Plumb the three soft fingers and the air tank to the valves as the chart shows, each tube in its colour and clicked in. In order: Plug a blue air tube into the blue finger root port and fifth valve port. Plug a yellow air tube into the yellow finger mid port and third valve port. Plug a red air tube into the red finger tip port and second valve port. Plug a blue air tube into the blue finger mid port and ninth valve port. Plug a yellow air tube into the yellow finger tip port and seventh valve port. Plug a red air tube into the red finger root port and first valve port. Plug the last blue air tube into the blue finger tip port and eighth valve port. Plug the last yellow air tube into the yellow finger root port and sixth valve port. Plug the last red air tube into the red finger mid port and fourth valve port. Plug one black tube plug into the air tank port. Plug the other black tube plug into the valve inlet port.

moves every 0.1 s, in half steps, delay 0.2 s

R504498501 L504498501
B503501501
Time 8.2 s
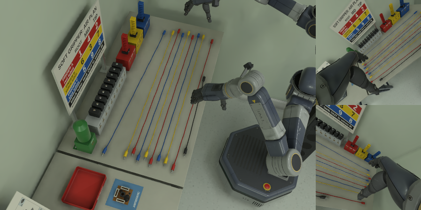C557 R555752541500600500410500543096t515488623i521606624m504606625r487607622l472604602e634740570 L557754421500600500590500457096t515512623i521394624m504394625r487393622l472396602e615749357

B511504505
B522508510
B532512514
R490506499 B540515517
B546517520
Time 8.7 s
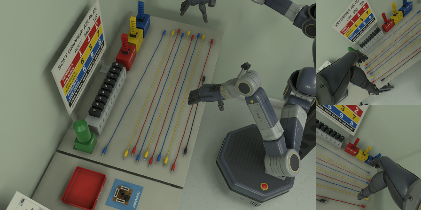C557 R548751539500600500409500541096t515488623i521606624m504606625r487607622l472604602e628740570 L553753420500600500591500459096t515512623i521394624m504394625r487393622l472396602e611749357

B549518522
B550518522
B548518521
B544516519
B537514516
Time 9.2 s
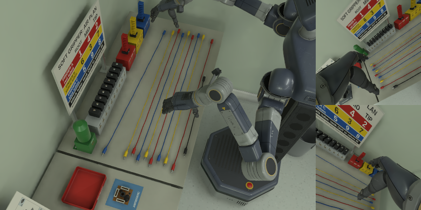C557 R513752529500600500406500533096t515488623i521606624m504606625r487607622l472604602e593740566 L527754411500600500594500467096t515512623i521394624m504394625r487393622l472396602e593749353

B528510513
B518507508
B508503504
hold
hold
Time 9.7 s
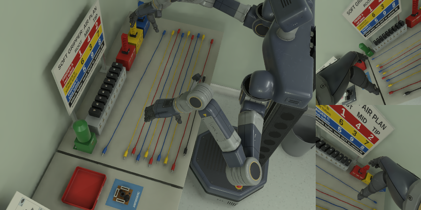C557 R492752522501600500404500529096t515488623i521606624m504606625r487607622l472604602e568740563 L513754404501600500596499471096t515512623i521394624m504394625r487393622l472396602e580749349

hold
hold
hold
hold
hold
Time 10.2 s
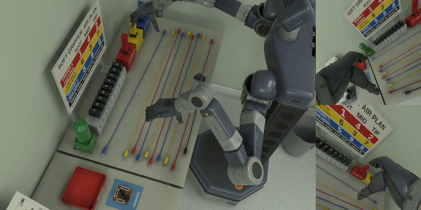C557 R493752522500600500404500529096t515488623i521606624m504606625r487607622l472604602e567740562 L514754404500600500596500471096t515512623i521394624m504394625r487393622l472396602e580749349

hold
hold
E499500
E485504
E460510
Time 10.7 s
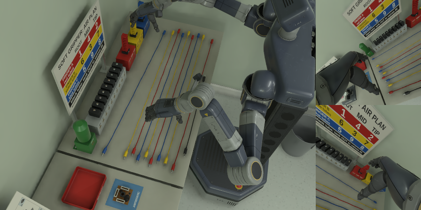C557 R493752522500600500404500529096t515488623i521606624m504606625r487607622l472604602e567740562 L514754404500600500596500471096t515512623i521394624m504394625r487393622l472396602e580749349

E438515
E433516
E450512
hold
hold
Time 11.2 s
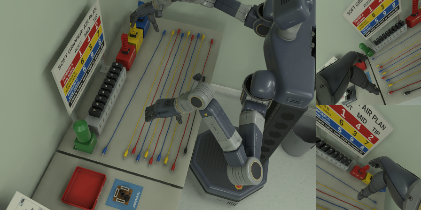C557 R493752522500600500404500529096t515488623i521606624m504606625r487607622l472604602e567740562 L514754404500600500596500471096t515512623i521394624m504394625r487393622l472396602e580749349

hold
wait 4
Li499500500m500504500
Li498500500m500524497r500516501l500505502
Li496500500m501550480r500544493l502529507
Li495500500m502554456r502561465l506557491
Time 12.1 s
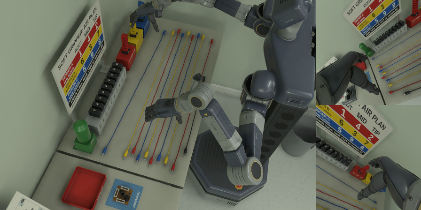C557 R493752522500600500404500529096t515488623i521606624m504606625r487607622l472604602e567740562 L514754404500600500596500471096t515512623i521394624m504395625r487393622l472396602e580749349

Lm502532458r503546448l507557463
Lm501511475l504530455
Ll500506469
Lm500501495r500500496l500500490
Lr500499496l501500496
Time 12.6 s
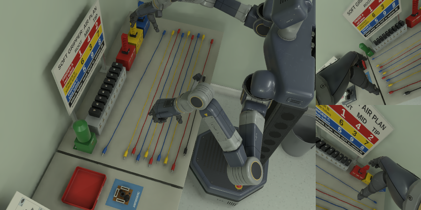C557 R493752522500600500404500529096t515488623i521606624m504606625r487607622l472604602e567740562 L514754404500600500596500471071t515512623i515396624m506455579r490460574l479462572e580749349

Ri499500500m500496500 Lr500499496
Ri497500500m500476497r500484501l500495502 Lr500500498
Ri496500500m501450480r500456492l502471507 Lr500500499
Ri495500500m502446456r502439465l506443491
Rm502468458r503454448l507443463
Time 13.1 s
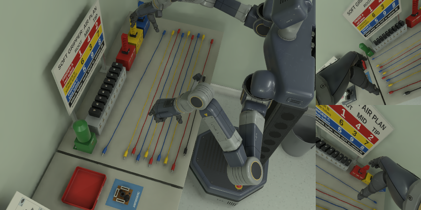C557 R493752522500600500404500529094t515488623i519606624m504589624r487595623l472600604e567740562 L513754404500600500596500471071t515512623i515396624m506456574r490460567l479461560e580749349

Rm501489475r502481459l504470455
Rl500494469
Rm500499495l500500491
Rr500501496l501500496
hold
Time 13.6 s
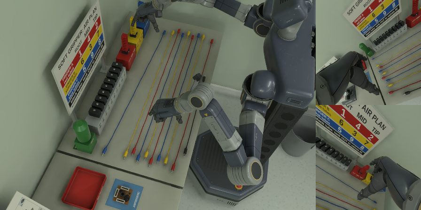C557 R493752522500600500404500529072t515488623i515605624m506544578r490540569l478539563e567740562 L514754404500600500596500471071t515512623i515396624m506456574r490460566l479461560e580749349

Rr500500498
Rl500500499
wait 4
R505504509t500505502i500489502 L496504501t500495501i500506501
R510512518t500512502i500483502 L488512501t500488501i500512501
R515524535502500499500t500511501i500485501 L476526505498500501500t500487501i500511500
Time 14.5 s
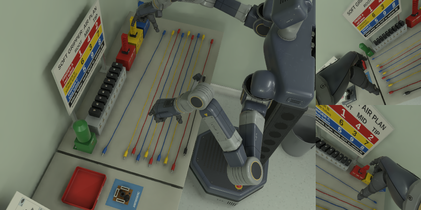C557 R493752522500600500404500529072t515488623i515605624m506544574r490540566l479539560e567740562 L513754404500600500596500471070t515512623i515397625m506456574r490460566l479461560e580749349

R519536551504500499500t500512500i500489500 L464538506496500501500t500487500i500507499
R523546562510500497500t500509500i500489500 L454548507489502505500t500488500i500509499
R526552567517502495500t500511500i500489500 L448552507481504508500t500487500i500512500
R526554567521502494500t500511500i500489500e531518535 L447556505479504508500t500488500i500512500e474508512
R526554567521502492500t500509500i500488500e532514530 L447556505480504510500t500489500i500512500e474508512
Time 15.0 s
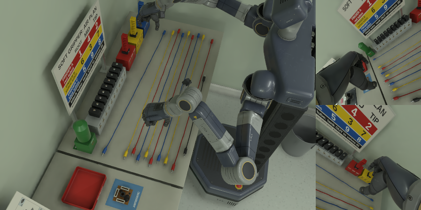C557 R497762534502600506404500529042t515506625i515581626m506544574r490540566l479539560e573746570 L503764405498600494596500470041t515492624i515415625m506456574r490460566l479461560e576753351

R526554567521502492500t500509500i500494500e532518530 L448556507478504511500t500491500i500512500e471510515
R526556565523500493500t500509500i500494500e533520526 L448558507478504509500t500492500i500505500e467512516
R526558565523502493500t500510500e532520524 L446558508478504509500t500496500i500505500e466514518
R526556565521502494500t500502499i500494499e532520522 L446558508478504511500t500498499i500505499m500500499r500500499l500500499e466514520
R526556565521502492500t500506498i501491498m500500498r500501498l500500498e532520522 L448558507478504511500t500498500i500503500m500499500e469514522
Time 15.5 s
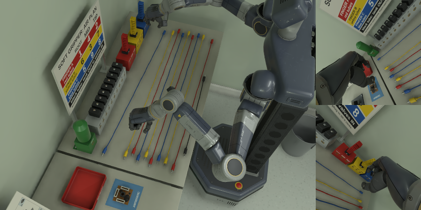C557 R505779555510595528405500531018t515522625i515568626m506543574r490540566l479539560e584753580 L486782406490596473594500466017t515476624i515431626m506457574r490460566l479461560e566757356

R526558565523502493500t500501500i500499500m500501500r500501500l501500500e530520518 L448558507478504511500t500498500i500502500m500499500e466516525
R525560563523502493500t500506499i500497499m500500499r500500499l501500500e530520516 L448558507478506511500t500493499i500506499m500500499r500500498l500500499e466518527
R523562564521500494500t501509498i501494498m500500497r500500497l500501498e529520514 L448560507478506511500t500499500i500501500m500501500r500500501l500500501e465518529
R523562562521500494500t500499500i500502500m500500501r500500501l500500501e529520512 L450562507478504511500i500498500r500500501l500500501
R524564560521502494500t499497501i499506501l500500501e523520508 L450562508478504511500t500502501m500500501
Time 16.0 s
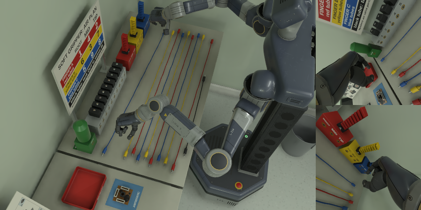C557 R511794572516588545405501532010t515528624i516562624m506544573r490540565l479539559e591757584 L472797407482588456593501462009t515471624i516437625m506456573r490460565l479461559e559760361

R524566560521502494500m500500502r500500502 L450562508478504509500
R521568558521502494500i499503501 L452562508479504508500i499499500
R520568553521502494500 L454562507482504510500
R518568547517500495500e510522497 L456560507484504509500
R514562533510500497500e508518498 L464552506489502505500
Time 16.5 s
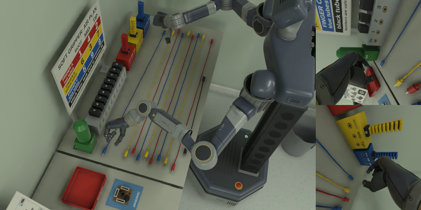C557 R516812589522575562406500534013t515527624i515566625m506544574r490540566l479539560e599763587 L457814408473576440591500459013t515473625i515434625m506456574r490460566l479461560e550766370

R511550524504500499500 L475542505
R508536512 L484528503
R506520505 L492516502
R504508499 L498506501
hold
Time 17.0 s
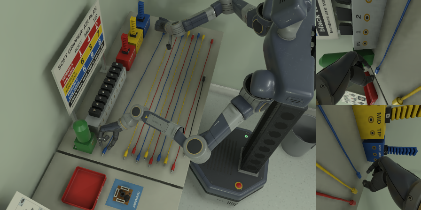C557 R519826597524571567406500534013t515527624i515566626m506544574r490540566l479539560e601769586 L449826410471571436591499458013t515473625i515434625m506456574r490460566l479461560e545772379

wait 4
L502496499
hold
hold
hold
Le500510506
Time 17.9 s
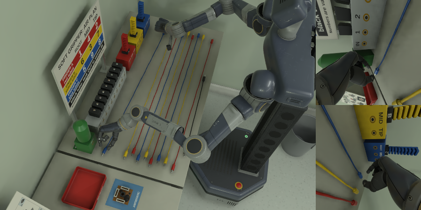C557 R519826597524571567406500534013t515527624i515566626m506544574r490540566l479539560e601769586 L449826410470571436591500458013t515473625i515434625m506456574r490460566l479461560e545772380

L502498501e511532509
Le520554517
Le523560522
Le523558529
Le522554533
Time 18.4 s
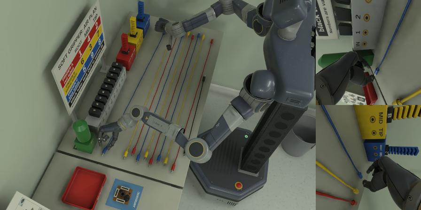C557 R519826597524571567406500534013t515527624i515566626m506544574r490540566l479539560e601769586 L449826410471571436591500458013t515473625i515434625m506456574r490460566l479461560e549782383

Le521550535
Le518544539
Le516540541
Le516538541
Le515534544
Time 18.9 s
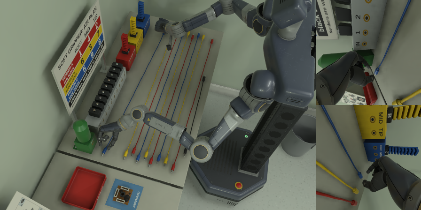C557 R519826597524571567406500534013t515527624i515566626m506544574r490540566l479539560e601769586 L449826410471571436591500458013t515473625i515434625m506456574r490460566l479461560e554793390

Le514530546
Le511526545
Le511522545
L502498499e509518545
R502498499 Le507516546
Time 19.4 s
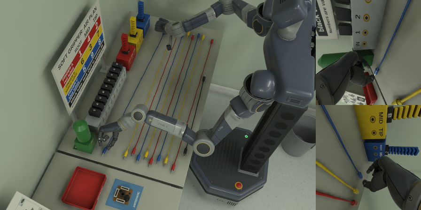C557 R519826597524571567406500534013t515527624i515566626m506544574r490540566l479539560e601770586 L449826410471571436591500458013t515473625i515434625m506456574r490460566l479461560e558802402

Le504512536
hold
hold
hold
hold
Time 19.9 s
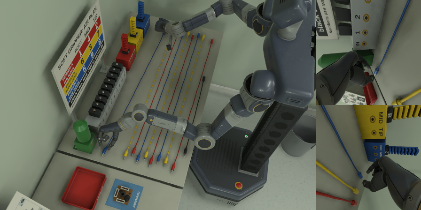C557 R519826597524571566406500534013t515527624i515566626m506544574r490540566l479539560e601770586 L449826410471571436591500458013t515473625i515434625m506456574r490460566l479461560e560806411

Re507530489
Re517560478
Re519570472
Re517570466
R502498499e515566460
Re510562455
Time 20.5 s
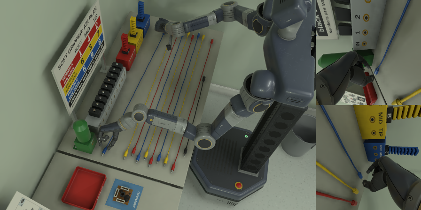C557 R519826597524571566406500534013t515527624i515566626m506544574r490540566l479539560e605780583 L449826410471571436591500458013t515473625i515434625m506456574r490460566l479461560e560806411

Re507558452
Re504552449
Re503546447
Re499542446
Re497538447
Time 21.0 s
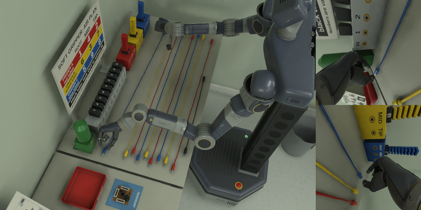C557 R519826597524571566406500534013t515527624i515566626m506544574r490540566l479539560e608796570 L449826410470571436591500458013t515473625i515434625m506456574r490460566l479461560e560806411

Re495534447
Re493528448
Re492524450
Re492520450
Re490516453
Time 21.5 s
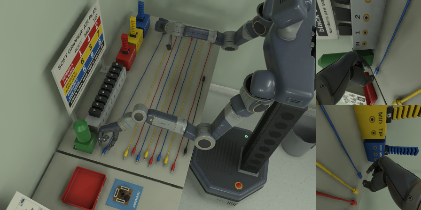C557 R519826597524571566406500534013t515527624i515566626m506544574r490540566l479539560e607808553 L449826410470571436591500458013t515473625i515434625m506456574r490460566l479461560e560806411

Re489512455
Re490510459
hold
hold
hold
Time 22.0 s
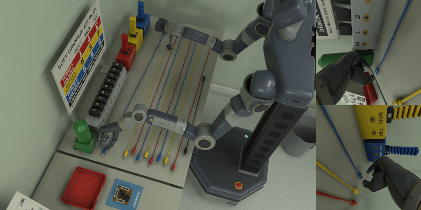C557 R519826597524571566406500534013t515527624i515566626m506544574r490540566l479539560e605811543 L449826410470571436591500458013t515473625i515434625m506456574r490460566l479461560e560806411

R502510501508502498500 L501510498493498504500
R501522502515502495500 L499522496485494506500
R498528501517500495500 L499528498481492508500
R500528500517500495500 L500528500483492507500
R502524501512502497500 L502524499489496505500
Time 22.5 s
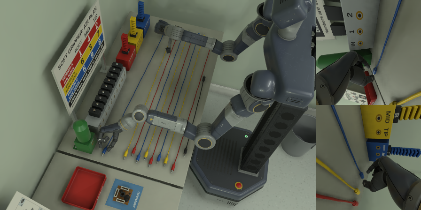C557 R519830597526564572406500534013t515527624i515566626m506544574r490540566l479539560e606812541 L448830409470564429592500461013t515473625i515434625m506456574r490460566l479461560e561807413

R502516499506500498500 L502516499495498504500
R502508499 L502510499
R502506499
L502506499
Rt501500501 Lt502500500
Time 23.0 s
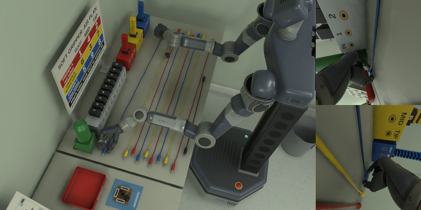C557 R519833597528559576406499535013t514527624i515566626m506544574r490540566l479539560e606812541 L448833409470559425593501464013t514473625i515434625m506456574r490460566l479461560e561807414

Rt502501501
R502506499
Rt502505500i501495500 Lt502495500i500503501
R502504499t502507500 Lt502494500i501504500
Ri501494500 L502504499i501505500
Rt501507499i501492499 L503504497t501494500i501507500
Rt501507499i501492499 Lt501495500
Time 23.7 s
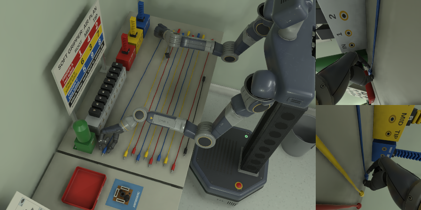C557 R519833597528558576406499535009t514530625i515565626m506544574r490540566l479539560e606812541 L448833409470558425593501464009t514470625i515435626m506456574r490460566l479461560e561807414

Ri501491499 Lt501495500i501508500
Rt501501499i501494498 Lt500495500i501510499
Rt501505498i502490497m500500499r500500499l500500499 Lt500497499i501507498
Rt501510496i502486495m500500497r500500497l501500497 Lt501493497i502511496m500500499r500500499l500500499
Rt501512496i502486495 Lt502488495i503515494m500500497r500500497l501500497
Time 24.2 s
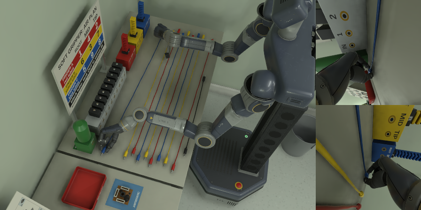C557 R519833597527558576406499534002t515536625i515562627m506544574r490540566l479539560e606812541 L448833409470559425593501463002t514465625i515439627m506456574r490460566l479461560e561807414

Rm500500497r500500497l501501497 Lt502487495i503517494
Rm500500497r500500497 Li503516495m500500497r500500497l501499497
Rm500500497r500500497l500500498 Lm500500497r500500497l501500497
R504498499m500500497r500500497l500500498 L504496499m500500497r500500497l500500498
R504490499499498498500 L506486500m500500497r500500497l500500498
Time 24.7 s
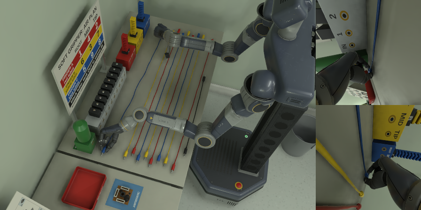C557 R519833598527558576406499534001t515536624i515560626m506544570r490540562l479540556e606812541 L448833409470559425593501463000t515464624i515440626m506456571r490460563l479461557e561807414

R503482497500488500500t501510497i502488496m500500497r500501497l500501498 L512468511499506498500t501489497i502515495m500500497r500500497l500500498
R503480497500478500500t501507498i502492497m500500497l500501498 L519454523500516500500t501492498i501510496m500500497l500499498
R503480497500470500500t501505499i501494498 L526452530500524500500t500494499i500508498m500500497r499499499
R503480497500466500500r500501500 L529462535500532500500t501492498i501507498r499498500l500499500
R501480496498464501500m500500501l500500501 L528468538500536500500t501490497i501508497
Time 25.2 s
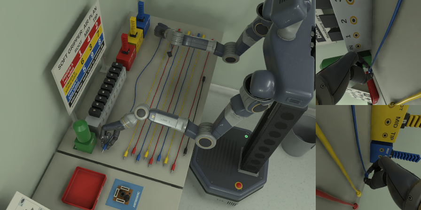C557 R519830597519558579403500523002t515536624i516560625m507544565r490541558l478541552e611814540 L451826413464559427590500456001t515466625i516442626m506456566r491460558l479460553e565809413

R498482494498464501500 L528474540500536500500t501489497i502510497r500498499l500499500
R498482494500464500500t500507498i501493498r499500501 L529476541500536500500t501488496i502511496m500499499l500499499
R499482496500462500500t500508497i501492498r499500500 L529478541500536500500t501487496i502513496r500499498
R499482496500462500500t500510497i501491498m500500499r500501499l500500499 L529480541500536500500t501486495i502514495m500499499l500500499
R496482495500464500500t501510497i502489497m500501498r500501498l500501499 L529482541500536500500m500500499
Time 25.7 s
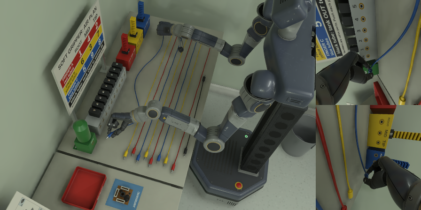C557 R517826596494559581400500493002t515535624i516560625m507544565r490542558l478541553e617816539 L457819423444559441572500431001t515465625i516441626m507456564r490458558l478459552e572812410

R494484495500464500500t501511497i502488496l500501499 L529484541500536500500t501488497i502513496r500499499l500500499
R494484495501462502500t501510497i502489496 L528486544500536500500t501487496i502514495
R494486495501462502500t501511496i502488496m500500499l501500499 L526488545499536498500
R494486493500462500500t501512496i502488496 L526488545499536498500
R492486494499464498500t501511497i501489497r500501499 L524486545502536499500
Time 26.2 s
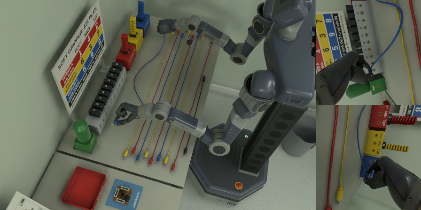C557 R514821594463558572411500455002t515536624i516559626m507545564r490543557l478542552e622815543 L465814437426558466542500409001t515465625i516441626m507455563r490457556l478458551e577813407

R492488494500464500500t501512496i501488496 L522488546502536499500t501488496i502512496
R492488494500462500500t501511497i502489497 L520492546500536500500t501487496i502513496
R491488497500462500500t501509497i502490497 L516494545500536500500t501488496i502512496
R488488495498462501500 L512496549500536500500
R488490495498464501500t500505499i500493498 L510498549500536500500t501490497i501510497
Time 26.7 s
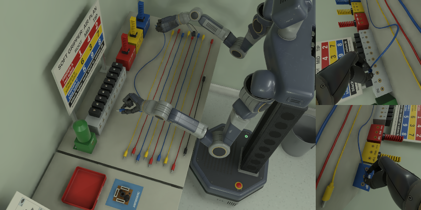C557 R511818592443558558429500430002t515536624i516560626m507545563r490543556l478542551e621812550 L470811450420559490512500401001t515465625i516441626m507455563r490457556l478458551e576812404

R488492495500464500500i500494498m500500502r500499501l500499501 L504502549502536499500t501493498i501507498
R486494496500464500500r500499502l500499502 L498506549502534499500m500500501r500501501l501500501
R487496498500468500500m500499503r500499502 L489514547500526500500m500501502r500501502l501501502
R487498498500476500500 L480522544500516500500t501492498m500501503r500501502
R485502498500484500500 L480524531500508500500
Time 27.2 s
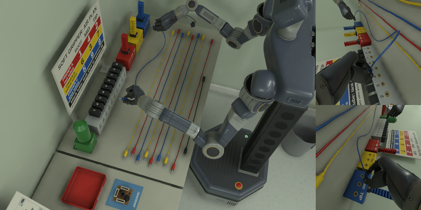C557 R507816590427559534458500409003t515535625i516560626m507545564r490542557l478541552e616806562 L471812465421559518478500402002t515465625i516441626m507455563r490457556l478458551e568808402

R485506498500492500500 L486518515r500500501l500500501
R491506498 L493508504
hold
R501498498
hold
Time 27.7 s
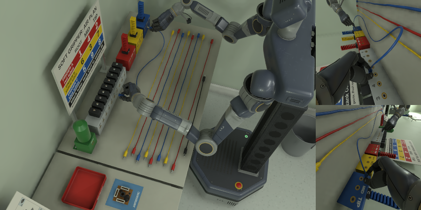C557 R503817590423559524470500405002t515535625i516560626m507544566r490542558l478541553e611801566 L466817472423559524470500404001t515465625i516441626m507456566r490458559l478459553e562805404

hold
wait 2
R500510500499500498500 L502512499
R500522500 L501522498501498502500
R498524499499502496500 L501526498
R495520497499502496500 L499522498501498502500
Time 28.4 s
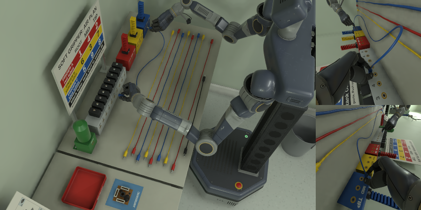C557 R502818590423559524470500405002t515535625i516560626m507544566r490542558l478541553e611801566 L466818472423559524470500404001t515465625i516441626m507456566r490458559l478459553e562806404

R496512499 L496514501
R496506501 L494506502
R494500502 L494500500
R492498502 L494498500
R494498502 L494498502
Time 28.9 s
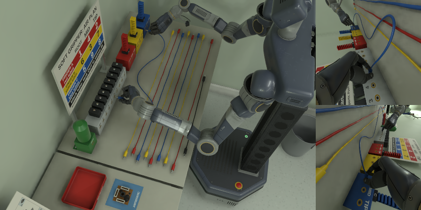C557 R501823590425561524469500405002t515535625i516560626m507544566r490542558l478541553e610801565 L465823473422558523472500404001t515465625i516441626m507456566r490458559l478459553e563807405

R496498499 L494498502e489492497
R498498499 Le493494496
hold
hold
R498498501t501511496i502490497r500500501l501500501 L498498501t501488496i502511497
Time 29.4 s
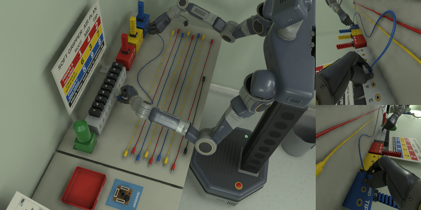C557 R499823591425561525469500405002t515535625i516560626m507544566r490542558l478541553e608800566 L463823473422558523472500404001t515465625i516441626m507456566r490458559l478459553e562805405

R496496501t501517494i502485495l501500500 L496498501t502482493i503517494
R494496502t501520492i503481493m500501498r500501499 L496498501t501480493i503519493m500499498r500500498l500499499
R494498502t502522491i504477491r500501498l500501498 L494498500t502478491i504523490l500499498
R491498505t502525489i505474488m500501498r500501498 L490498501t502475489i505527488m500499498r500499498
R485498506t503528487i506470486 L484500501t503471487i506529486
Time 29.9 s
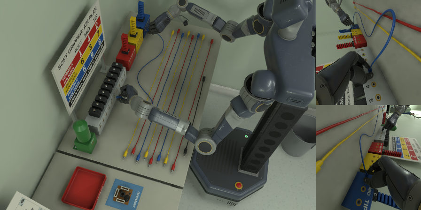C557 R499823591425561524469500405000t515537624i516560626m507544566r490542559l479541553e607799566 L463823473422558523472500404000t516464624i516441626m507456566r490458558l478459553e561805405

R480500510t503531484i505467483m500500499r500500499 L477498501t503468484i507532483m500500499
R478498511t504534481i507465480 L475498501t503465482i507535481m500500499
R479498513t503534482 L475498499501498502500t503464481i508537480
R477498513 L473498500
Li507537479
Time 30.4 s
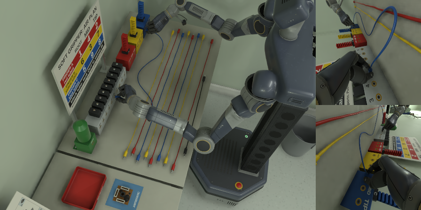C557 R496823592425562524470500405000t517538623i516559626m507545563r490543556l478542551e604797568 L461823474422558524471500404000t517463624i516442626m507455563r490457556l478458551e557803406

hold
R492498507 L489500497
R497498503 L497500497
R499498502
R497498503
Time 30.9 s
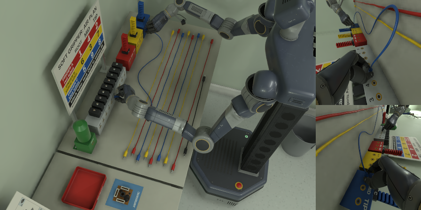C557 R496823592425561524470500405000t517538624i516559625m507545563r490543556l478542551e604797568 L460823474422558524471500404000t517463624i516441626m507455563r490457556l478458551e558803406

L495498497
hold
Rt503526488i505472487 Lt503472487i505530485
R499498502t501509497i502490497 L498498499500500500500t500490497i501511497
R500498500500500500500t500499500i500501500 L500500500t500501500i500499500
Rt500498500i500502500 L500498500500500500500t500502500i500498500
R502496499t499497500i499503500 L502496499t500503500i500497500
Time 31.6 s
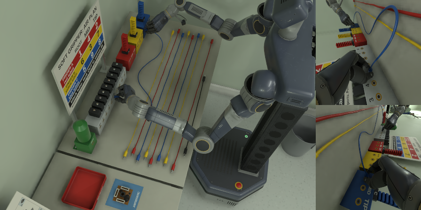C557 R496823592425561524470500405000t516537624i516560626m507545563r490543556l478542551e604797567 L460823474422558523471500404001t517464624i516441626m507455563r490457556l478458551e558803406

R508490498t500497500i500503500 L508490498t500503500i500496500
R517482495500502500500t499493500i499506499m500498503r500499502l500499501 L519482492t499507500i499493499m500502503r500500503l501502502
R524474491500512500500i499503499m500497505r500498507l500498505 L531466485502492499500i499496499m500501503r500502506l500501503
R528470488498522499500m499499509r500498506l500499504e534522488 L539454476501482498500t499504500m500501507r500501503l501502506
R528470490498530499500r500499503l500499502e537524483 L538458468501474498500t499501500m500500505r500503504
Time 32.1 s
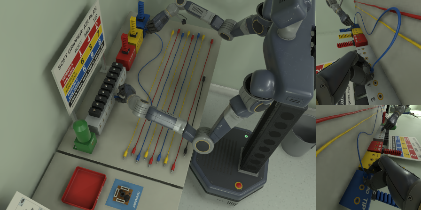C557 R497821592425561524469500405008t516531624i516565625m507544564r490542557l478541551e606798567 L461821474422558523471500404009t516469624i516435626m507455564r490457557l478459552e559804405

R526474490498534499500i500500501m500500502r500500502l500500502 L532470461501468496500r500502504l500500503
R526476490498536499500m500501502r500500502 L524480455503464495500m500500502l500500502
R527478494498536499500 L516484449503462497500m499500502l500500502
R530482495498536499500r500500502l500500502 L511488447501462496500m499500502r500499501
R530484497498536499500m500500501 L509490445501464496500m500500502
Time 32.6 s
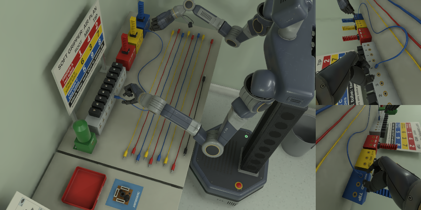C557 R505813590437563545441499419013t515527624i515567626m506543572r490541564l478540557e616807559 L470811462420560502500502400013t515473624i515433625m507457571r490460565l478461559e572811405

R531486499496536499500m500500501l501499502 L508492443501464498500m500500502r500500501
R532490503496536499500 L506494444501464498500m500500502
R533492505498536499500 L504496444503464495500
R531494507498536499500 L502498445503462495500
R531496507498536499500 L502500443501462496500
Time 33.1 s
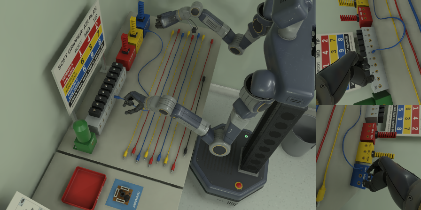C557 R514810591456566561417497444013t515527624i515567626m506543574r490541566l479539559e620812551 L472809446427563476534504406013t515473624i515433626m506457574r490460566l478461560e578814408

R531500507497536497500 L502500443501464496500
R530504510497538497500 L502502443501464496500
R528508510499538498500 L501506446501464498500
R528512510499536498500 L500508444501464498500
R526516509498536499500 L500510444501464496500
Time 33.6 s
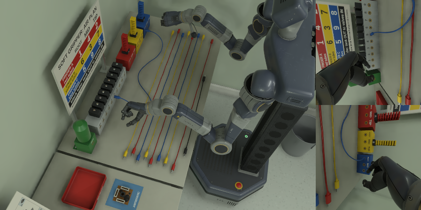C557 R523810593478568570404497473013t515527624i515567626m506543574r490541566l479539559e620814546 L473810431441567455562503422013t515473624i515433626m506457574r490460566l478461560e579814409

R521522508498536499500 L499514446501462496500e486496496
R517526508498536499500 L497518447501462496500
R514528506498536499500 L497524449501464498500
R510530505498534499500 L499532454501468498500
R507534504498528499500 L499542463501476498500
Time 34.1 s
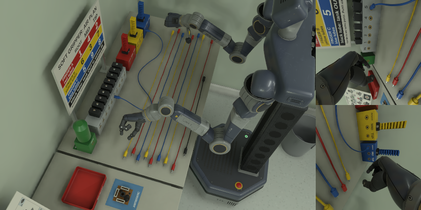C557 R530815596504570572400498507013t515527624i515567626m506543574r490541566l479539559e619815542 L473814415462570439586501448013t515473624i515433626m506457574r490460566l478461560e577814410

R505534503499520498500 L500546471501486498500
R504530501499510498500 L501538483500494500500
R504522499 L502524493
R504512499 L504512499500500500500
hold
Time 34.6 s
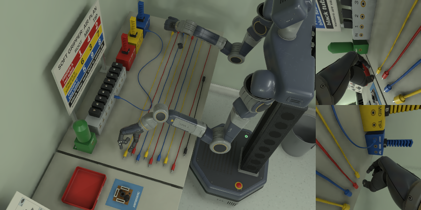C557 R532824597521571568404500529013t515527624i515567626m506543574r490541566l479539559e617815541 L473825405476571434594500466013t515473624i515433626m506457574r490460566l478461560e579814411

hold
hold
R498508501508500500500 L498508501492498502500
R496520501516500497500 L496518501483496507500
R498528499517500495500 L499526502481494508500
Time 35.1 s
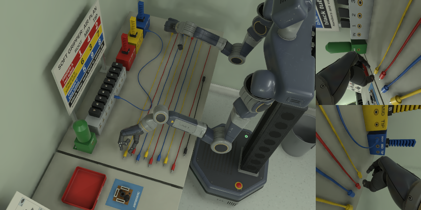C557 R532826597521570568404500529013t515527624i515567626m506543574r490541566l479539559e617815540 L473826405476570433594500466013t515473624i515433626m506457574r490460566l478461560e579815411

R498528499517500495500 L498526501483494505500
R499524498512500497500 L500522500488498503500
R501516498506502498500t499502501i500494500 L502516499495500504500t500496500i500504500
R502508499t499503501i500493500 L504508499t500495500i500505500
R504504499t500504500i501493499 L504504499t500495500i500505500
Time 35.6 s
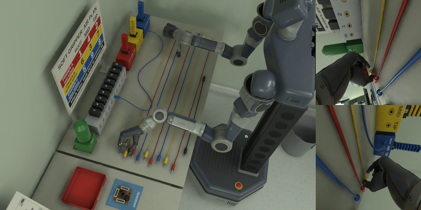C557 R531833597524559577405500530012t515528624i515566626m506543574r490541566l479539559e619816538 L472833405476559423595500470011t515472624i515434626m506457574r490460566l478461560e582816413

R504504499500500500500t501506500i501491499 Lt501496500i501506500
R506504498t501506500 L503504497499498498500t501496500i501507500
Ri501493500 L505504496t501496500i501508499
Rt501502499i501495498 Lt500496500i501509499
Rt501507498i502491497m500500499r500500499l500500499 Lt500497499i501508498
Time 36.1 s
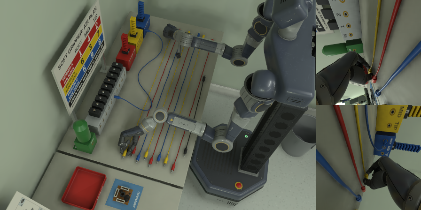C557 R531833597524558578405499530004t515533625i515559626m506543574r490541566l479539559e619816538 L472833405476558423595500470003t515466624i515439627m506457574r490460566l478461560e582816413

Rt501512496i502487495m500500497r500500497l500500497 Lt501493497i502512496m500500498r500499498l501500498
Rt501513496i502486495l501500497 Lt502488495i503516494m500500497r500500497
Rt501513496i502485495m500500497r500500497 Li503514495m500500497l501500497
Rm500500497r500500497l501501498 Lt501487496i502514495m500500497r500500497
R504500499m500500497l500500498 L504500501m500500497r500500497l500500497
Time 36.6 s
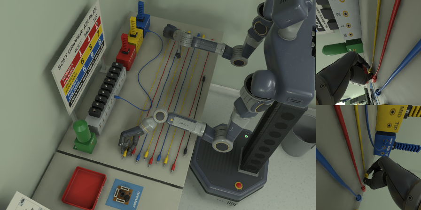C557 R531833597524558578405499530002t515534624i516558626m506544571r491540563l479539556e619816537 L472833405476558423595501470001t515465624i516441626m506457571r491460564l479461557e582816413

R503490497m500500497r500500497l500500498 L505490503t501488497m500500497r500500497
R500476492500494500500m500500497l500500498 L504476507500506500500
R495460489500484500500t501509497i502489496m500500497r499501497l500501498 L500456513500516500500t502492498i502511497m500500497r500500497l500499498
R493456490500476500500t501506499i501493498m500500497 L498452515500524500500t501495499i501507498m500500497
R489456491500468500500m500501498r499501499l500501499 L495454518500530500500t501494498r499499499
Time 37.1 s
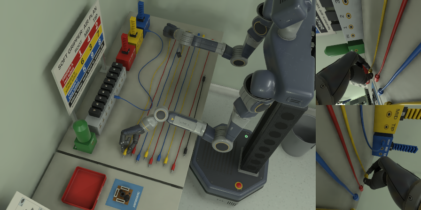C557 R531830596521559578404499527002t515534624i516557626m506544567r491540559l479540553e620816537 L472830406473559423594500467001t515465624i516441626m506456568r491460560l479461554e582816413

R485462490500464500500t501507498m500501500r500501500l500501500e513500509 L492460521500536500500r499498500l500499500
R481466491500464500500t501508498m500500501r500501501 L488464522500538500500t501491497i501508497
R477468492500464500500t501509497i502491497 L484468524500536500500t501490497i501509497m500499500r500498499
R474470491500464500500t501510497i502490497m500500499r500501499 L483470526500536500500t501489497i501510497m500499499l500500499
R474472489500464500500t501511497i502489496l500500499 L483474528502538499500t501488496i502512496m500499498r500499498l500500498
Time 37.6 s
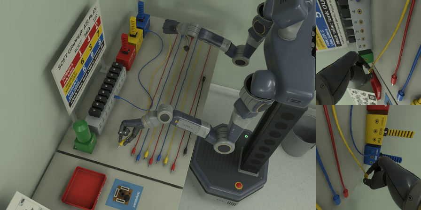C557 R525819594496559581400500495003t515533625i516558626m507544565r490542558l478541553e623816538 L469819413451559435580500440002t515466624i516442626m506456565r490459558l478459553e583816411

R473474487501462502500t501512496i501487495m500500498r500501498 L486476529502538499500t501487496i502513495e481488470
R473478485501462502500t502514496i502486495l500501499 L489478533500536500500t502487496l500499499e480488468
R475480480498464501500m500500499 L492480536500536500500i502513495m500500499
R477482478498464501500 L497482538500538500500
R477484473500462500500t501513496i502487495 L501484539502538499500
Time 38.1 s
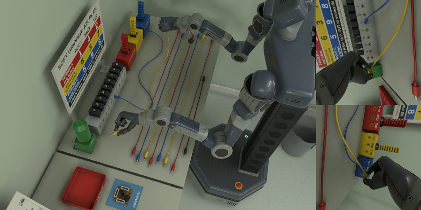C557 R516813590468558575408500461003t515533625i516557626m507545564r490543556l478542551e622815544 L464812422432559456554499416002t515465624i516442626m506455564r490457556l478458551e578813404

R481484470500462500500 L503488539502536499500
R483488470500464500500 L506490540500536500500
R484492467500464500500 L508494541500538500500t501489497i502511497r500499499
R483494465498462501500t501510497i501490497r500500499 L508496539502538501500t501491497i501510497
R483498465498462501500t501511497 L506500540502536499500t502489497i502512497
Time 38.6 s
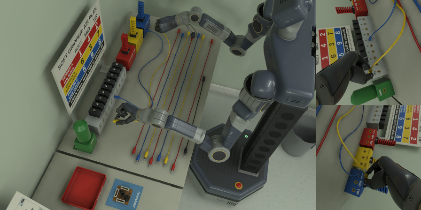C557 R508809580443558558429500429003t515533625i516557626m507545563r490543556l478542551e621811554 L464809436420559485518499402002t515465624i516441626m506455563r490457556l478458551e573809397

R483502465500462500500t501510497 L506502542500536500500t501492498i501508498
R480506468500464500500t501506498i501493498 L504506541500538500500t501494498i501507498m500500501r500501501l501501501
R479512471500464500500m500500501r500499502l501499501 L501510537500536500500m500501502r500501502
R476516476500468500500t501507498m500500502 L494516537500532500500t501493498l501501502
R472522481500476500500r500499502l501499502 L488524537502524499500m500500502r500501502
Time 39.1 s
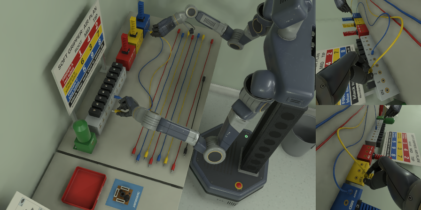C557 R503810571427558537455500411003t515533625i516557626m507545563r490543556l478542551e618808559 L464810447420559511486499401002t515466624i516441626m506455563r490457556l478459552e568806395

R471526488498484501500 L484526532502514499500
R479522494 L487520520500506500500
R489512499 L492512509
R498504499
R502500499m500499501r500500501 L502500499
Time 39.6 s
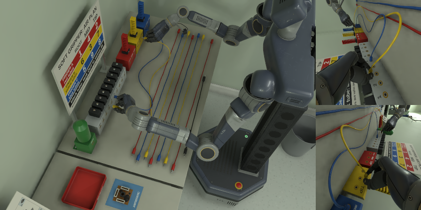C557 R495816567423559524470499405003t515533624i516557626m507545565r490542558l479541553e612804563 L461816455423559524471500404002t515466624i516441626m507455566r490458559l479459553e561802397

hold
hold
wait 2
Le500506515
Le501512531
Le501514537
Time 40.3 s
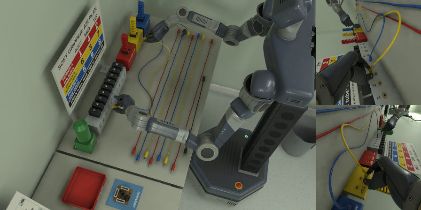C557 R495816567423559524470499405003t515533624i516557626m507544566r490542559l479541553e612804563 L460816455423559524471500404002t515466624i516441626m507455566r490458559l479459553e561802397

Le501512537
Le500510535
Le500508534
hold
hold
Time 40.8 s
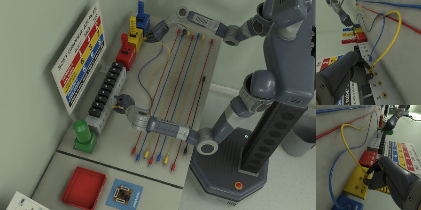C557 R495816568423559524470499405003t515533624i516557626m507544566r490542559l479541553e612804563 L460816455423559524471500404002t515466624i516441626m507455566r490458559l479459553e561806406

hold
hold
Re492504488
Re484510475
Re483512470
Re480512468
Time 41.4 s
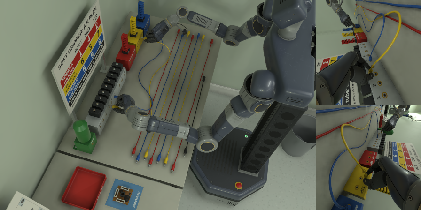C557 R495816567422558524470499405003t515533624i516557626m507544566r490542559l479541553e610805560 L460816455423559523471500404002t515466624i516441626m507455566r490458559l479459553e562806408

Re480510468
Re481508470
R502498499502500499500
hold
hold
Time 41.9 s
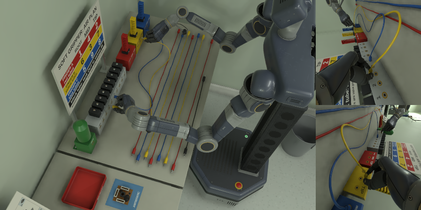C557 R495816567422559524470499405003t515533624i516557626m507544566r490542559l479541553e607808553 L460816455423559523471500404002t515466624i516441626m507455566r490458559l479459553e562806408

R502500499 L502500499
R502510499 L502510499500502500500
R501522498499500498500 L502522499
R499526496 L502526499
R499524498499498498500 L502522499
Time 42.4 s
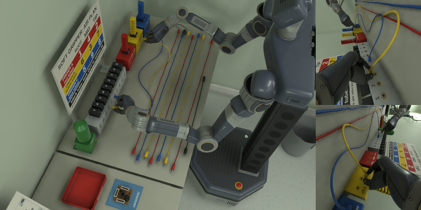C557 R495818567423559524470500405003t515533624i516557626m507544566r490542559l479541553e606808552 L460818455423559524470500405002t515466624i516441626m507455566r490458559l479459553e562806408

R498516501 L499514498500502500500
R494506502
R494500500 L496500501
R494498500 L494500502
R494498502 L494498502
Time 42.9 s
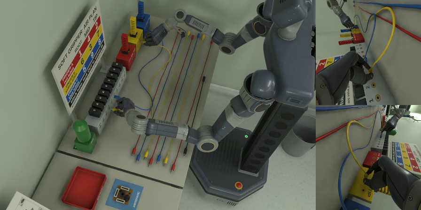C557 R493823567423560523471500404003t515533624i516557626m507544566r490542559l479541553e606808552 L460823455423559525469500405002t515466624i516441626m507455566r490458559l479459553e562806409

R495498504 L494496502
hold
hold
hold
hold
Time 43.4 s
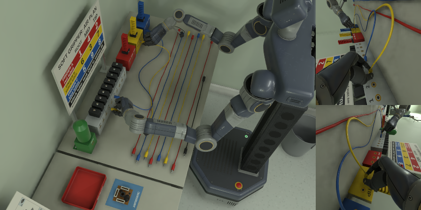C557 R492823568423560523471500404003t515533624i516557626m507544566r490542559l479541553e605807553 L458822456423559525469500405002t515466624i516441626m507455566r490458559l479459553e560806409

R498498501t500511497i502489496 L501500502t502488497i502510497m500501501
R496498501t501517494i503483493m500501500r500500499 L499500502t502482494i503516494m500501500
R496498501t502521493i504480492m500501498r500501498l500500499 L496498501t502481493i503518493m500500498r499499499l500500499
R495498504t502525491i504477490l500501498 L494498502r499499498l500499498
R491498505t502528489i502473487m500500498r499501498 L490498501t502480493i503520492m500499498
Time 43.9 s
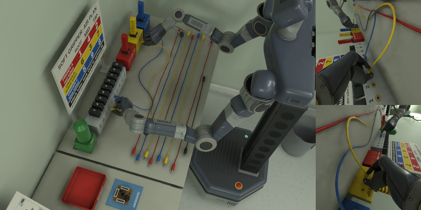C557 R492823568423560523471500404002t515533624i517556626m507544566r490542559l479541553e604807553 L458823456423559525469500405001t516465624i516442626m507456566r490458559l479459553e560806409

R487500504t503531487i499471484 L484498503t502477491i504524490r500499498
R479498508t506533484i504467481 L478498502t502474488i505527487
R476496511t507536482i507464479m500501499 L475498501t502470486i506530485m500500499
R477496513 L475498501t502468484i505534482
R477498515t504536482r500500499l500500499 L475498501t503465482i507537479
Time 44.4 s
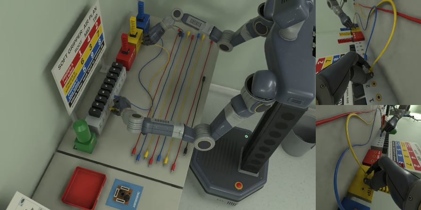C557 R490823569424561523472500404001t515535624i517556626m507544564r490543557l478542552e602805554 L456822456424560525469500405000t517464624i517442626m507455564r490457556l478458551e558804409

hold
R487496512501502502500 Lt503466482
R492498509 L491500498i508537478
R497498505 L498500499
R499498504 L498500499
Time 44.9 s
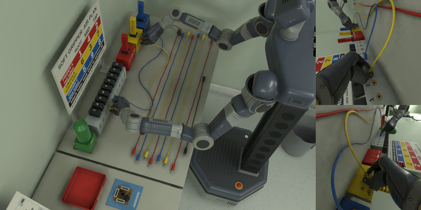C557 R489823569424561522472500404002t517535624i516556626m507545563r490543556l478542551e600804555 L455822457424560526468500405000t517463624i516442626m507455563r490457556l478458551e556803409

hold
hold
R499498502t502528488i505472486 L498498499t502473488i505529486
R500498500t501510497i502490497 L500498500500500500500t501490497i502510497
R500496500500500500500t500499500i500501500 L500496500t500501500i500499500
R502496501t500498500i499502500 L502496499t500502500i499498500
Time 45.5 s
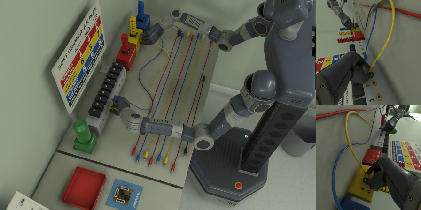C557 R489823569423560522472500404002t517534624i517556626m507545563r490543556l478542551e601805554 L455822457424559525469500405000t517464624i517442626m507455563r490457556l478458551e557803409

R508490500t500497500i499503500 L508488498t500502499i499497499
R517480495498502501500t500497499i499503499 L517480495500498500500t500503499i499496499
R531466491498510501500t499495500i499508499m500498503r500500503l501498504 L530468489500490500500t499506500i499493500m500502503r500502503l501502502
R543458491498518501500i499507500m500499504r500499504l500499503 L538460487502480499500i499495500m500503505r500501503l501502503
R547460496498528499500t499498500m500500506r500498507l501498506 L537462483501472498500t499504501m500500506r500502506l501502506
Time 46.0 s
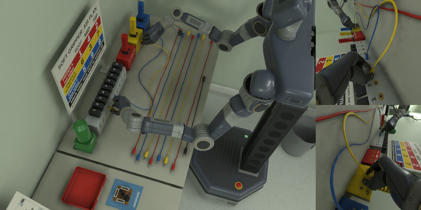C557 R490821569424561523471499404007t517531624i516560626m507545563r490543556l478542551e603805554 L456820456424560525469500405005t517467624i516438625m507455563r490457556l478458551e558804409

R545470503497536497500i500501500m500500504r500499504l500499503 L533470478501466496500m500500504r500500504l500501505
R543478510497538497500t499500500m500498505r500501503l500500503 L532478474501462498500t499500500r500500502
R542484517498538499500m500499504r500500502l500500502 L529484471501462498500m500500502r500500502l500500502
R542488521498538499500i500499500r500500502 L525486465503462497500m500500502r500500502
R542490523498536499500m499500502l501500501 L524488462503462497500r500500502l500500502
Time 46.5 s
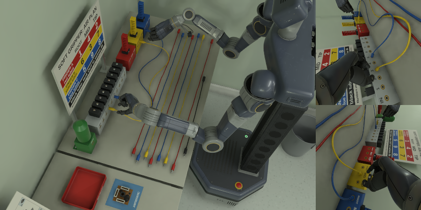C557 R504811570435563543443498418013t515527624i515567626m507543571r490542563l478540557e613813545 L466811449421561501500502400012t516473624i515433625m507457570r490459562l478461558e572812411

R541492525498536499500m499500502r500500501l501500501 L524492462501464496500m499500502r500500502
R540494528497538497500m500501502r500499501 L520494461501464496500m499500502
R540496528497538497500m500501501 L518494461501462498500m500500502r500501501
R538498530498538499500r500499501 L517496459501462498500i500501500m500499502
R538500530498538499500 L517498458501462498500
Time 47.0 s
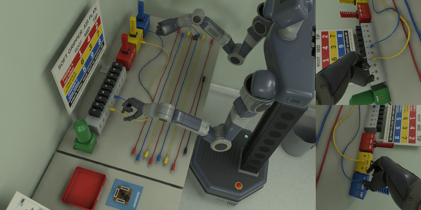C557 R515809578455565561418497443013t515527624i515566626m506543574r490541565l479539559e618816538 L472809437428564475535503406012t515473624i515433625m506458572r490459565l478461560e581815414

R538500530498538499500 L517502458501462496500
R537502533498538499500 L515504460501462496500
R537506533497538497500 L515504458501462498500
R536508531497538497500 L515508458501464498500
R535510533498538499500 L513512459501464496500
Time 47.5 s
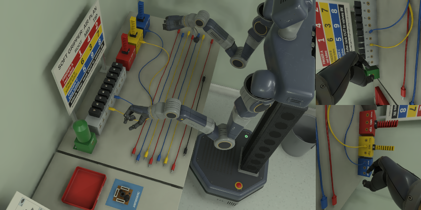C557 R526810586477567571404496473013t515527624i515566626m506543574r490540566l479539559e620817535 L476810426441567454563503423012t515473624i515433625m506457574r490460566l478461560e584816416

R532516532498536499500 L511518461503462495500
R532520532498536499500 L509522462501462498500
R529526529497536497500 L511526466501464498500
R526532526497534497500 L508530471501466498500
R521540521498528499500 L506540477501472498500
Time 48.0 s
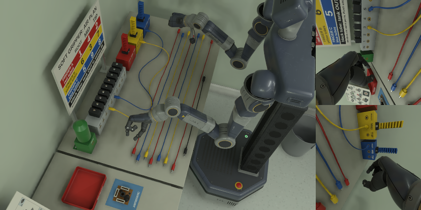C557 R536814596504570572400498508013t515527624i515566626m506543574r490540566l479539559e620817533 L480814415463569438586502450012t515473624i515434625m506457574r490460566l478461560e585817418

R517546516498518501500 L505546482501482498500
R511538509500508500500 L505538488499490498500
R505524503 L503522495
R502512499 L502510499
R502502499500500500500
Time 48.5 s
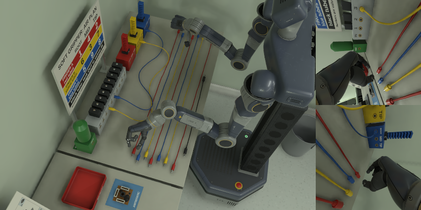C557 R541825601520571567404500530013t515527624i515566626m506543574r490540566l479539559e621817532 L482824408479571433595500470012t515473624i515434625m506457574r490460566l478461560e586817419

L502500499
hold
hold
hold
R498510499508500498500 L501508502493500504500
R495520497515500495500 L497520505485500506500
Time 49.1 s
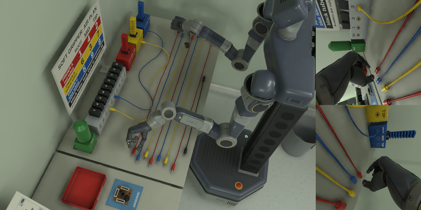C557 R541826601521571567405500530013t515527624i515566626m506543574r490540566l479539559e622817531 L482826408479571432595500470012t515473624i515434625m506457574r490460566l478461560e587817419

R494526495519500494500 L497528505483500505500
R497528497517500495500 L501528502485500505500
R499524498512500497500 L502524499488500503500
R502516499506500498500t500504500i500495500 L502516499492500502500t500497500i501504500
R502510499t500505500 L502508499t500496500i501505500
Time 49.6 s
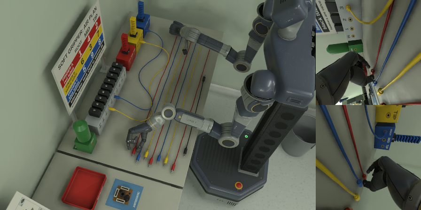C557 R540832601524560576405500530013t515527624i515566626m506543574r490540566l479539559e624818529 L481832409476561424595500470012t515473624i515434625m506457574r490460566l478461560e590818419

Rt500505500i500494500 L502504501t500496500i500505500
R506504498500500500500t501505500i501493500 L504504499t500496500i500506500
Rt500505500i501492499 L506504498t500496500i500506500
R508504498t500504500i501491499 L508504498502498499500t500496500i501508499
Rt500501500i501493499 Lt500496500i501509499
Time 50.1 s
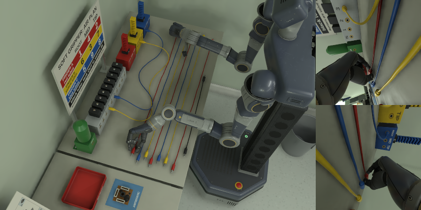C557 R540833601524558578404499530004t515534625i515561627m506544574r490540566l479539559e625818529 L481833409475558423595501470004t515467624i515438626m506457574r490460566l478461560e591818419

Rt501505498i502490497m500500499r500500499 Lt501500500i501505499
Rt501510497i502486495m500500497r500500497l500500498 Lt501495498i502509497m500500499l501500499
Rt502513495i503484494 Lt501490496i502513495m500500497r500500497l501500497
Rt502512496i503485495m500500497r500500497l501500497 Lt502487496i503515495
Rt502513496m500500497r500500497 Lm500500497r500500497l501500497
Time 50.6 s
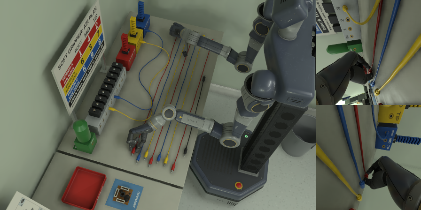C557 R540833600523558578404499530002t515535624i516559626m506544572r490540564l479539558e625818528 L482833409476559423596501471002t515466624i516441626m506456574r490460566l479461559e592818419

Rm500500497l501501498 L504504499t501489497m500500497r500500497l501499497
R503496497m500500497r500500497l500501498 L504496501m500500497
R500484494 L504486505499502498500m500500497r500500497l500500498
R491462490500492500500t501510497i501486495m500500497r500501497l500500498 L500470508500510500500t501491497i501512496m500500497r500499497l500500498
R481444485500482500500t501506498i501490497m500500497l500501498 L499458511500520500500t501494498i500508497m500500497l500500498
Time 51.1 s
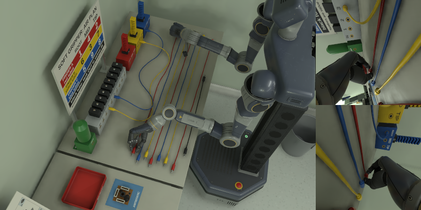C557 R540832600524559577405500530001t515535624i517559626m506544568r490540560l479540554e625818529 L482832409476559423596500470001t515465624i517442626m506456568r490460560l479460554e591818419

R474442483500474500500t501505499i501492498 L498458513500528500500t501495499i500506498m500500497l500499499
R466450483500466500500t501507498r500502500 L492462515500534500500m500500499r500499499
R459458481500462500500t501508498m500500501l500500501 L488466514500538500500t501492498i501507498
R454464480500462500500t501510497i501491497m500500501 L484468515500538500500t501491497i501508497
R455470476500462500500t501511497i501490496m500501500l501500500 L482470516500536500500t502490497i502509497m500499499r499499499l500499499
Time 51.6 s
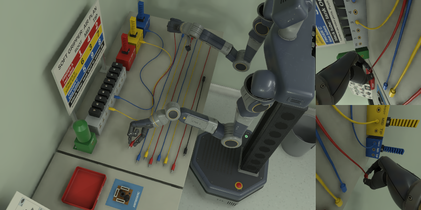C557 R532819596506559581400500507003t515534624i516558626m506544565r490542558l478541552e623818530 L480823413458559431586500449002t515467624i516442626m506456565r490459558l479460553e593818419

R456474471498462501500t502512497i502488496m500501498r499500499l500500499 L480474516501536502500t502489496i502511496m500499498
R456478465498462501500t502513496i502487496r499501498 L478478517500538500500t502488496i502512496r500499499l500499499
R461482459501462502500t502514495i502486495m500500498l500501499 L477478519500538500500i502513496r500499499
R464484456501462502500l500501499 L477480521500536500500l500500499
R467484453500462500500t502513496r500500499 L479480521500536500500
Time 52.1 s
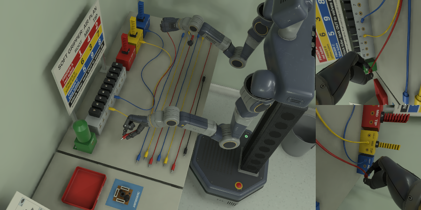C557 R517812586474559577405500468002t515535624i516558626m506545564r489543557l478541552e618816536 L472815419435558452560500420002t515466624i516442626m506455563r490457557l478458552e587817416

R471488450500462500500 L480482523502538499500
R474490447500462500500 L482482524502538499500
R476492447500462500500t501511496i502488496 L485482527500538500500
R476494447498462501500t501510497i502490497 L488484531501538502500
R476498449498462501500t501512497i502489497 L491488532501536502500t502489497i501511496m500500499
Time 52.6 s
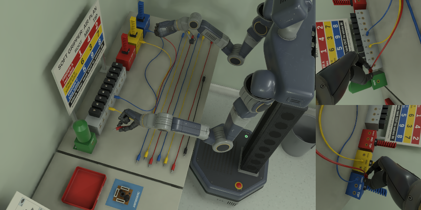C557 R508809573451558564421500439002t515534624i516558626m506545563r490543556l478542551e616815539 L466811426423559474532500405002t515466624i517442626m506455563r490457556l478458551e580815412

R476500447500462500500t501511497i501490497 L494490535500536500500t501493498i500508497
R476500447500462500500t502512497i502488496 L496496537500536500500t501495499i500506498m500500501l501500501
R476504447500462500500t501508498i501491497 L496502535500536500500m500501502r500501501
R472508448498462501500t501510497i501490497 L495508533500536500500m500501503r500501502l501501502
R470512448498464501500t501508498i501493498m500500501r500500501l501499501 L493514531502536499500t501493498
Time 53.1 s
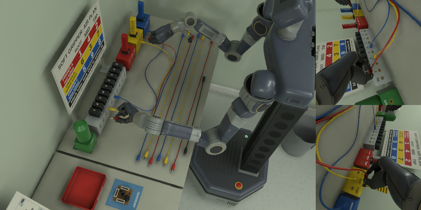C557 R500809558431559543448500415003t515534625i516558626m506545563r490543556l478542551e613813543 L464809437419558502497500400003t515466624i516442626m506455563r490457556l478458551e570811407

R466520456500474500500m500500502r500499502 L488522531502530499500
R464528463500484500500l501499502 L483526526500520500500
R470524476m500499502 L482524518500512500500
R481516491r500500501 L487518512500504500500
R494508500 L495508506
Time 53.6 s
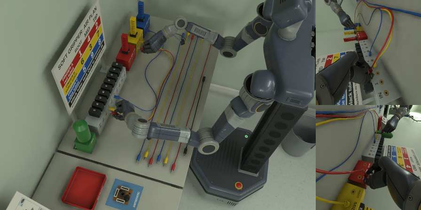C557 R490815545423559524470500405003t515534625i516558626m506545565r490542558l478541553e606810547 L460814446422558524471500404002t516466624i516442626m506456566r490458558l479459553e562806406

hold
L502498499
hold
hold
R502512499 L502510499499502498500
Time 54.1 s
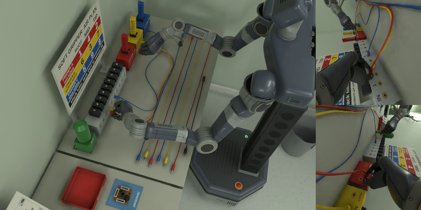C557 R488816545423559524470500405002t515534625i516558626m506544566r490542559l478541553e605809547 L458816447423558524470500405002t516466624i516442626m506456566r490458558l479459553e560805406

R502524499 L502522499499502496500
R502526499499502498500 L502526499499502496500
R500522500 L500522500499502498500
R498514501 L498514501499502498500
R496506501 L494506502
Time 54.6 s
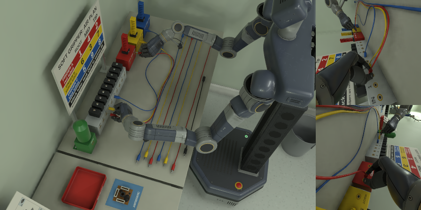C557 R488821545423559525469500405002t515534625i516558626m506544566r490542559l478541553e605810546 L458821447424560525469500405002t516466624i516442626m506456566r490458558l479459553e560805406

R494500502 L494502502
R495500504 L494500502
R495498504 L494498502
R494496502 L494496502
hold
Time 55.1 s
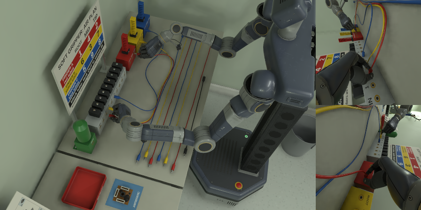C557 R486823545424560525469500405002t515534625i516558626m506544566r490542559l478541553e604809546 L456823447425561526468501405002t516466624i516442626m506456566r490458558l479459553e558803407

hold
hold
R498500501 L499498502
R496498501t502512496i501489496m500500501 L497498503t501490497i502510497m500500501r500500501l500500501
R495496504t503518494i503483494m500501500e493494511 L496498501t501484494i503516494m500499500r500501500
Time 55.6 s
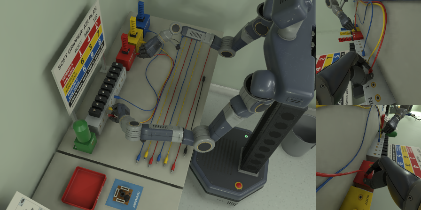C557 R486823545424560525469500405002t515534625i516558626m506544566r490542559l478541553e604809547 L455823447425561526468501405002t516466624i516442626m506456566r490458558l479459553e557803407

R495498504t503525490i504476490m500501499r500500499l500500499e493494512 L494498502t501479492i504521491m500499499r500500499l500499499
R492498507t502528488i505472487m500501498r500501498 L490498503t502476490i504525489m500499498r500499498
R486498510t503530486i505469484m500500498l500501498 L487498504t502473488i503528486m500500498r500499498l500499498
R481498512t503533483i506466481m500500498r500501498 L481498506t503470486i502531483m500500498
R479498514t504536481i508463479 L476498503t505467484i505534481
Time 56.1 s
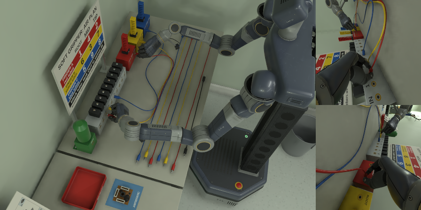C557 R484822546423560524470500405001t517536624i517558626m507545565r490543557l478541552e603808548 L454822447425561525468501405001t515464623i519442626m506455565r490457557l478459552e556802407

R478498517 L476498503t505466483i507536480r500499499
R478500517t502535481 L474498504
Rt501535482i508463479 Li507537479
hold
R490502509 L489498499e500496492
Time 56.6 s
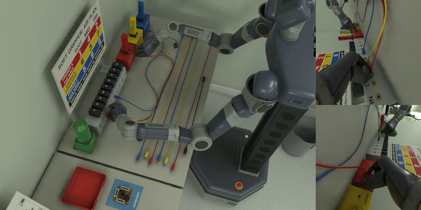C557 R483822546424560523470500404000t521537624i516557626m507545563r490543556l478542551e600806550 L452823448426562526467501405000t517464623i516442626m507455563r490457556l478458551e552799407

R496502507 L496498499
L498498499
hold
hold
R497500505t499527488i506471486 L494496500
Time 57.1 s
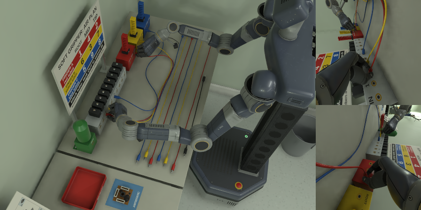C557 R483822546424560524470500405000t521536624i516557626m507545563r490543556l478542551e600807549 L452823448425561526468501405000t516464623i516442626m507455563r490457556l478458551e553800406

R500498500500500500500t500510497i502489497
Rt500499500i500501500
R500498500t500498500i500502500
R502496499502500501500t500498499i500503499
R508494498t500497499i499504499
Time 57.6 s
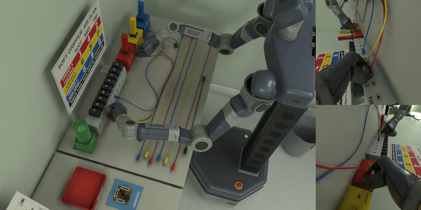C557 R483822546424560523470499404003t521534624i516559626m507545563r490543556l478542551e601807549 L452823448425561526468501405000t516464623i516442626m507455563r490457556l478458551e554800406

R512490499t497495500i499506500m500500502r500498503l501498502
R514488498501500502500t496496500i499504500m500499507r500497504l500499503
R512490499t496499501m500499505r500500505l501498506
R508494498r500500503
Rt498501500m500499504r500500502l500500503
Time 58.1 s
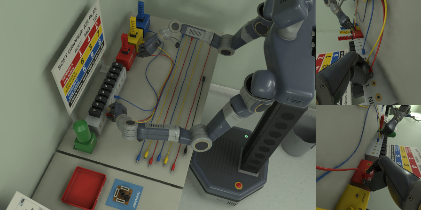C557 R485820546423559524470500404011t518529624i515565626m507544568r490541559l478540554e602808549 L452823448425561526468501405000t516464623i516442626m507455563r490457556l478458551e554800406

R502498499i500499500r500500502l500500502
Rt499500500r500500502l500500502
Rm500500502r500500502
Rr500500502
Rm499501502
Rr500499501
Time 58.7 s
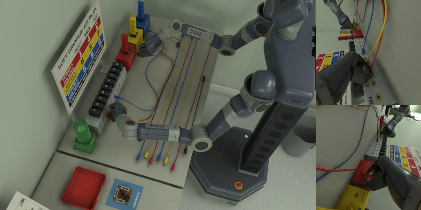C557 R486819546423559524470500404010t515529624i515564626m506543574r490541565l478539559e603808549 L452823448425561526468501405000t516464623i516442626m507455563r490457556l478458551e554800406

Rr500499501
R500500500t500501500i500499500
R496508501t500506499i501494499m500500499
R490514503t500501500i500499500m501500500
R490516503498500501500t500504499i500496499
R494514502t500499500i500501500m500500501
R498508501i500501500
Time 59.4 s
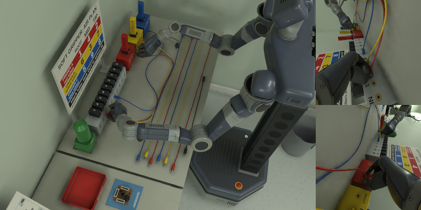C557 R484821546423559524470500404005t515532624i516562625m507543574r490540566l478539559e602808549 L452823448425561526468501405000t516464623i516442626m507455563r490457556l478458551e554800406

hold
R502500499
Rt500503500i500497500
Rt500504500
R502500499t500504500i500496500
Rt499500500i500499500
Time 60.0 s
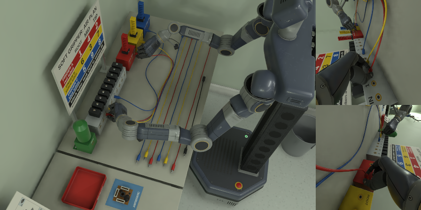C557 R484823546423559524470500404005t515533624i516561625m506543575r490540566l478539559e602808548 L452823448425561526468501405000t516464623i516442626m507455563r490457556l478458551e554800406

Rt500504499i500496499m500500499
R500500500t501509497i501492497m500500497r500500497l501500498
Rt502512496i502489496
Rm500500497r500500497l501500497
Rt501512497m500500497r500500497
Rm500500497r500500497l500500498
Rm500500497r500500497l500500498
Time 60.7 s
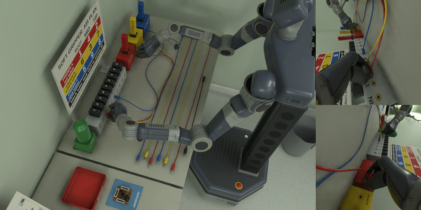C557 R484823546423559524470500404002t515535624i516558625m506544571r490540562l479539557e602808548 L452823448425561526468501405000t516464623i516442626m507455563r490457556l478458551e554800406

hold
Rm500500497r500501497l500501498
hold
Rm500500497l500501498
Lt505466482i507536479
Rm500501497r499501499l500501498
hold
R500502500
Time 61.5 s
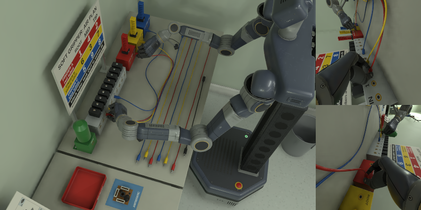C557 R484823546423559524470500404002t515535624i516558625m507544564r490541557l478541552e602808548 L452823448425561526468501405000t516464623i516442626m507455563r490457556l478458551e554800406

Rt502512496r500502499
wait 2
R498500501t502520492i503481492m500500501r500500501l500500501
R496500501t504531485i506470485
R494498502t505535482i507467482
R494498502r500500499
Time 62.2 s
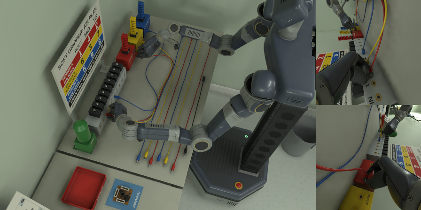C557 R483823546423559524470500404001t515536624i516558625m507545563r490543557l478542551e602807549 L452823448425561526468501405000t516464623i516442626m507455563r490457556l478458551e554800406

Ri507467482m500500499l501500499
hold
R489498505
R480498510
R478498511
R477498513
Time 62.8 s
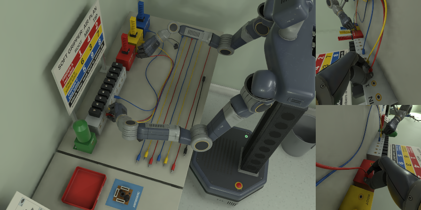C557 R483823546423559523471499404000t517537624i516558625m507545563r490543556l478542551e601807549 L452823448425561526468501405000t516464623i516442626m507455563r490457556l478458551e553800406

hold
hold
R492500507
R497500503
R497500503
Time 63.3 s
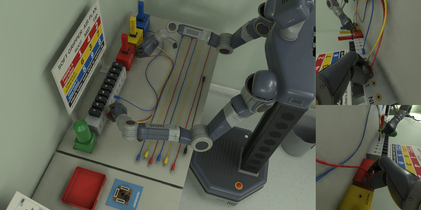C557 R482823547423560523471499404000t518537624i516558625m507545563r490543556l478542551e600806550 L452823448425561526468501405000t516464623i516442626m507455563r490457556l478458551e553800406

hold
hold
R498500501500500500500t501518493i503482493 L498498499t503482493i503520492
Rt501500500i500499500 L502498499500500500500t501500500i500501500
R498498501t500499500i500501500 Lt500501500i500499500
R500496500t500498500i500503500 L502496499t500502500i500498500
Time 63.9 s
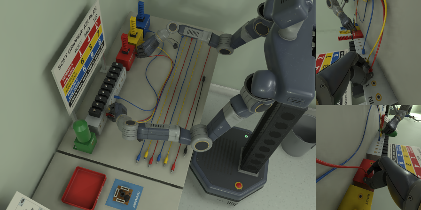C557 R482823547423559523471499404002t517535624i516559625m507545563r490543556l478542551e600807549 L452822448425561526468501405001t516465624i517441626m507455563r490457556l478458551e554800406

R508490498t500497500i500503500 L508488498t500503499i500497499
R517480495t499494500i499506500m500500502r500499502l500499501 L517480495500498500500t499507500i499493499m500500502r500501502l500501501
R536464496498508501500t499494500m500497504r500497503l500498505 L531468491500490500500m500499504r500502506l501502505
R551452497498516501500t499496500i500503500m500499507r500498506l500499504 L540460486500480500500t499504501i499496500m500500505r500501504l500501503
R557458504498526499500m500500504r500499504l500499503 L542462481501472498500i499500500m500502507r500503504l501502503
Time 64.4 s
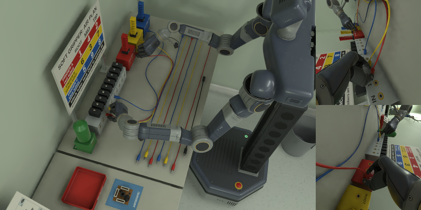C557 R484820546423559524470499405010t517530624i515565625m507545564r490542557l478541551e602807549 L454820447425562525469501405010t516470623i516435625m507455564r490457557l478459552e555801406

R556470515497534497500t499500500m500500503r500500503l501499504 L539470478501466498500r500502504l501502503
R553478524497538497500m500500502r500500502l501499504 L534478475501462498500m500501504r500501505
R551484531498538499500r500500502 L533482471501462498500
R550490535498538499500m500500502r500500502 L532486468501462498500m500500502l500500501
R551492537495540497500m499500502r500500502l500500501 L530488466501462498500
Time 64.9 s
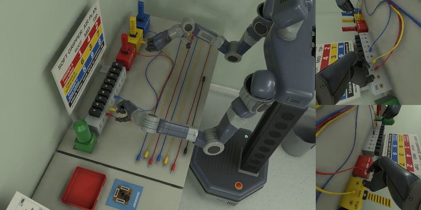C557 R500811550434561543444498417013t515527624i516566625m507543570r490540563l479539558e612813542 L464811440422563502499502400013t515473624i515433625m507457572r490460565l479462558e568809407

R549492538495540497500m499500502r500500502 L528490462501462496500l500499501
R547494538497538497500m500500502 L526494461501464496500
R547496538497538497500 L526496461501464498500l500499501
R545498541498538499500m500501502 L526496461501462498500
R546500543498538499500 L524498462501462498500
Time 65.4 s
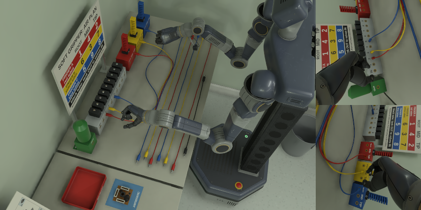C557 R514810562454565561418496443013t515527624i516567625m506543573r490540566l479539559e620817535 L472809429428566476534503406012t515473624i515433625m507457574r490460566l479461559e579814411

R546500543497538497500 L524500462501462498500
R544502541497538497500 L523502460501462496500
R544504541497538497500 L521506458501462496500
R544508543497538497500 L521508458499462498500
R542510544498538499500 L522512460499462498500
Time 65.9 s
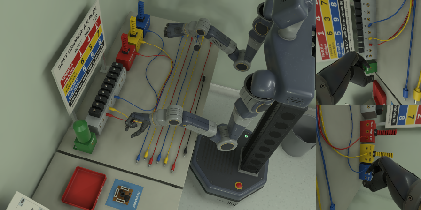C557 R527810574480567571403497476013t515527624i516566625m506544574r490540566l479539560e623818531 L479810417444568453566503425012t515473624i515433625m507457574r490460566l479461560e585817414

R542514544498538499500 L520516463501462498500
R542518544497538497500 L518520461501462498500
R540524542497538497500 L514526464501464496500
R537532539497536497500 L514532471501466498500
R531542533498526499500 L512540476499472498500
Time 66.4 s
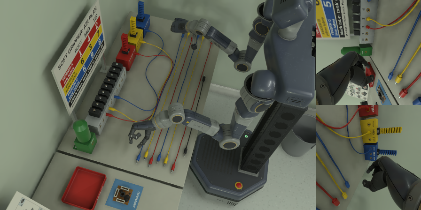C557 R539814586508570571401499513013t515527624i516566625m506544574r490540566l479539560e624818530 L484814405465570437588502453012t515473624i515433625m507457574r490460566l479461560e589817417

R524548524500514500500 L509546483499482498500
R516540512500506500500 L507538489500492500500
R507526504 L505524494500498500500
L503512497
R502502499
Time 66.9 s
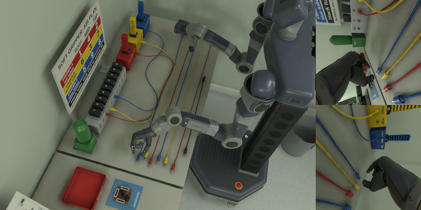C557 R546825592521571567404500530013t515527624i516566625m506544574r490540566l479539560e627818527 L487825400479570432595500470012t515473624i515433625m507457574r490460566l479461560e592818418

hold
hold
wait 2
R499510498508500498500 L499508502492500502500
R499520498515500495500 L497520505485500506500
R499526496519500494500 L499528504483500507500
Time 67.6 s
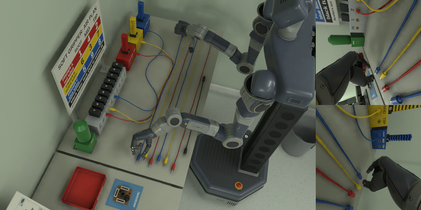C557 R546826593521570568404500529013t515527624i516566625m506544574r490540566l479539560e628818527 L487826400479570432595500470012t515473624i515433625m507457574r490460566l479461560e593818418

R499528498517500495500 L501530504485500505500
R501524498512500497500 L501524502488500503500
R501516498506500498500t500503500i500497500 L502516499t500496500i500504500
R502508499t500504500i500496500 L502508499498500501500i500505500
R504506499t500504500i500496500 L504506499t500496500i500505500
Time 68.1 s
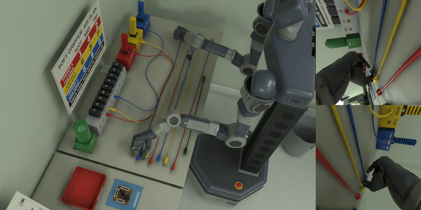C557 R546833592524559577404500530012t515528624i516566625m506544574r490540566l479539560e631818524 L486833401476559423595500470011t515472624i515434626m507457574r490460566l479461560e598818419

R506506500t500504500i500495500 L506504498t501496500i501506500
R506504500t501504500i501494500 L508504498i501507499
R508504500t501504500i501493500 Lt500496500i501508499
Rt500504500i501492499 L506504498t500496500i501508499
R506506500499500498500t500504500i501491499 Lt501499500i501504499
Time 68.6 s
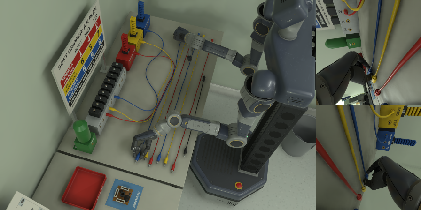C557 R546833592523559578404499529005t515533624i515563626m506544574r490540566l479539560e631818524 L487833401475559423595501470003t515467624i515439626m507457574r490460566l479461560e598818419

Rt500501500i501494499 Lt501495498i502508497m500500499r500500499l500500499
Rt501505498i502491497m500500499r500500499l500500499 Lt501491496i502513495m500500497r500500497l500500497
Rt501510496i502486495m500500497r500500497l501500497 Lt501489496i502514495l501500497
Rt502512496i503485495 Lm500500497r500500497
Rt501511496m500500497r500500497l501501497 Lm500500497r500500497l501499498
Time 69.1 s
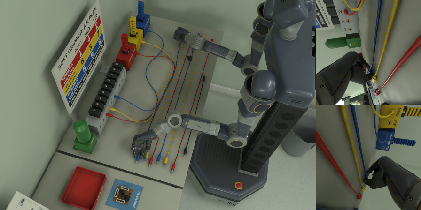C557 R546833592523558578404499529002t515535624i515560626m506544573r490540565l479539558e632818523 L487833400475559423595501470001t515465624i516441626m507457571r490460564l479461557e598818419

R503498497i503485495m500500497r500500497l501501497 L504496501m500500497r500500497l500500498
R503488495498500499500m500500497r500500497 L506486505m500500497r500500497l500500498
R498474494498492501500t501510497i502486495m500500497r500500497l500500498 L496464516500504500500t501490497i502512496m500500497r500500497l500500498
R494462493500482500500t501507498i501491497m500500497r500501497l500500498 L488442529500508500500t500494499i501508498m500500497l500499498
R490464495499474498500t501505499i500493498m500500497l500501498 L478438540500518500500t500496499i501505498r500499498
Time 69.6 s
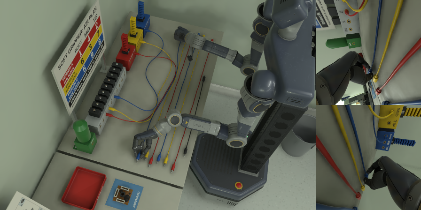C557 R546832591523559578404500528001t515535624i517559626m506544569r490540560l479540554e632819523 L487831401476559423595500470001t515465624i516442625m507457567r490460560l479460554e598818419

R488468495498470501500l500501499 L471446550500528500500m500499499r499498499
R485472498498468501500t501507499r499501500l500501500 L467456558500534500500r499498500
R481474499500466500500t501509498i501492498 L466464562501538502500t501494499m500500501l500500501
R480474502501466502500t501510497i502491497m500500499 L471470565501538502500t501493498i501507498
R480476504501466502500t501510496i502489496m500501498r500501499l500500499 L476474568500536500500t501492498i501508498m499500500l500499500
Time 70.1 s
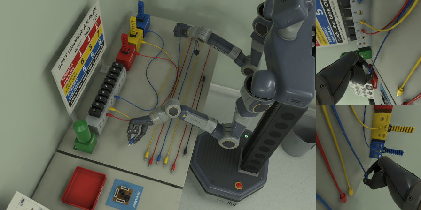C557 R541823590502559581400501502003t515534625i516559626m506544566r490541558l479541552e633818522 L479817415458559431586500448002t515466624i516441625m507456565r490458558l479459553e590818418

R478478504500466500500t501511496i502488496r500501498l500501499 L482478572500536500500t501491497i501509497m500499498r500499499l500499499
R476480505500466500500t501513496i502487495m500500498 L489482574500536500500t501492498i501509498m500499498r500499498l500499498
R475482505500466500500m500500499r500501499 L496486576502538499500t501491497i501510497
R475484507500466500500l500500499 L502488577502538501500t501492498i501508498m500500499e482496489
R473486508500466500500t501512496 L506490575501536502500t501491497i502509497e485496490
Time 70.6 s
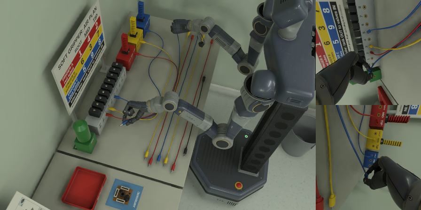C557 R533817592473559576406501467002t515535624i516558626m506545563r490543557l478542552e628818527 L472811438435559452559500420002t515466624i516442626m507455564r490457557l478458551e582816417

R473486506500466500500 L508490575500536500500t501490497i502511496
R473484508500466500500t501510497i501489497 L510490576500536500500m500500499r500500499
R474484510498466501500t501509497i501490497 L512494576500536500500
R474484510498466501500t501510497r500500499e477484555 L512496576502538499500i501510497
R476484509500468500500t500508498i501492498 L514496575502538499500t501492498i501508498
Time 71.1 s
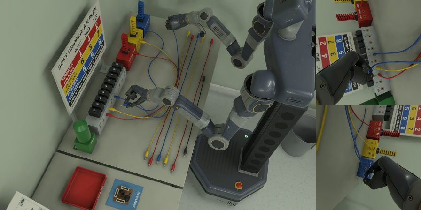C557 R525813593453559566419501441002t516535624i516559626m506545563r490543556l478542551e622817535 L473809458423559474532500405002t515466624i516442625m507455563r490457556l478458551e578815415

R476486511500468500500t500506498i501493498m500500501r500500501l501500501 L514498575500536500500t501491497i501509497
R474486512500466500500m500499502r500499502l501499502 L514502575500536500500t501493498i501507498
R472490512500466500500r500499502 L513502573502536499500t501495498i501505498m500500502r500500501l501500501
R470496511498466501500i501493498m500500502l500499502 L514504575502536499500l501501501
R471504509498466501500 L511510578501534502500t501495499m500500502r500500502l501501502
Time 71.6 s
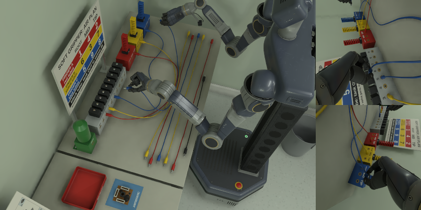C557 R516809596433559545445501417002t515534624i516559626m506544565r490542558l479541552e614810552 L477809483419559505494500400002t515466624i516441626m507455563r490457556l478458551e570811415

R475512505500468500500 L507514581501532502500t501494499m500501502r500501502
R476520505500474500500 L503518572502522499500
R475526505501482502500 L497522559502510499500t501493498i501507498
R478524502501490502500 L493522540t501492498i501508498m500499499r500499499l500500499
R486518502500496500500 L491516519t501491497i501509497m500499498r500499498
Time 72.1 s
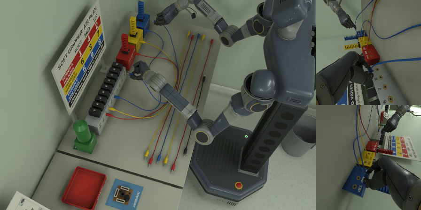C557 R508813598424559526467500405003t515535624i516559626m506545566r490542558l478540553e607803561 L478813503423559523471500404002t515466624i516441625m507456566r490458559l479459553e562808417

R494508500 L495508504l500499498
R498500499 L499502498t501495498i501506498
Lt501495499i501505499m500500501l500500501
Lr500500501
Lm499501502
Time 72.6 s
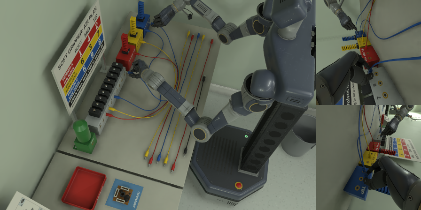C557 R505817598423559524470500404003t515535624i516559626m506545566r490542558l478540553e605801563 L476816507423559524471501404003t515466624i516441625m507455564r490457557l478458552e559806420

Lr500501502
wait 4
R503498497
L501500498
hold
R501496498
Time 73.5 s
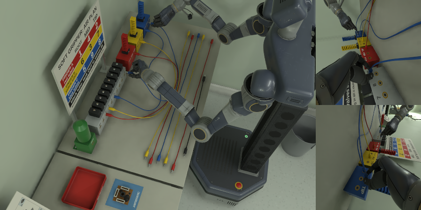C557 R505817598423559524470500405003t515535624i516559626m506545566r490542558l478540553e605801563 L476816507423559524471501404002t515466624i516441626m506456566r490458559l478459553e560806420

hold
R501498498
R501506498500498500500 L501506498499500498500
R501518498499496498500 L501518498
R499522498499496498500 L502526499499500496500
R498522499499496498500 L502526499
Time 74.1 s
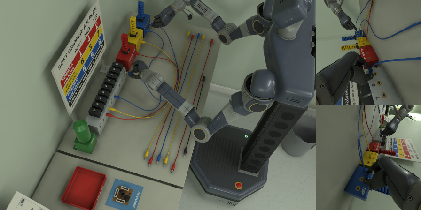C557 R505818598423559523471500404003t515535624i516559626m506545566r490542558l478540553e605801563 L476817507423559524471501404002t515466624i516441626m506456566r490458559l478459553e560806420

R496516501 L499516498499500498500
R496508501500498500500 L498508499
R496502499 L496502499
R494498500 L494498500
R492498500 L494498500
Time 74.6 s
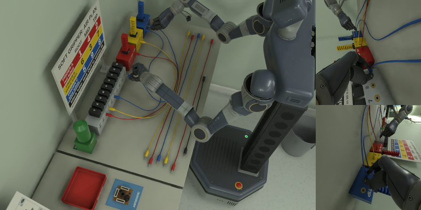C557 R504823599423560521474500403003t515535624i516559626m506545566r490542558l478540553e603799564 L476823507424561523471500404002t515466624i516441626m506456566r490458559l478459553e560807420

R494496500 L494498500
R498498499
L500498500
hold
hold
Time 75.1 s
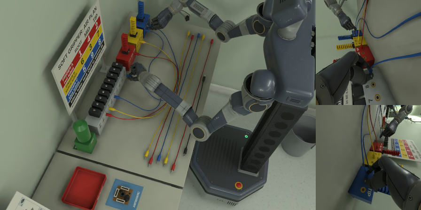C557 R502823599423560521474500403002t515535624i516559626m506545566r490542558l478540553e602798565 L474823507424561523471500404002t515466624i516441626m506456566r490458559l478459553e558806421

R498498499 L499498498
R496498501t501510497i502489496r500500501 L498498499t501490497i501509497l501501501
R496496501t501516495i503483494 L496498499t501484494i502515494r500500499l501500500
R494496502t501521492i504478491m500500499r500501499l501501499 L494498500t501483494i502517494m500499498r500499498l500500499
R490498503t502525490i505475489m500500498r500501498l501501498 L490498501t501481493i503518493l500499498
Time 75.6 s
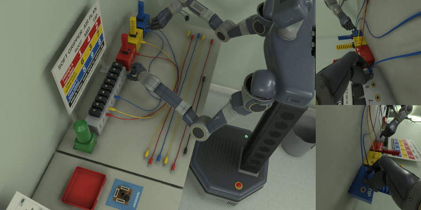C557 R502823599423560520474500403002t516535624i516558626m506545566r490542559l478540553e601798565 L474823508424561523471500404001t516466624i516442626m506456566r490458559l478459553e558805421

R485498506t502528488i505471486l500501498 L484498501t502478491i504522490m500499498r500499498
R480498510t503531486i507468484m500500498r500500498 L477498499500498500500t502475489i505525488
R478496511t503533483i507465481 L475500499t503472487i505528486m500500499
R478496511t503534482i507463479 L475498499t502469485i504532483
R478498511 L475498499t503466483i507535481
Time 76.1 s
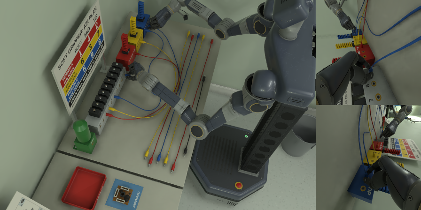C557 R500823600423561520475499403000t516537624i516559626m507545564r490543556l478542551e599795566 L471822508425562523471500404001t517464623i517442625m506455564r490457557l478458551e556804422

R482498510i507463479 Lt503467483i507535480
R488496508 Lt503467483
R493496504 L491498497
R498498501 L496498495
R498498501 L496498495
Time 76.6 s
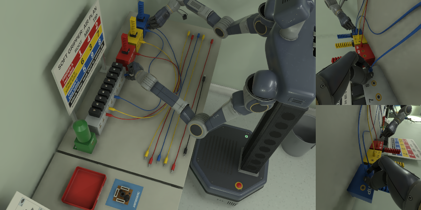C557 R499823601423561520475500403000t517538623i516559626m507545563r490543556l478542551e597793567 L470822509425562523471500404000t517464623i516442625m506455563r490457557l478458551e554802423

hold
R496496501
hold
Rt502526489i505470486 Lt502474489i505528487
R498496499t501509497i502489497 L499498496500500500500t501491497i502510497
R499496498500500500500t500499500i500501500 L501498498t500501500i500499500
Rt500498500i500502500 Lt500502500i499498500
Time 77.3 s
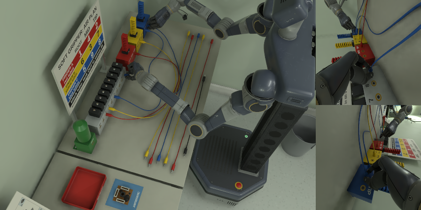C557 R499823600423561520475500403000t517537624i516559626m507545563r490543556l478542551e598795566 L471823508425562523471500404001t517464624i516442626m506455563r490457557l478458551e555803422

R501496498t500497499i499503499 L503496497t500503500i499497500
R507488496t499497499i499503499 L509488495t500503500i499497500
R517480493t499493500i499506499m500500502r500500503l501498502 L516480491t499506500i499494499m500502503r500501502l500501501
R528470490500508500500t499494501i499504500m500499507r500499504l501498503 L532466480500498500500i500496499m500502505r500502507l500502506
R535464485499518498500t499496501m500499505r500498507l501498506 L543456469500492500500i500497500m500501507r500502506
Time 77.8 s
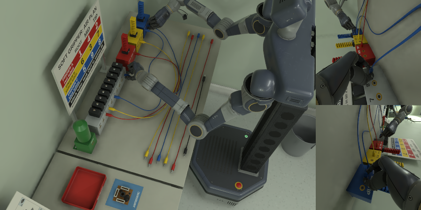C557 R499822600423561520475500403006t517533623i516563626m507545563r490543556l478542551e599795566 L471822508425562523471500404006t517468624i516438626m506455563r490457557l478458551e556804422

R539466484498528499500r500499504 L545458449501480498500l500501502
R538470487498532499500m500499504r499500503l500500503 L539468434501470498500t499500500r500500502l500500502
R536476489498534499500r500500502l500500502 L530478426501464498500m500500502r500500502
R536482489498534499500r500499503l500500502 L524484426501462498500m500500502
R539486491498536499500m500500502r500500502 L520490425501462496500m500500502r500500502l501500502
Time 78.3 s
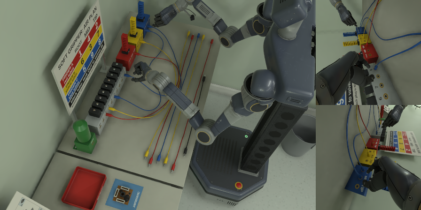C557 R508814598429562533457499410013t515527624i515567626m507543569r490541563l479539557e608804559 L481812497423562513484501401012t516473624i515433626m506457570r490460563l478461557e565810418

R541488492498536499500r500500501 L517492424501462496500m500500502
R541490492498534499500m500501502 L517494422499462498500m500499502
R542490494498534499500 L515496423499464498500
R542492494498534499500 L513496423501464498500
R540494494498536499500 L512498421501462498500
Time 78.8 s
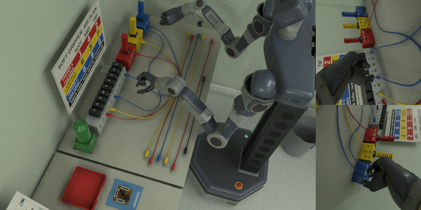C557 R519810597445564553429497429013t515527624i515567626m507543573r490541566l479539559e616812548 L486809476425565487520502402012t515472624i515433626m506457573r490460566l479461560e579815417

R540498494498536499500i500499500 L512500421501462496500
R543498496498534499500 L510500422499464496500
R543500496497534497500 L511500424499464498500
R541502496497534497500 L510502422501464498500
R541504496498534499500 L510504422501464498500
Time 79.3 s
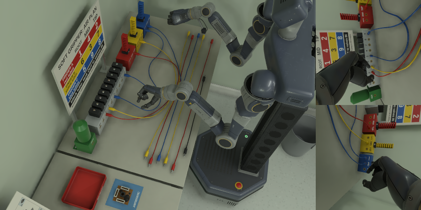C557 R533809596468567567409497460013t515527624i515566626m507543574r490541566l479539559e622817535 L490809451437567461555502416012t515472624i515433626m506456574r490460566l479461560e590818418

R541506498498536499500 L510506422501462498500
R539508499498536499500 L508508422501462498500
R537512499498534499500 L508510422499464498500
R535518498497534497500 L509514424499464496500
R535520498497536497500 L509518424501464496500
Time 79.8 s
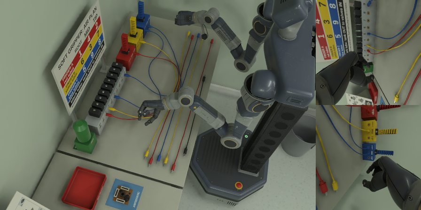C557 R545811596493569572400497492013t515527624i515566626m507543574r490541566l479539559e627818528 L493811429456569443580502441012t515472624i515433626m506456574r490460566l479461560e594818418

R531526499499534498500 L506526423501466498500
R525532501499532498500 L507534425499470498500
R521538500498526499500 L507542439500480500500
R516542499498518499500 L506544458
R510536499 L504536478500498500500
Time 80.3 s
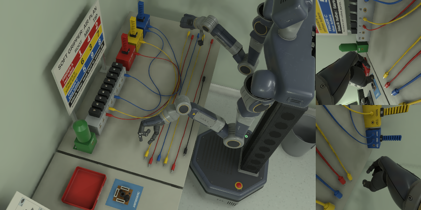C557 R553818596515570570402499521013t515527624i515566626m507543574r490541566l479539559e630818525 L495817410476570433594500466012t515472624i515433626m506456574r490460566l479461560e596818419

R504524501 L503524491
R502512499
hold
hold
R502498499
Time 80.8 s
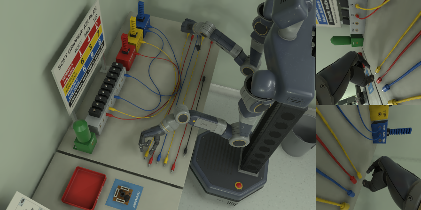C557 R555826596521571567404500529013t515527624i515566626m507543574r490541566l479539559e632819522 L496826403479571432595500470012t515472624i515433626m506456574r490460566l479461560e601819420

L502500499
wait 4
R502500501
hold
hold
hold
R498510499508502498500 L500510506492502502500
R494520500518502497500 L499522511485502505500
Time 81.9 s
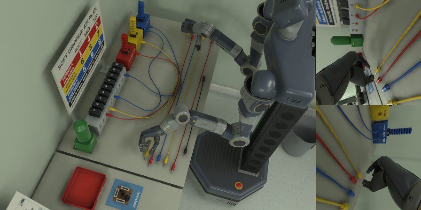C557 R555826596521571568404500529013t515527624i515566626m507543574r490541566l479539559e632819522 L496826403479571432595500470012t515472624i515433626m506456574r490460566l479461560e601819420

R496528499520500496500 L500528508483502505500
R499530498515500495500 L502528506483502507500
R499524498512500497500 L504524505489502505500
R499516498t499503501i500495500 L502518501494502502500t500498501i500505500
R501510498502498499500t500504501i500494500 L502510499t500497501
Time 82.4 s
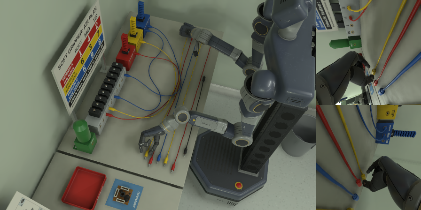C557 R554831596524561576405500530013t515527624i515566626m507543574r490541566l479539559e635818520 L495831405475561425595500469012t515472624i515433626m506456574r490460566l479461560e606818421

Rt501504500i501494500 L504506499t500496500i500506500
R506504498500500500500t501506500i501493500 L506504498t501494500i501507500
R508504498t501506499i501492499 L507504496t501494500i501508500
R508504498i501490499 Lt500495500i501509499
R508504500t500501500i501494499 L505504496t500494500i501510499
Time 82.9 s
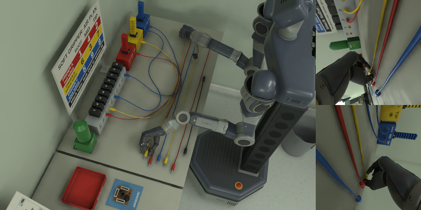C557 R554833596523558578404499529006t514532625i515562627m507543574r490541566l479539559e636818519 L496833405473559423595500467007t515469625i515437626m506456574r490460566l479461560e608818421

Rt501505499i502490497m499500499 Lt501496499i502509498
Rt501510497i502486495m500500497r500500497l500500497 Lt501491497i502513496m500500498r500500498l500500498
Rt502514495i503484494l501500497 Lt502486495i503516494m500500497r500500497
Rm500500497r500500497 Lt502484494i502512495m500500497l501500497
Rm500500497r500500497l501501498 Lt502485495i502511495m500500497r500500497
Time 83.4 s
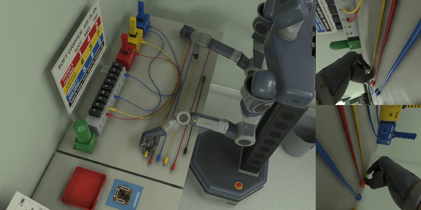C557 R555833596523558578404499529002t515534625i516559627m506543573r490541565l479539559e637818518 L496833405473559423595501467002t514467625i516444627m506456574r490460566l479461559e608818421

Rm500500497l501501498 Lt503485495m500500497r500500497l501500498
R503500497t501512496m500500497r500500497l500500498 L504500499m500500497l500500498
R501490496m500500497r500500497l500500498 L505490503t502486496i502514495m500500497r499500497l500500498
R494474493499496498500 L499470511500502500500
R487456491500486500500t501509498i501488497m500500497r500501498l500501498 L486448523500510500500t502491498i502510497m500500497r500499497l500499498
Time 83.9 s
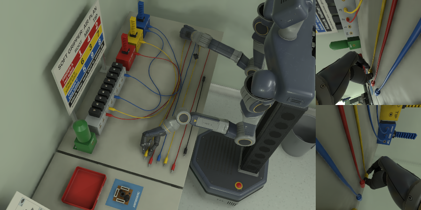C557 R555833596523559578404499529001t515535624i516558626m507544568r490541560l479540554e637818518 L496833405474559423595500468001t515466624i516442626m506456568r491460561l479461555e608818421

R478450490500476500500t501506499i501492498 L477440534500520500500t501494499i501507498m500500497r500499498
R473454493500468500500m500501499r499502499 L470446538500530500500t501493498m500499498r500499499l500499499
R468462497500464500500t501508498r499501501l500500501 L464458542500536500500m500500501r500499500
R464470498500464500500t501510497i501491497m500500501 L461466543500538500500t501491497i501509497m500500501
R462474499501462502500t501511497i501490497 L460470547500538500500t501490497i501510497
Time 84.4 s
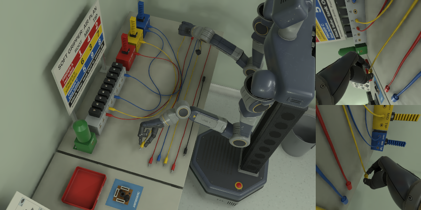C557 R549823594510559580401500513003t515534625i516558627m507544565r490542557l479541552e635818520 L491821412463559428589500454002t515466625i516442626m506456564r490459558l479459553e602819420

R460474499501462502500t502512496i502489496m500500499r500501499l500501499 L461474551502538499500t501489497i502511496m500500499r499499499l500499499
R461476501500462500500t502513496i502487496m500501498r500501498 L464478554502538501500t501488497i502512496m500499498e459496483
R460482499500462500500t502514496i502486495l500501498 L471480557501538502500t502487496i502514495r500499498
R458482498500462500500i502485495 L476482559500538500500t502486495l500500499
R457482496500462500500m500500499r500500499e474494545 L481484564500540500500m500500499
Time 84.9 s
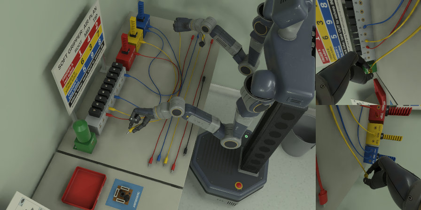C557 R537816594481558579403500477002t515535624i516558626m507545564r490543557l478541552e629819525 L479813427440559446567500426002t515466625i516442626m506455565r490458557l478458552e591818417

R458484494500464500500 L488486564502540499500t502487496
R460484491498464501500 L493488567502538499500
R458484485498462501500t501512496i502487495 L497490568501538502500
R459484483500462500500t502513496i503486495 L502494568500538500500t501489497i502512496
R462486478500462500500t501512497i502487496 L503494568502538499500t501488496i502513495
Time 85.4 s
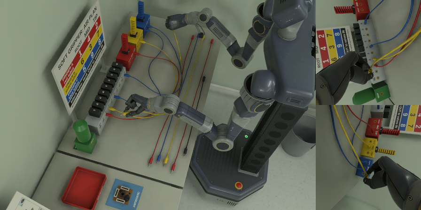C557 R524811592455558568417500445002t515535625i516558626m507545563r490543556l478542551e622817536 L473809446425559471536500407002t515466624i516442626m507455563r490457556l478458551e581816414

R463490475500462500500t502511497i502489497 L503496568502538499500t501490497i501509497
R464494471500462500500t501507498i500492498 L505500567500538500500i502510497
R466498468500464500500m500500502r500500501l501499501 L505502567500540500500t501493498i501507498
R468504468500464500500m500499503r500499502l501499502 L505506567502538499500m500501501r500500501l501500501
R469510467500464500500 L505512572502536499500t501492498i501509498m500501502r500500502l501501502
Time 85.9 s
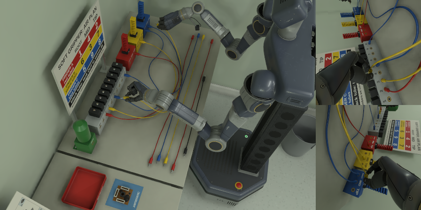C557 R511809584433559545445501417003t515534625i516559627m507545563r490543556l478542551e613811549 L474809468419559503496499400002t515466624i516442626m507455563r490457556l478458551e571812412

R467516472498468501500 L500518569500530500500t501493498i501507498
R464526477498478501500 L493524561501518502500t501492498i501508497m500500502r500501501
R466528485500488500500 L488526545m500500501
R477522492 L490520524500502500500
R489512497t501508498m500500501r500500501l500500501 L494512508i501507498
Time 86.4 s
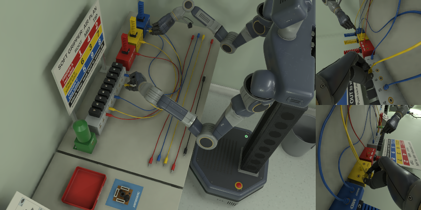C557 R501814576423559525469500405002t515534625i516558627m507544566r490542558l478541553e607807554 L473814488423559524471500404002t515466624i516442626m507456566r490458558l479459553e563808414

hold
R502498499501500502500 L502500499
Lt501493498r500500501l500500501
hold
R502500499
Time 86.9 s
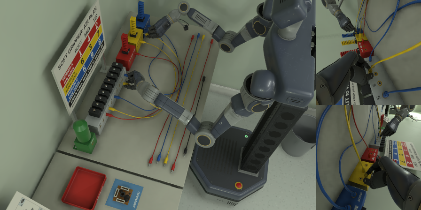C557 R498816576423558524470500405002t515534625i516558627m507544566r490542559l478541554e606807554 L471816490423559524470500404002t515466624i516441626m507456566r490458558l479459553e562808415

hold
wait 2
R502510499499498498500 L501510498
R502522499499496496500 L501522498
R501526498499496496500 L501526498500498500500
R501522498499496498500 L502522499
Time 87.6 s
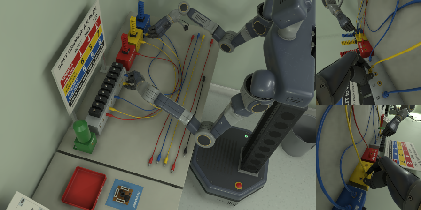C557 R498818576423559523471500404002t515534625i516558627m507544567r490542559l478541554e606807554 L471818490423559524470500404002t515466624i516441626m507456566r490458559l478459554e563808415

R498514501499496498500 L500514500
R496504501 L496506501
R494500502 L494502500
R494500500 L494500500
R494498500 L494498502
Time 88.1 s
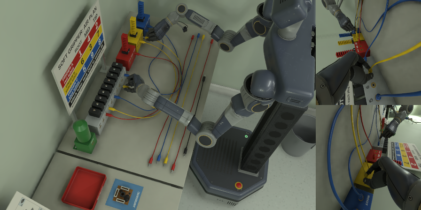C557 R497823576423561521474500403002t515534625i516558627m507544567r490542559l478541554e604806555 L470823490423559523471500404002t515466624i516441626m507456566r490458559l478459554e564809415

R494498502 L496498501
L498498501
hold
hold
L501498498
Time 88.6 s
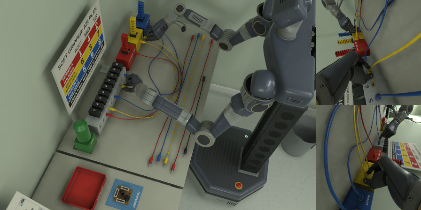C557 R495823577423561521474500403002t515534625i516558627m507544567r490542559l478541554e603805555 L469823490423559523471500404002t515466624i516441626m507456566r490458559l478459554e562808415

hold
hold
R499498498t501509497i502490496 L500498500t502491497i501509497m500500501
R496496499t502515495i503485494 L496498501t502486495i502515495
R496496501t502520493i504480492m500500498r500500499l501500499 L496498499t503481493i504519493m500500499r499499499l500500499
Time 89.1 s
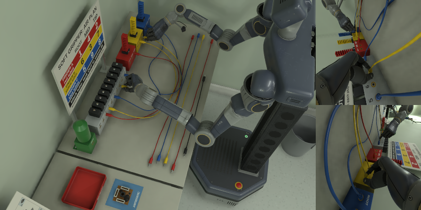C557 R495823577423561521474500403002t515534625i516558627m507544567r490542559l478541554e603805555 L469823490423559523471500404002t515466624i516441626m507456566r490458559l478459554e562808415

R494498502r500501498l500501498 L494498500i503519493m500500497r499499498l500499498
R490498503t502523491i503477490m500501497 L489498499t502478492i503523491r500499498
R487498504t502526489i501473488r500501498 L485498500t503475490i504526488m500499498r500499498
R481498508t503529487i504470486l500500499 L477498501t503472488i504530486l500500499
R478498511t504532485i507467483 L475500501t504469485i503533482
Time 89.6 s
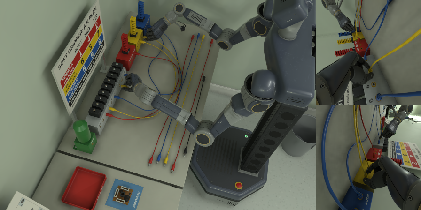C557 R494822577424561521474500403001t515535624i516558626m507545564r490543557l478542552e601803557 L467822490423559523471500404001t516464624i519442627m507456564r490457557l478458552e560807416

R478498511t504535482i507463479 L475496499t505466483i507536480
R479498513t504536482i508461478r500500499 L475498499t504465482i507537479
L477500499
Rt503535482i508461477
R493498506 L490498495i507538478
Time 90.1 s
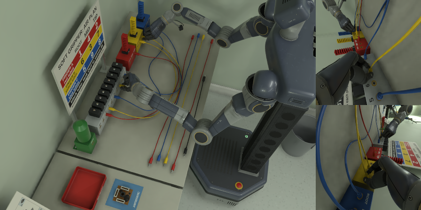C557 R492823578424562519475500403000t517537624i516558626m507545563r490543556l478542551e599801558 L465823491423560524470500405000t517464624i516442626m507455563r490457556l478458551e558805417

R499498502 L496498495
R499498502
hold
L494496495
hold
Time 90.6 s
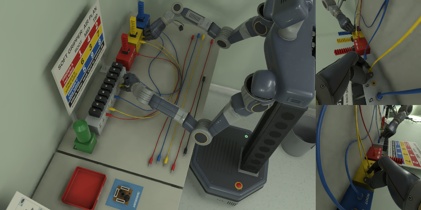C557 R492823578424561520474500403000t516537624i516558626m507545563r490543556l478542551e600802557 L465823491423559524471500404000t516464624i516442626m507455563r490457556l478458551e559806416

Rt503528487i506469485 Lt503473488i505530485
R500498500500500500500t501510497i502489497 L497498497t501490497i502511496
R502498499t500499500i500501500 L499498498t500501500i500499500
Rt500498500i500502500 L502496499500500500500t500502500i500498500
R501496498t500497499i499503499 Lt500503500i499498500
R507488496t500496499i499503499 L507488496t500504500i499497500
R517480493t499492500i499508499m500498503r500498504l501499504 L517480493t500508500i499492499m500502503r500502503l501502502
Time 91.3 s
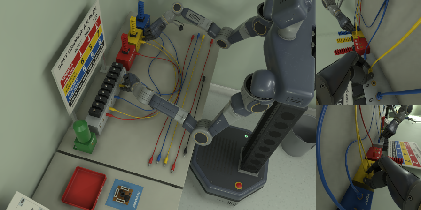C557 R492823578424562520474500403004t516535624i516561627m507545563r490543556l478542551e600803557 L465823491423559523471500404004t516466624i517440627m507455563r490457556l478458551e559806416

R533468490499508498500t499494501i499505500m500499504r500499504l500499503 L532466482502496499500t499505500i499495499m500501503r500501503l501503503
R543460489499516498500i500502500m500499507r500498507l501498505 L545456470502490499500m500501507r500502506l501501505
R547462488498526499500m500500506l500500503 L550458456501480498500m500500504r500501504l500500503
R547470490498532499500r500500503l500500503 L544468445501468496500l500500502
R546478495498534499500t500501500m499500502r500500502l500500502 L538478437501464496500i500501500m500500502r500500502l500500502
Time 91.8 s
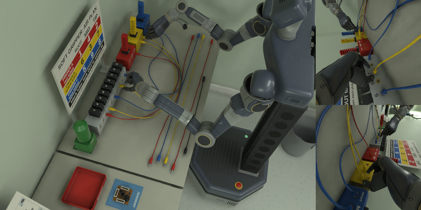C557 R498816577426562525469500405014t515527624i515568626m507543568r490541561l478540555e605806555 L471816487422559521474501403013t515473624i515433626m507456567r490459560l479461554e564809414

R546484499498536499500m499500502r500500502 L533486434501464498500r500500502
R548488500498536499500m500500502l501500501 L528490433501462498500m500500502r500500502l501500502
R549488502498534499500m500500502r500500501l501500501 L526492432501462496500m499500502r500500502
R549490504498534499500r500500501 L523494431501464496500m499500502l500500502
R549492504499536498500l500499501 L523496431501464498500m500500502l500500501
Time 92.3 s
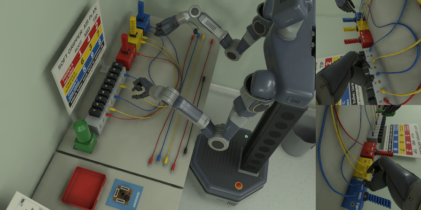C557 R511811576438564545440498420013t515527625i515567626m506543573r490540565l478540558e615814544 L481810470421561497506503400013t515473624i515433626m507457571r490459564l478461558e580815415

R549494504499536498500 L521496431501464498500m500500502
R550496506498536499500 L521498429501464496500
R548498507498534499500 L521500429501464496500
R548498507498534499500 L521500431501464498500
R548500509498536499500 L519500432501464498500
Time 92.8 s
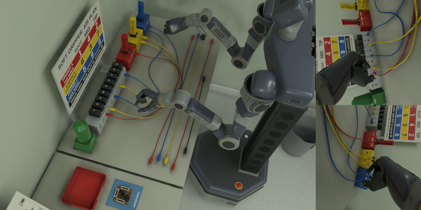C557 R526809578457566562417497445013t515527625i515567626m506543574r490540566l479539560e623817534 L487809449429565472540503408012t515473624i515434626m506457574r490459566l479461559e591818417

R548502509497536497500 L519502430501464496500
R547502509499536496500 L518504428501464496500
R547506511499536498500 L517506430501462498500
R547508509498534499500 L517508430501462498500
R547510511498534499500 L519510430503464495500
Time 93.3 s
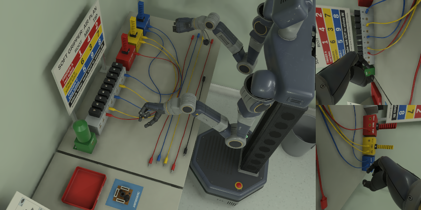C557 R541810582484568571402498479013t515527625i515567626m506543574r490540566l479539560e630819525 L494810427447568449571503430012t515473624i515434626m506457574r490459566l479461559e599819419

R545514510498536499500 L517512430503464495500
R545520510498536499500 L514518429501464496500
R541526511499534498500 L514528429501466498500
R536532508499532498500 L516534433501470498500
R529540506498524499500 L513542446499480498500
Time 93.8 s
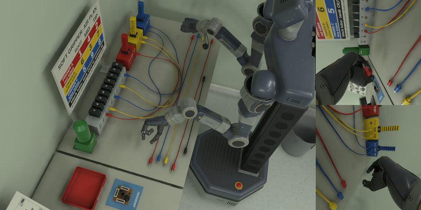C557 R553813584506570571400499510013t515527625i515567626m506543574r490540566l479539560e634819521 L498814409467570437589501455012t515473624i515434626m506457574r490459566l479461559e600819419

R525546505498516499500 L509546462
R516538506 L508536479500498500500
R507524502 L504522493
R502512499 L502512499
hold
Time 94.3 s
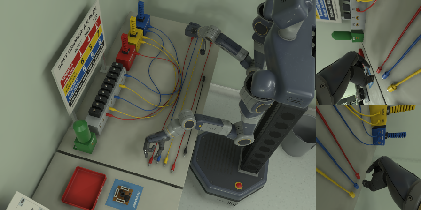C557 R560824586520571568404500529013t515527625i515567626m506543574r490540566l479539560e639818516 L501825396479571433595500470012t515473624i515434626m506457574r490459566l479461559e606818422

hold
hold
hold
R499510504508502498500 L501508502492498502500
R498522509515504495500 L497520505483498505500
R498530509519504494500 L498526507481500506500
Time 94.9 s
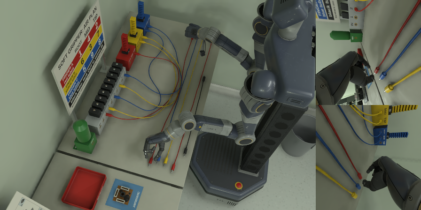C557 R560826586521570568404500529013t515527625i515567626m506543574r490540566l479539560e640818516 L501826396479570432595500470012t515473624i515434626m506457574r490459566l479461559e607818422

R499532504517504495500 L500526506483500505500
R500526500512502497500 L503524503488500503500
R500516500t500504500i500494500 L502516501494500502500t500497500i500505500
R502510499502500501500t500505500 L502508499t500496500i500506500
Rt500505500i500493500 L502504499i500506500
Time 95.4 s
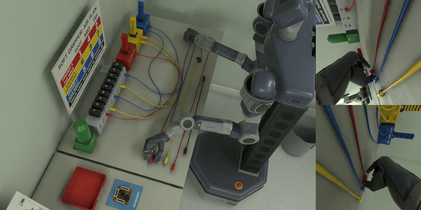C557 R560833588526559576405500532013t515528625i515567626m506543574r490540566l479539560e642817514 L501833397477559423596500471012t515473624i515434626m506457574r490459566l479461559e612818423

R506504498t501505500i501492499 L506504498500500500500t500496500i501507499
R506504498t501505500i502491499 Li501508499
R506504498t500505500i501491499 L506504498t500496500
R506506498t501503499i501494498 Lt500496500i501507499
Rt501507497i502490496m500500499r500500498l500500499 Lt500499499i501505498
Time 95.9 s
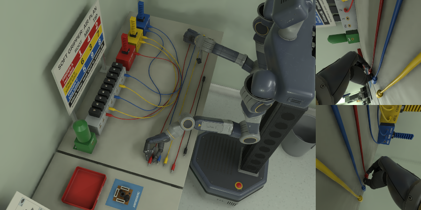C557 R560833588525558577405499532003t515534625i515560627m506543574r490540566l479539560e643817514 L501833397476558422596501471004t515468624i515440626m506457574r490459566l479461559e613818423

Rt502511496i503485495m500500497r500500497l501500497 Lt501495498i502510497m500500498r500500499l500500499
Rt502512496i503485495r500500497 Lt501490497i502514495m500500497r500500497l501500497
Rm500500497r500500497l501501497 Lt501489497i502514495m500500497
Rm500500497r500500497 Lt501489497m500500497r500500497l501499497
R506502498t501511497i502485495m500500497r500500497l500500498 L504500499m500500497r500500497
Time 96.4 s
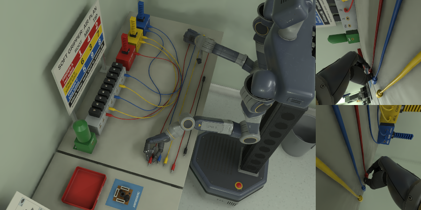C557 R560833588525558577405499532001t515535624i516559626m506543571r490540563l479539557e643817513 L501833397476558422596501471002t515466624i516442626m506457572r490459564l479461557e613818423

R503492495m500500497r500500497l500500498 L504492501m500500497l500500498
R496476493 L502478506500504500500m500500497r500500497l500500498
R478454490499494498500t501510497i502489496m500500497r500501497l500501498 L494460514500512500500t501492498i502510497m500500497l500500498
R462444486499484498500t501506498i501493498m500500497 L486454517500520500500t501495499i501507498m500500497r500499497l500499498
R450446486500474500500m500501498r499501499l500501499 L480458518500526500500t501495499i501506498
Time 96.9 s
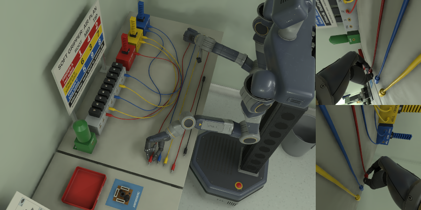C557 R559830587525559577405500531002t515534624i516558626m506544567r490540559l479540554e642817514 L501830398474559423595500468002t515466624i516442626m506456568r490459560l479460554e613818423

R442456488500466500500r499501500 L478466517500532500500r500499500l500499500
R440464489500464500500t501508498i501492497r500501501l500500501 L474470518500534500500
R438470487501464502500t501509498i501491497r500501500 L470474517500534500500t501493498i501507498
R437476483501464502500t501510497i502490496m500500499l500500499 L468478518500534500500t501491498i501508498
R437480479498462501500t501511496i502489496r500501498l500501499 L468480518502536499500t501490497i501509497m500499499r500499499l500500499
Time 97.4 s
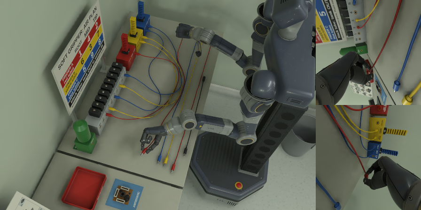C557 R543817584504558581400501504003t515534624i516558626m506545565r490542558l478541553e634819521 L493820404454559433583500444003t515467624i516443626m506456565r490458558l478459553e609818422

R438482475498462501500t501513496i502488496m500500498l500501499 L468480518502536499500t502489497i502510497m500499498r499499498
R441482470500464500500t502513496i502487496l500501499 L466482518500534500500t501489496i502512496
R443484463500464500500e476494532 L466486518500534500500t501488496l500499499
R446486458498462501500i502486495e478494532 L466486518501534502500i502513495m500500499e455494474
R451486456499462502500e477494528 L465484521501534502500r500499499
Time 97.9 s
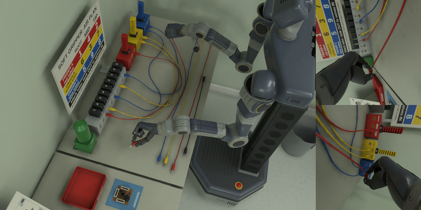C557 R524812576476559577405501469002t515535624i516558626m506545563r490543556l478542551e626818529 L483815410435559451560499420002t515466624i516443626m506455564r490457557l478459552e598819419

R454488449501462502500 L466486520500536500500t502490497i502511496
R457490446500464500500 L467484522502536499500t501492498i501508498
R458492444500464500500t502510498i502490497 L467484522502534499500
R462494442500462500500t501506499i501493498 L468486524500534500500t501494498i501506498r500501500
R464496442498462501500i501494498m500500501r500500501l501499501 L470488526500534500500t501495499m500500502r500501501l501501501
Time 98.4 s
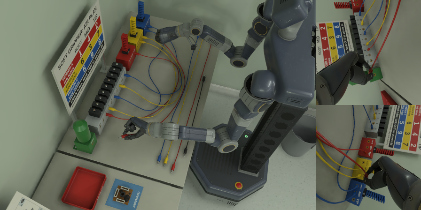C557 R509809562450559564421501438002t515534624i516558626m506545563r490543556l478542551e619816536 L472811416423559476530500405003t515467624i516442626m506455563r490457556l478458551e585816412

R466498441498464501500t501508498i501492498m500500502 L471488529500534500500r500501502l501501502
R465500439500464500500t501507498i501493498r500499502l501499501 L474490533500534500500m500501503
R465502439500462500500m500500502l500500501 L477496536500534500500t500494498
R465506439498464501500t501508498 L480500537500534500500
R462512436498466501500 L482506539500534500500
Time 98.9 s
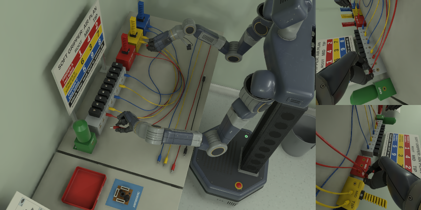C557 R498809545431559543448501415003t515534625i516558626m506545565r490542558l478541552e612813542 L464809425419559501498499400003t516467624i516443626m506456566r490458558l478459553e571810405

R461518439500470500500t501507498 L482516537502530501500
R460522451500482500500 L478526532502522501500
R464524465t501509497i501491497 L479530527500512500500
R476520482t501510497i501490497m500500499r500501499l501500499 L484522517
R489514497t501511497i502488496m500500498r500501498 L490512509
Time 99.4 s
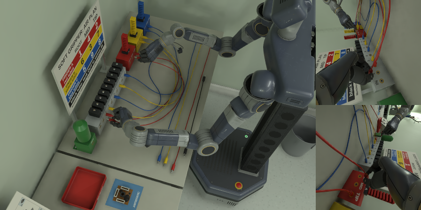C557 R486814529423559524470501405003t515534625i516558626m506545566r490542558l478541553e603809546 L457814436422559523472500404003t515467624i516443626m506456566r490458558l478459553e560804403

Rt501508498i501491497 L497504503
Rt501506498i501493498r499500500
R502498501i501494498m500500501l500500501
Rt501507498r500499501
Rm500499502r500499501
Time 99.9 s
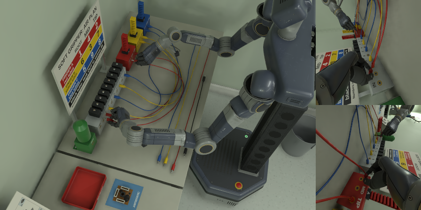C557 R483817527423559524470500405003t515533624i516558626m507545564r490543557l479541552e601808546 L455816438423559523471500404003t515467624i516443626m506456566r490458558l478459553e558803404

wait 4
L502498501
hold
hold
R502510499 L503510503500502500500
R502522499499500498500 L503522503499504498500
R499526498 L502524501
R498520501499502498500 L502520501499502498500
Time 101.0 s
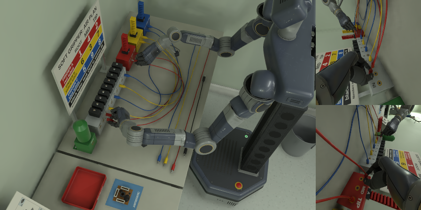C557 R483818527423559524470500405003t515534624i516558626m507544566r490542558l478541553e601808546 L455818438423559524470500404003t515467624i516443626m506456566r490458558l478459553e558803404

R498514501 L501514502
R496506501 L499506502
R495500504 L495500504
R493498504 L495498504
R492498502 L495498504
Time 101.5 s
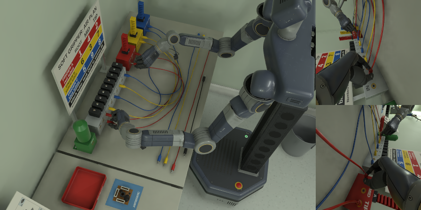C557 R482823528424561525469501405003t515534624i516558626m507544566r490542558l478541553e600808545 L455823439424560525469500405003t515467624i516443626m506456566r490458558l478459553e557802405

R496498501 L494498502
R501498502
R501498502
hold
L502498501
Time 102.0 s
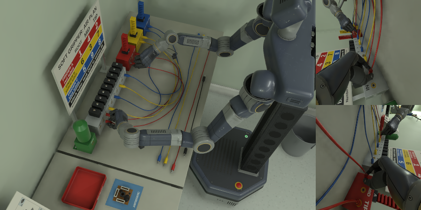C557 R480823528424561525469501405003t515534624i516558626m507544566r490542558l478541553e599807546 L453823439424560525469500405003t515467624i516443626m506456566r490458558l478459553e556801405

hold
hold
R500498500t501511497i502489497r500500501l501499501 L501498502t501490497i501509497r500500501
R498498501t502517494i503484494r500501500 L496496501t502484495i502515495r500501500
R497498503t502519494i503482493m500501498r500501499l500501499 L496496501t502482494i503517493m500499498r500500499l500500499
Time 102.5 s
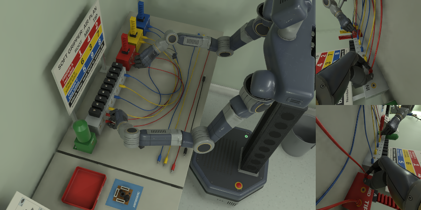C557 R480823528424561525469501405003t515534624i516558626m507544566r490542558l478541553e599807546 L453823439424560525469500405003t515467624i516443626m506456566r490458558l478459553e556802405

R495498506t502520493i503480492r500501498l500501498 L494498502t502481493i503519492r500499498
R492498507t502524491i503477490m500501498r500501498 L490498503t502478492i504523490m500499498l500499498
R486498508t503527488i505474487m500500498 L484498503t503474489i505525488m500500498r500499498
R481500512t503530486i504470484 L478498502t503471487i506529486
R479500513t504533484i504467482r500500499 L478498502t503468485i506532483
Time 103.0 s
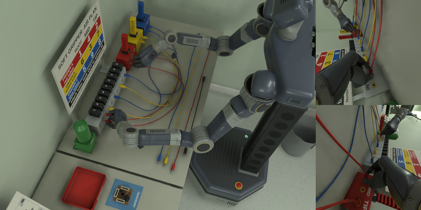C557 R479822529424561525469501405001t515535624i519558626m507545564r490543557l478541552e597806546 L452822439424560525469500405001t516466624i516443626m506455564r490457557l478458551e554800405

R479496514t504535482i507464479l500501499 L476496503t503466483i507535480
R479498514 L476498503
R481498514 L480500502
R487498512 L485498500i507536479
R492498509 L492498500
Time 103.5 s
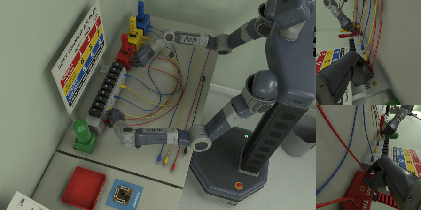C557 R477823529425561524470500405000t516536624i517558626m507545563r490543556l478542551e595805547 L449822440425561525468501405000t518465623i516443626m507455563r490457556l478458551e551797405

R497498505501502502500 L498498501
R499498504 L498498501
hold
L498498499
hold
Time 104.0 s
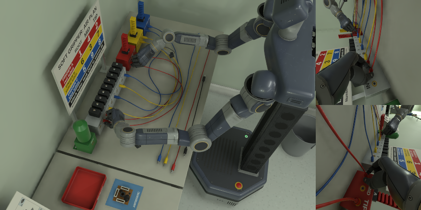C557 R477823529425561524470500405000t516536624i517558626m507545563r490543556l478542551e596805547 L449822440425561525469500405001t518465623i516443626m507455563r490457556l478458551e552798405

Rt503527488i505471486 Lt502474489i505528486
R499498502t501510497i501490497 L499498502500500500500t500491497i501510496
R500498500501500502500t500499500i500501500 L503498503500502500500t500501500i500499500
Rt500498500i500502500 Lt500502500i500498500
R502496501t500498500i500503500 L502494501t500502500i500497500
R510490499t500497500i500504500 L508488500t500503500i500496500
R520482496t499493500i499507499m500499505r500498504l500498503 L517482495500498500500t499506500i499492500m500501505r500502503l501502502
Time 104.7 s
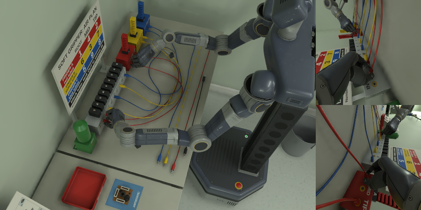C557 R477823529424560524470501405004t516533624i516560626m507545563r490543556l478542551e596805547 L450822440425561526468501405004t517468624i516442626m507455563r490457556l478458551e552799405

R539466497500502500500t499495500i499505499m500499504r500499504l500499503 L533468490500492500500t498504500i499494500m500501504r500503504l500501503
R554454501500508500500m500499508r500498507l501498506 L546458486500484500500m500501508r500500505l501502506
R569458513498520499500l501499504 L549462483501476498500t499500500m500500505r500501503l500501503
R577470527498530499500m500501504r500500503l500500503 L547470482501470496500m500499504r500500502l501502503
R575480536498536499500m500500502r500500502l500500502 L544478481501466498500m500500502r500500502l501501503
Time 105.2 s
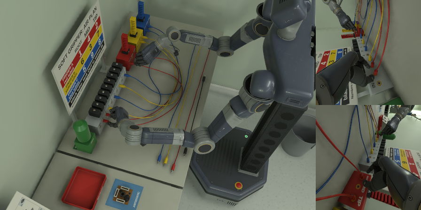C557 R484816529425560526467500405013t515527624i516567625m507543568r490541561l478540554e601808546 L455816438423561521474500403013t516473624i515434626m507457568r490459560l478460554e558803405

R570486540495538497500m499500502r500500502l501499502 L546484480501464498500m500500502r500500502
R568490545495538497500l501499502 L545488476501464498500r500500502
R566494547498536499500m500500502r500500501 L545490474501466498500m500500502r500500502
R566494547498538499500 L545490474501466498500r500500502
R565496550497538497500 L546492474501466498500l500500501
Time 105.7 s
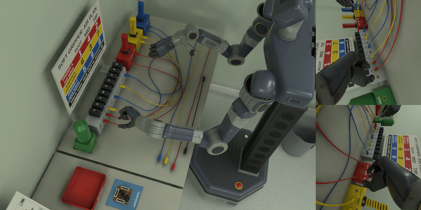C557 R504810539437563546439498421013t515527624i516567625m506543573r490540565l479539559e616816537 L468810431422563497506502400013t516473624i515434626m507456573r490459564l479461559e573812408

R563498550497538497500 L544496472501464498500r500501501
R563498550498538499500 L544496472501464496500
R563500550498536499500 L544498472501466496500
R563500550497536497500 L544500472501466498500
R563502552497538497500 L541500471501466498500
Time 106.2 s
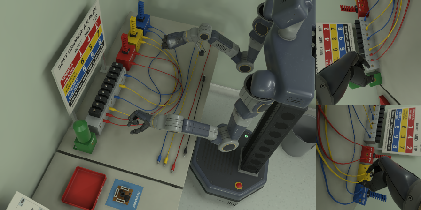C557 R524809555460565564414496450013t515527624i515567625m507543574r490540566l479539559e629818526 L482809422430566470541503409013t516473624i515434626m507457574r490460566l479461560e589817415

R563504552498538499500 L541500471501464496500
R562504553498536499500 L541504471501464496500
R559506551498536499500 L541506471501466498500
R560508553497538497500 L541508469499466498500
R562510553497538497500 L541512471499464496500
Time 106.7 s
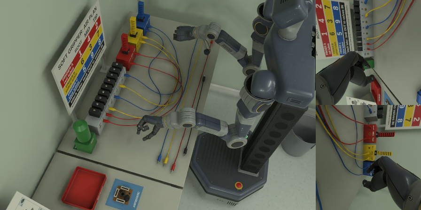C557 R541810568482568571402497479013t515527624i515567625m507543574r490540566l479539559e635818521 L492810414444568452567503426013t516473624i515434626m507457574r490460566l479461560e598819419

R559514551498536499500 L540516472501464496500
R560520553498536499500 L538520472501466498500
R560528553498534499500 L536526473501466498500
R557534552499530498500 L532532474501468498500
R547542540499520498500 L525542480501476498500
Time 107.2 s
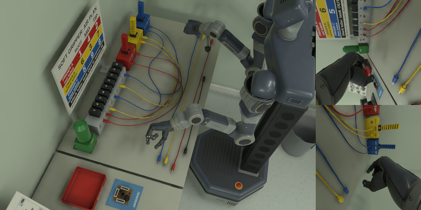C557 R560815584511570570402498518013t515527624i515567625m507543574r490540566l479539559e638818516 L505815404467570437589501454013t516473624i515434626m507457574r490460566l479461560e609818423

R533544526 L521546485499486498500
R519536513500502500500 L514538490
R507524504 L507524494500498500500
R502510501 L501512498
R502504499
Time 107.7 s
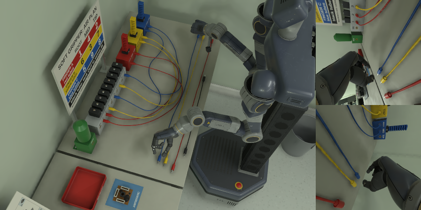C557 R569826592521571567404499530013t515527624i515567625m507543574r490540566l479539559e642817510 L510825399478571433595500469013t516473624i515434626m507457574r490460566l479461560e617817425

hold
hold
hold
R499508498508500498500 L501510502492498502500
R495520497515500495500 L501520504485494505500
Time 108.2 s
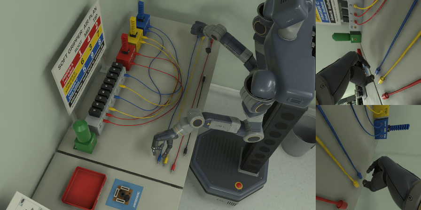C557 R569827592520571567404499530013t515527624i515567625m507543574r490540566l479539559e642817510 L510826399478571433595500469013t516473624i515434626m507457574r490460566l479461560e617817425

R494526495519500494500 L501526504483494505500
R496526495517500495500 L499528504483496505500e517494509
R499522496512500497500 L501524502488498503500e513496509
R501516498506500498500t500504500i499497500e502498487 L502516499495498504500t499497500i500505500
R504508499i500496500 L502510501t499496500
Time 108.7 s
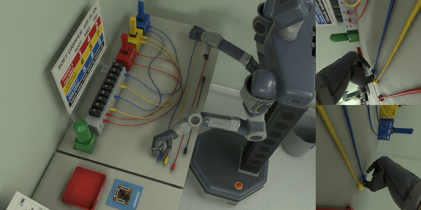C557 R568832592523560576404500530013t515527624i515567625m507543574r490540566l479539559e646816507 L510832400479560423596500473013t516473624i515434626m507457574r490460566l479461560e620816426

R506504498502500499500t500504500i500496500 L504504499i500506500
R506502498t501504500i501495500 L506502498t501496500i501507499
R506502498t501504500i501495500 L508504498499500498500i501508499
R508502498t501504500i501494500 L508504498t500497500i501508499
Rt501504500i501494500 Lt500496500
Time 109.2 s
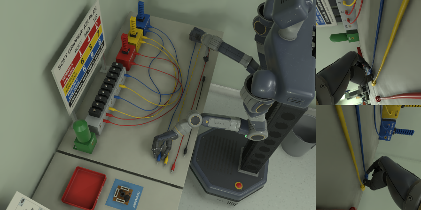C557 R569833592524558578404499529006t514533624i515563626m507543574r490540566l479539559e646815505 L510833400478558422596501474005t515468624i515439626m507457574r490460566l479461560e622815426

R506504498498500499500t500504500i501493499 Li501505499
Rt501501500i501495499 Lt501497499i501507498l500499499
Rt501505498i502491497m500500499r500500499l500500499 Lt501493497i502512496m500500497r500499498l500499498
Rt501509497i502487496m500500497r500500497l500500497 Lt502489496i503515494r500500497l501500497
R504502499t501512496i502485495l501500497 L504502499t501490497m500500497r500500497l501500497
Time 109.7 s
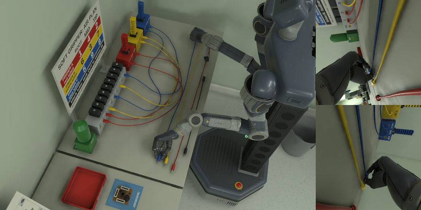C557 R569833591523558578404499529002t515535624i515561626m507543574r490540566l479539559e647815505 L511833400478558422596501474002t515466624i516441626m507457574r490460565l479461559e623815426

R501494498m500500497r500500497 L504492501t501489497i502514495m500500497r500500497
R498482494m500500497r500500497l501501498 L500480508m500500497r500500497l500500498
R488464493500490500500t501510497i502489496m500500497l500500498 L487458520500506500500t501490497i502511497m500500497r500500497l500500498
R477454494500480500500t501507498i501492498m500500497r500500497l500500498 L474444531500512500500t500493498i501507498m500500497r500500497l500499498
R472456498500474500500t501506498i501494498m500500497l500500498 L463446538500522500500t500495499i501505499m500500497r500499498l500499498
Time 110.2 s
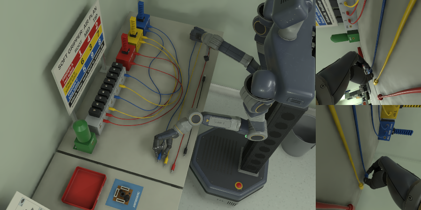C557 R569831591523559578404500528001t515535624i516559626m507543570r490540561l479540555e646815505 L510830401478559422596500473002t515467624i516443625m507456569r490460561l479461555e622816426

R471466502500468500500m500500497r500501498l500501499 L453454545500532500500i501506498m500499498
R468472503500466500500i501493498m500501498 L450464548500536500500t501494499i501507498r499498499
R464474506500466500500t501508498i501491498r499501499l500501499 L450470548500538500500t501492498i501508498l500499500
R464478506498466501500t501509497i502490497m500501498r499501499 L450474550502538499500t501490497i501509497m500500499r500499499l500499499
R463480509498466501500t501510497i502489496r500501498l500501499 L451478554502538499500t501490497i502510497m500500498r500499498
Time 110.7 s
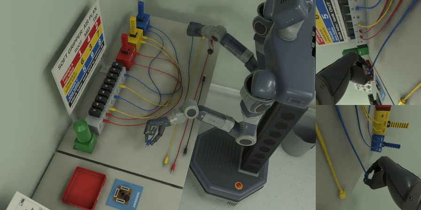C557 R559821591501559581400501501002t515535624i516559626m507544566r490541559l479540553e644816509 L497818413459558430586500449003t515467624i516443626m507455566r490458558l479460553e610818421

R463482509500464500500t501512497i502488496m500500498l500501499 L456482557501538502500t501489497i502511496l500499499
R462484511501464502500t502513496i502487496r500501498l500501499 L459482560501538502500t501487496i502512495m500500498
R462484511501466502500 L464482563500538500500l500500499
R462484511500466500500l500500499 L469484565502538499500i502512496
R460486514500466500500t501508498i501491497 L477486569502538499500t501488496
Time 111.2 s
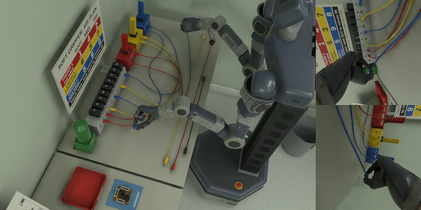C557 R547816594475559577405500468002t515535624i516559626m507545564r490542556l478542551e635818518 L484812430437558449562500422002t515467624i516443626m507455563r490457557l478458552e596818418

R460486514500466500500t501509497i501489496r500501500 L482488572500536500500
R460486514500464500500t501506498i501493497 L486490573501536502500
R461486516498464501500i501494498m500500501r500500501l501500501 L491490574502538501500
R461486518498466501500t501508498i501493498r500499502l501499502 L495492575502538499500t501489497i501511496e462488484
R461486518500466500500t501506498i501494498m500500502 L499496573500538500500t501491497i501510496r500499499
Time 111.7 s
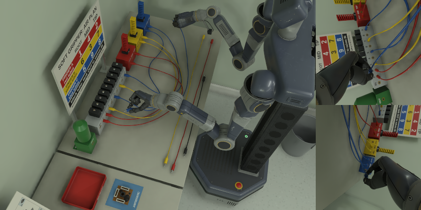C557 R533812597449559562423500436002t515535624i516559626m507545564r490543556l478542551e622817535 L477809453422559477528500404002t515466624i516443626m507455563r490457556l478458551e583816415

R461488518500466500500 L501498573500538500500t501492498i501509497
R462488520500466500500r500500501l500500501 L503500574502538499500t501490497i502510497
R463490522500466500500m500500501 L504502576502538499500t501494498i501506498
R460492520500466500500 L504504576501536502500i501505498m500500501r500501501l501500501
R460502518500466500500 L504510578501534502500t501493498i501507498m500500502r500501502
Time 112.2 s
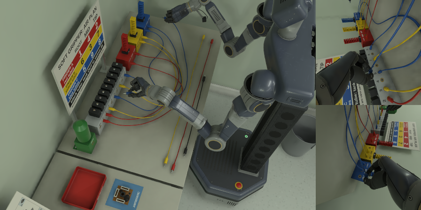C557 R522809602433559545445501417002t515535624i516560626m507545565r490542558l478541553e613811549 L477809473419559504496500400002t515467624i516443626m507455563r490457556l478458551e574813413

R461512516500468500500 L502516579500530500500t500494499i500505499
R462524511501478502500 L496520570500520500500i501506498l500501501
R465532508501488502500 L491524555t500493498i501508497
R475526505500494500500 L491522532t501491497i502509497
R486514502t501507498i501492498 L491514513t501490497i501510497m500500499r500500499l500499499
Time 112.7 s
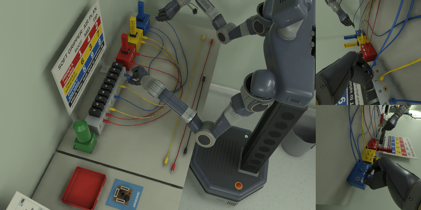C557 R511813606423559525469500405002t515535624i516560626m507545566r490542559l478541553e603800563 L476813495423559523470499404003t515467624i516442626m507455565r490458558l478459552e563808415

R496506499t500506499i500494499 L496506501t501491497i501508497
Lt501495499i501506499
Ri501493498 Lm499500501r500500501l501500501
Rt501506498 Li501506498
Lm500500502l501501502
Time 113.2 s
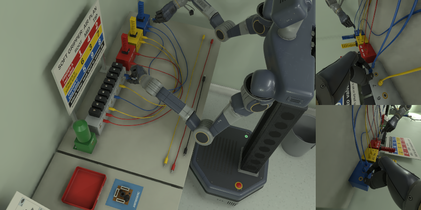C557 R508816607423559524471500404002t515535624i515560626m507545566r490542559l478541553e601797565 L474816498423559524471500404003t516467624i516442626m507455564r490458557l478458552e561807417

hold
hold
hold
hold
L501500498
R501496496
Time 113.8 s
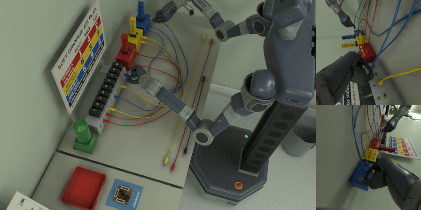C557 R508816607423559524471500404002t515535624i516559626m507545566r490542559l478541553e601797565 L474816498423559524470500404003t516467624i516443626m507455566r490458558l479459553e561807417

Lt500493498i501505499r500501501
hold
L501498498
hold
R502506499 L501504498
R502516499499498498500 L501516498499502498500
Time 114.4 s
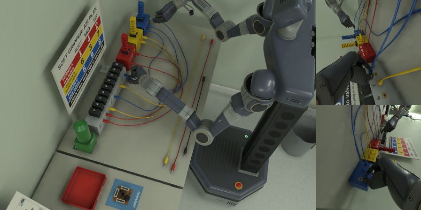C557 R508816607423559524471500404002t515535624i516559626m507545566r490542559l478541553e601798565 L474816498423559524471500404003t515467624i516442626m507455566r490459559l479459554e561807417

R501524498499496498500 L501524498499502496500
R501524498499494498500 L501524498
R499518498 L500518500499500498500
R496508501 L496510501
R494504502 L494502502
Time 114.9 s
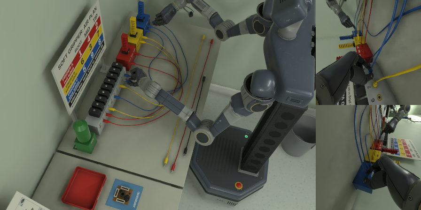C557 R507822607423560521474500404002t515535624i516559626m507545566r490542559l478541553e600797565 L474822498424560524470499405003t515467624i516442626m507455566r490459559l479459554e562808417

R494500500 L494500500
R494498500 L494498500
R494496502 L494498500
R496496501 L496498499
R499498498
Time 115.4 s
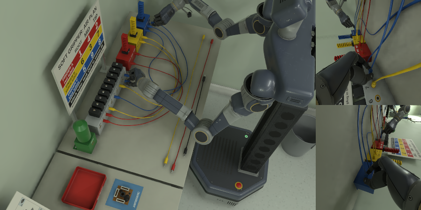C557 R505823608423560521474500403002t515535624i516559626m507545566r490542559l478541553e598795566 L472823499424561524470499405003t515467624i516442626m507455566r490459559l479459554e560807418

hold
hold
R499498498t501511497i501490497 L499498498t501490497i501511496m500501501
R498498499t501517494i502484494 L496498499t501485495i502517494m500501500r500499499
R496496501t502518493i503482493m500500498r500500498l500500499 L496496499t502483494i503518493m500500498r499499498l500499499
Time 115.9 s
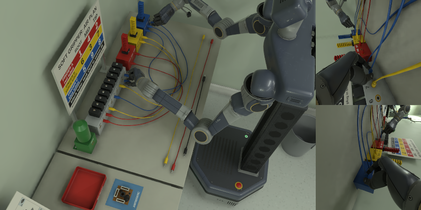C557 R505823608423560521474500404002t516535624i516559626m507545566r490542559l478541553e598794567 L471823499424561524470499405002t515466624i516442626m507456566r490459559l479459554e560806418

R494496502t502519493i504480492l500501498 L493496498t502481493i504519492l500499498
R490498503t502522491i504477490m500500498r499501498 L489498499t502477491i504522490m500499498r500499498
R485498505t502526489i504473488 L485498500t502474489i503526487m500499498
R479498508t503529487i503470485m500500499 L480498502t503471487i502529485l500500499
R478498509t504532484i502467482r500500499 L475498501t504468485i504532483
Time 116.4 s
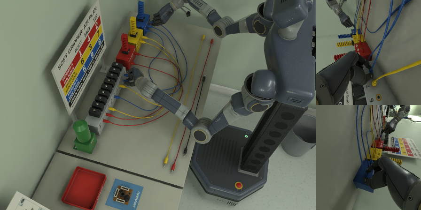C557 R504822609423560521474500404000t516537624i520559626m507545564r490543557l478542551e597793567 L470822499424561524470499405001t516466624i519443626m507455564r490457557l478458552e559805418

R478496509t505534482i506464479 L473498500t505465482i506535480
R478496511 L473498500
Lt503467483i507536479
Rt504533483i507463479
R493496504 L490496495
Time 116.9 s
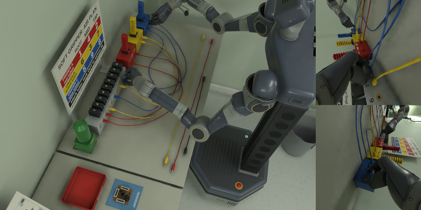C557 R502823609423561520475500403000t516538623i516560626m507545563r490543556l478542551e594788569 L468822500425561524469500405001t517465623i517443626m507455563r490457556l478459551e556803419

R498496501 L496496495
R498496501 L496496495
hold
hold
R498496501t502518493i503480492 L497496497t501482494i503520492
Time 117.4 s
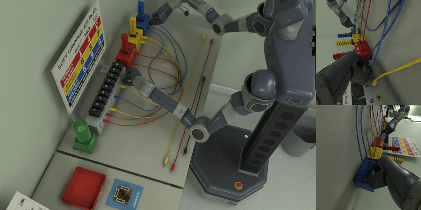C557 R502823609423561520474500403000t516538623i516559626m507545563r490543556l478542551e595790569 L468823500425561524469499405001t516465623i516443626m507455563r490457556l478459551e556804419

R500498500500500500500t501500500i500499500 L499498498500500500500t501500500i500501500
Rt500499500i500501500 L499496498t500501500i500499500
R502496499t500498500i500502500 L501494498t500502500i500498500
R507488496t500497500i500503500 L507488496t500503499i500497499
R517480493500502500500t500493500i500506499m500500502r500499502l500499501 L516480491t500507500i500492499m500500502r500501502l500501501
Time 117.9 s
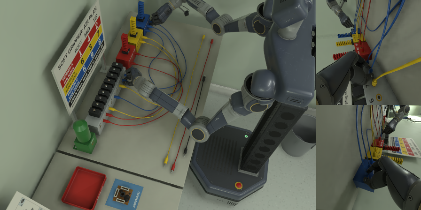C557 R502823609423561520475500403003t516536624i516562626m507545563r490543556l478542551e595790569 L468822500425561524469499405004t516467624i516441626m507455563r490457556l478459551e557804419

R532466488500508500500t499493500i499504499m500499505r500500504l500500503 L534466480500498500500t499505500m500502506r500500504l501503503
R547458482500514500500m499500506r500499503l500499504 L549454469502492499500t499503501i499496500m500501504r500502505l501502505
R552462478498524499500t500498501m499500506r500498506 L554458451501480498500m499501506r500500504
R549470477498532499500t500499501i500499500m500500505r500498505l501498504 L552470437501470498500m500500502r500500502
R549476477498534499500m500499504r500499505 L546480430501464498500m500500502r500500502l500500502
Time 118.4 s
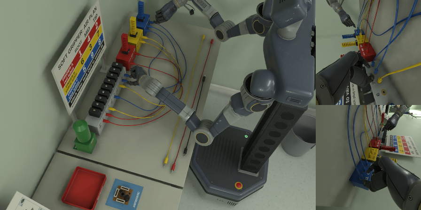C557 R510815607425561527466500406013t515528624i515567625m506544569r490542560l478541555e601797565 L476814495424561521473500404013t515473624i515433625m507456568r490458561l479461555e561807416

R550482479498536499500m500500502r500500502l501499503 L541486427501462496500m500500502
R551486481498536499500m500500502r500500502 L539490426501462496500r499500502l500500502
R553490480498536499500 L536494425501462498500m500500502r500500502
R553492480496536499500l500500501 L535496423501460498500m500500502r500501501l500500502
R553492480498534499500 L535496423501462496500m500500502r500501501
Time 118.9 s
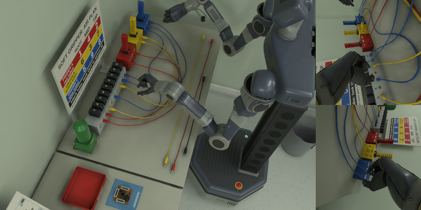C557 R524810602439563548437498422013t515527625i515567625m506543574r490540566l479539559e612810550 L488810474423563496507502400013t515473624i515433625m507457571r490458564l478461558e580815415

R551494481498534499500 L533496421501462496500m500500502
R550496479498536499500 L531498422501462496500r500501501
R551496481498536499500 L530500424501462498500
R553498480498534499500 L531502422501462498500
R553500480498534499500 L531502422501462496500
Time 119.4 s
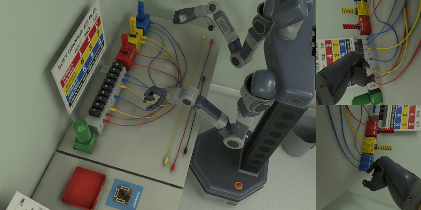C557 R540809597461566565413497451013t515527625i515566625m507543574r490540566l478539560e623817533 L498809450432566468545503411013t515473624i515433625m507457574r490460566l478461560e600818419

R551502483497536497500 L529502422501462496500
R551504483497536497500 L527504423501462498500
R551506483498536499500 L527508423501462498500
R551508483498536499500 L529510422499462496500
R549510483498534499500 L529510422499462496500
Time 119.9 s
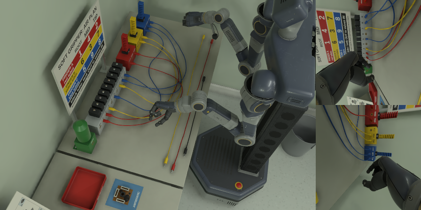C557 R556810593486568572401497483013t515527625i515566625m507543574r490540566l478539560e633818520 L506810428450569448574503432013t515473624i515433625m507457574r490460566l478461560e611818422

R549514483497534497500 L527514423501464498500
R548518486497536497500 L527518423501464498500
R546526486498536499500 L527526421501464498500
R542534487498532499500 L526536426501470498500
R535542490498524499500 L522544441499482498500
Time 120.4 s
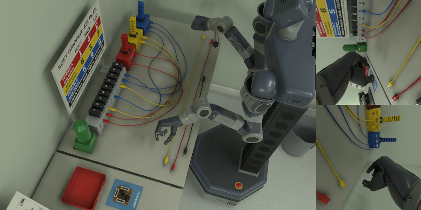C557 R568814589509570571401499514013t515527625i515566625m507543574r490540566l478539560e641817513 L514814408470570436591501459013t515473624i515433625m507457574r490460566l478461560e616817424

R527546492499514498500e527488465 L517544458499492498500e529490529
R517538495500506500500 L510536478500496500500
R508526498500502500500 L504524493
R502512499 L501512498
hold
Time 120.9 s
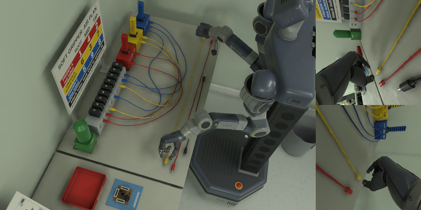C557 R576826587520571568404500529013t515527625i515566625m507543574r490540566l478539560e649814504 L518826396480571433596500471013t515473624i515433625m507457574r490460566l478461560e624814430

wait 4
R502500501 L501498502
hold
R502500501
hold
hold
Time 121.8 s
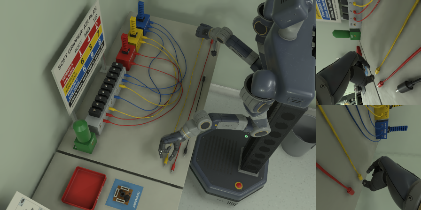C557 R576826587521571568404500529013t515527625i515566625m507543574r490540566l478539560e649814503 L518826396479571433596500471013t515473624i515433625m507457574r490460566l478461560e624814430

R504510505508500498500 L504510499492500502500
R505520511515500495500 L506522500483500505500
R507526508517500495500 L507528504481500506500
R505528503515500495500 L506528505483500505500
R502524501512500499500 L503524503488502503500
R502516499508500500500t500505500i500496500 L502516499494502502500t500496500i500504500
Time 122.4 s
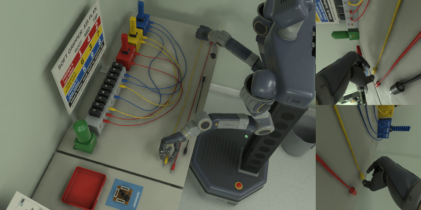C557 R577831589523563574404500529013t515527625i515566625m507543574r490540566l478539560e652812500 L519831396478562425596500471013t515473624i515433625m507457574r490460566l478461560e630811433

R501508498t500506500 L501510498t500495500i501505500
R501504498t500506500i500495500 Lt500495500i500505500
R502504499t501506500i501495500 L502504499500498500500t501495500i501506500
Rt501506500i501494500 Lt501495500i501507500
Rt501506500i501493500 Lt500495500i501508500
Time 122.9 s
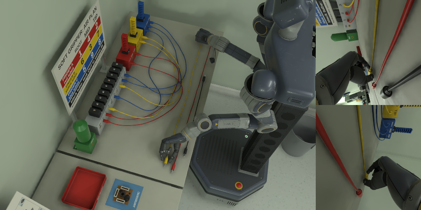C557 R577833589523559578404499529007t514532625i515564626m507543574r490540566l478539560e653811499 L519833397476559423595500470007t514469624i515436626m507457574r490460566l478461560e632811433

Rt501501499 Lt500495500i501509499
Rt501506498i501493498m500500499r500500499 Lt500498499i501507498
Rt501510496i502488495m500500497r500500497l501501498 Lt501494497i502511496m500500499r500500499l501500499
Rt502514495i503485494 Lt502489496i503515495m500500497r500500497l501500497
Rm500500497r500500497l501501497 Lt502487496i503516495
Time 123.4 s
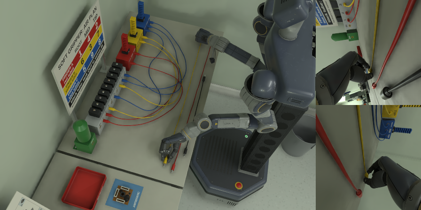C557 R577833589523558578404499529001t515536625i515561627m507543574r490540566l478539560e653811499 L518833397476558422596501470002t514465625i515440627m507457574r490460566l478461560e632811433

Rt501512496m500500497r500500497 Lm500500497r500500497l501500497
R501500498m500500497r500500497l500500498 L504502499m500500497r500500497l501499497
R501490496m500500497r500500497l500500498 L503492503m500500497r500500497
R492476494498498499500 L497476511501502498500i502515494m500500497r500500497l500500498
R475456493499492498500t501508498i501489497m500500497r500501497l500501498 L482454522500508500500t501492497i501511496m500500497r500499497l500500498
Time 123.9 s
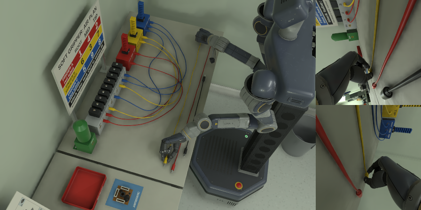C557 R577833589523558578404499529000t515537624i516561626m507544569r490540561l479540556e653811499 L518833397476558422596500471001t515464624i516441627m507457570r490460562l479461556e632811433

R460446493500484500500t501505499i501493498m500500497l500501498 L469446530500516500500t501495499i501507498m500500497
R451452496500474500500m500501498 L458452535500526500500t501493498m500499498l500499499
R445462498500466500500i501493498r500501500 L451462538500534500500r499498500
R444470500500464500500t501508498i500492498 L449468538500536500500t501491497i501508497l500499500
R444474500500464500500t501510497i500491497r500501500 L449472538500536500500i501510497r500499500
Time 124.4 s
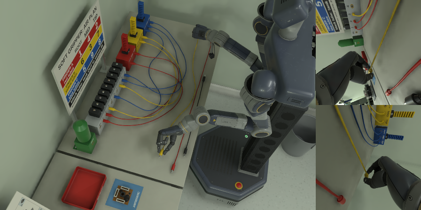C557 R566822588511559580401500514002t515536625i516560626m507544565r490541558l478541553e648815507 L510822404465558427590500456002t515466624i516441626m507456565r490459558l479460553e622815427

R442478501500464500500t501511497i501490497m500500499r500501499l500500499 L447478541502536499500t501490497i501511496m500500499r500499499l500499499
R441480499501464502500t502512496i502488496r500501498 L447482541502536499500t501488497i502512496m500500498r500499498
R441482499499464502500t502513496i502487496m500500498 L450482542501536502500t501487496i502513495
R441482497498464501500t502513495l500501499 L452482543501536502500l500500499
R440484495500464500500 L454482547500538500500r500500499
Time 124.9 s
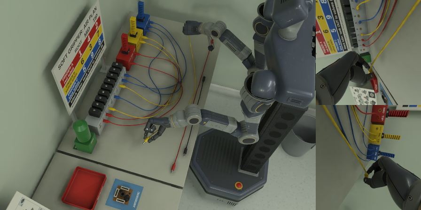C557 R550816588486559580401500483001t515536625i515560626m507545564r490542557l478541552e640818515 L496816415444559441572499431002t515466624i516442626m507455564r490457557l478458552e610818422

R439484493501464502500 L457484550500538500500
R440484489501464502500 L460486556502536499500
R443486484500464500500 L465486558502536499500
R444488479500464500500 L470488561502536501500t501489496i502512496m500499499
R445488477500464500500t501511497i502488496 L475490564501536502500t501487496i502513496
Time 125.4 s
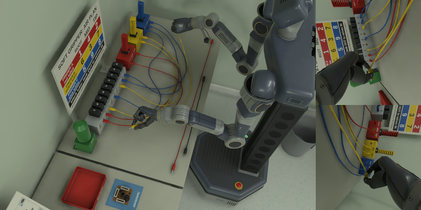C557 R532812586460559571413500451001t515537624i515560626m507545563r490543556l478542551e627818526 L482812430428559464544499410001t515465624i516442626m507455563r490457556l478458551e594818418

R448488472500466500500t501509497i502489496 L480490564500536500500t501491497i501510497
R449490467498466501500t501511497i502488496 L484492567500538500500t501494498i501507498m500500501e451486481
R451494460498464501500t501508498i501492498 L487494569502536499500t501493498m500501502r500500501l501500501
R454496457500464500500t501507498i501494498m500500501r500500501l501499501 L491498567502536499500r500501502l501501502
R455498455501464502500m500500502 L495502568500536500500m499501502
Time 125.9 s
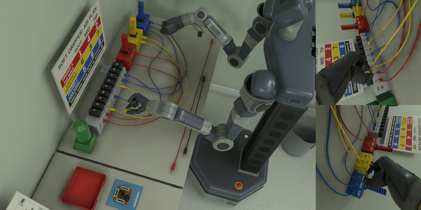C557 R515809578439559553434500425001t515536624i516560626m507545563r490543556l478542551e616816536 L475809449420559491510499401002t515465624i516441626m507455563r490457556l478458551e580815413

R457504452501464502500m500500503r500499502l501499502 L496506570500536500500
R456510450500466500500 L497512576500534500500i501507498r500500501l500500501
R455518453498472501500 L494518571502526501500m500500501
R458526463500484500500 L489524560502516501500
R463526475500494500500 L486526546t501492498i501508498
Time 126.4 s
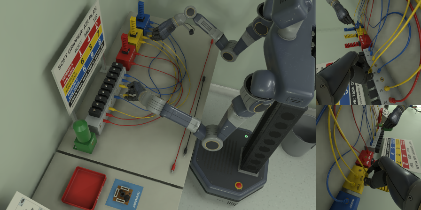C557 R502810565425559530463500407002t515536624i516561626m507545566r490542558l479541553e607812543 L473811470422559518477499403002t515466624i516441626m506456565r490458558l478459553e569811412

R476520488 L489520526t501493498i501507498r500500499
R489512497 L494512508500500500500
R498504499 L498504501
Lr500500501
hold
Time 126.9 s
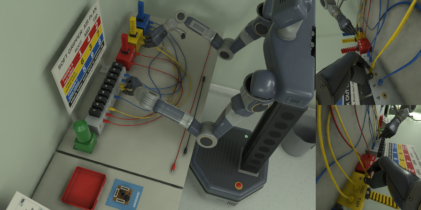C557 R493816559423559524470500405002t515536624i516561626m507545566r490542558l479541553e603810544 L469817481423559524470500405002t515465624i516441626m506456566r490458558l478459553e564809415

L502500499
hold
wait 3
R502512499500498500500 L501510498500502500500
R502524501 L501520498
R501526504499498498500 L499524498499502498500
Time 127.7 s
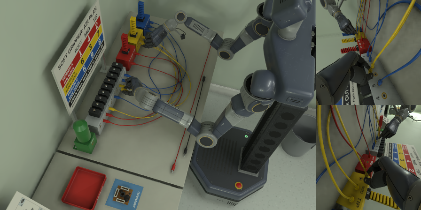C557 R493816559423559524470500405002t515536624i516561626m507545566r490542558l479541553e603810544 L469817481423559524470500405002t515465624i516441626m506456566r490458559l478459553e564809415

R499522502 L498520499499504498500
R494514502 L496512501
R494508502 L494506502
R494500502 L492502502
R494498502 L494498502
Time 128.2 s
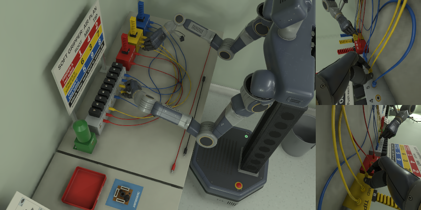C557 R492823559423560523472500404002t515536624i516561626m507545566r490542558l479541553e603810544 L468822481424560526468500405002t515465624i516441626m506456566r490458559l478459553e564809415

R494498502 L494498502
R496500501 L496498501
R498498501 L498498501
hold
hold
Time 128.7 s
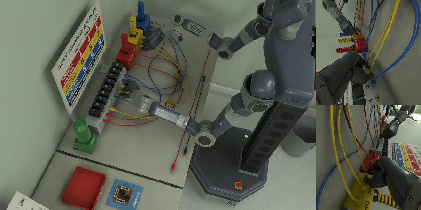C557 R490823560423560523472500404002t515536624i516561626m507545566r490542558l479541553e601809544 L466823482424560526468500405002t515465624i516441626m506456566r490458559l478459553e562808415

hold
R498498501t500510497i501488497r500500501 L498498501t501489497i502511496
R496498501t501516494i503483494r499500500 L496498501t502483495i503517494r500500499
R494498502t502520493i504479492m500500499r499501499l500500499 L496498501t502481494i503518493m500499498r500499498l500499499
R495498504t502523491i504476490m500500498r500501498l500501498 L494498502t502478492i504522491l500499498
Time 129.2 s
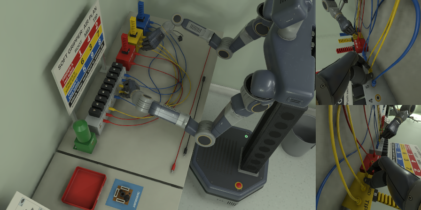C557 R489823560423560523472500404001t515536624i515560626m507545566r490542559l479541553e601809545 L465823482424560526468500405001t515465624i516442626m506456566r490458559l478459553e562807416

R491498505t502527489i503473488r500501498 L488498501t503475490i505526489m500499498r500499498
R485500506t503530486i503470485m500500498r500501498 L484498501t503472487i506529486
R481500508t504533483i503467482 L479498500t503468485i507532484m500500499
R478496511t505535481i505464479 L475498501t503466483i507535481
R477496513 L473498500t503465481i508537479
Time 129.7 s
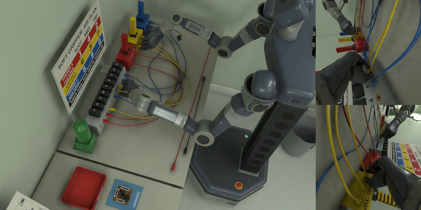C557 R488823561423560522472500404000t515538624i517560626m507545563r490543556l478542551e599807546 L464823482425560526467500406001t517464624i516442626m506455564r490457557l478458552e559806416

R477498515 L473498500m500500499
Lt502465482l500500499
hold
R492498507 L489498497
R497498503e507502504 L495498497
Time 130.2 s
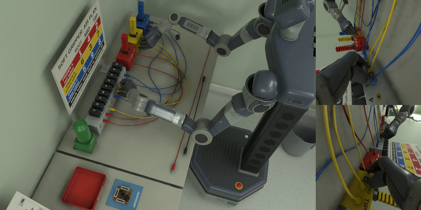C557 R486823561423561522473500404000t516539624i517560626m507545563r490543556l478542551e597806547 L462822483425561527467500406000t518463624i516442626m506455563r490457556l478458551e557805416

R497498505 L497498497
R497496505
hold
hold
R499498502t502519492i503480492 L498498499t501481493i503520492
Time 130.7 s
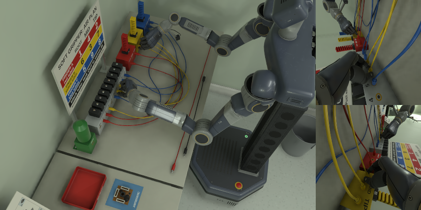C557 R487823561423560522472500404000t516539624i516560626m507545563r490543556l478542551e598807547 L462823483425560527467500406000t517463624i516442626m506455563r490457556l478458551e558805416

R500498500500500500500t500499500i500499500 L500496500500500500500t501500500i500501500
R502496499t500499500i499501500 Lt500501500i500498500
Rt500498500i499502500 L501494498t500502500i500497500
R508490498t500497500i500503500 L509488495t500503499i500497499
R519480494t500492500i500506499m500500502r500499502l500499501 L519480492t499507499i499493499m500500502r500501502l500501501
R539466491500504500500t499492500i499505499m500499506r500500504l500500503 L535466483500496500500t498506500i499494499m500502506r500500504l501502505
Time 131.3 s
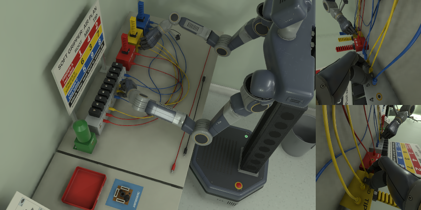C557 R486822561423560522472500404004t516536624i516563626m507545563r490543556l478542551e599807547 L462822482425560527467500406004t517466624i516438626m506455563r490457556l478458551e558805416

R555456490500510500500i499501499r500499504l500499504 L550456471500492500500i500497500m500501504r500502505l501501504
R569460494498522499500i499499500m499500506r500499503l501497504 L558460458501480498500m500501506r500500504l501502504
R575470499498532499500m499500506r500497504l501498504 L559468447501468498500i500501500m500500505r500500502l501501504
R574478503498536499500m500500502r500498504l501499504 L557478439501464498500m500500505r500500502l500500504
R573484507498536499500m500500502 L552486437501464496500r499500502
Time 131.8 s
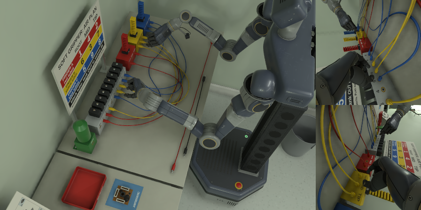C557 R500813560427561531461499408013t515528624i515567625m506544570r490541561l478539556e607811543 L474813474423561518478501402013t515473624i515433625m506457569r490458562l479461556e567810414

R572490510496536499500m500500502r500500502 L548490436501462496500m500500502
R572492510495536497500 L547492432501462498500m500500502r500501501
R572492510497536497500r500500501 L547494432501462498500r500501501
R570494512498536499500 L545496433501462496500
R570496512498536499500 L545498433501462496500r500501501
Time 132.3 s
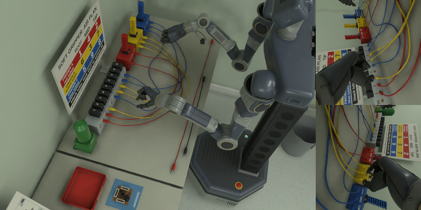C557 R523810563444563553429497429013t515527624i515567625m506543574r490540565l479539559e625818528 L489809454423563489516503401012t515473624i515433625m507457574r490459565l478461559e591818417

R571498514497538497500 L543498433501462496500
R571498514497538497500 L542498431501462496500
R571500514498536499500 L542500429501464498500r500500501
R572502516498536499500 L542500431501464498500
R572502516497536497500 L540502432501462496500
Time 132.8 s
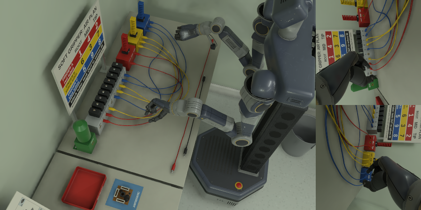C557 R543809568466566567409496458013t515527624i515567625m506543574r490540566l479539559e638818517 L501809434434566465550504413013t515473624i515433625m507457574r490460566l478461559e608818422

R570504517497536497500 L540504432501462496500
R570506517497538497500 L540506430501462496500
R570508517497538497500 L540508430501464496500
R570510519498536499500 L540510430501464498500
R570514519498536499500 L538514430499462498500
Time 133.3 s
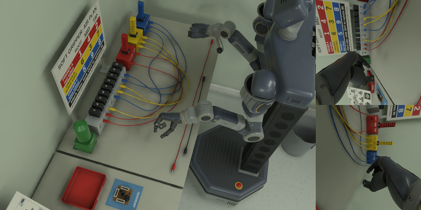C557 R562811572490569572401497489013t515527624i515567625m506543574r490540566l479539559e647816509 L511810416451569447575503434013t515473624i515433625m507457574r490460566l478461559e617817425

R568518517497536497500 L538518430499462496500e524490526
R568526517497536497500 L538526430501466496500
R566536518498532499500 L536534433501470498500
R555544515499522498500e536474468 L530544447499480498500
R538546509e539476484 L522546462500490500500
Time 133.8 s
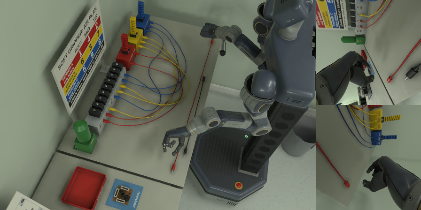C557 R581816577515571569403499523013t515527624i515567625m506543574r490540566l479539559e656810499 L522816396473570434593500462013t515473624i515433625m507457574r490460566l478461559e625814432

R521538506500502500500e529482491 L515538479
R509524502 L506524492
R502512499 L502512499
hold
L500500500
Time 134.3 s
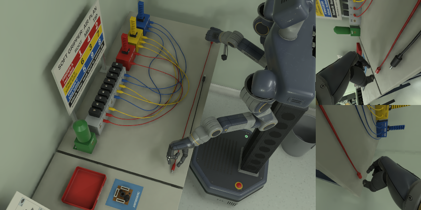C557 R589826579521571567405500530013t515527624i515567625m506543574r490540566l479539559e664805494 L527826389478571433595500469013t515473624i515433625m507457574r490460566l478461559e631810437

hold
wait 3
R502500499 Le505502482
Le509504468
Le509502466
Le507500469
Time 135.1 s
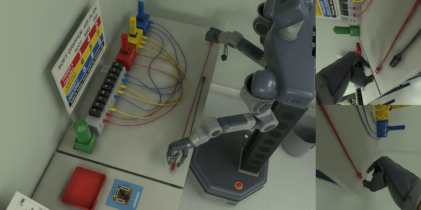C557 R589826579521571568404500530013t515527624i515567625m506543574r490540566l479539559e664805494 L526826389478571433595500469013t515473624i515433625m507457574r490460566l478461559e632811433

Le508500471
Le506500471
R501506502504502499500 L502506499496500501500
R501514504512502497500e508494500 L502516499488500503500e522488489
R501524502517502493500e515490500 L502524501483500505500e526486496
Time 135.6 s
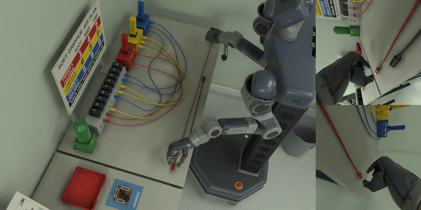C557 R589826579521571568405499530013t515527624i515567625m506543574r490540566l479539559e664805494 L526826389478570432595500469013t515473624i515433625m507457574r490460566l478461559e634811427

R500528500519500492500e512492497 L501528504483502505500
R500528500515500495500e507494496 L501528504487502504500
R500522500508500498500e507496502 L501522502490500503500
R500512500504500499500t500504500i500495500e506498505 L501514502t500496500i500504500e507494496
R500506500 L502506499e504498493
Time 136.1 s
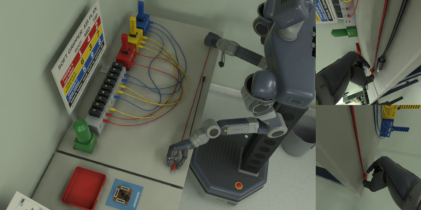C557 R589833580525559576405500531013t515527624i515567625m506543574r490540566l479539559e666803493 L527832389475560424595500468013t515473624i515433625m507457574r490460566l478461559e640808427

Ri500495500 L502504499t500496500i500505500
Rt501503501i501493500 Lt501496500i501506500
Rt501503500 Li501506500
Rt500504500i501491499 Lt500496500i501507499
Rt500505500i501491499 Lt500496500i501508499
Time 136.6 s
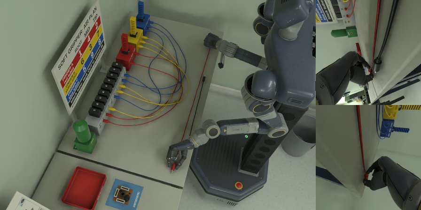C557 R588833580525558578405500531007t515531625i515563627m506543574r490540566l479539559e667803494 L526833389474559423595500469006t515468624i515437626m507457574r490460566l478461559e640807426

Ri501491499 Lt500496500i501508499
Rt501503499i502492498 Lt501499499i501505498
Rt501508497i502488496m500500498r500501498l500500498 Lt501494498i502509497m500500498r500500498l501500499
Rt502512496i503484494m500500497r500500497 Lt501489496i502513495m500500497r500500497l501500497
Rt502512496m500500497r500500497l501500497 Lt501488496i502514495m500500497r500500497
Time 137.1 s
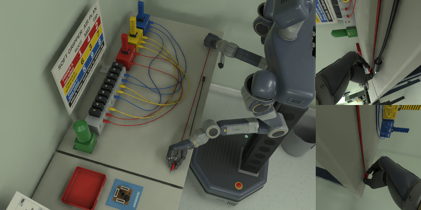C557 R588833580525558578405499531003t515534625i515559627m506543574r490540566l479539559e667803494 L526833389474558423595500469002t515466624i515440626m507456574r490460566l478461559e640807426

R503498497t502513496i503484494m500500497r500500497 L502496501m500500497r500500497l501500497
R501488496m500500497r500500497l501501497 L502486506m500500497r500500497
R481468493500498500500t501512496i502486495m500500497r500500497 L490466515500504500500t501490497i502512496m500500497r500500497l500500498
R460448493500492500500t500509498i501490497m500500497r500500497l500500498 L474450524500510500500t500493498i501508497m500500497r500500497l500500498
R442448494500482500500t500507498i501492498m500500497r500501498l500501498 L459450531500520500500t500496499i501506499m500500497l500499498
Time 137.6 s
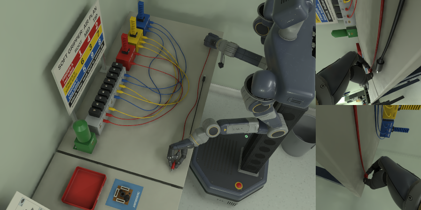C557 R588831580525558577405500531002t515534625i516557626m506544569r490540561l479540555e667803494 L526831390475559423595500468001t515465624i516441626m507456569r490460561l479460555e640807426

R429456498500470500500m500500497 L451458533500530500500m500500497r500499499
R423464500498464501500t501508498m500500499r499502500l500501500 L448466534500534500500r500498499
R423470500498464501500t501509497i501491497 L444472535500536500500t501494498i501507497
R423476500500462500500t501511497i501490497r500501500 L443478534502536499500t501492498i501508497
R422480498500462500500t501512496i502489496m500501498r500501498l500500499 L443480534502536499500t501490497i501509497m500499499r500499499l500499499
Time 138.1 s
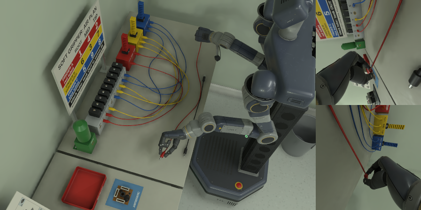C557 R569819579506559581400500507003t515533625i516558627m506544566r490541559l479541553e659811505 L513820399457559432584500446002t515466624i516441626m507456565r490459559l479459553e630813421

R424480496500462500500t501513496i502487496l500501498 L444482535500536500500t501489497i502510497m500499498r500499498
R423482494500462500500t502514496i503486495m500501498 L444482537501536502500t501488496i502511496l500499499
R422484490501464502500t502515496i503485495r500501499 L444484537501536502500t501488496i502512496l500500499
R423484485501464502500m500500499 L447486539500536500500m500500499
R425484480500462500500t501514496 L447484541500536500500
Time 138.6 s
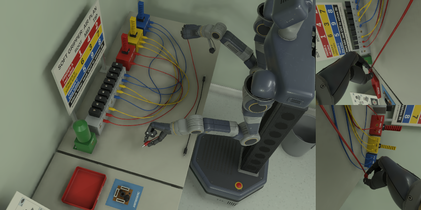C557 R543814577475559577405501469003t515534625i517557627m506545564r490543557l478542551e640818517 L494814411435559453559500419002t515465624i516441626m507455564r490457557l478458552e607818422

R426486476498462501500 L450484542500536500500r499499499
R428488469498462501500 L453486545500536500500
R431488464500462500500 L455486551501536502500t501489497
R434488459501462502500 L460488554502536501500t501492498i502509497
R436490452499462502500 L463488557502536499500t501494498i501506498
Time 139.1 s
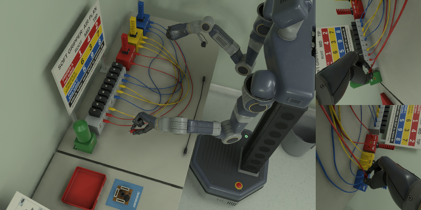C557 R523811571452559565420501440002t515534625i517558627m506545563r490543556l478542551e626818524 L481811423423559475531500405002t515465624i516441626m507455563r490457556l478459551e591818424

R440494447498462501500t502514496r500500499 L468490560500536500500t500495499m500500501r500501501l501500501
R444496444500464500500t503512496i501487495 L473494562500536500500m500501502r500501502
R447500441500464500500t502510497i500489496 L478496565500536500500m500501503l501501502
R449502440500462500500t502507498i500492498r500500501 L482500566500534500500t501494498i501505499r500500502
R450508436500464500500t501508498i501493498m500499501r500499502l501499501 L485506569500534500500
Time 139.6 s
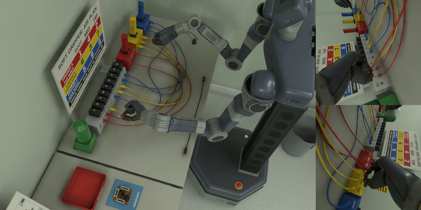C557 R505809556432559544446501416003t516534625i516557626m506545563r490543556l478542551e613816531 L471809441419559503497500400002t515466624i516441626m507456564r490458557l479459552e575814424

R448514432498470501500i501492498m500499502 L486514573500532500500
R451520441498480501500l500499502 L484522567502522501500
R456524457501490502500t501510497i502490497l500500501 L482528553502510501500
R468524476t501511496i502489496 L485524534t500494499i500508498
R483518491t500512496i502488496m500501499r500501499l500501499 L490518515500500500500t501493498i501509497r500500499
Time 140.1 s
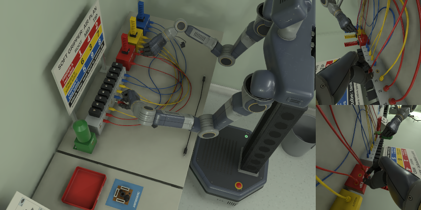C557 R490813538423559525470500405003t516534625i516558627m506544565r490542558l478541553e602812534 L466813460423559524471500404002t516465624i516440626m507456566r490458559l479459553e565810426

R494508500m500501498l500501498 L495508506t500495499i500506498m500500499
R500502500t500508498i501492498 L501502502
Rm500500501l501500500 Lm499500500
Rt500507498m500499502r500499501l501499502
Lm500500501r500500501
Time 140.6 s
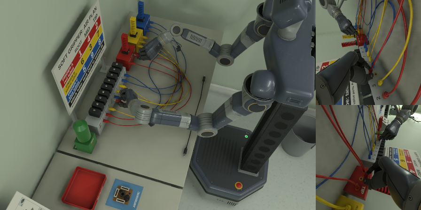C557 R486817536423559524470500404003t516534625i516558627m506545563r490543557l478542551e600811534 L463817464423559524470500405002t515466624i516441626m507456565r490458558l479460553e564809427

Rr500499501
hold
hold
R502510499499496498500 L502508499499500498500
R500520500499494498500 L500520500499500496500
R500522500498492499500 L498522501498500494500
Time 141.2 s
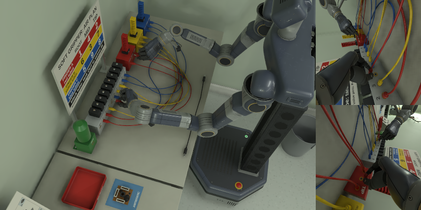C557 R486818536423559523471500404003t516534625i516558627m507544565r490542558l479541553e600811534 L464818464423559524470500405002t515466624i516441626m507456566r490458559l479460553e564809427

R500520500499492498500 L498518499
R498512501 L498512499499500498500
R496506501500498500500 L496506501
R494500502 L494500502
R493498504 L495498504
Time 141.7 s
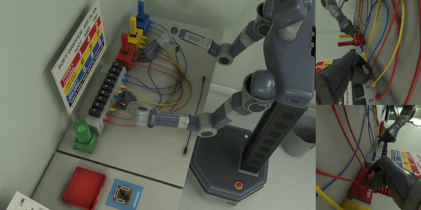C557 R485822536423560519476500403003t516534625i516558627m507544565r490542558l479541553e599811535 L462822464425562524470501405002t515466624i516441626m507456566r490458559l479460553e563809427

R492498502 L495500504
R496500501 L495500504
R500498500
hold
hold
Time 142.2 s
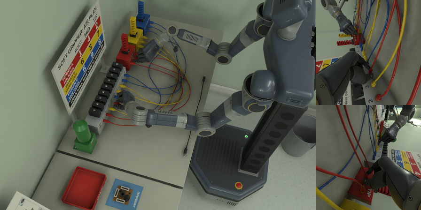C557 R483823537423560519477500403003t516534625i516558627m507544565r490542558l479541553e597809536 L460823465425562524470501405002t515466624i516441626m507456566r490458559l479460553e561807427

hold
R498498501t500512497i502487496m500500501r500500501 L498498501t501489497i502509497
R497498503t501518494i503482493r499500500 L496496501t501483494i502515494r500500499
R495498504t501520493i504480492m500500499r499501499l500501499 L496496501t501482494i503517494m500499498r500500498l500499499
R493498504t501523491i504477490m500501498r500501498l500501498 L494498502t502479492i504520492r500499498
R491498505t502527489i504473488r500501498 L490500501t502476490i505524490m500499498r500499498l500499498
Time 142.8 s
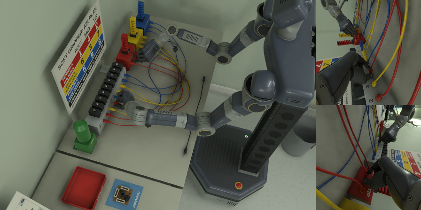C557 R483822537423560519477500403002t516534625i516557627m507544566r490542559l479541553e597809536 L460822465425562524470501405001t516465624i516442625m507456566r490458559l479460553e561807427

R487498506t502530487i502470485m500501498 L484500501t502473488i504527487m500500498
R480498510t504533484i505467482 L478498502500500500500t502470485i505531484
R477498513t505535482i507464479m500500499r500500499 L475496501t503467483i507534482
R477498515t504536481i508462478 L475496501t502466482i507535480r500500499
R477498515 L473498502499498502500
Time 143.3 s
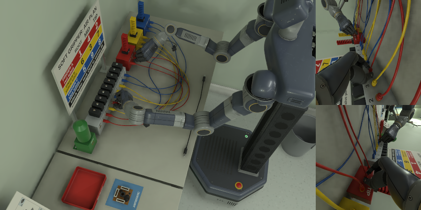C557 R481822538423561518477500403001t516536624i516557626m507545563r490543557l478542551e595808537 L458822465426563524469501405000t517463624i516441626m507455563r490457557l478458551e558805427

Lt502467483i507536480
hold
R492498509 L491498498
R499498504 L497500497
L498500499
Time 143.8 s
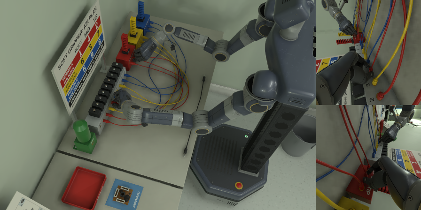C557 R479822538423561518478500403000t518537624i516558626m507545563r490543556l478542551e593807537 L457822465426563524469500405000t518463624i516442626m507455563r490457556l478458551e557804427

R497498505 L498498499
hold
hold
R499498502t501519493i504478491 L498498499t500482493i503519492
R500498500500500500500t500501500i500499500 L500496500500500500500t500499500i500501500
R500496500t500499500i500502500 Lt500501500i500499500
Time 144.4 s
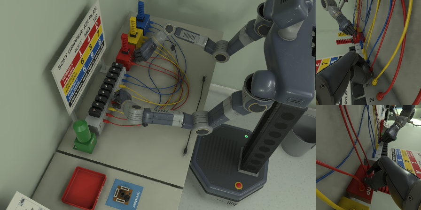C557 R480822538423561518477500403000t517536624i516558626m507545563r490543556l478542551e594807537 L457822465426563524469500405000t518463624i516442626m507455563r490457556l478458551e557805427

R501494502t500498500i500503500 L502494499t500502500i500497500
R508490498t500497499i500503499 L508488498t500503499i500497499
R519480494t499493500i499508499m500500502r500499502l500499501 L517480495t499507500i500494500m500500502r500501502l500501501
R536464489i499507499m500498506r500497503l500498504 L536464489t498506500i499495500m500503504r500503503l501503503
R550448485t498496500m500499504r500498506l500499503 L552448485m500500505r500502506l501502505
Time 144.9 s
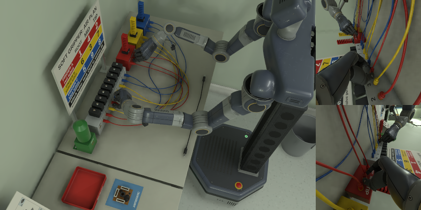C557 R480821538423561518477500403006t517532624i516561626m507545563r490543556l478542551e594807537 L457821465426563524469500405005t518467624i516438625m507455563r490457556l478458551e558805427

R565440481i500501500m500498505r500499504l501499505 L565440481t498502501m500500504r500501504l500501503
R573440478i500499500m500498504l501499504 L573442478m499498505l500500502
R567452480m500499504r500500502l501499504 L567452480t499500500m499500506r500500502l500500502
R554464484r500500502l500500502 L556464483
R536476489m500501502r500500502 L538476489r500500502
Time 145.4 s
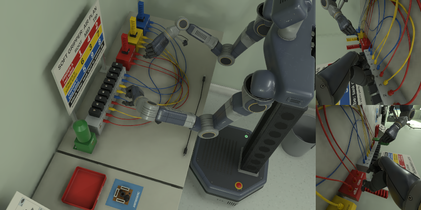C557 R496806533422560518477500403013t515527624i515567626m507542571r490540562l479539558e602812535 L473806460426562524469500405013t516473625i515433626m506456570r490460562l478461556e565809426

R523488493r500500502l500500501 L523486493m500500501r500500502l500500502
R512494497m499501502r500500502 L512494497m500500501r500500502
Lr500500502
Ll501500501
hold
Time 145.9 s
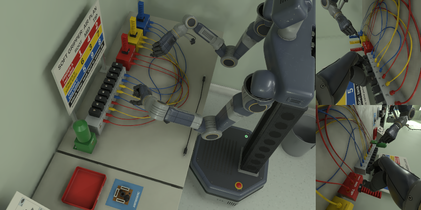C557 R503802531423561518477500403013t515527624i515567625m506543574r490540566l479539560e606813534 L481802458426563524469500405012t515473624i515433626m506456574r490460566l479461559e569811425

hold
L502498499 B494503500
B485508500
B474513499
B464517499
B455521499
B449525499
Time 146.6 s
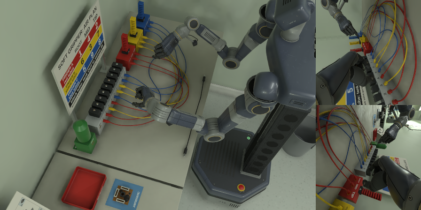C557 R508803527423561518477500403013t515527624i515567625m506543574r490540566l479539560e611813529 L485802454426563524469500405012t515473624i515433626m506456574r490460566l479461559e574811420

R501500498 B445527499
B444527499
B444527498
B446527498
B450525499
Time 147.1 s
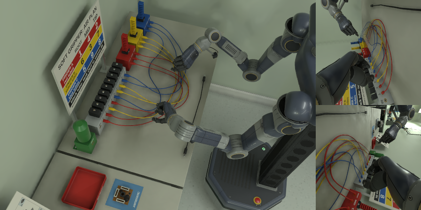C557 R534802503423561519477500403013t515527624i515567625m506543574r490540566l479539560e639813503 L511802431426563524469500405012t515473624i515433626m506456574r490460566l479461559e601811395

B457521499
B465517499
B474512500
B484507500
hold
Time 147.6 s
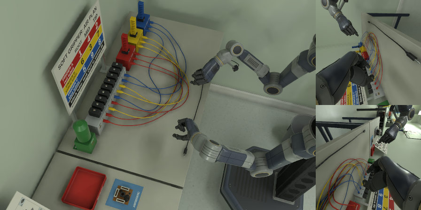C557 R554802485423561519476500403013t515527624i515567625m506543574r490540566l479539560e657813487 L531802413426563525468500405012t515473624i515433626m506456574r490460566l479461559e619811378

hold
hold
hold
hold
hold
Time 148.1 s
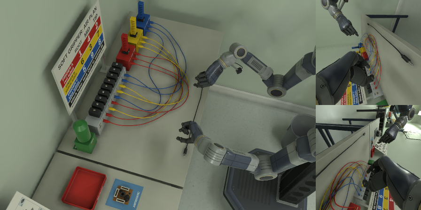C557 R556803484423561519476500403013t515527624i515567625m506543574r490540566l479539560e658813486 L532802412426563525468500405012t515473624i515433626m506456574r490460566l479461559e620811377

hold
hold
hold
hold
R509502508 L508506498500498500500
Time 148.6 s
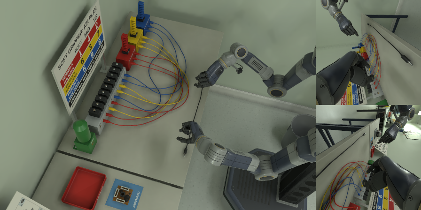C557 R556802484423561519476500403013t515527624i515567625m506543574r490540566l479539560e659813486 L533802411426563525468500405012t515473624i515433626m506456574r490460566l479461559e620811377

R514508517500504500500 L511512496500494500500
R515510521500514500500 L512514498500486500500
R512508519497524499500 L511512501502476499500
R512510517497530499500 L509512503501470497500
R512510517497534499500 L509514503501466497500
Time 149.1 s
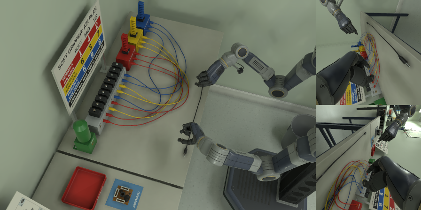C557 R558804487424561523472500404013t515527624i515567625m506543574r490540566l479539560e661814485 L534804411425563521474500404012t515473624i515433626m506456574r490460566l479461559e624813377

R513510515497536499500 L509514503501464497500
R511510515497536499500 L509514501501464497500
R511510515497536499500 L509512501500464500500
R511510515497536499500 L509512501500464500500
R511510515497534499500 L509514501501464497500
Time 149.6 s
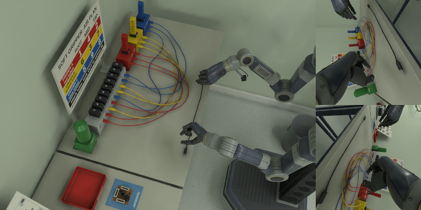C557 R561807493436563543443498418013t515527624i515567625m506543574r490540566l479539560e668817481 L536809411424565497505502400012t515473624i515433626m506456574r490460566l479461559e636817378

R509512516497534499500 L509514501501464497500
R509512516497536499500 L507514502501464497500
R509512516497536499500 L507514502501464497500
R509512516497536499500 L507514502501464497500
R509514516497536499500 L506514500502464499500
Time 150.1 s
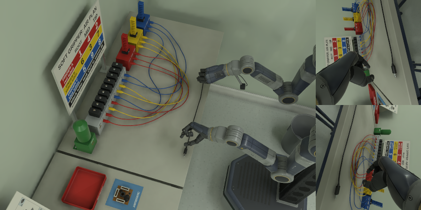C557 R564811498455566560419497442013t515527624i515567625m506543574r490540566l479539560e671817478 L538813410431567472539502408012t515473624i515433626m506456574r490460566l479461559e642818378

R507514517497536499500 L504512501500464500500
R507514517497536499500 L504512501499464498500
R507514517497536499500 L504514501501462497500
R507514517497536499500 L504516501501462497500
R507516515497536499500 L504514501501464497500
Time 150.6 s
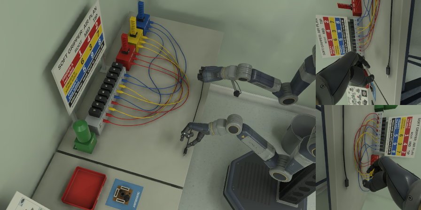C557 R567815503478568570404497473013t515527624i515567625m506543574r490540566l479539560e669817477 L540817410445568451568502427012t515473624i515433626m506456574r490460566l479461559e642818380

R507518515497536499500 L504514499501464497500
R507516515497534499500 L502514499501466497500
R506518513497532499500 L502514499501466497500
R505520511497528499500 L503512501499470498500
R505522509499522498500 L503512501500478500500
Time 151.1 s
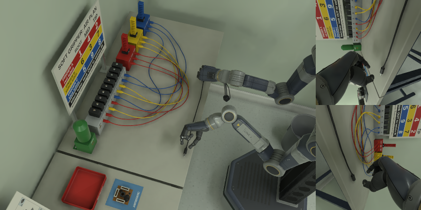C557 R569820508504570571400498507013t515527624i515567625m506543574r490540566l479539560e663816476 L541821409467570437589501454012t515473624i515433626m506456574r490460566l479461559e636816386

R504520505499512498500 L502514499500488500500
R505518503 L503514497500494500500
R503510501 L504508499
R502504499500500500500
hold
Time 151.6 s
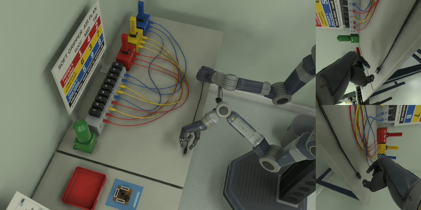C557 R571826510516571569403500523013t515527624i515567625m506543574r490540566l479539560e660815476 L542826409480570432596500471012t515473624i515433626m506456574r490460566l479461559e633814389

R502498499
hold
hold
R502510499508500500500 L499510498494500502500
R502520499516500497500 L497522499487500504500
R500528500518500497500 L499528498483498505500
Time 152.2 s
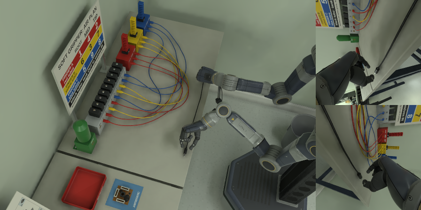C557 R571826510517570569403500523013t515527624i515567625m506543574r490540566l479539560e660815476 L542826409479570432596500471012t515473624i515433626m506456574r490460566l479461559e633814389

R500528500518500497500 L502528499483498505500
R502524499511500496500 L502524499489500504500
R501516497506500498500t500502501i500495500 L502516499t500497500i501505500
R501508497t499503501 L502510499498500501500t500496500i501506500
R502504499t500504500i500494500 Lt500496500i500506500
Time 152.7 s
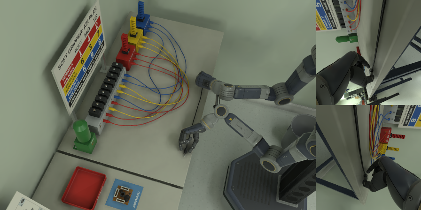C557 R571833510519559578403500524013t515527624i515567626m506543574r490540566l479539560e662816475 L541833409478560423596500472012t515473624i515433626m506456574r490460566l479461559e634815389

R503504501t501506500i501493500 L502504499t500496500i500507499
Rt501506500i501493500 Lt500496500i501508499
Ri501491499 Lt500496500i501508499
Rt500506500i501490499 Lt500496500
Rt500502499i501493498 Lt501499500i501505499
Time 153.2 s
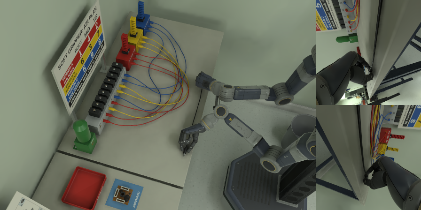C557 R570833510518559579403499523004t515534625i515561627m506543574r490540566l479539560e662815475 L541833409477559423596501472004t515467624i515439626m506456574r490460566l479461559e634815389

Rt501507497i502490496m500500499r500500499l500500499 Lt501495498i501509497m500500499r500500499l500500499
Rt502512496i502486495m501500497r500500497l501500497 Lt501490496i502513495m500500497r500500497l500500497
Rt503515495i503485494 Lt501488496i502514495
Rt502513496m500500497r500500497l501501497 Lm500500497r500500497l501500497
Rt502513496i503484494m500500497r500500497l501500497 Lm500500497r500500497
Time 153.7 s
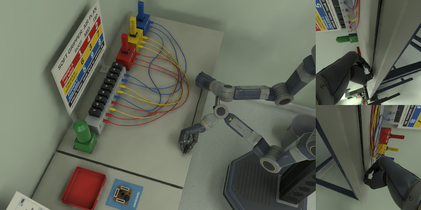C557 R570833510518559579403499523001t514535624i515559627m506544572r490540564l479539558e662816475 L541833409477559423596501472001t515465624i516441626m506456572r490460564l479461557e634815389

R504498499m500500497r500500497l500500498 L504496499m500500497l501499498
R504490499m500500497r500500497l500500498 L504486501499502498500m500500497r500500497l500500498
R503472497500494500500t502511497i502486496m500500497r500501497l500500498 L505468503500510500500t501490497i502512496m500500497l500500498
R505454494500484500500t502508498i501490497m500500497l500501498 L505454503500518500500t501494499i501508498m500500497r500500497l500500498
R506444492500478500500t502506498i501492497 L507446502500526500500t501495499i501506498m500500497r499499498l500499499
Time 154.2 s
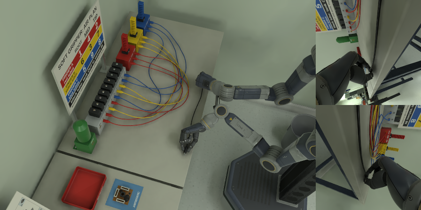C557 R570832510518559579403500523001t514535624i516558626m506544568r490540559l479540554e662816475 L541831409476559423595500470001t515465624i516442626m506456568r491460560l479461554e634815389

R504440492500476500500t501508498m500501499r499502500l500501500 L508442504500530500500r499498499
R501438491500474500500t501508498i501492498 L508440504500532500500m501500500
R504440492500474500500m500500501 L508442504500530500500m500500501r500499501l500499501
R505448494500478500500 L506450505500526500500
R503456495500482500500 L505458503500522500500
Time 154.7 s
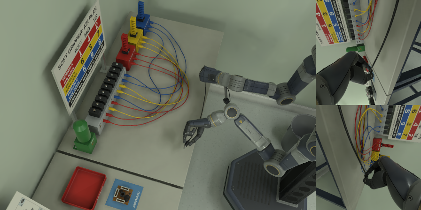C557 R570815508498559581400500498003t515534625i516559627m507544565r490542558l478541553e666816476 L542815411455559433583500444003t515467624i516442626m507456565r490458558l479459553e638816384

R501468496500488500500 L504468501500514500500
R501478497500494500500 L502478499500508500500
R502488499 L502486499
L502494499
hold
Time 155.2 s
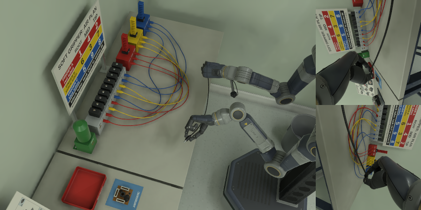C557 R570807507490559580401500488002t515534625i516559627m507544566r490542558l478541553e665816476 L542807412447559439575500434003t515467624i516442626m506456566r490458559l478459553e638816384

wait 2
B501500500
B506501500
B515503500
B525505500
B535507501
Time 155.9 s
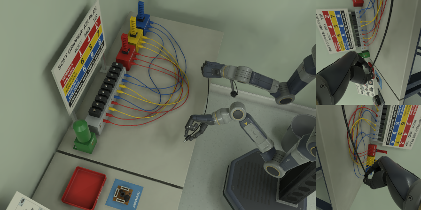C557 R569807507490559580401500488002t515534625i516558627m507544566r490542558l478541553e662816477 L541806412447559439575500434003t515467624i516442626m506456566r490458559l478459553e634816384

B543508501
B548509500
B552510500
B554511501
R503498497 B555511501
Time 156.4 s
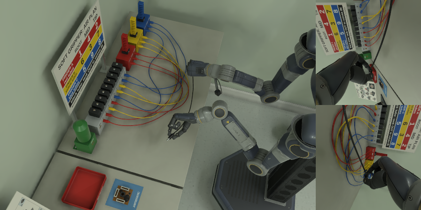C557 R549807509491559580401500488002t515534625i516558627m507544566r490542558l478541553e644816479 L521807414447559439575500434003t515467624i516442626m506456566r490458559l478459553e616816386

B553510501
B549509500
B543508500
L506496500501500502500 B536507500
B528505501
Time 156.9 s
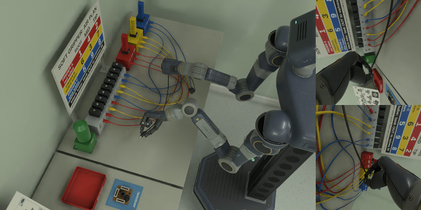C557 R518807512490559580401500488002t515534625i516558627m507544566r490542558l478541553e614816482 L491807417448559439576499435003t515467624i516442626m506456566r490458559l478459553e587816389

B519504501
hold
hold
hold
hold
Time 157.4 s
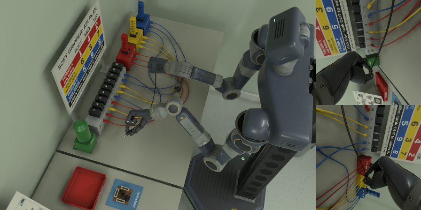C557 R505807513490559580401500488002t515534625i516558627m507544566r490542558l478541553e601816483 L477807418447559439576500435003t515467624i516442626m506456566r490458559l478459553e574817390

hold
hold
hold
hold
hold
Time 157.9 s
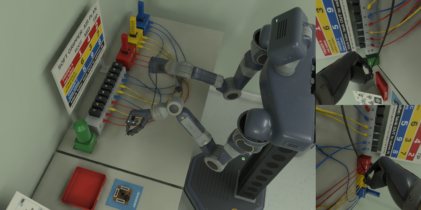C557 R505807513490559580401500488002t515534625i516558627m507544566r490542558l478541553e600816483 L478807418447559439576500435003t515467624i516442626m506456566r490458559l478459553e574816390

hold
hold
R497500489 L492500494
R491498476 L486498488500504500500
R482498455500494500500 L483498484502512499500
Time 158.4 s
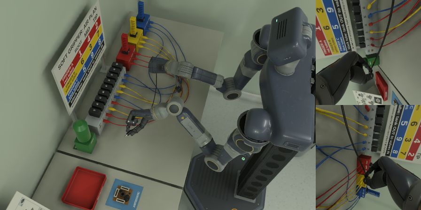C557 R506807513490559580401500488002t515534625i516558627m507544566r490542558l478541553e600816483 L478807418447559439576500435003t515467624i516442626m506456566r490458559l478459553e574816390

R475498437499488502500 L482500482502522501500
R471498423499478502500 L480500481502528501500
R467498418499468502500 L480500481504530501500
R467498418497464503500 L478500484504532501500t500492497
R465500419497464503500t501509498i502491497r500500501l500500501 L478500484503532503500t500490497i501507498m500500499r500500499l500500499
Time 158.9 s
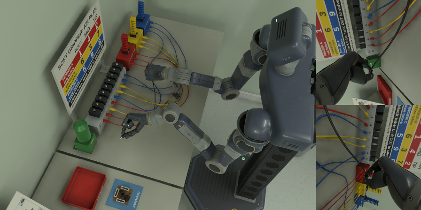C557 R499807500482559578402499479002t515534625i516558627m507544566r490542558l478541553e597815482 L472807414439560448565501424003t515467624i516442626m506456566r490458559l478459553e575817388

R466502421497464505500 L478502484503532503500t500490497i501509498m500500498r500499498
R466502421497462505500i501491497 L477504486504534501500t501492498i501508498l500500498
R464500421497462503500t501510497i501490497m500500499r500500499l501500499 L477504486504534501500t501491497i502510497r500499498
R462500424497464503500t501511496i501489496r500500498 L477504486504532501500t501490497i502511496m500499499l500499499
R460502424497464503500t502512496i502487496m500501498r500501498l500501498 L476504489504532501500t502488496i502512496
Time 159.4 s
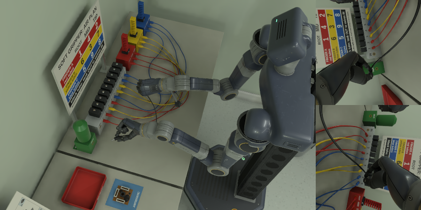C557 R488807477455560566415495447002t515534625i516558626m507544566r490542559l478541554e595815481 L465808411426560471539504408002t514465624i516441626m506456564r490457557l478459552e574817385

R458504425497464503500t502513496i502486495m500501498r500501498 L476506489502532501500t501489497i501510497m500500499
R459506427497464503500t502515496i503485495 L476508490502532501500t501491497i501509497
R457506427495464506500t502514496m500500499l500500499 L476506490504534501500t501492498i501508498
R454506430495462506500m500500499 L475508493504534501500t501493498i501507498m500500501r500500501l501501501
R453510433497462503500 L475510493503532503500t501494498r500501501
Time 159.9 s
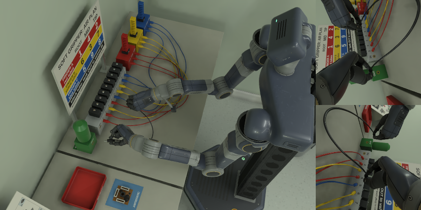C557 R475809454434560546438492422002t515534625i516558626m507545564r490543557l478542552e587811481 L458810408420560497510508401002t515465624i516441626m506455563r490457556l478458551e566815383

R449514434497466503500 L475510495502530501500i501506498m500501502r500501502l501501502
R447516437497470503500 L478510496504530501500m500501502
R450518450499480502500 L479512498504526501500
R457520467 L479514500502520501500
R472518483498496501500 L484512503
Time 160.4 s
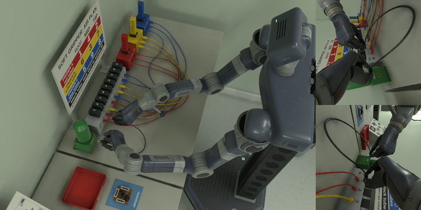C557 R459813433421559519468489406002t515535625i517558626m507545563r490543556l478542551e571802482 L450813407423558526477512403002t515466624i516441626m507456565r490458558l479459553e550808379

R484512496498498501500 L490510503
R494506502t503512496i501487495 L497504505
Rt502508498i500491497 L501500504
Rt502507498i500492498m500499501r500500501l501500501
Rt502508498i501493498m500499502l501499502
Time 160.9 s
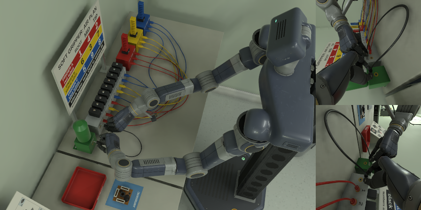C557 R453817429421558517471488405002t515535625i517558626m507545563r490543556l478542551e568798480 L446816408425558531471513405002t515466624i516441626m507456566r490458558l479459553e547806378

R502498501i501492498m500499502r500499502
Rm500500502
hold
hold
hold
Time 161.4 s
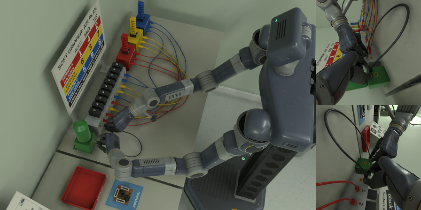C557 R453817429421558517471488405002t516534625i516559627m507544565r490542558l478541553e568798480 L446817408425558531471512405002t515466624i516441626m507456566r490458558l479459553e547806378

hold
R504498501
Rt500508497l500500501
L503496503
hold
L502498501
L502500501
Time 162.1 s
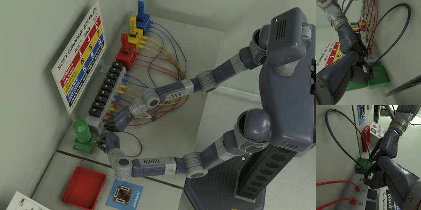C557 R453817429421558517471488405002t516534624i516559627m507544566r490542559l478541554e568798481 L446816408425558531471513405002t515466624i516441626m507456566r490458558l479459553e547806378

R502508501 L502510501499502496500
R503520503501498502500 L502520501498504494500
R505524503501496502500 L502522499496504495500
R504520505 L502520501496502495500t502495499m500500501r500500501
R501514504 L499512502
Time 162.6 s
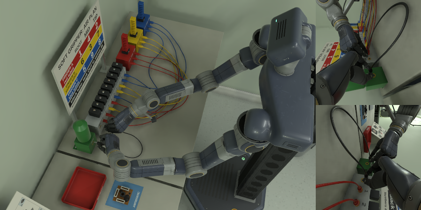C557 R453820429420558516472488405002t516534624i516559627m507544566r490542559l478541554e568799481 L446820408427561532469512406002t515466624i516441626m507456566r490458558l479459553e546805378

R501506502 L495504504
R499500502500498500500 L495500504500502500500
R495498504 L495498504
R493496504 L494498502
R497498503 L497498503
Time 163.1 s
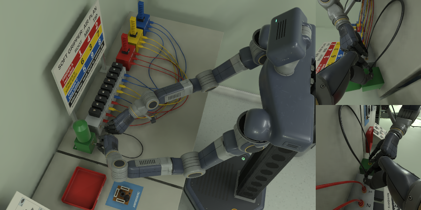C557 R452823430420558515473488404002t516534624i516559627m507544566r490542559l478541554e568799482 L445822409429562532468512406002t516466624i516441626m507456566r490458559l479459553e544804378

R501498502 L499498502
Rt499507498i501491497
Ri502490497 Lt500494498
Rt500509498i502489497l501500499
Rt500511497i502489496m500500499r500501499
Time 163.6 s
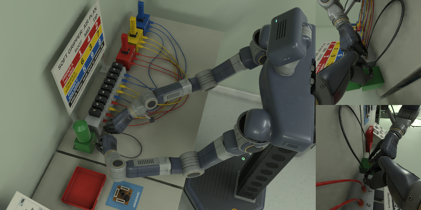C557 R451823430420558515473488404002t515534624i516558627m507544566r490542559l478541554e567798482 L444823409429562532468512406002t516466624i516441626m507456566r490458559l479459553e543803378

Rt500512497i502488496m500500498r500501498l500501498
R501498502t500514496i502487495
Rt501522492i503478491 Lt500490497i501510497
R499496502t503533485i506467483 L499498502t501485495i503515494m500500499r500500499
R497498505t505535483i503464480 L496496501t501482494i503518493m500499498r500500498l500500499
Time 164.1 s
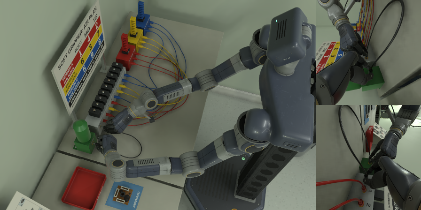C557 R451822430420558515473488404001t514535624i520558627m507544564r490543557l478542552e567798482 L444823409429562532468512406002t515466624i516441626m507456566r490458559l479459553e543803378

R497498505t510524490i497473486m500501499r500501499l500500499 L496496501l500499498
R492494507t517523491i502476488 L494498502t502479492i503520492m500499498r499499498
R488494508t521529488i503475487 L489498503t503475490i505524490
R483496512t522534484i504473485m500500499 L482498503t503472488i505527487
R474496516t522537481i505471483 L476498505t503470486i506531484m500500499r500500499
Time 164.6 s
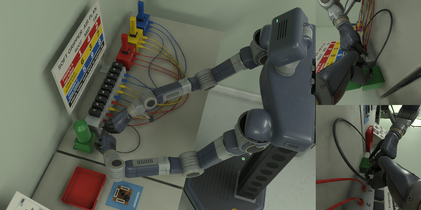C557 R451823430420558515474488404000t504536623i518553625m507545563r490544556l478542551e566796482 L443822409429562532468512406001t515465624i516442626m507455564r490457557l478458551e542802378

R468496520t515537482i506467479 L476500503500498500500t504467483i507534481
R467496522 L474500504t503466483i507535480
R465498523 L474500504
Lt503467483i507536479
R498504501t509512494i501496498 L486500502
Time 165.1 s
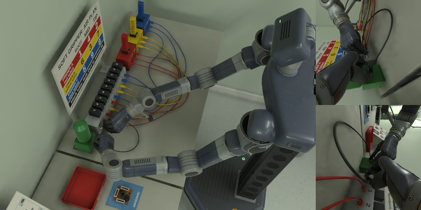C557 R448822432420558515474488404000t504552617i520535617m507545562r490544556l478542551e564794482 L441822409429563533468513406000t517463623i516442626m507455563r490457556l478458551e539800377

R513502496t509511495 L498500499
R513502496 L502500499
Ri501494496
hold
L502498501500500500500
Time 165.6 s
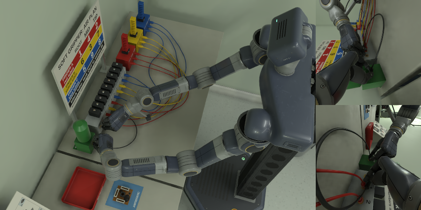C557 R447822433420558515473488404000t511559614i521530614m506547563r490544556l478542551e563794482 L440822410429563532468512406000t517463623i516442626m507455563r490457556l478458551e539800378

Rt506509495
Rt506508495i502495496
Ri502496496
Rt505507495
Rt504503498i501501500m500499499r499500498l500501499 Lt502471486i506532483l500500499
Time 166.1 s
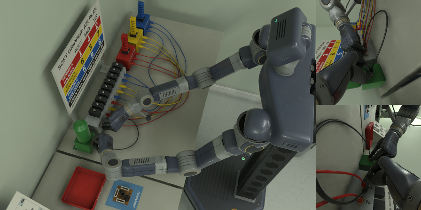C557 R447822433420558515473488404000t511559614i521529613m506547563r490544556l478542551e564794482 L440822410429563532468512406000t517463623i516442626m507455563r490457556l478458551e540801378

Rt502473510i497528514m500497511r500497510l501497509 Lt501478491i504525489m500500499r500499499
Rt502471510i497528514l501497509 Lt500485495i503518493
Rr500498509
Rt504483504 Lt501485495
Rt502489501 Lt501483494i503520492
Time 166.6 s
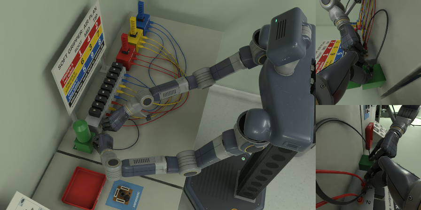C557 R447822433420558515473488404000t509541621i519547624m506544573r490540565l478539559e564794482 L440822410429563532468512406001t517464624i517442626m507455562r490457555l478458550e540801378

Rt501491501i499500500 L502498499t501484494i503518493
Rt502494501 Lt502481492i504522491
Rt502497501i499499499 Lt503477490i505525488m500500501
Rt502500501 Lt503474488i505529486
Rt503501501 Lt503471486i506532483
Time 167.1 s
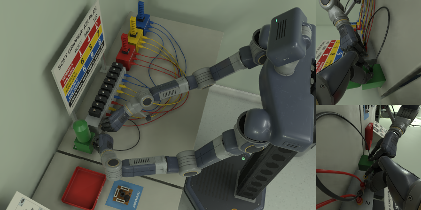C557 R447822432420558515473488404006t512529623i517556626m506544574r490540566l478539559e564794482 L440822410429563532468512406000t517464624i516441626m507455562r490456555l478458550e540801378

Rt503501501 Lt504468484i507535481
Rt502502501 Lt504467482i507536479
Rt502503501i499499500 Lt503474488i506529485m500500499
Lt502482493i504522491r500500499l500499500
Rt502495501i498508500 Lt502486495i503518493
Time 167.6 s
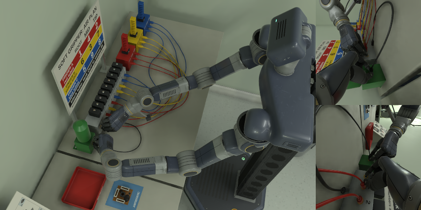C557 R447822433420558515473488404003t513533624i517556626m506544574r490540566l478539559e564794482 L440822410429563532468512406000t517463623i516442626m507455563r490456555l478458550e540800378

R502496501
Rt502493501 Lt502483494i504520492r500500501l501501501
Rt502494501 Lt503479492i505524490
R504496501t501494501 Lt503476489i505527487m500500501
R510494497t501493501 Lt503473487i505530485
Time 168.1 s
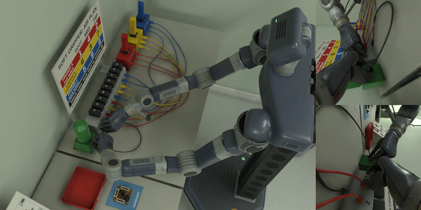C557 R447822432420558515473488404007t515532624i515563626m506544574r490540566l478539559e564794482 L440822410429562532468512406001t517464624i517441626m507455562r490457556l478458551e540801378

R513492494500502500500 Lt504470485i507533482
R517488493500504500500 Lt505467482i508536479
R517484493t501497500 Lt504469484i507534481
R513486494498502501500 Lt503475489i505529486m500500499r500500499
R509492495t499503500 Lt503476489i505528486
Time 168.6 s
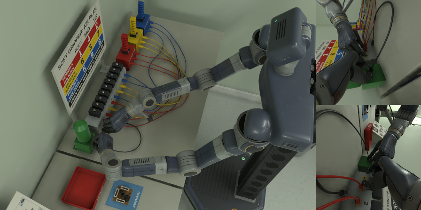C557 R449820431420558517471488405014t516525625i515564626m506544574r490540566l478539559e566796481 L440822410429563532468512406000t517463623i516442626m507455563r490457556l478458551e540801378

Rt499504500 Lt502484494i503520492l500499499
Lt502482493i503522491
Lt502482493i504521491
Li504522491
Lt503478490i503526488l501500501
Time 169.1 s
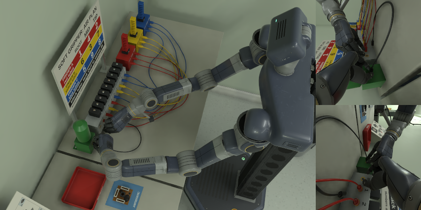C557 R450819430420558517471487405010t515529625i515564626m506544574r490540566l478539559e566797481 L440822410429563532468512406000t517463624i516441626m507455562r490457555l478458550e540801378

R502498501 Lt502475489i499530485m500500501
Lt503472486i501533482
Lt505472487i505532484
Lt505480492i504524490m500500499l500500499
Lt505486495i503518493
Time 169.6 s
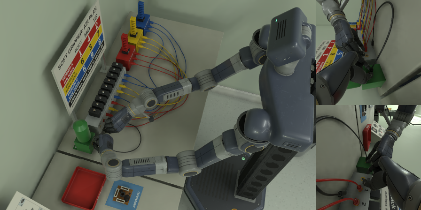C557 R450819430420558517471487405010t515529625i515564626m506544574r490540566l478539559e566797481 L440822410429563532468512406000t516463623i516441626m507455563r490457555l478458551e540801378

R502498501 Lt505484494i504520492
Lt504480492i504524490l500500501
Lt504476490i504528487m500500501
Lt504473487i504531484
Lt504470485i505534482
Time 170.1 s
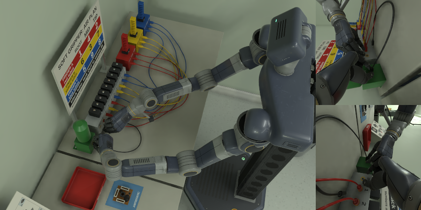C557 R450819430420558517471487405010t515529625i515564626m506544574r490540566l478539559e566797481 L440822410429562532468512406000t518463624i519441626m507455562r490457555l478458550e540800378

Lt505467482i508536480
hold
Lt503479491i504523490
Lt501497499i501504499
Lt500502500i499499500
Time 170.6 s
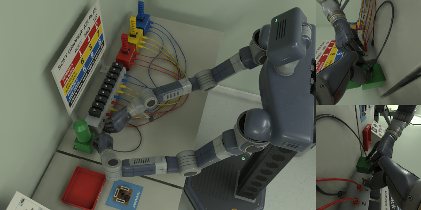C557 R450819430420558517471487405010t515529625i515564626m506544574r490540566l478539559e566797481 L440822410429563532468512406000t518463623i516441626m507455563r490457555l478458551e540800378

R502498501 Lt499503500i498498499
L502498501t500503500i499498499
Lt500506500i499495499m500501502r500501501l500501501
Lt498506501i499494500m500499504r500503503l501502503
Li500496500m500500505r500501505l501502505
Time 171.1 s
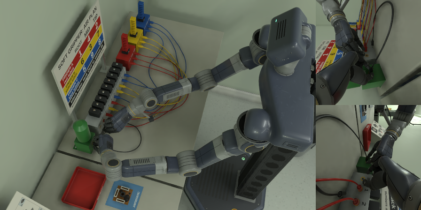C557 R450819430420558517471487405010t515529625i515564626m506544574r490540566l478539559e566797481 L440822409429563532468512406005t518466623i515438626m507455563r490457555l478458551e540801378

Lt498503501i500499500m500503505r500501504l501501503
Lm499502506r500501506l501502503
Li500501500m499500505l501502503
L502496501r500500504
R506496500 L504494501m500500502r500500502l500500502
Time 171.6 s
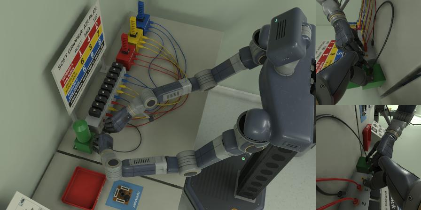C557 R450819430420558517471487405010t515529625i515564626m506544574r490540566l478539559e566797481 L440822410429563532468512406013t515473625i515433625m506457571r490460563l479461556e540801378

R515494500 L510488499m500500502
R529492498499502498500 L521478494r500500501
R545492497501506498500 L537462483l500499501
R555490496501510498500 L547452469498496501500
R553492496500518494500 L552448451497492503500
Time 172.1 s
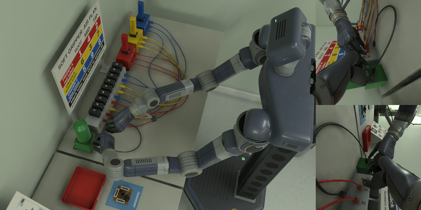C557 R454818430421559518470488405010t515529625i515564626m506544574r490540566l478539559e568799481 L443819408429563532468512406013t515473625i515433626m506457574r490460566l479461559e541802377

R546494499500526492500 L554450438497490503500t500506500i500494500
R542498500502530491500 L549458429495488504500t500510500i500490500
R542500500501530489500 L544462424495486504500
R542500502501530489500 L541466421495486504500
R543502504502530491500 L540468419494486502500
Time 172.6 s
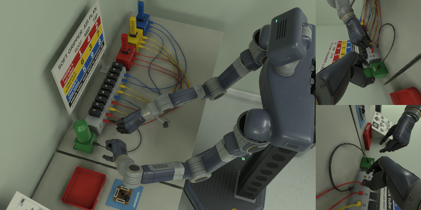C557 R467817430431564534450491414010t515529625i515564626m506544574r490540566l478539559e577806476 L456806392424561523477508403024t515480625i515426626m506457574r490460566l478461560e550808374

R543506504502530491500 L539470415494486502500
R541508504502528491500 L535470416495486504500
R539508505500528492500 L533472417495488504500
R537512505500526492500 L531476422495488504500
R533516507500520494500 L525480436497490503500
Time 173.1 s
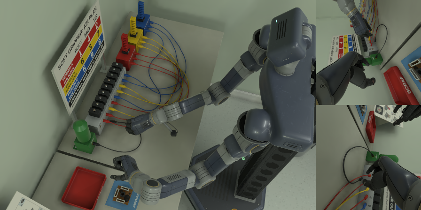C557 R479819431448569551428497431010t515529625i515564626m506544574r490540566l478539559e581808470 L466798368420560509490503401028t515483625i515423626m506457574r490460566l478461560e553809369

R528518508501514496500 L519484452498494501500
R519516507501508498500 L514488469
R512512505 L507494483498498501500
L504496493
hold
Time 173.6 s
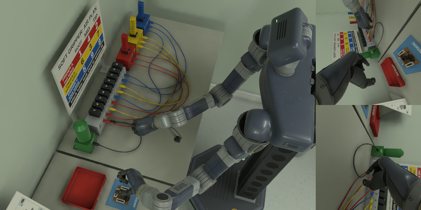C557 R486824433459571558419500442010t515529625i515564626m506544574r490540566l478539559e584809468 L471794353419559503496500400028t515483625i515423626m506457574r490460566l478461560e553808364

hold
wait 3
L501498504
hold
hold
hold
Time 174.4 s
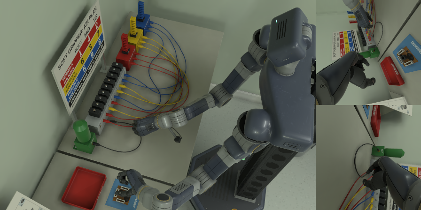C557 R487824433459571558419500442010t515529625i515564626m506544574r490540566l478539559e584809468 L471794353419558503497500400028t515483625i515423626m506457574r490460566l478461560e553807363

R502508501
R501520504
R501526504
R501528504
R503524503
R502520501t500505500i501494500
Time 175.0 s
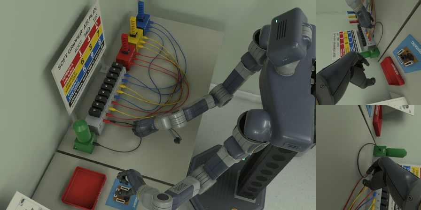C557 R486828433459571558419500442010t515529625i515564626m506544574r490540566l478539559e585810469 L471794353419559503497500400028t515483625i515423626m506457574r490460566l478461560e553807364

R502510501t500506500i501493500
R502504501t500506500i501493500
Rt500506500i501493500
Rt500506499i501493499
Rt500506499i501492498
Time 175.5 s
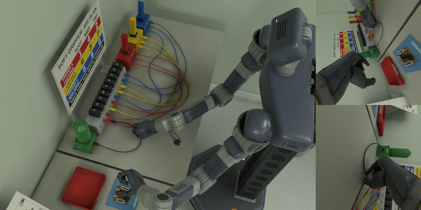C557 R486833434459571558419500442002t515534625i516557626m506544574r490540566l478539559e586810469 L471794353419559503497500400028t515483625i515423626m506457574r490460566l478461560e553807364

Rt500506499i501493498
hold
Ri501494498
Rt500510497i502489497m500500498r500500498l501500499
Rt501514495i503485494m500500497r500500497l501500497
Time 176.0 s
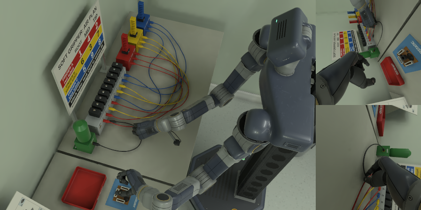C557 R486833434459571558419500442000t515538625i516553626m506544574r490540566l478539559e586810469 L471794353419559503497500400028t515483625i515423626m506457574r490460566l478461560e553807364

Rt501514495i503484494m500500497r500500497
Rt500512496i501487495m500500497r500500497l501500497
Rt499510496i500489496m500500497r500500497
Rt499511496i500488496m500500497r500500497l501501498
Rt500507497i501492497m500500497r500500497l500500498
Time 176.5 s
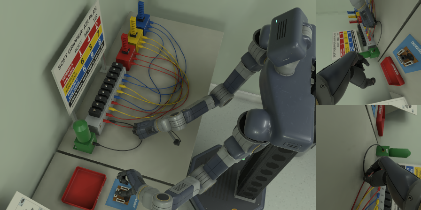C557 R486832434459571558419500442000t517539625i518552626m506544570r490540563l479539556e586810469 L471794353419558503497500400028t515483625i515423626m506457574r490460566l478461560e553807364

Rt500507498m500500497r500501498l500501498
Rt500509498i501493498
Rt500510498i501493498r500502499l500501500
hold
R502496499t500509497m500500501
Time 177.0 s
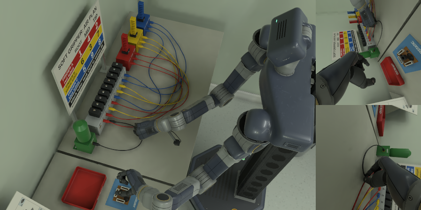C557 R486833434459571558419500442000t516538625i517551625m506544566r490541559l479540553e586810469 L471794353419559503497500400028t515483625i515423626m506457574r490460566l478461560e553807364

R503492497
R507486494
R508482491r500500501
R508476485
R511470480
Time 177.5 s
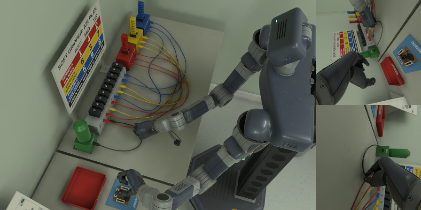C557 R487831433459571558419500442000t516539625i517552626m506544566r490542559l479540553e586810468 L471794353419559503497500400028t515483625i515423626m506457574r490460566l478461560e553807364

R514466477
R517464474
R519464471
R519466471
R520468469
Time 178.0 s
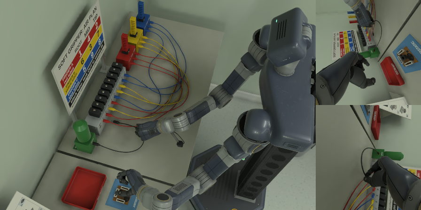C557 R489823427459571558419500442000t516539625i517552626m506544566r490542559l479540553e584808466 L471794353419559503497500400028t515483625i515423626m506457574r490460566l478461560e553807364

R520472469
R523476466
R524478463
R526486463
R526492463
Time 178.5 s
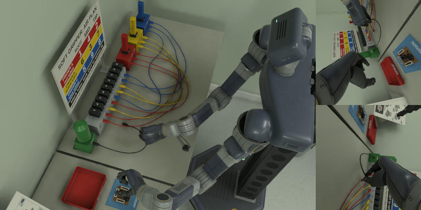C557 R495815417459571558419500442000t516539625i517552626m506544566r490542559l479540553e581805459 L471794353419559502497500400028t515483625i515423626m506457574r490460566l478461560e553807364

R527502465
R527512465
R524522470
R521530473
R518536478
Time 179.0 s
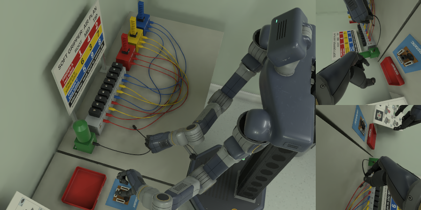C557 R501815407459571558419500442000t515539625i517552626m506544566r490542559l479540553e582804455 L471794353419559502497500400028t515483625i515423626m506457574r490460566l478461560e553807364

R516538485
R513534488
R510528491
R507520496
R506512498
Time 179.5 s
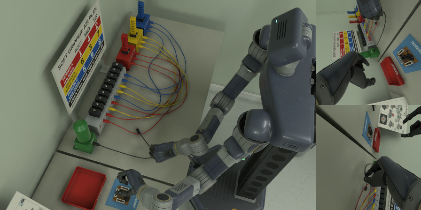C557 R505825401459571558419500442000t515539625i517552626m506544566r490542559l479540553e584804454 L471794353419559502497500400028t515483625i515423626m506457574r490460566l478461560e553807364

hold
R502500501
hold
hold
hold
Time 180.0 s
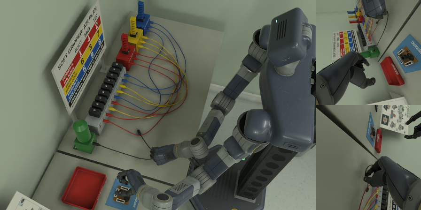C557 R506828401459571558419500442000t515539625i517552626m506544566r490542559l479540553e585805454 L471794353419559503497500400028t515483625i515423626m506457574r490460566l478461560e553807364

hold
hold
hold
R501498504
R500500506
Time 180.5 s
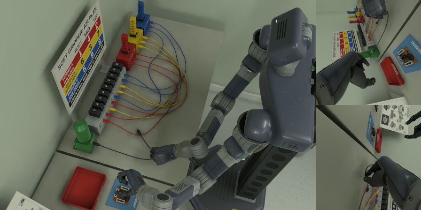C557 R506828401459571558419500442000t516539625i517552626m506544566r490542559l479540553e585805454 L471794353419559503497500400028t515483625i515423626m506457574r490460566l478461560e553807364

R497504511500504500500
R494504516500508500500
R492506521500508500500
R492508523500510500500
R492510523500510500500
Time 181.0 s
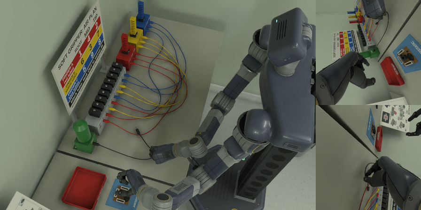C557 R505829403461571559417501444000t516539625i517552626m506544566r490542559l479540553e584805454 L471794353419559503497500400028t515483625i515423626m506457574r490460566l478461560e553807364

R492508521498510501500
R493508519500508500500
R496506516500506500500
R499504511
R500502508
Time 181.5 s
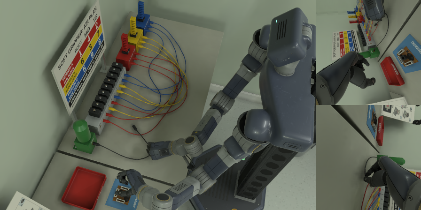C557 R502832409467571562412501452000t516539625i517552626m506544566r490542559l479540553e584805455 L471794353419559503497500400028t515483625i515423626m506457574r490460566l478461560e553807364

R501500504t500504499i501497499m500500502r500499501l500500502
Rt499495499i499507500m500499505r500499504l501498503
Rt500489500i499513500m500500506r500499505l501498503
Rt500489499i499513499m500500505r500499505l500498503
Rt500492500r500500502l500500502
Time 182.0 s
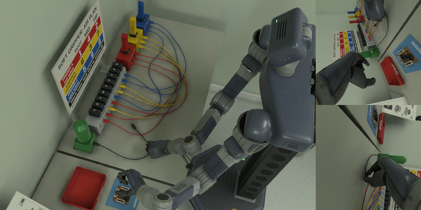C557 R502832410467571562412501453000t515538625i516554626m506544569r490541561l479540555e584805456 L471794353419559503497500400028t515483625i515423626m506457574r490460566l478461560e553807364

Rt500497500r500500502
Ri499501500l500501501
hold
Rl500500501
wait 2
R502496501
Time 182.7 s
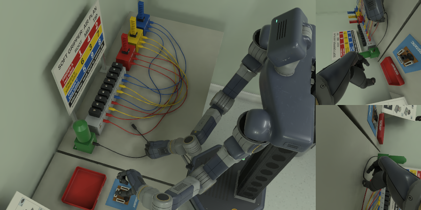C557 R502832410467571562412501453014t515527625i515567625m507544574r491540566l479539559e584805456 L471794353419559503497500400028t515483625i515423626m506457574r490460566l478461560e553807364

R502490501
R502482501
R502474501
R502466501500502500500
R501462502
R502464501
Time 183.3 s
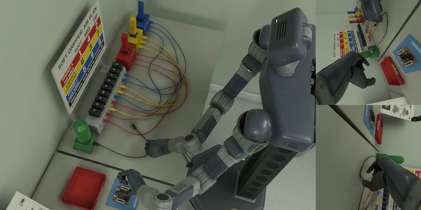C557 R502828410467571562412501453014t515527625i515567625m507544574r491540566l479539559e584805456 L471794353419559503497500400028t515483625i515423626m506457574r490460566l478461560e553807364

R502470501
R502478501
R502488501
hold
hold
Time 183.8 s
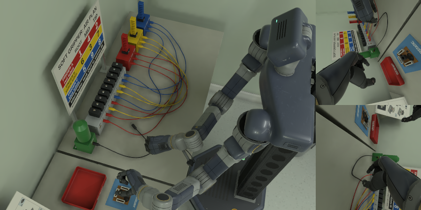C557 R502821410468571562412501453014t515527625i515567625m507544574r491540566l479539559e582803454 L471794353419559503497500400028t515483625i515423626m506457574r490460566l478461560e553807364

hold
R497498509
R489496520
R477494536500496500500
R465494550500492500500
R456496563500490500500
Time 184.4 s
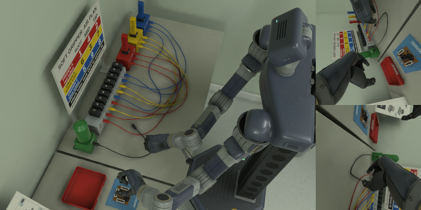C557 R500820413467571562412501453014t515527625i515567625m507544574r491540566l479539559e581804456 L471794353419559503497500400028t515483625i515423626m506457574r490460566l478461560e553807364

R452498571501490502500
R451504573499490502500
R454510568498488501500
R464518555500490500500
R476526539500494500500
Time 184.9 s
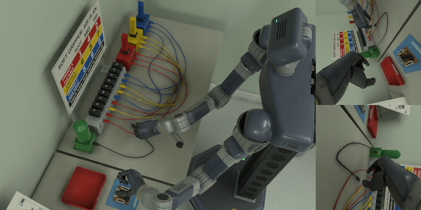C557 R488820429462571559416500446014t515527625i515567625m507544574r491540566l479539559e581807465 L471794353419559503497500400028t515483625i515423626m506457574r490460566l478461560e553807364

R488524522
R497518509
R501510504
R502502501
hold
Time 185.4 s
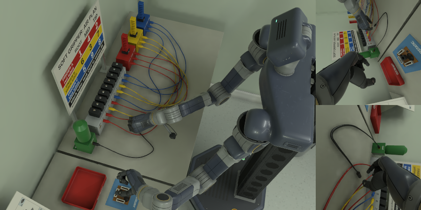C557 R481826438459571557419501442014t515527625i515567625m507544574r491540566l479539559e582808470 L471794353419559503497500400028t515483625i515423626m506457574r490460566l478461560e553807364

hold
R504508499508498506500
R505520496514498512500
R505526496514500512500
R503526497514500511500
R502524499509498508500
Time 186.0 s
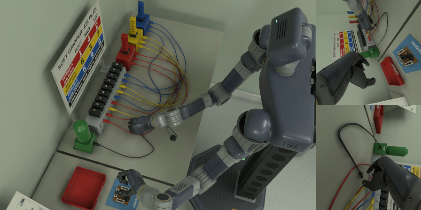C557 R482829437455565561419500441014t515527625i515567625m507544574r491540566l479539559e584809470 L471794353419559503497500400028t515483625i515423626m506457574r490460566l478461560e553807364

R502516501506498505500t500505500i500497500
R503508503t500506500i501496500
R502504501i500496500
Rt501505500i501495500
Rt501505500i501495500
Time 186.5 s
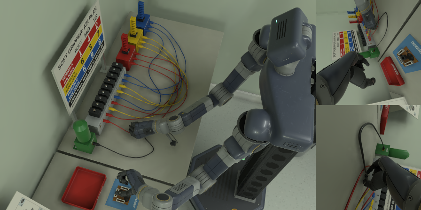C557 R481833437452558565420500440010t514530625i515565625m507544574r491540566l479539559e586810470 L471794353419559503497500400028t515483625i515423626m506457574r490460566l478461560e553807364

Rt501505500i501494500
Rt501506500i501493500
Rt501501499
Rt501506498i501492498r500500499
Rt501511496i502488495m500500497r500500497l500501498
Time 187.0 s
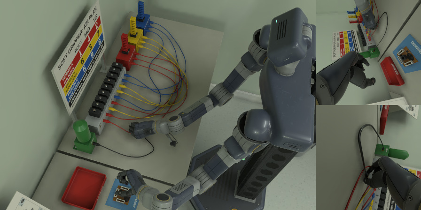C557 R481833437451558565420500440003t515536625i515562627m507544574r491540566l479539559e585810470 L471794353419559503497500400028t515483625i515423626m506457574r490460566l478461560e553807364

Rt502515495i503484494l501500497
R503502503m500500497r500500497l501501497
R504494501m500500497r500500497l501501497
R506482500500500500500t501513496m500500497
R503460497499490502500t501511497i502487496m500500497r499500497l500500498
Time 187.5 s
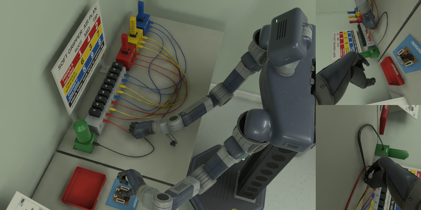C557 R481833437451558565420499440000t515537624i515560626m507544571r491540563l479539557e585810470 L471794353419559503497500400028t515483625i515423626m506457574r490460566l478461560e553807364

R498444494496482501500t501508498i501491497m500500497r499500497l500500498
R488436495494474502500t501507498i501493498m500500497
R476436497495468504500r500501499l500501499
R461442501495468504500i501492498
R452450500495468504500t501509497i501490497r500502499
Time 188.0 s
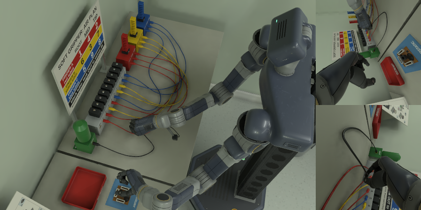C557 R479821435441559555430497428002t515536625i516560626m507544566r490540559l479540553e585810473 L471793353419558503497500400028t515483625i515423626m506457574r490460566l478461560e553807364

R448456495495466504500t501510497i502489496l500500499
R446464487495466504500t501511497i502488496m500501498r500501498
R446486481493468504500t501513496i502487496r500501498l500501499
R447508478495470504500t501514495i501486495l500501499
R456524486497476503500i502486495
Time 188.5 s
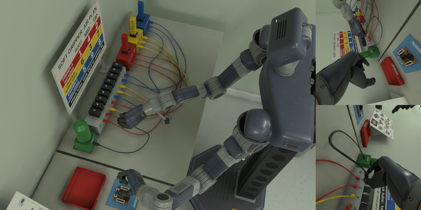C557 R466809433427559534453492412001t515536625i516560626m507544565r490542558l478541552e576805477 L471794353419559503497500400028t515483625i515423626m506457574r490460566l478461560e553807364

R463532496497484503500
R476528503m500500499
R489518505498496501500
R499508502t501512496i501488496
Rt501508498i501492498
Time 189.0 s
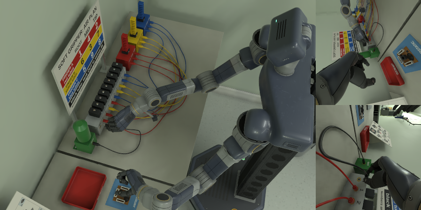C557 R453815429421558518470488405001t515536624i516560626m507545563r490543556l478542551e568798481 L471794353419559502497500400028t515483625i515423626m506457574r490460566l478461560e553807364

Rt501507498i501493498m500500502r500500501l501499501
Rm500499503
Rr500499502l501499502
hold
hold
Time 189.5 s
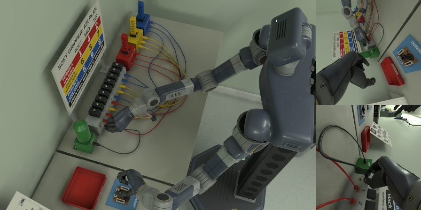C557 R453816429420558517471488405002t515536625i516560626m507545564r490543557l478541552e568798481 L471794353419559503497500400028t515483625i515423626m506457574r490460566l478461560e553807364

R502512499501504502500
R502524499501508502500
R502528501501508502500
R499524502501506502500
R497516503501504502500
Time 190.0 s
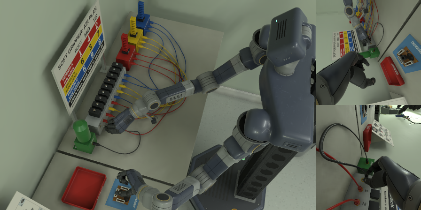C557 R453820429421557520468488406001t515536624i516560626m507544565r490542559l479541553e569799480 L471794353419559503497500400028t515483625i515423626m506457574r490460566l478461560e553807364

R497506503
R495500504
R495498504
R495498504
R495498504
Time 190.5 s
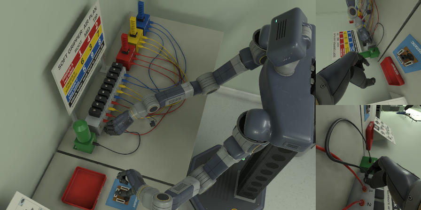C557 R451823430421557522466488407001t515536624i516560626m507544565r490542559l479541553e568799478 L471794353419559502497500400028t515483625i515423626m506457574r490460566l478461560e553807364

hold
hold
hold
R501498502t501511497i502488496m500500501r500500501
R499498502t502517494i503482493r499500500
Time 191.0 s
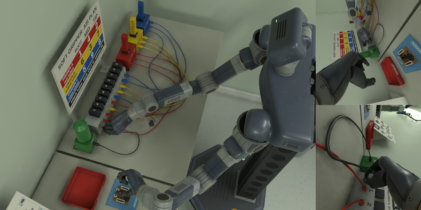C557 R450823430421557522466488407001t515536625i516560626m507544565r490542559l479541553e567798478 L471794353419559503497500400028t515483625i515423626m506457574r490460566l478461560e553807364

R497496503t502519494i503481493m500501499r499501498l500501499
R495496506t502521492i503480492m500501498r500501498l500501498
R492498507t502524490i503476490m500501498r500501498
R488498510t502528488i504473487m500500498
R483496512t503530486i504469485
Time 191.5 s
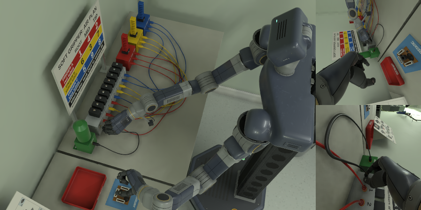C557 R449823431421557522466488407000t516537624i518559626m507545564r490542557l478542552e567797479 L471793353419558503497500400028t515483625i515423626m506457574r490460566l478461560e553807364

R481496512t504533484i504466482
R480496517t504536481i507463480
R480496517r500500499
R485498513
Ri507464480
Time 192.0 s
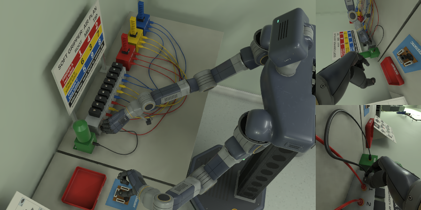C557 R446823432421557521466488407000t517537624i516559626m507545563r490543556l478542551e564794479 L471793353419558502497500400028t515483625i515423626m506457574r490460566l478461560e553807363

R495498510
R500498506
R500498506
hold
hold
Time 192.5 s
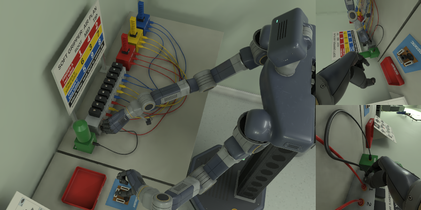C557 R447823432421557521466488407000t516537624i516559626m507545563r490543556l478542551e564795479 L471794353419559503497500400028t515483625i515423626m506457574r490460566l478461560e553807364

hold
R499498504t503529487i505471486
R501498502t501510497i502490497
R502496501t500499500i500501500
R502496501t500498500i499502500
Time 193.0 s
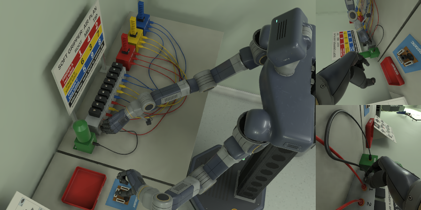C557 R447823432421557522466488407000t516537624i516559626m507545563r490543556l478542551e565795479 L471793353419558503497500400028t515483625i515423626m506457574r490460566l478461560e553807364

R508490498t500497500i499503500
R518480497t500496500i499503500
R537468497t499492499i499506499m500499505r500500503l500499501
R555458502t499494500i499503500m500499504r500499504l501498505
R572458516501504498500i500501500m499499507r500498507l500499504
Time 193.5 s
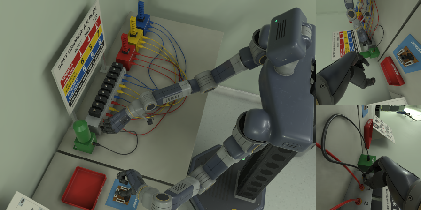C557 R450819431421557522466488407009t516531624i515565626m507544564r490542557l478541551e568798479 L471794353419559503497500400028t515483625i515423626m506457574r490460566l478461560e553807364

R581464532503510497500t500496500i500503500l500499502
R584472542505512496500t500489500i500510500m500501504r500501503l500500502
R583478548505512496500t500490500m500501503r500500502
R583484554505512496500r500500502
R582490557505512496500m500500502l500500502
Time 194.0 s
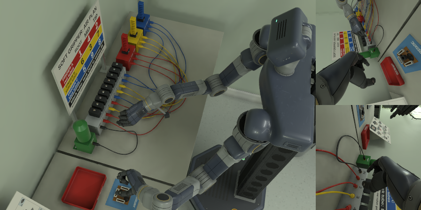C557 R469811438423557528460491409023t515521625i515573626m506544571r490541564l478540556e580807482 L471794353419559503497500400028t515483625i515423626m506457574r490460566l478461560e553807364

R581492559505514496500r500499501
R579494562505514496500
R577496560505512494500l501500501
R572498560505510494500
R562500552505508496500
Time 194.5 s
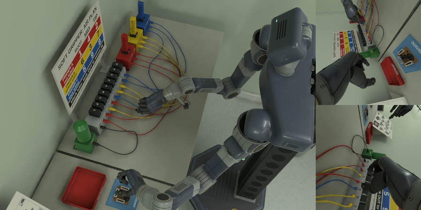C557 R491808454429558539449496414029t515517625i515577626m506544574r490540566l478540559e598816484 L471794353419559503497500400028t515483625i515423626m506457574r490460566l478461560e553807364

R550500541503508497500l500499501
R534500529
R522500518502502499500
hold
hold
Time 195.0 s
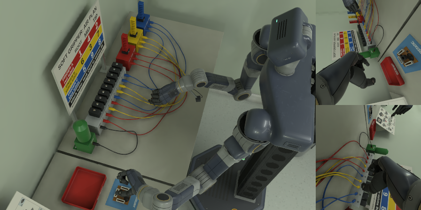C557 R505808465433559545444499417029t515517625i515577626m506544574r490540566l479539560e612818484 L471794353419559503497500400028t515483625i515423626m506457574r490460566l478461560e553807363

hold
hold
hold
hold
hold
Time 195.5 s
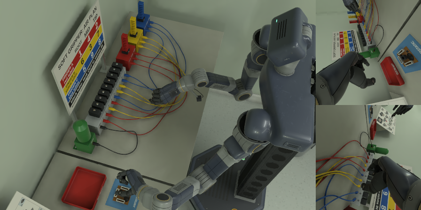C557 R505808466433559545444500417029t515517625i515577626m506544574r490540566l479539560e614818483 L471794353419559503497500400028t515483625i515423626m506457574r490460566l478461560e553807363

hold
hold
hold
hold
hold
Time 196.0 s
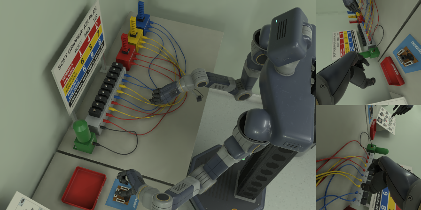C557 R505808466433559545444500417029t515517625i515577626m506544574r490540566l479539560e614818483 L471794353419559503497500400028t515483625i515423626m506457574r490460566l478461560e553807364

done
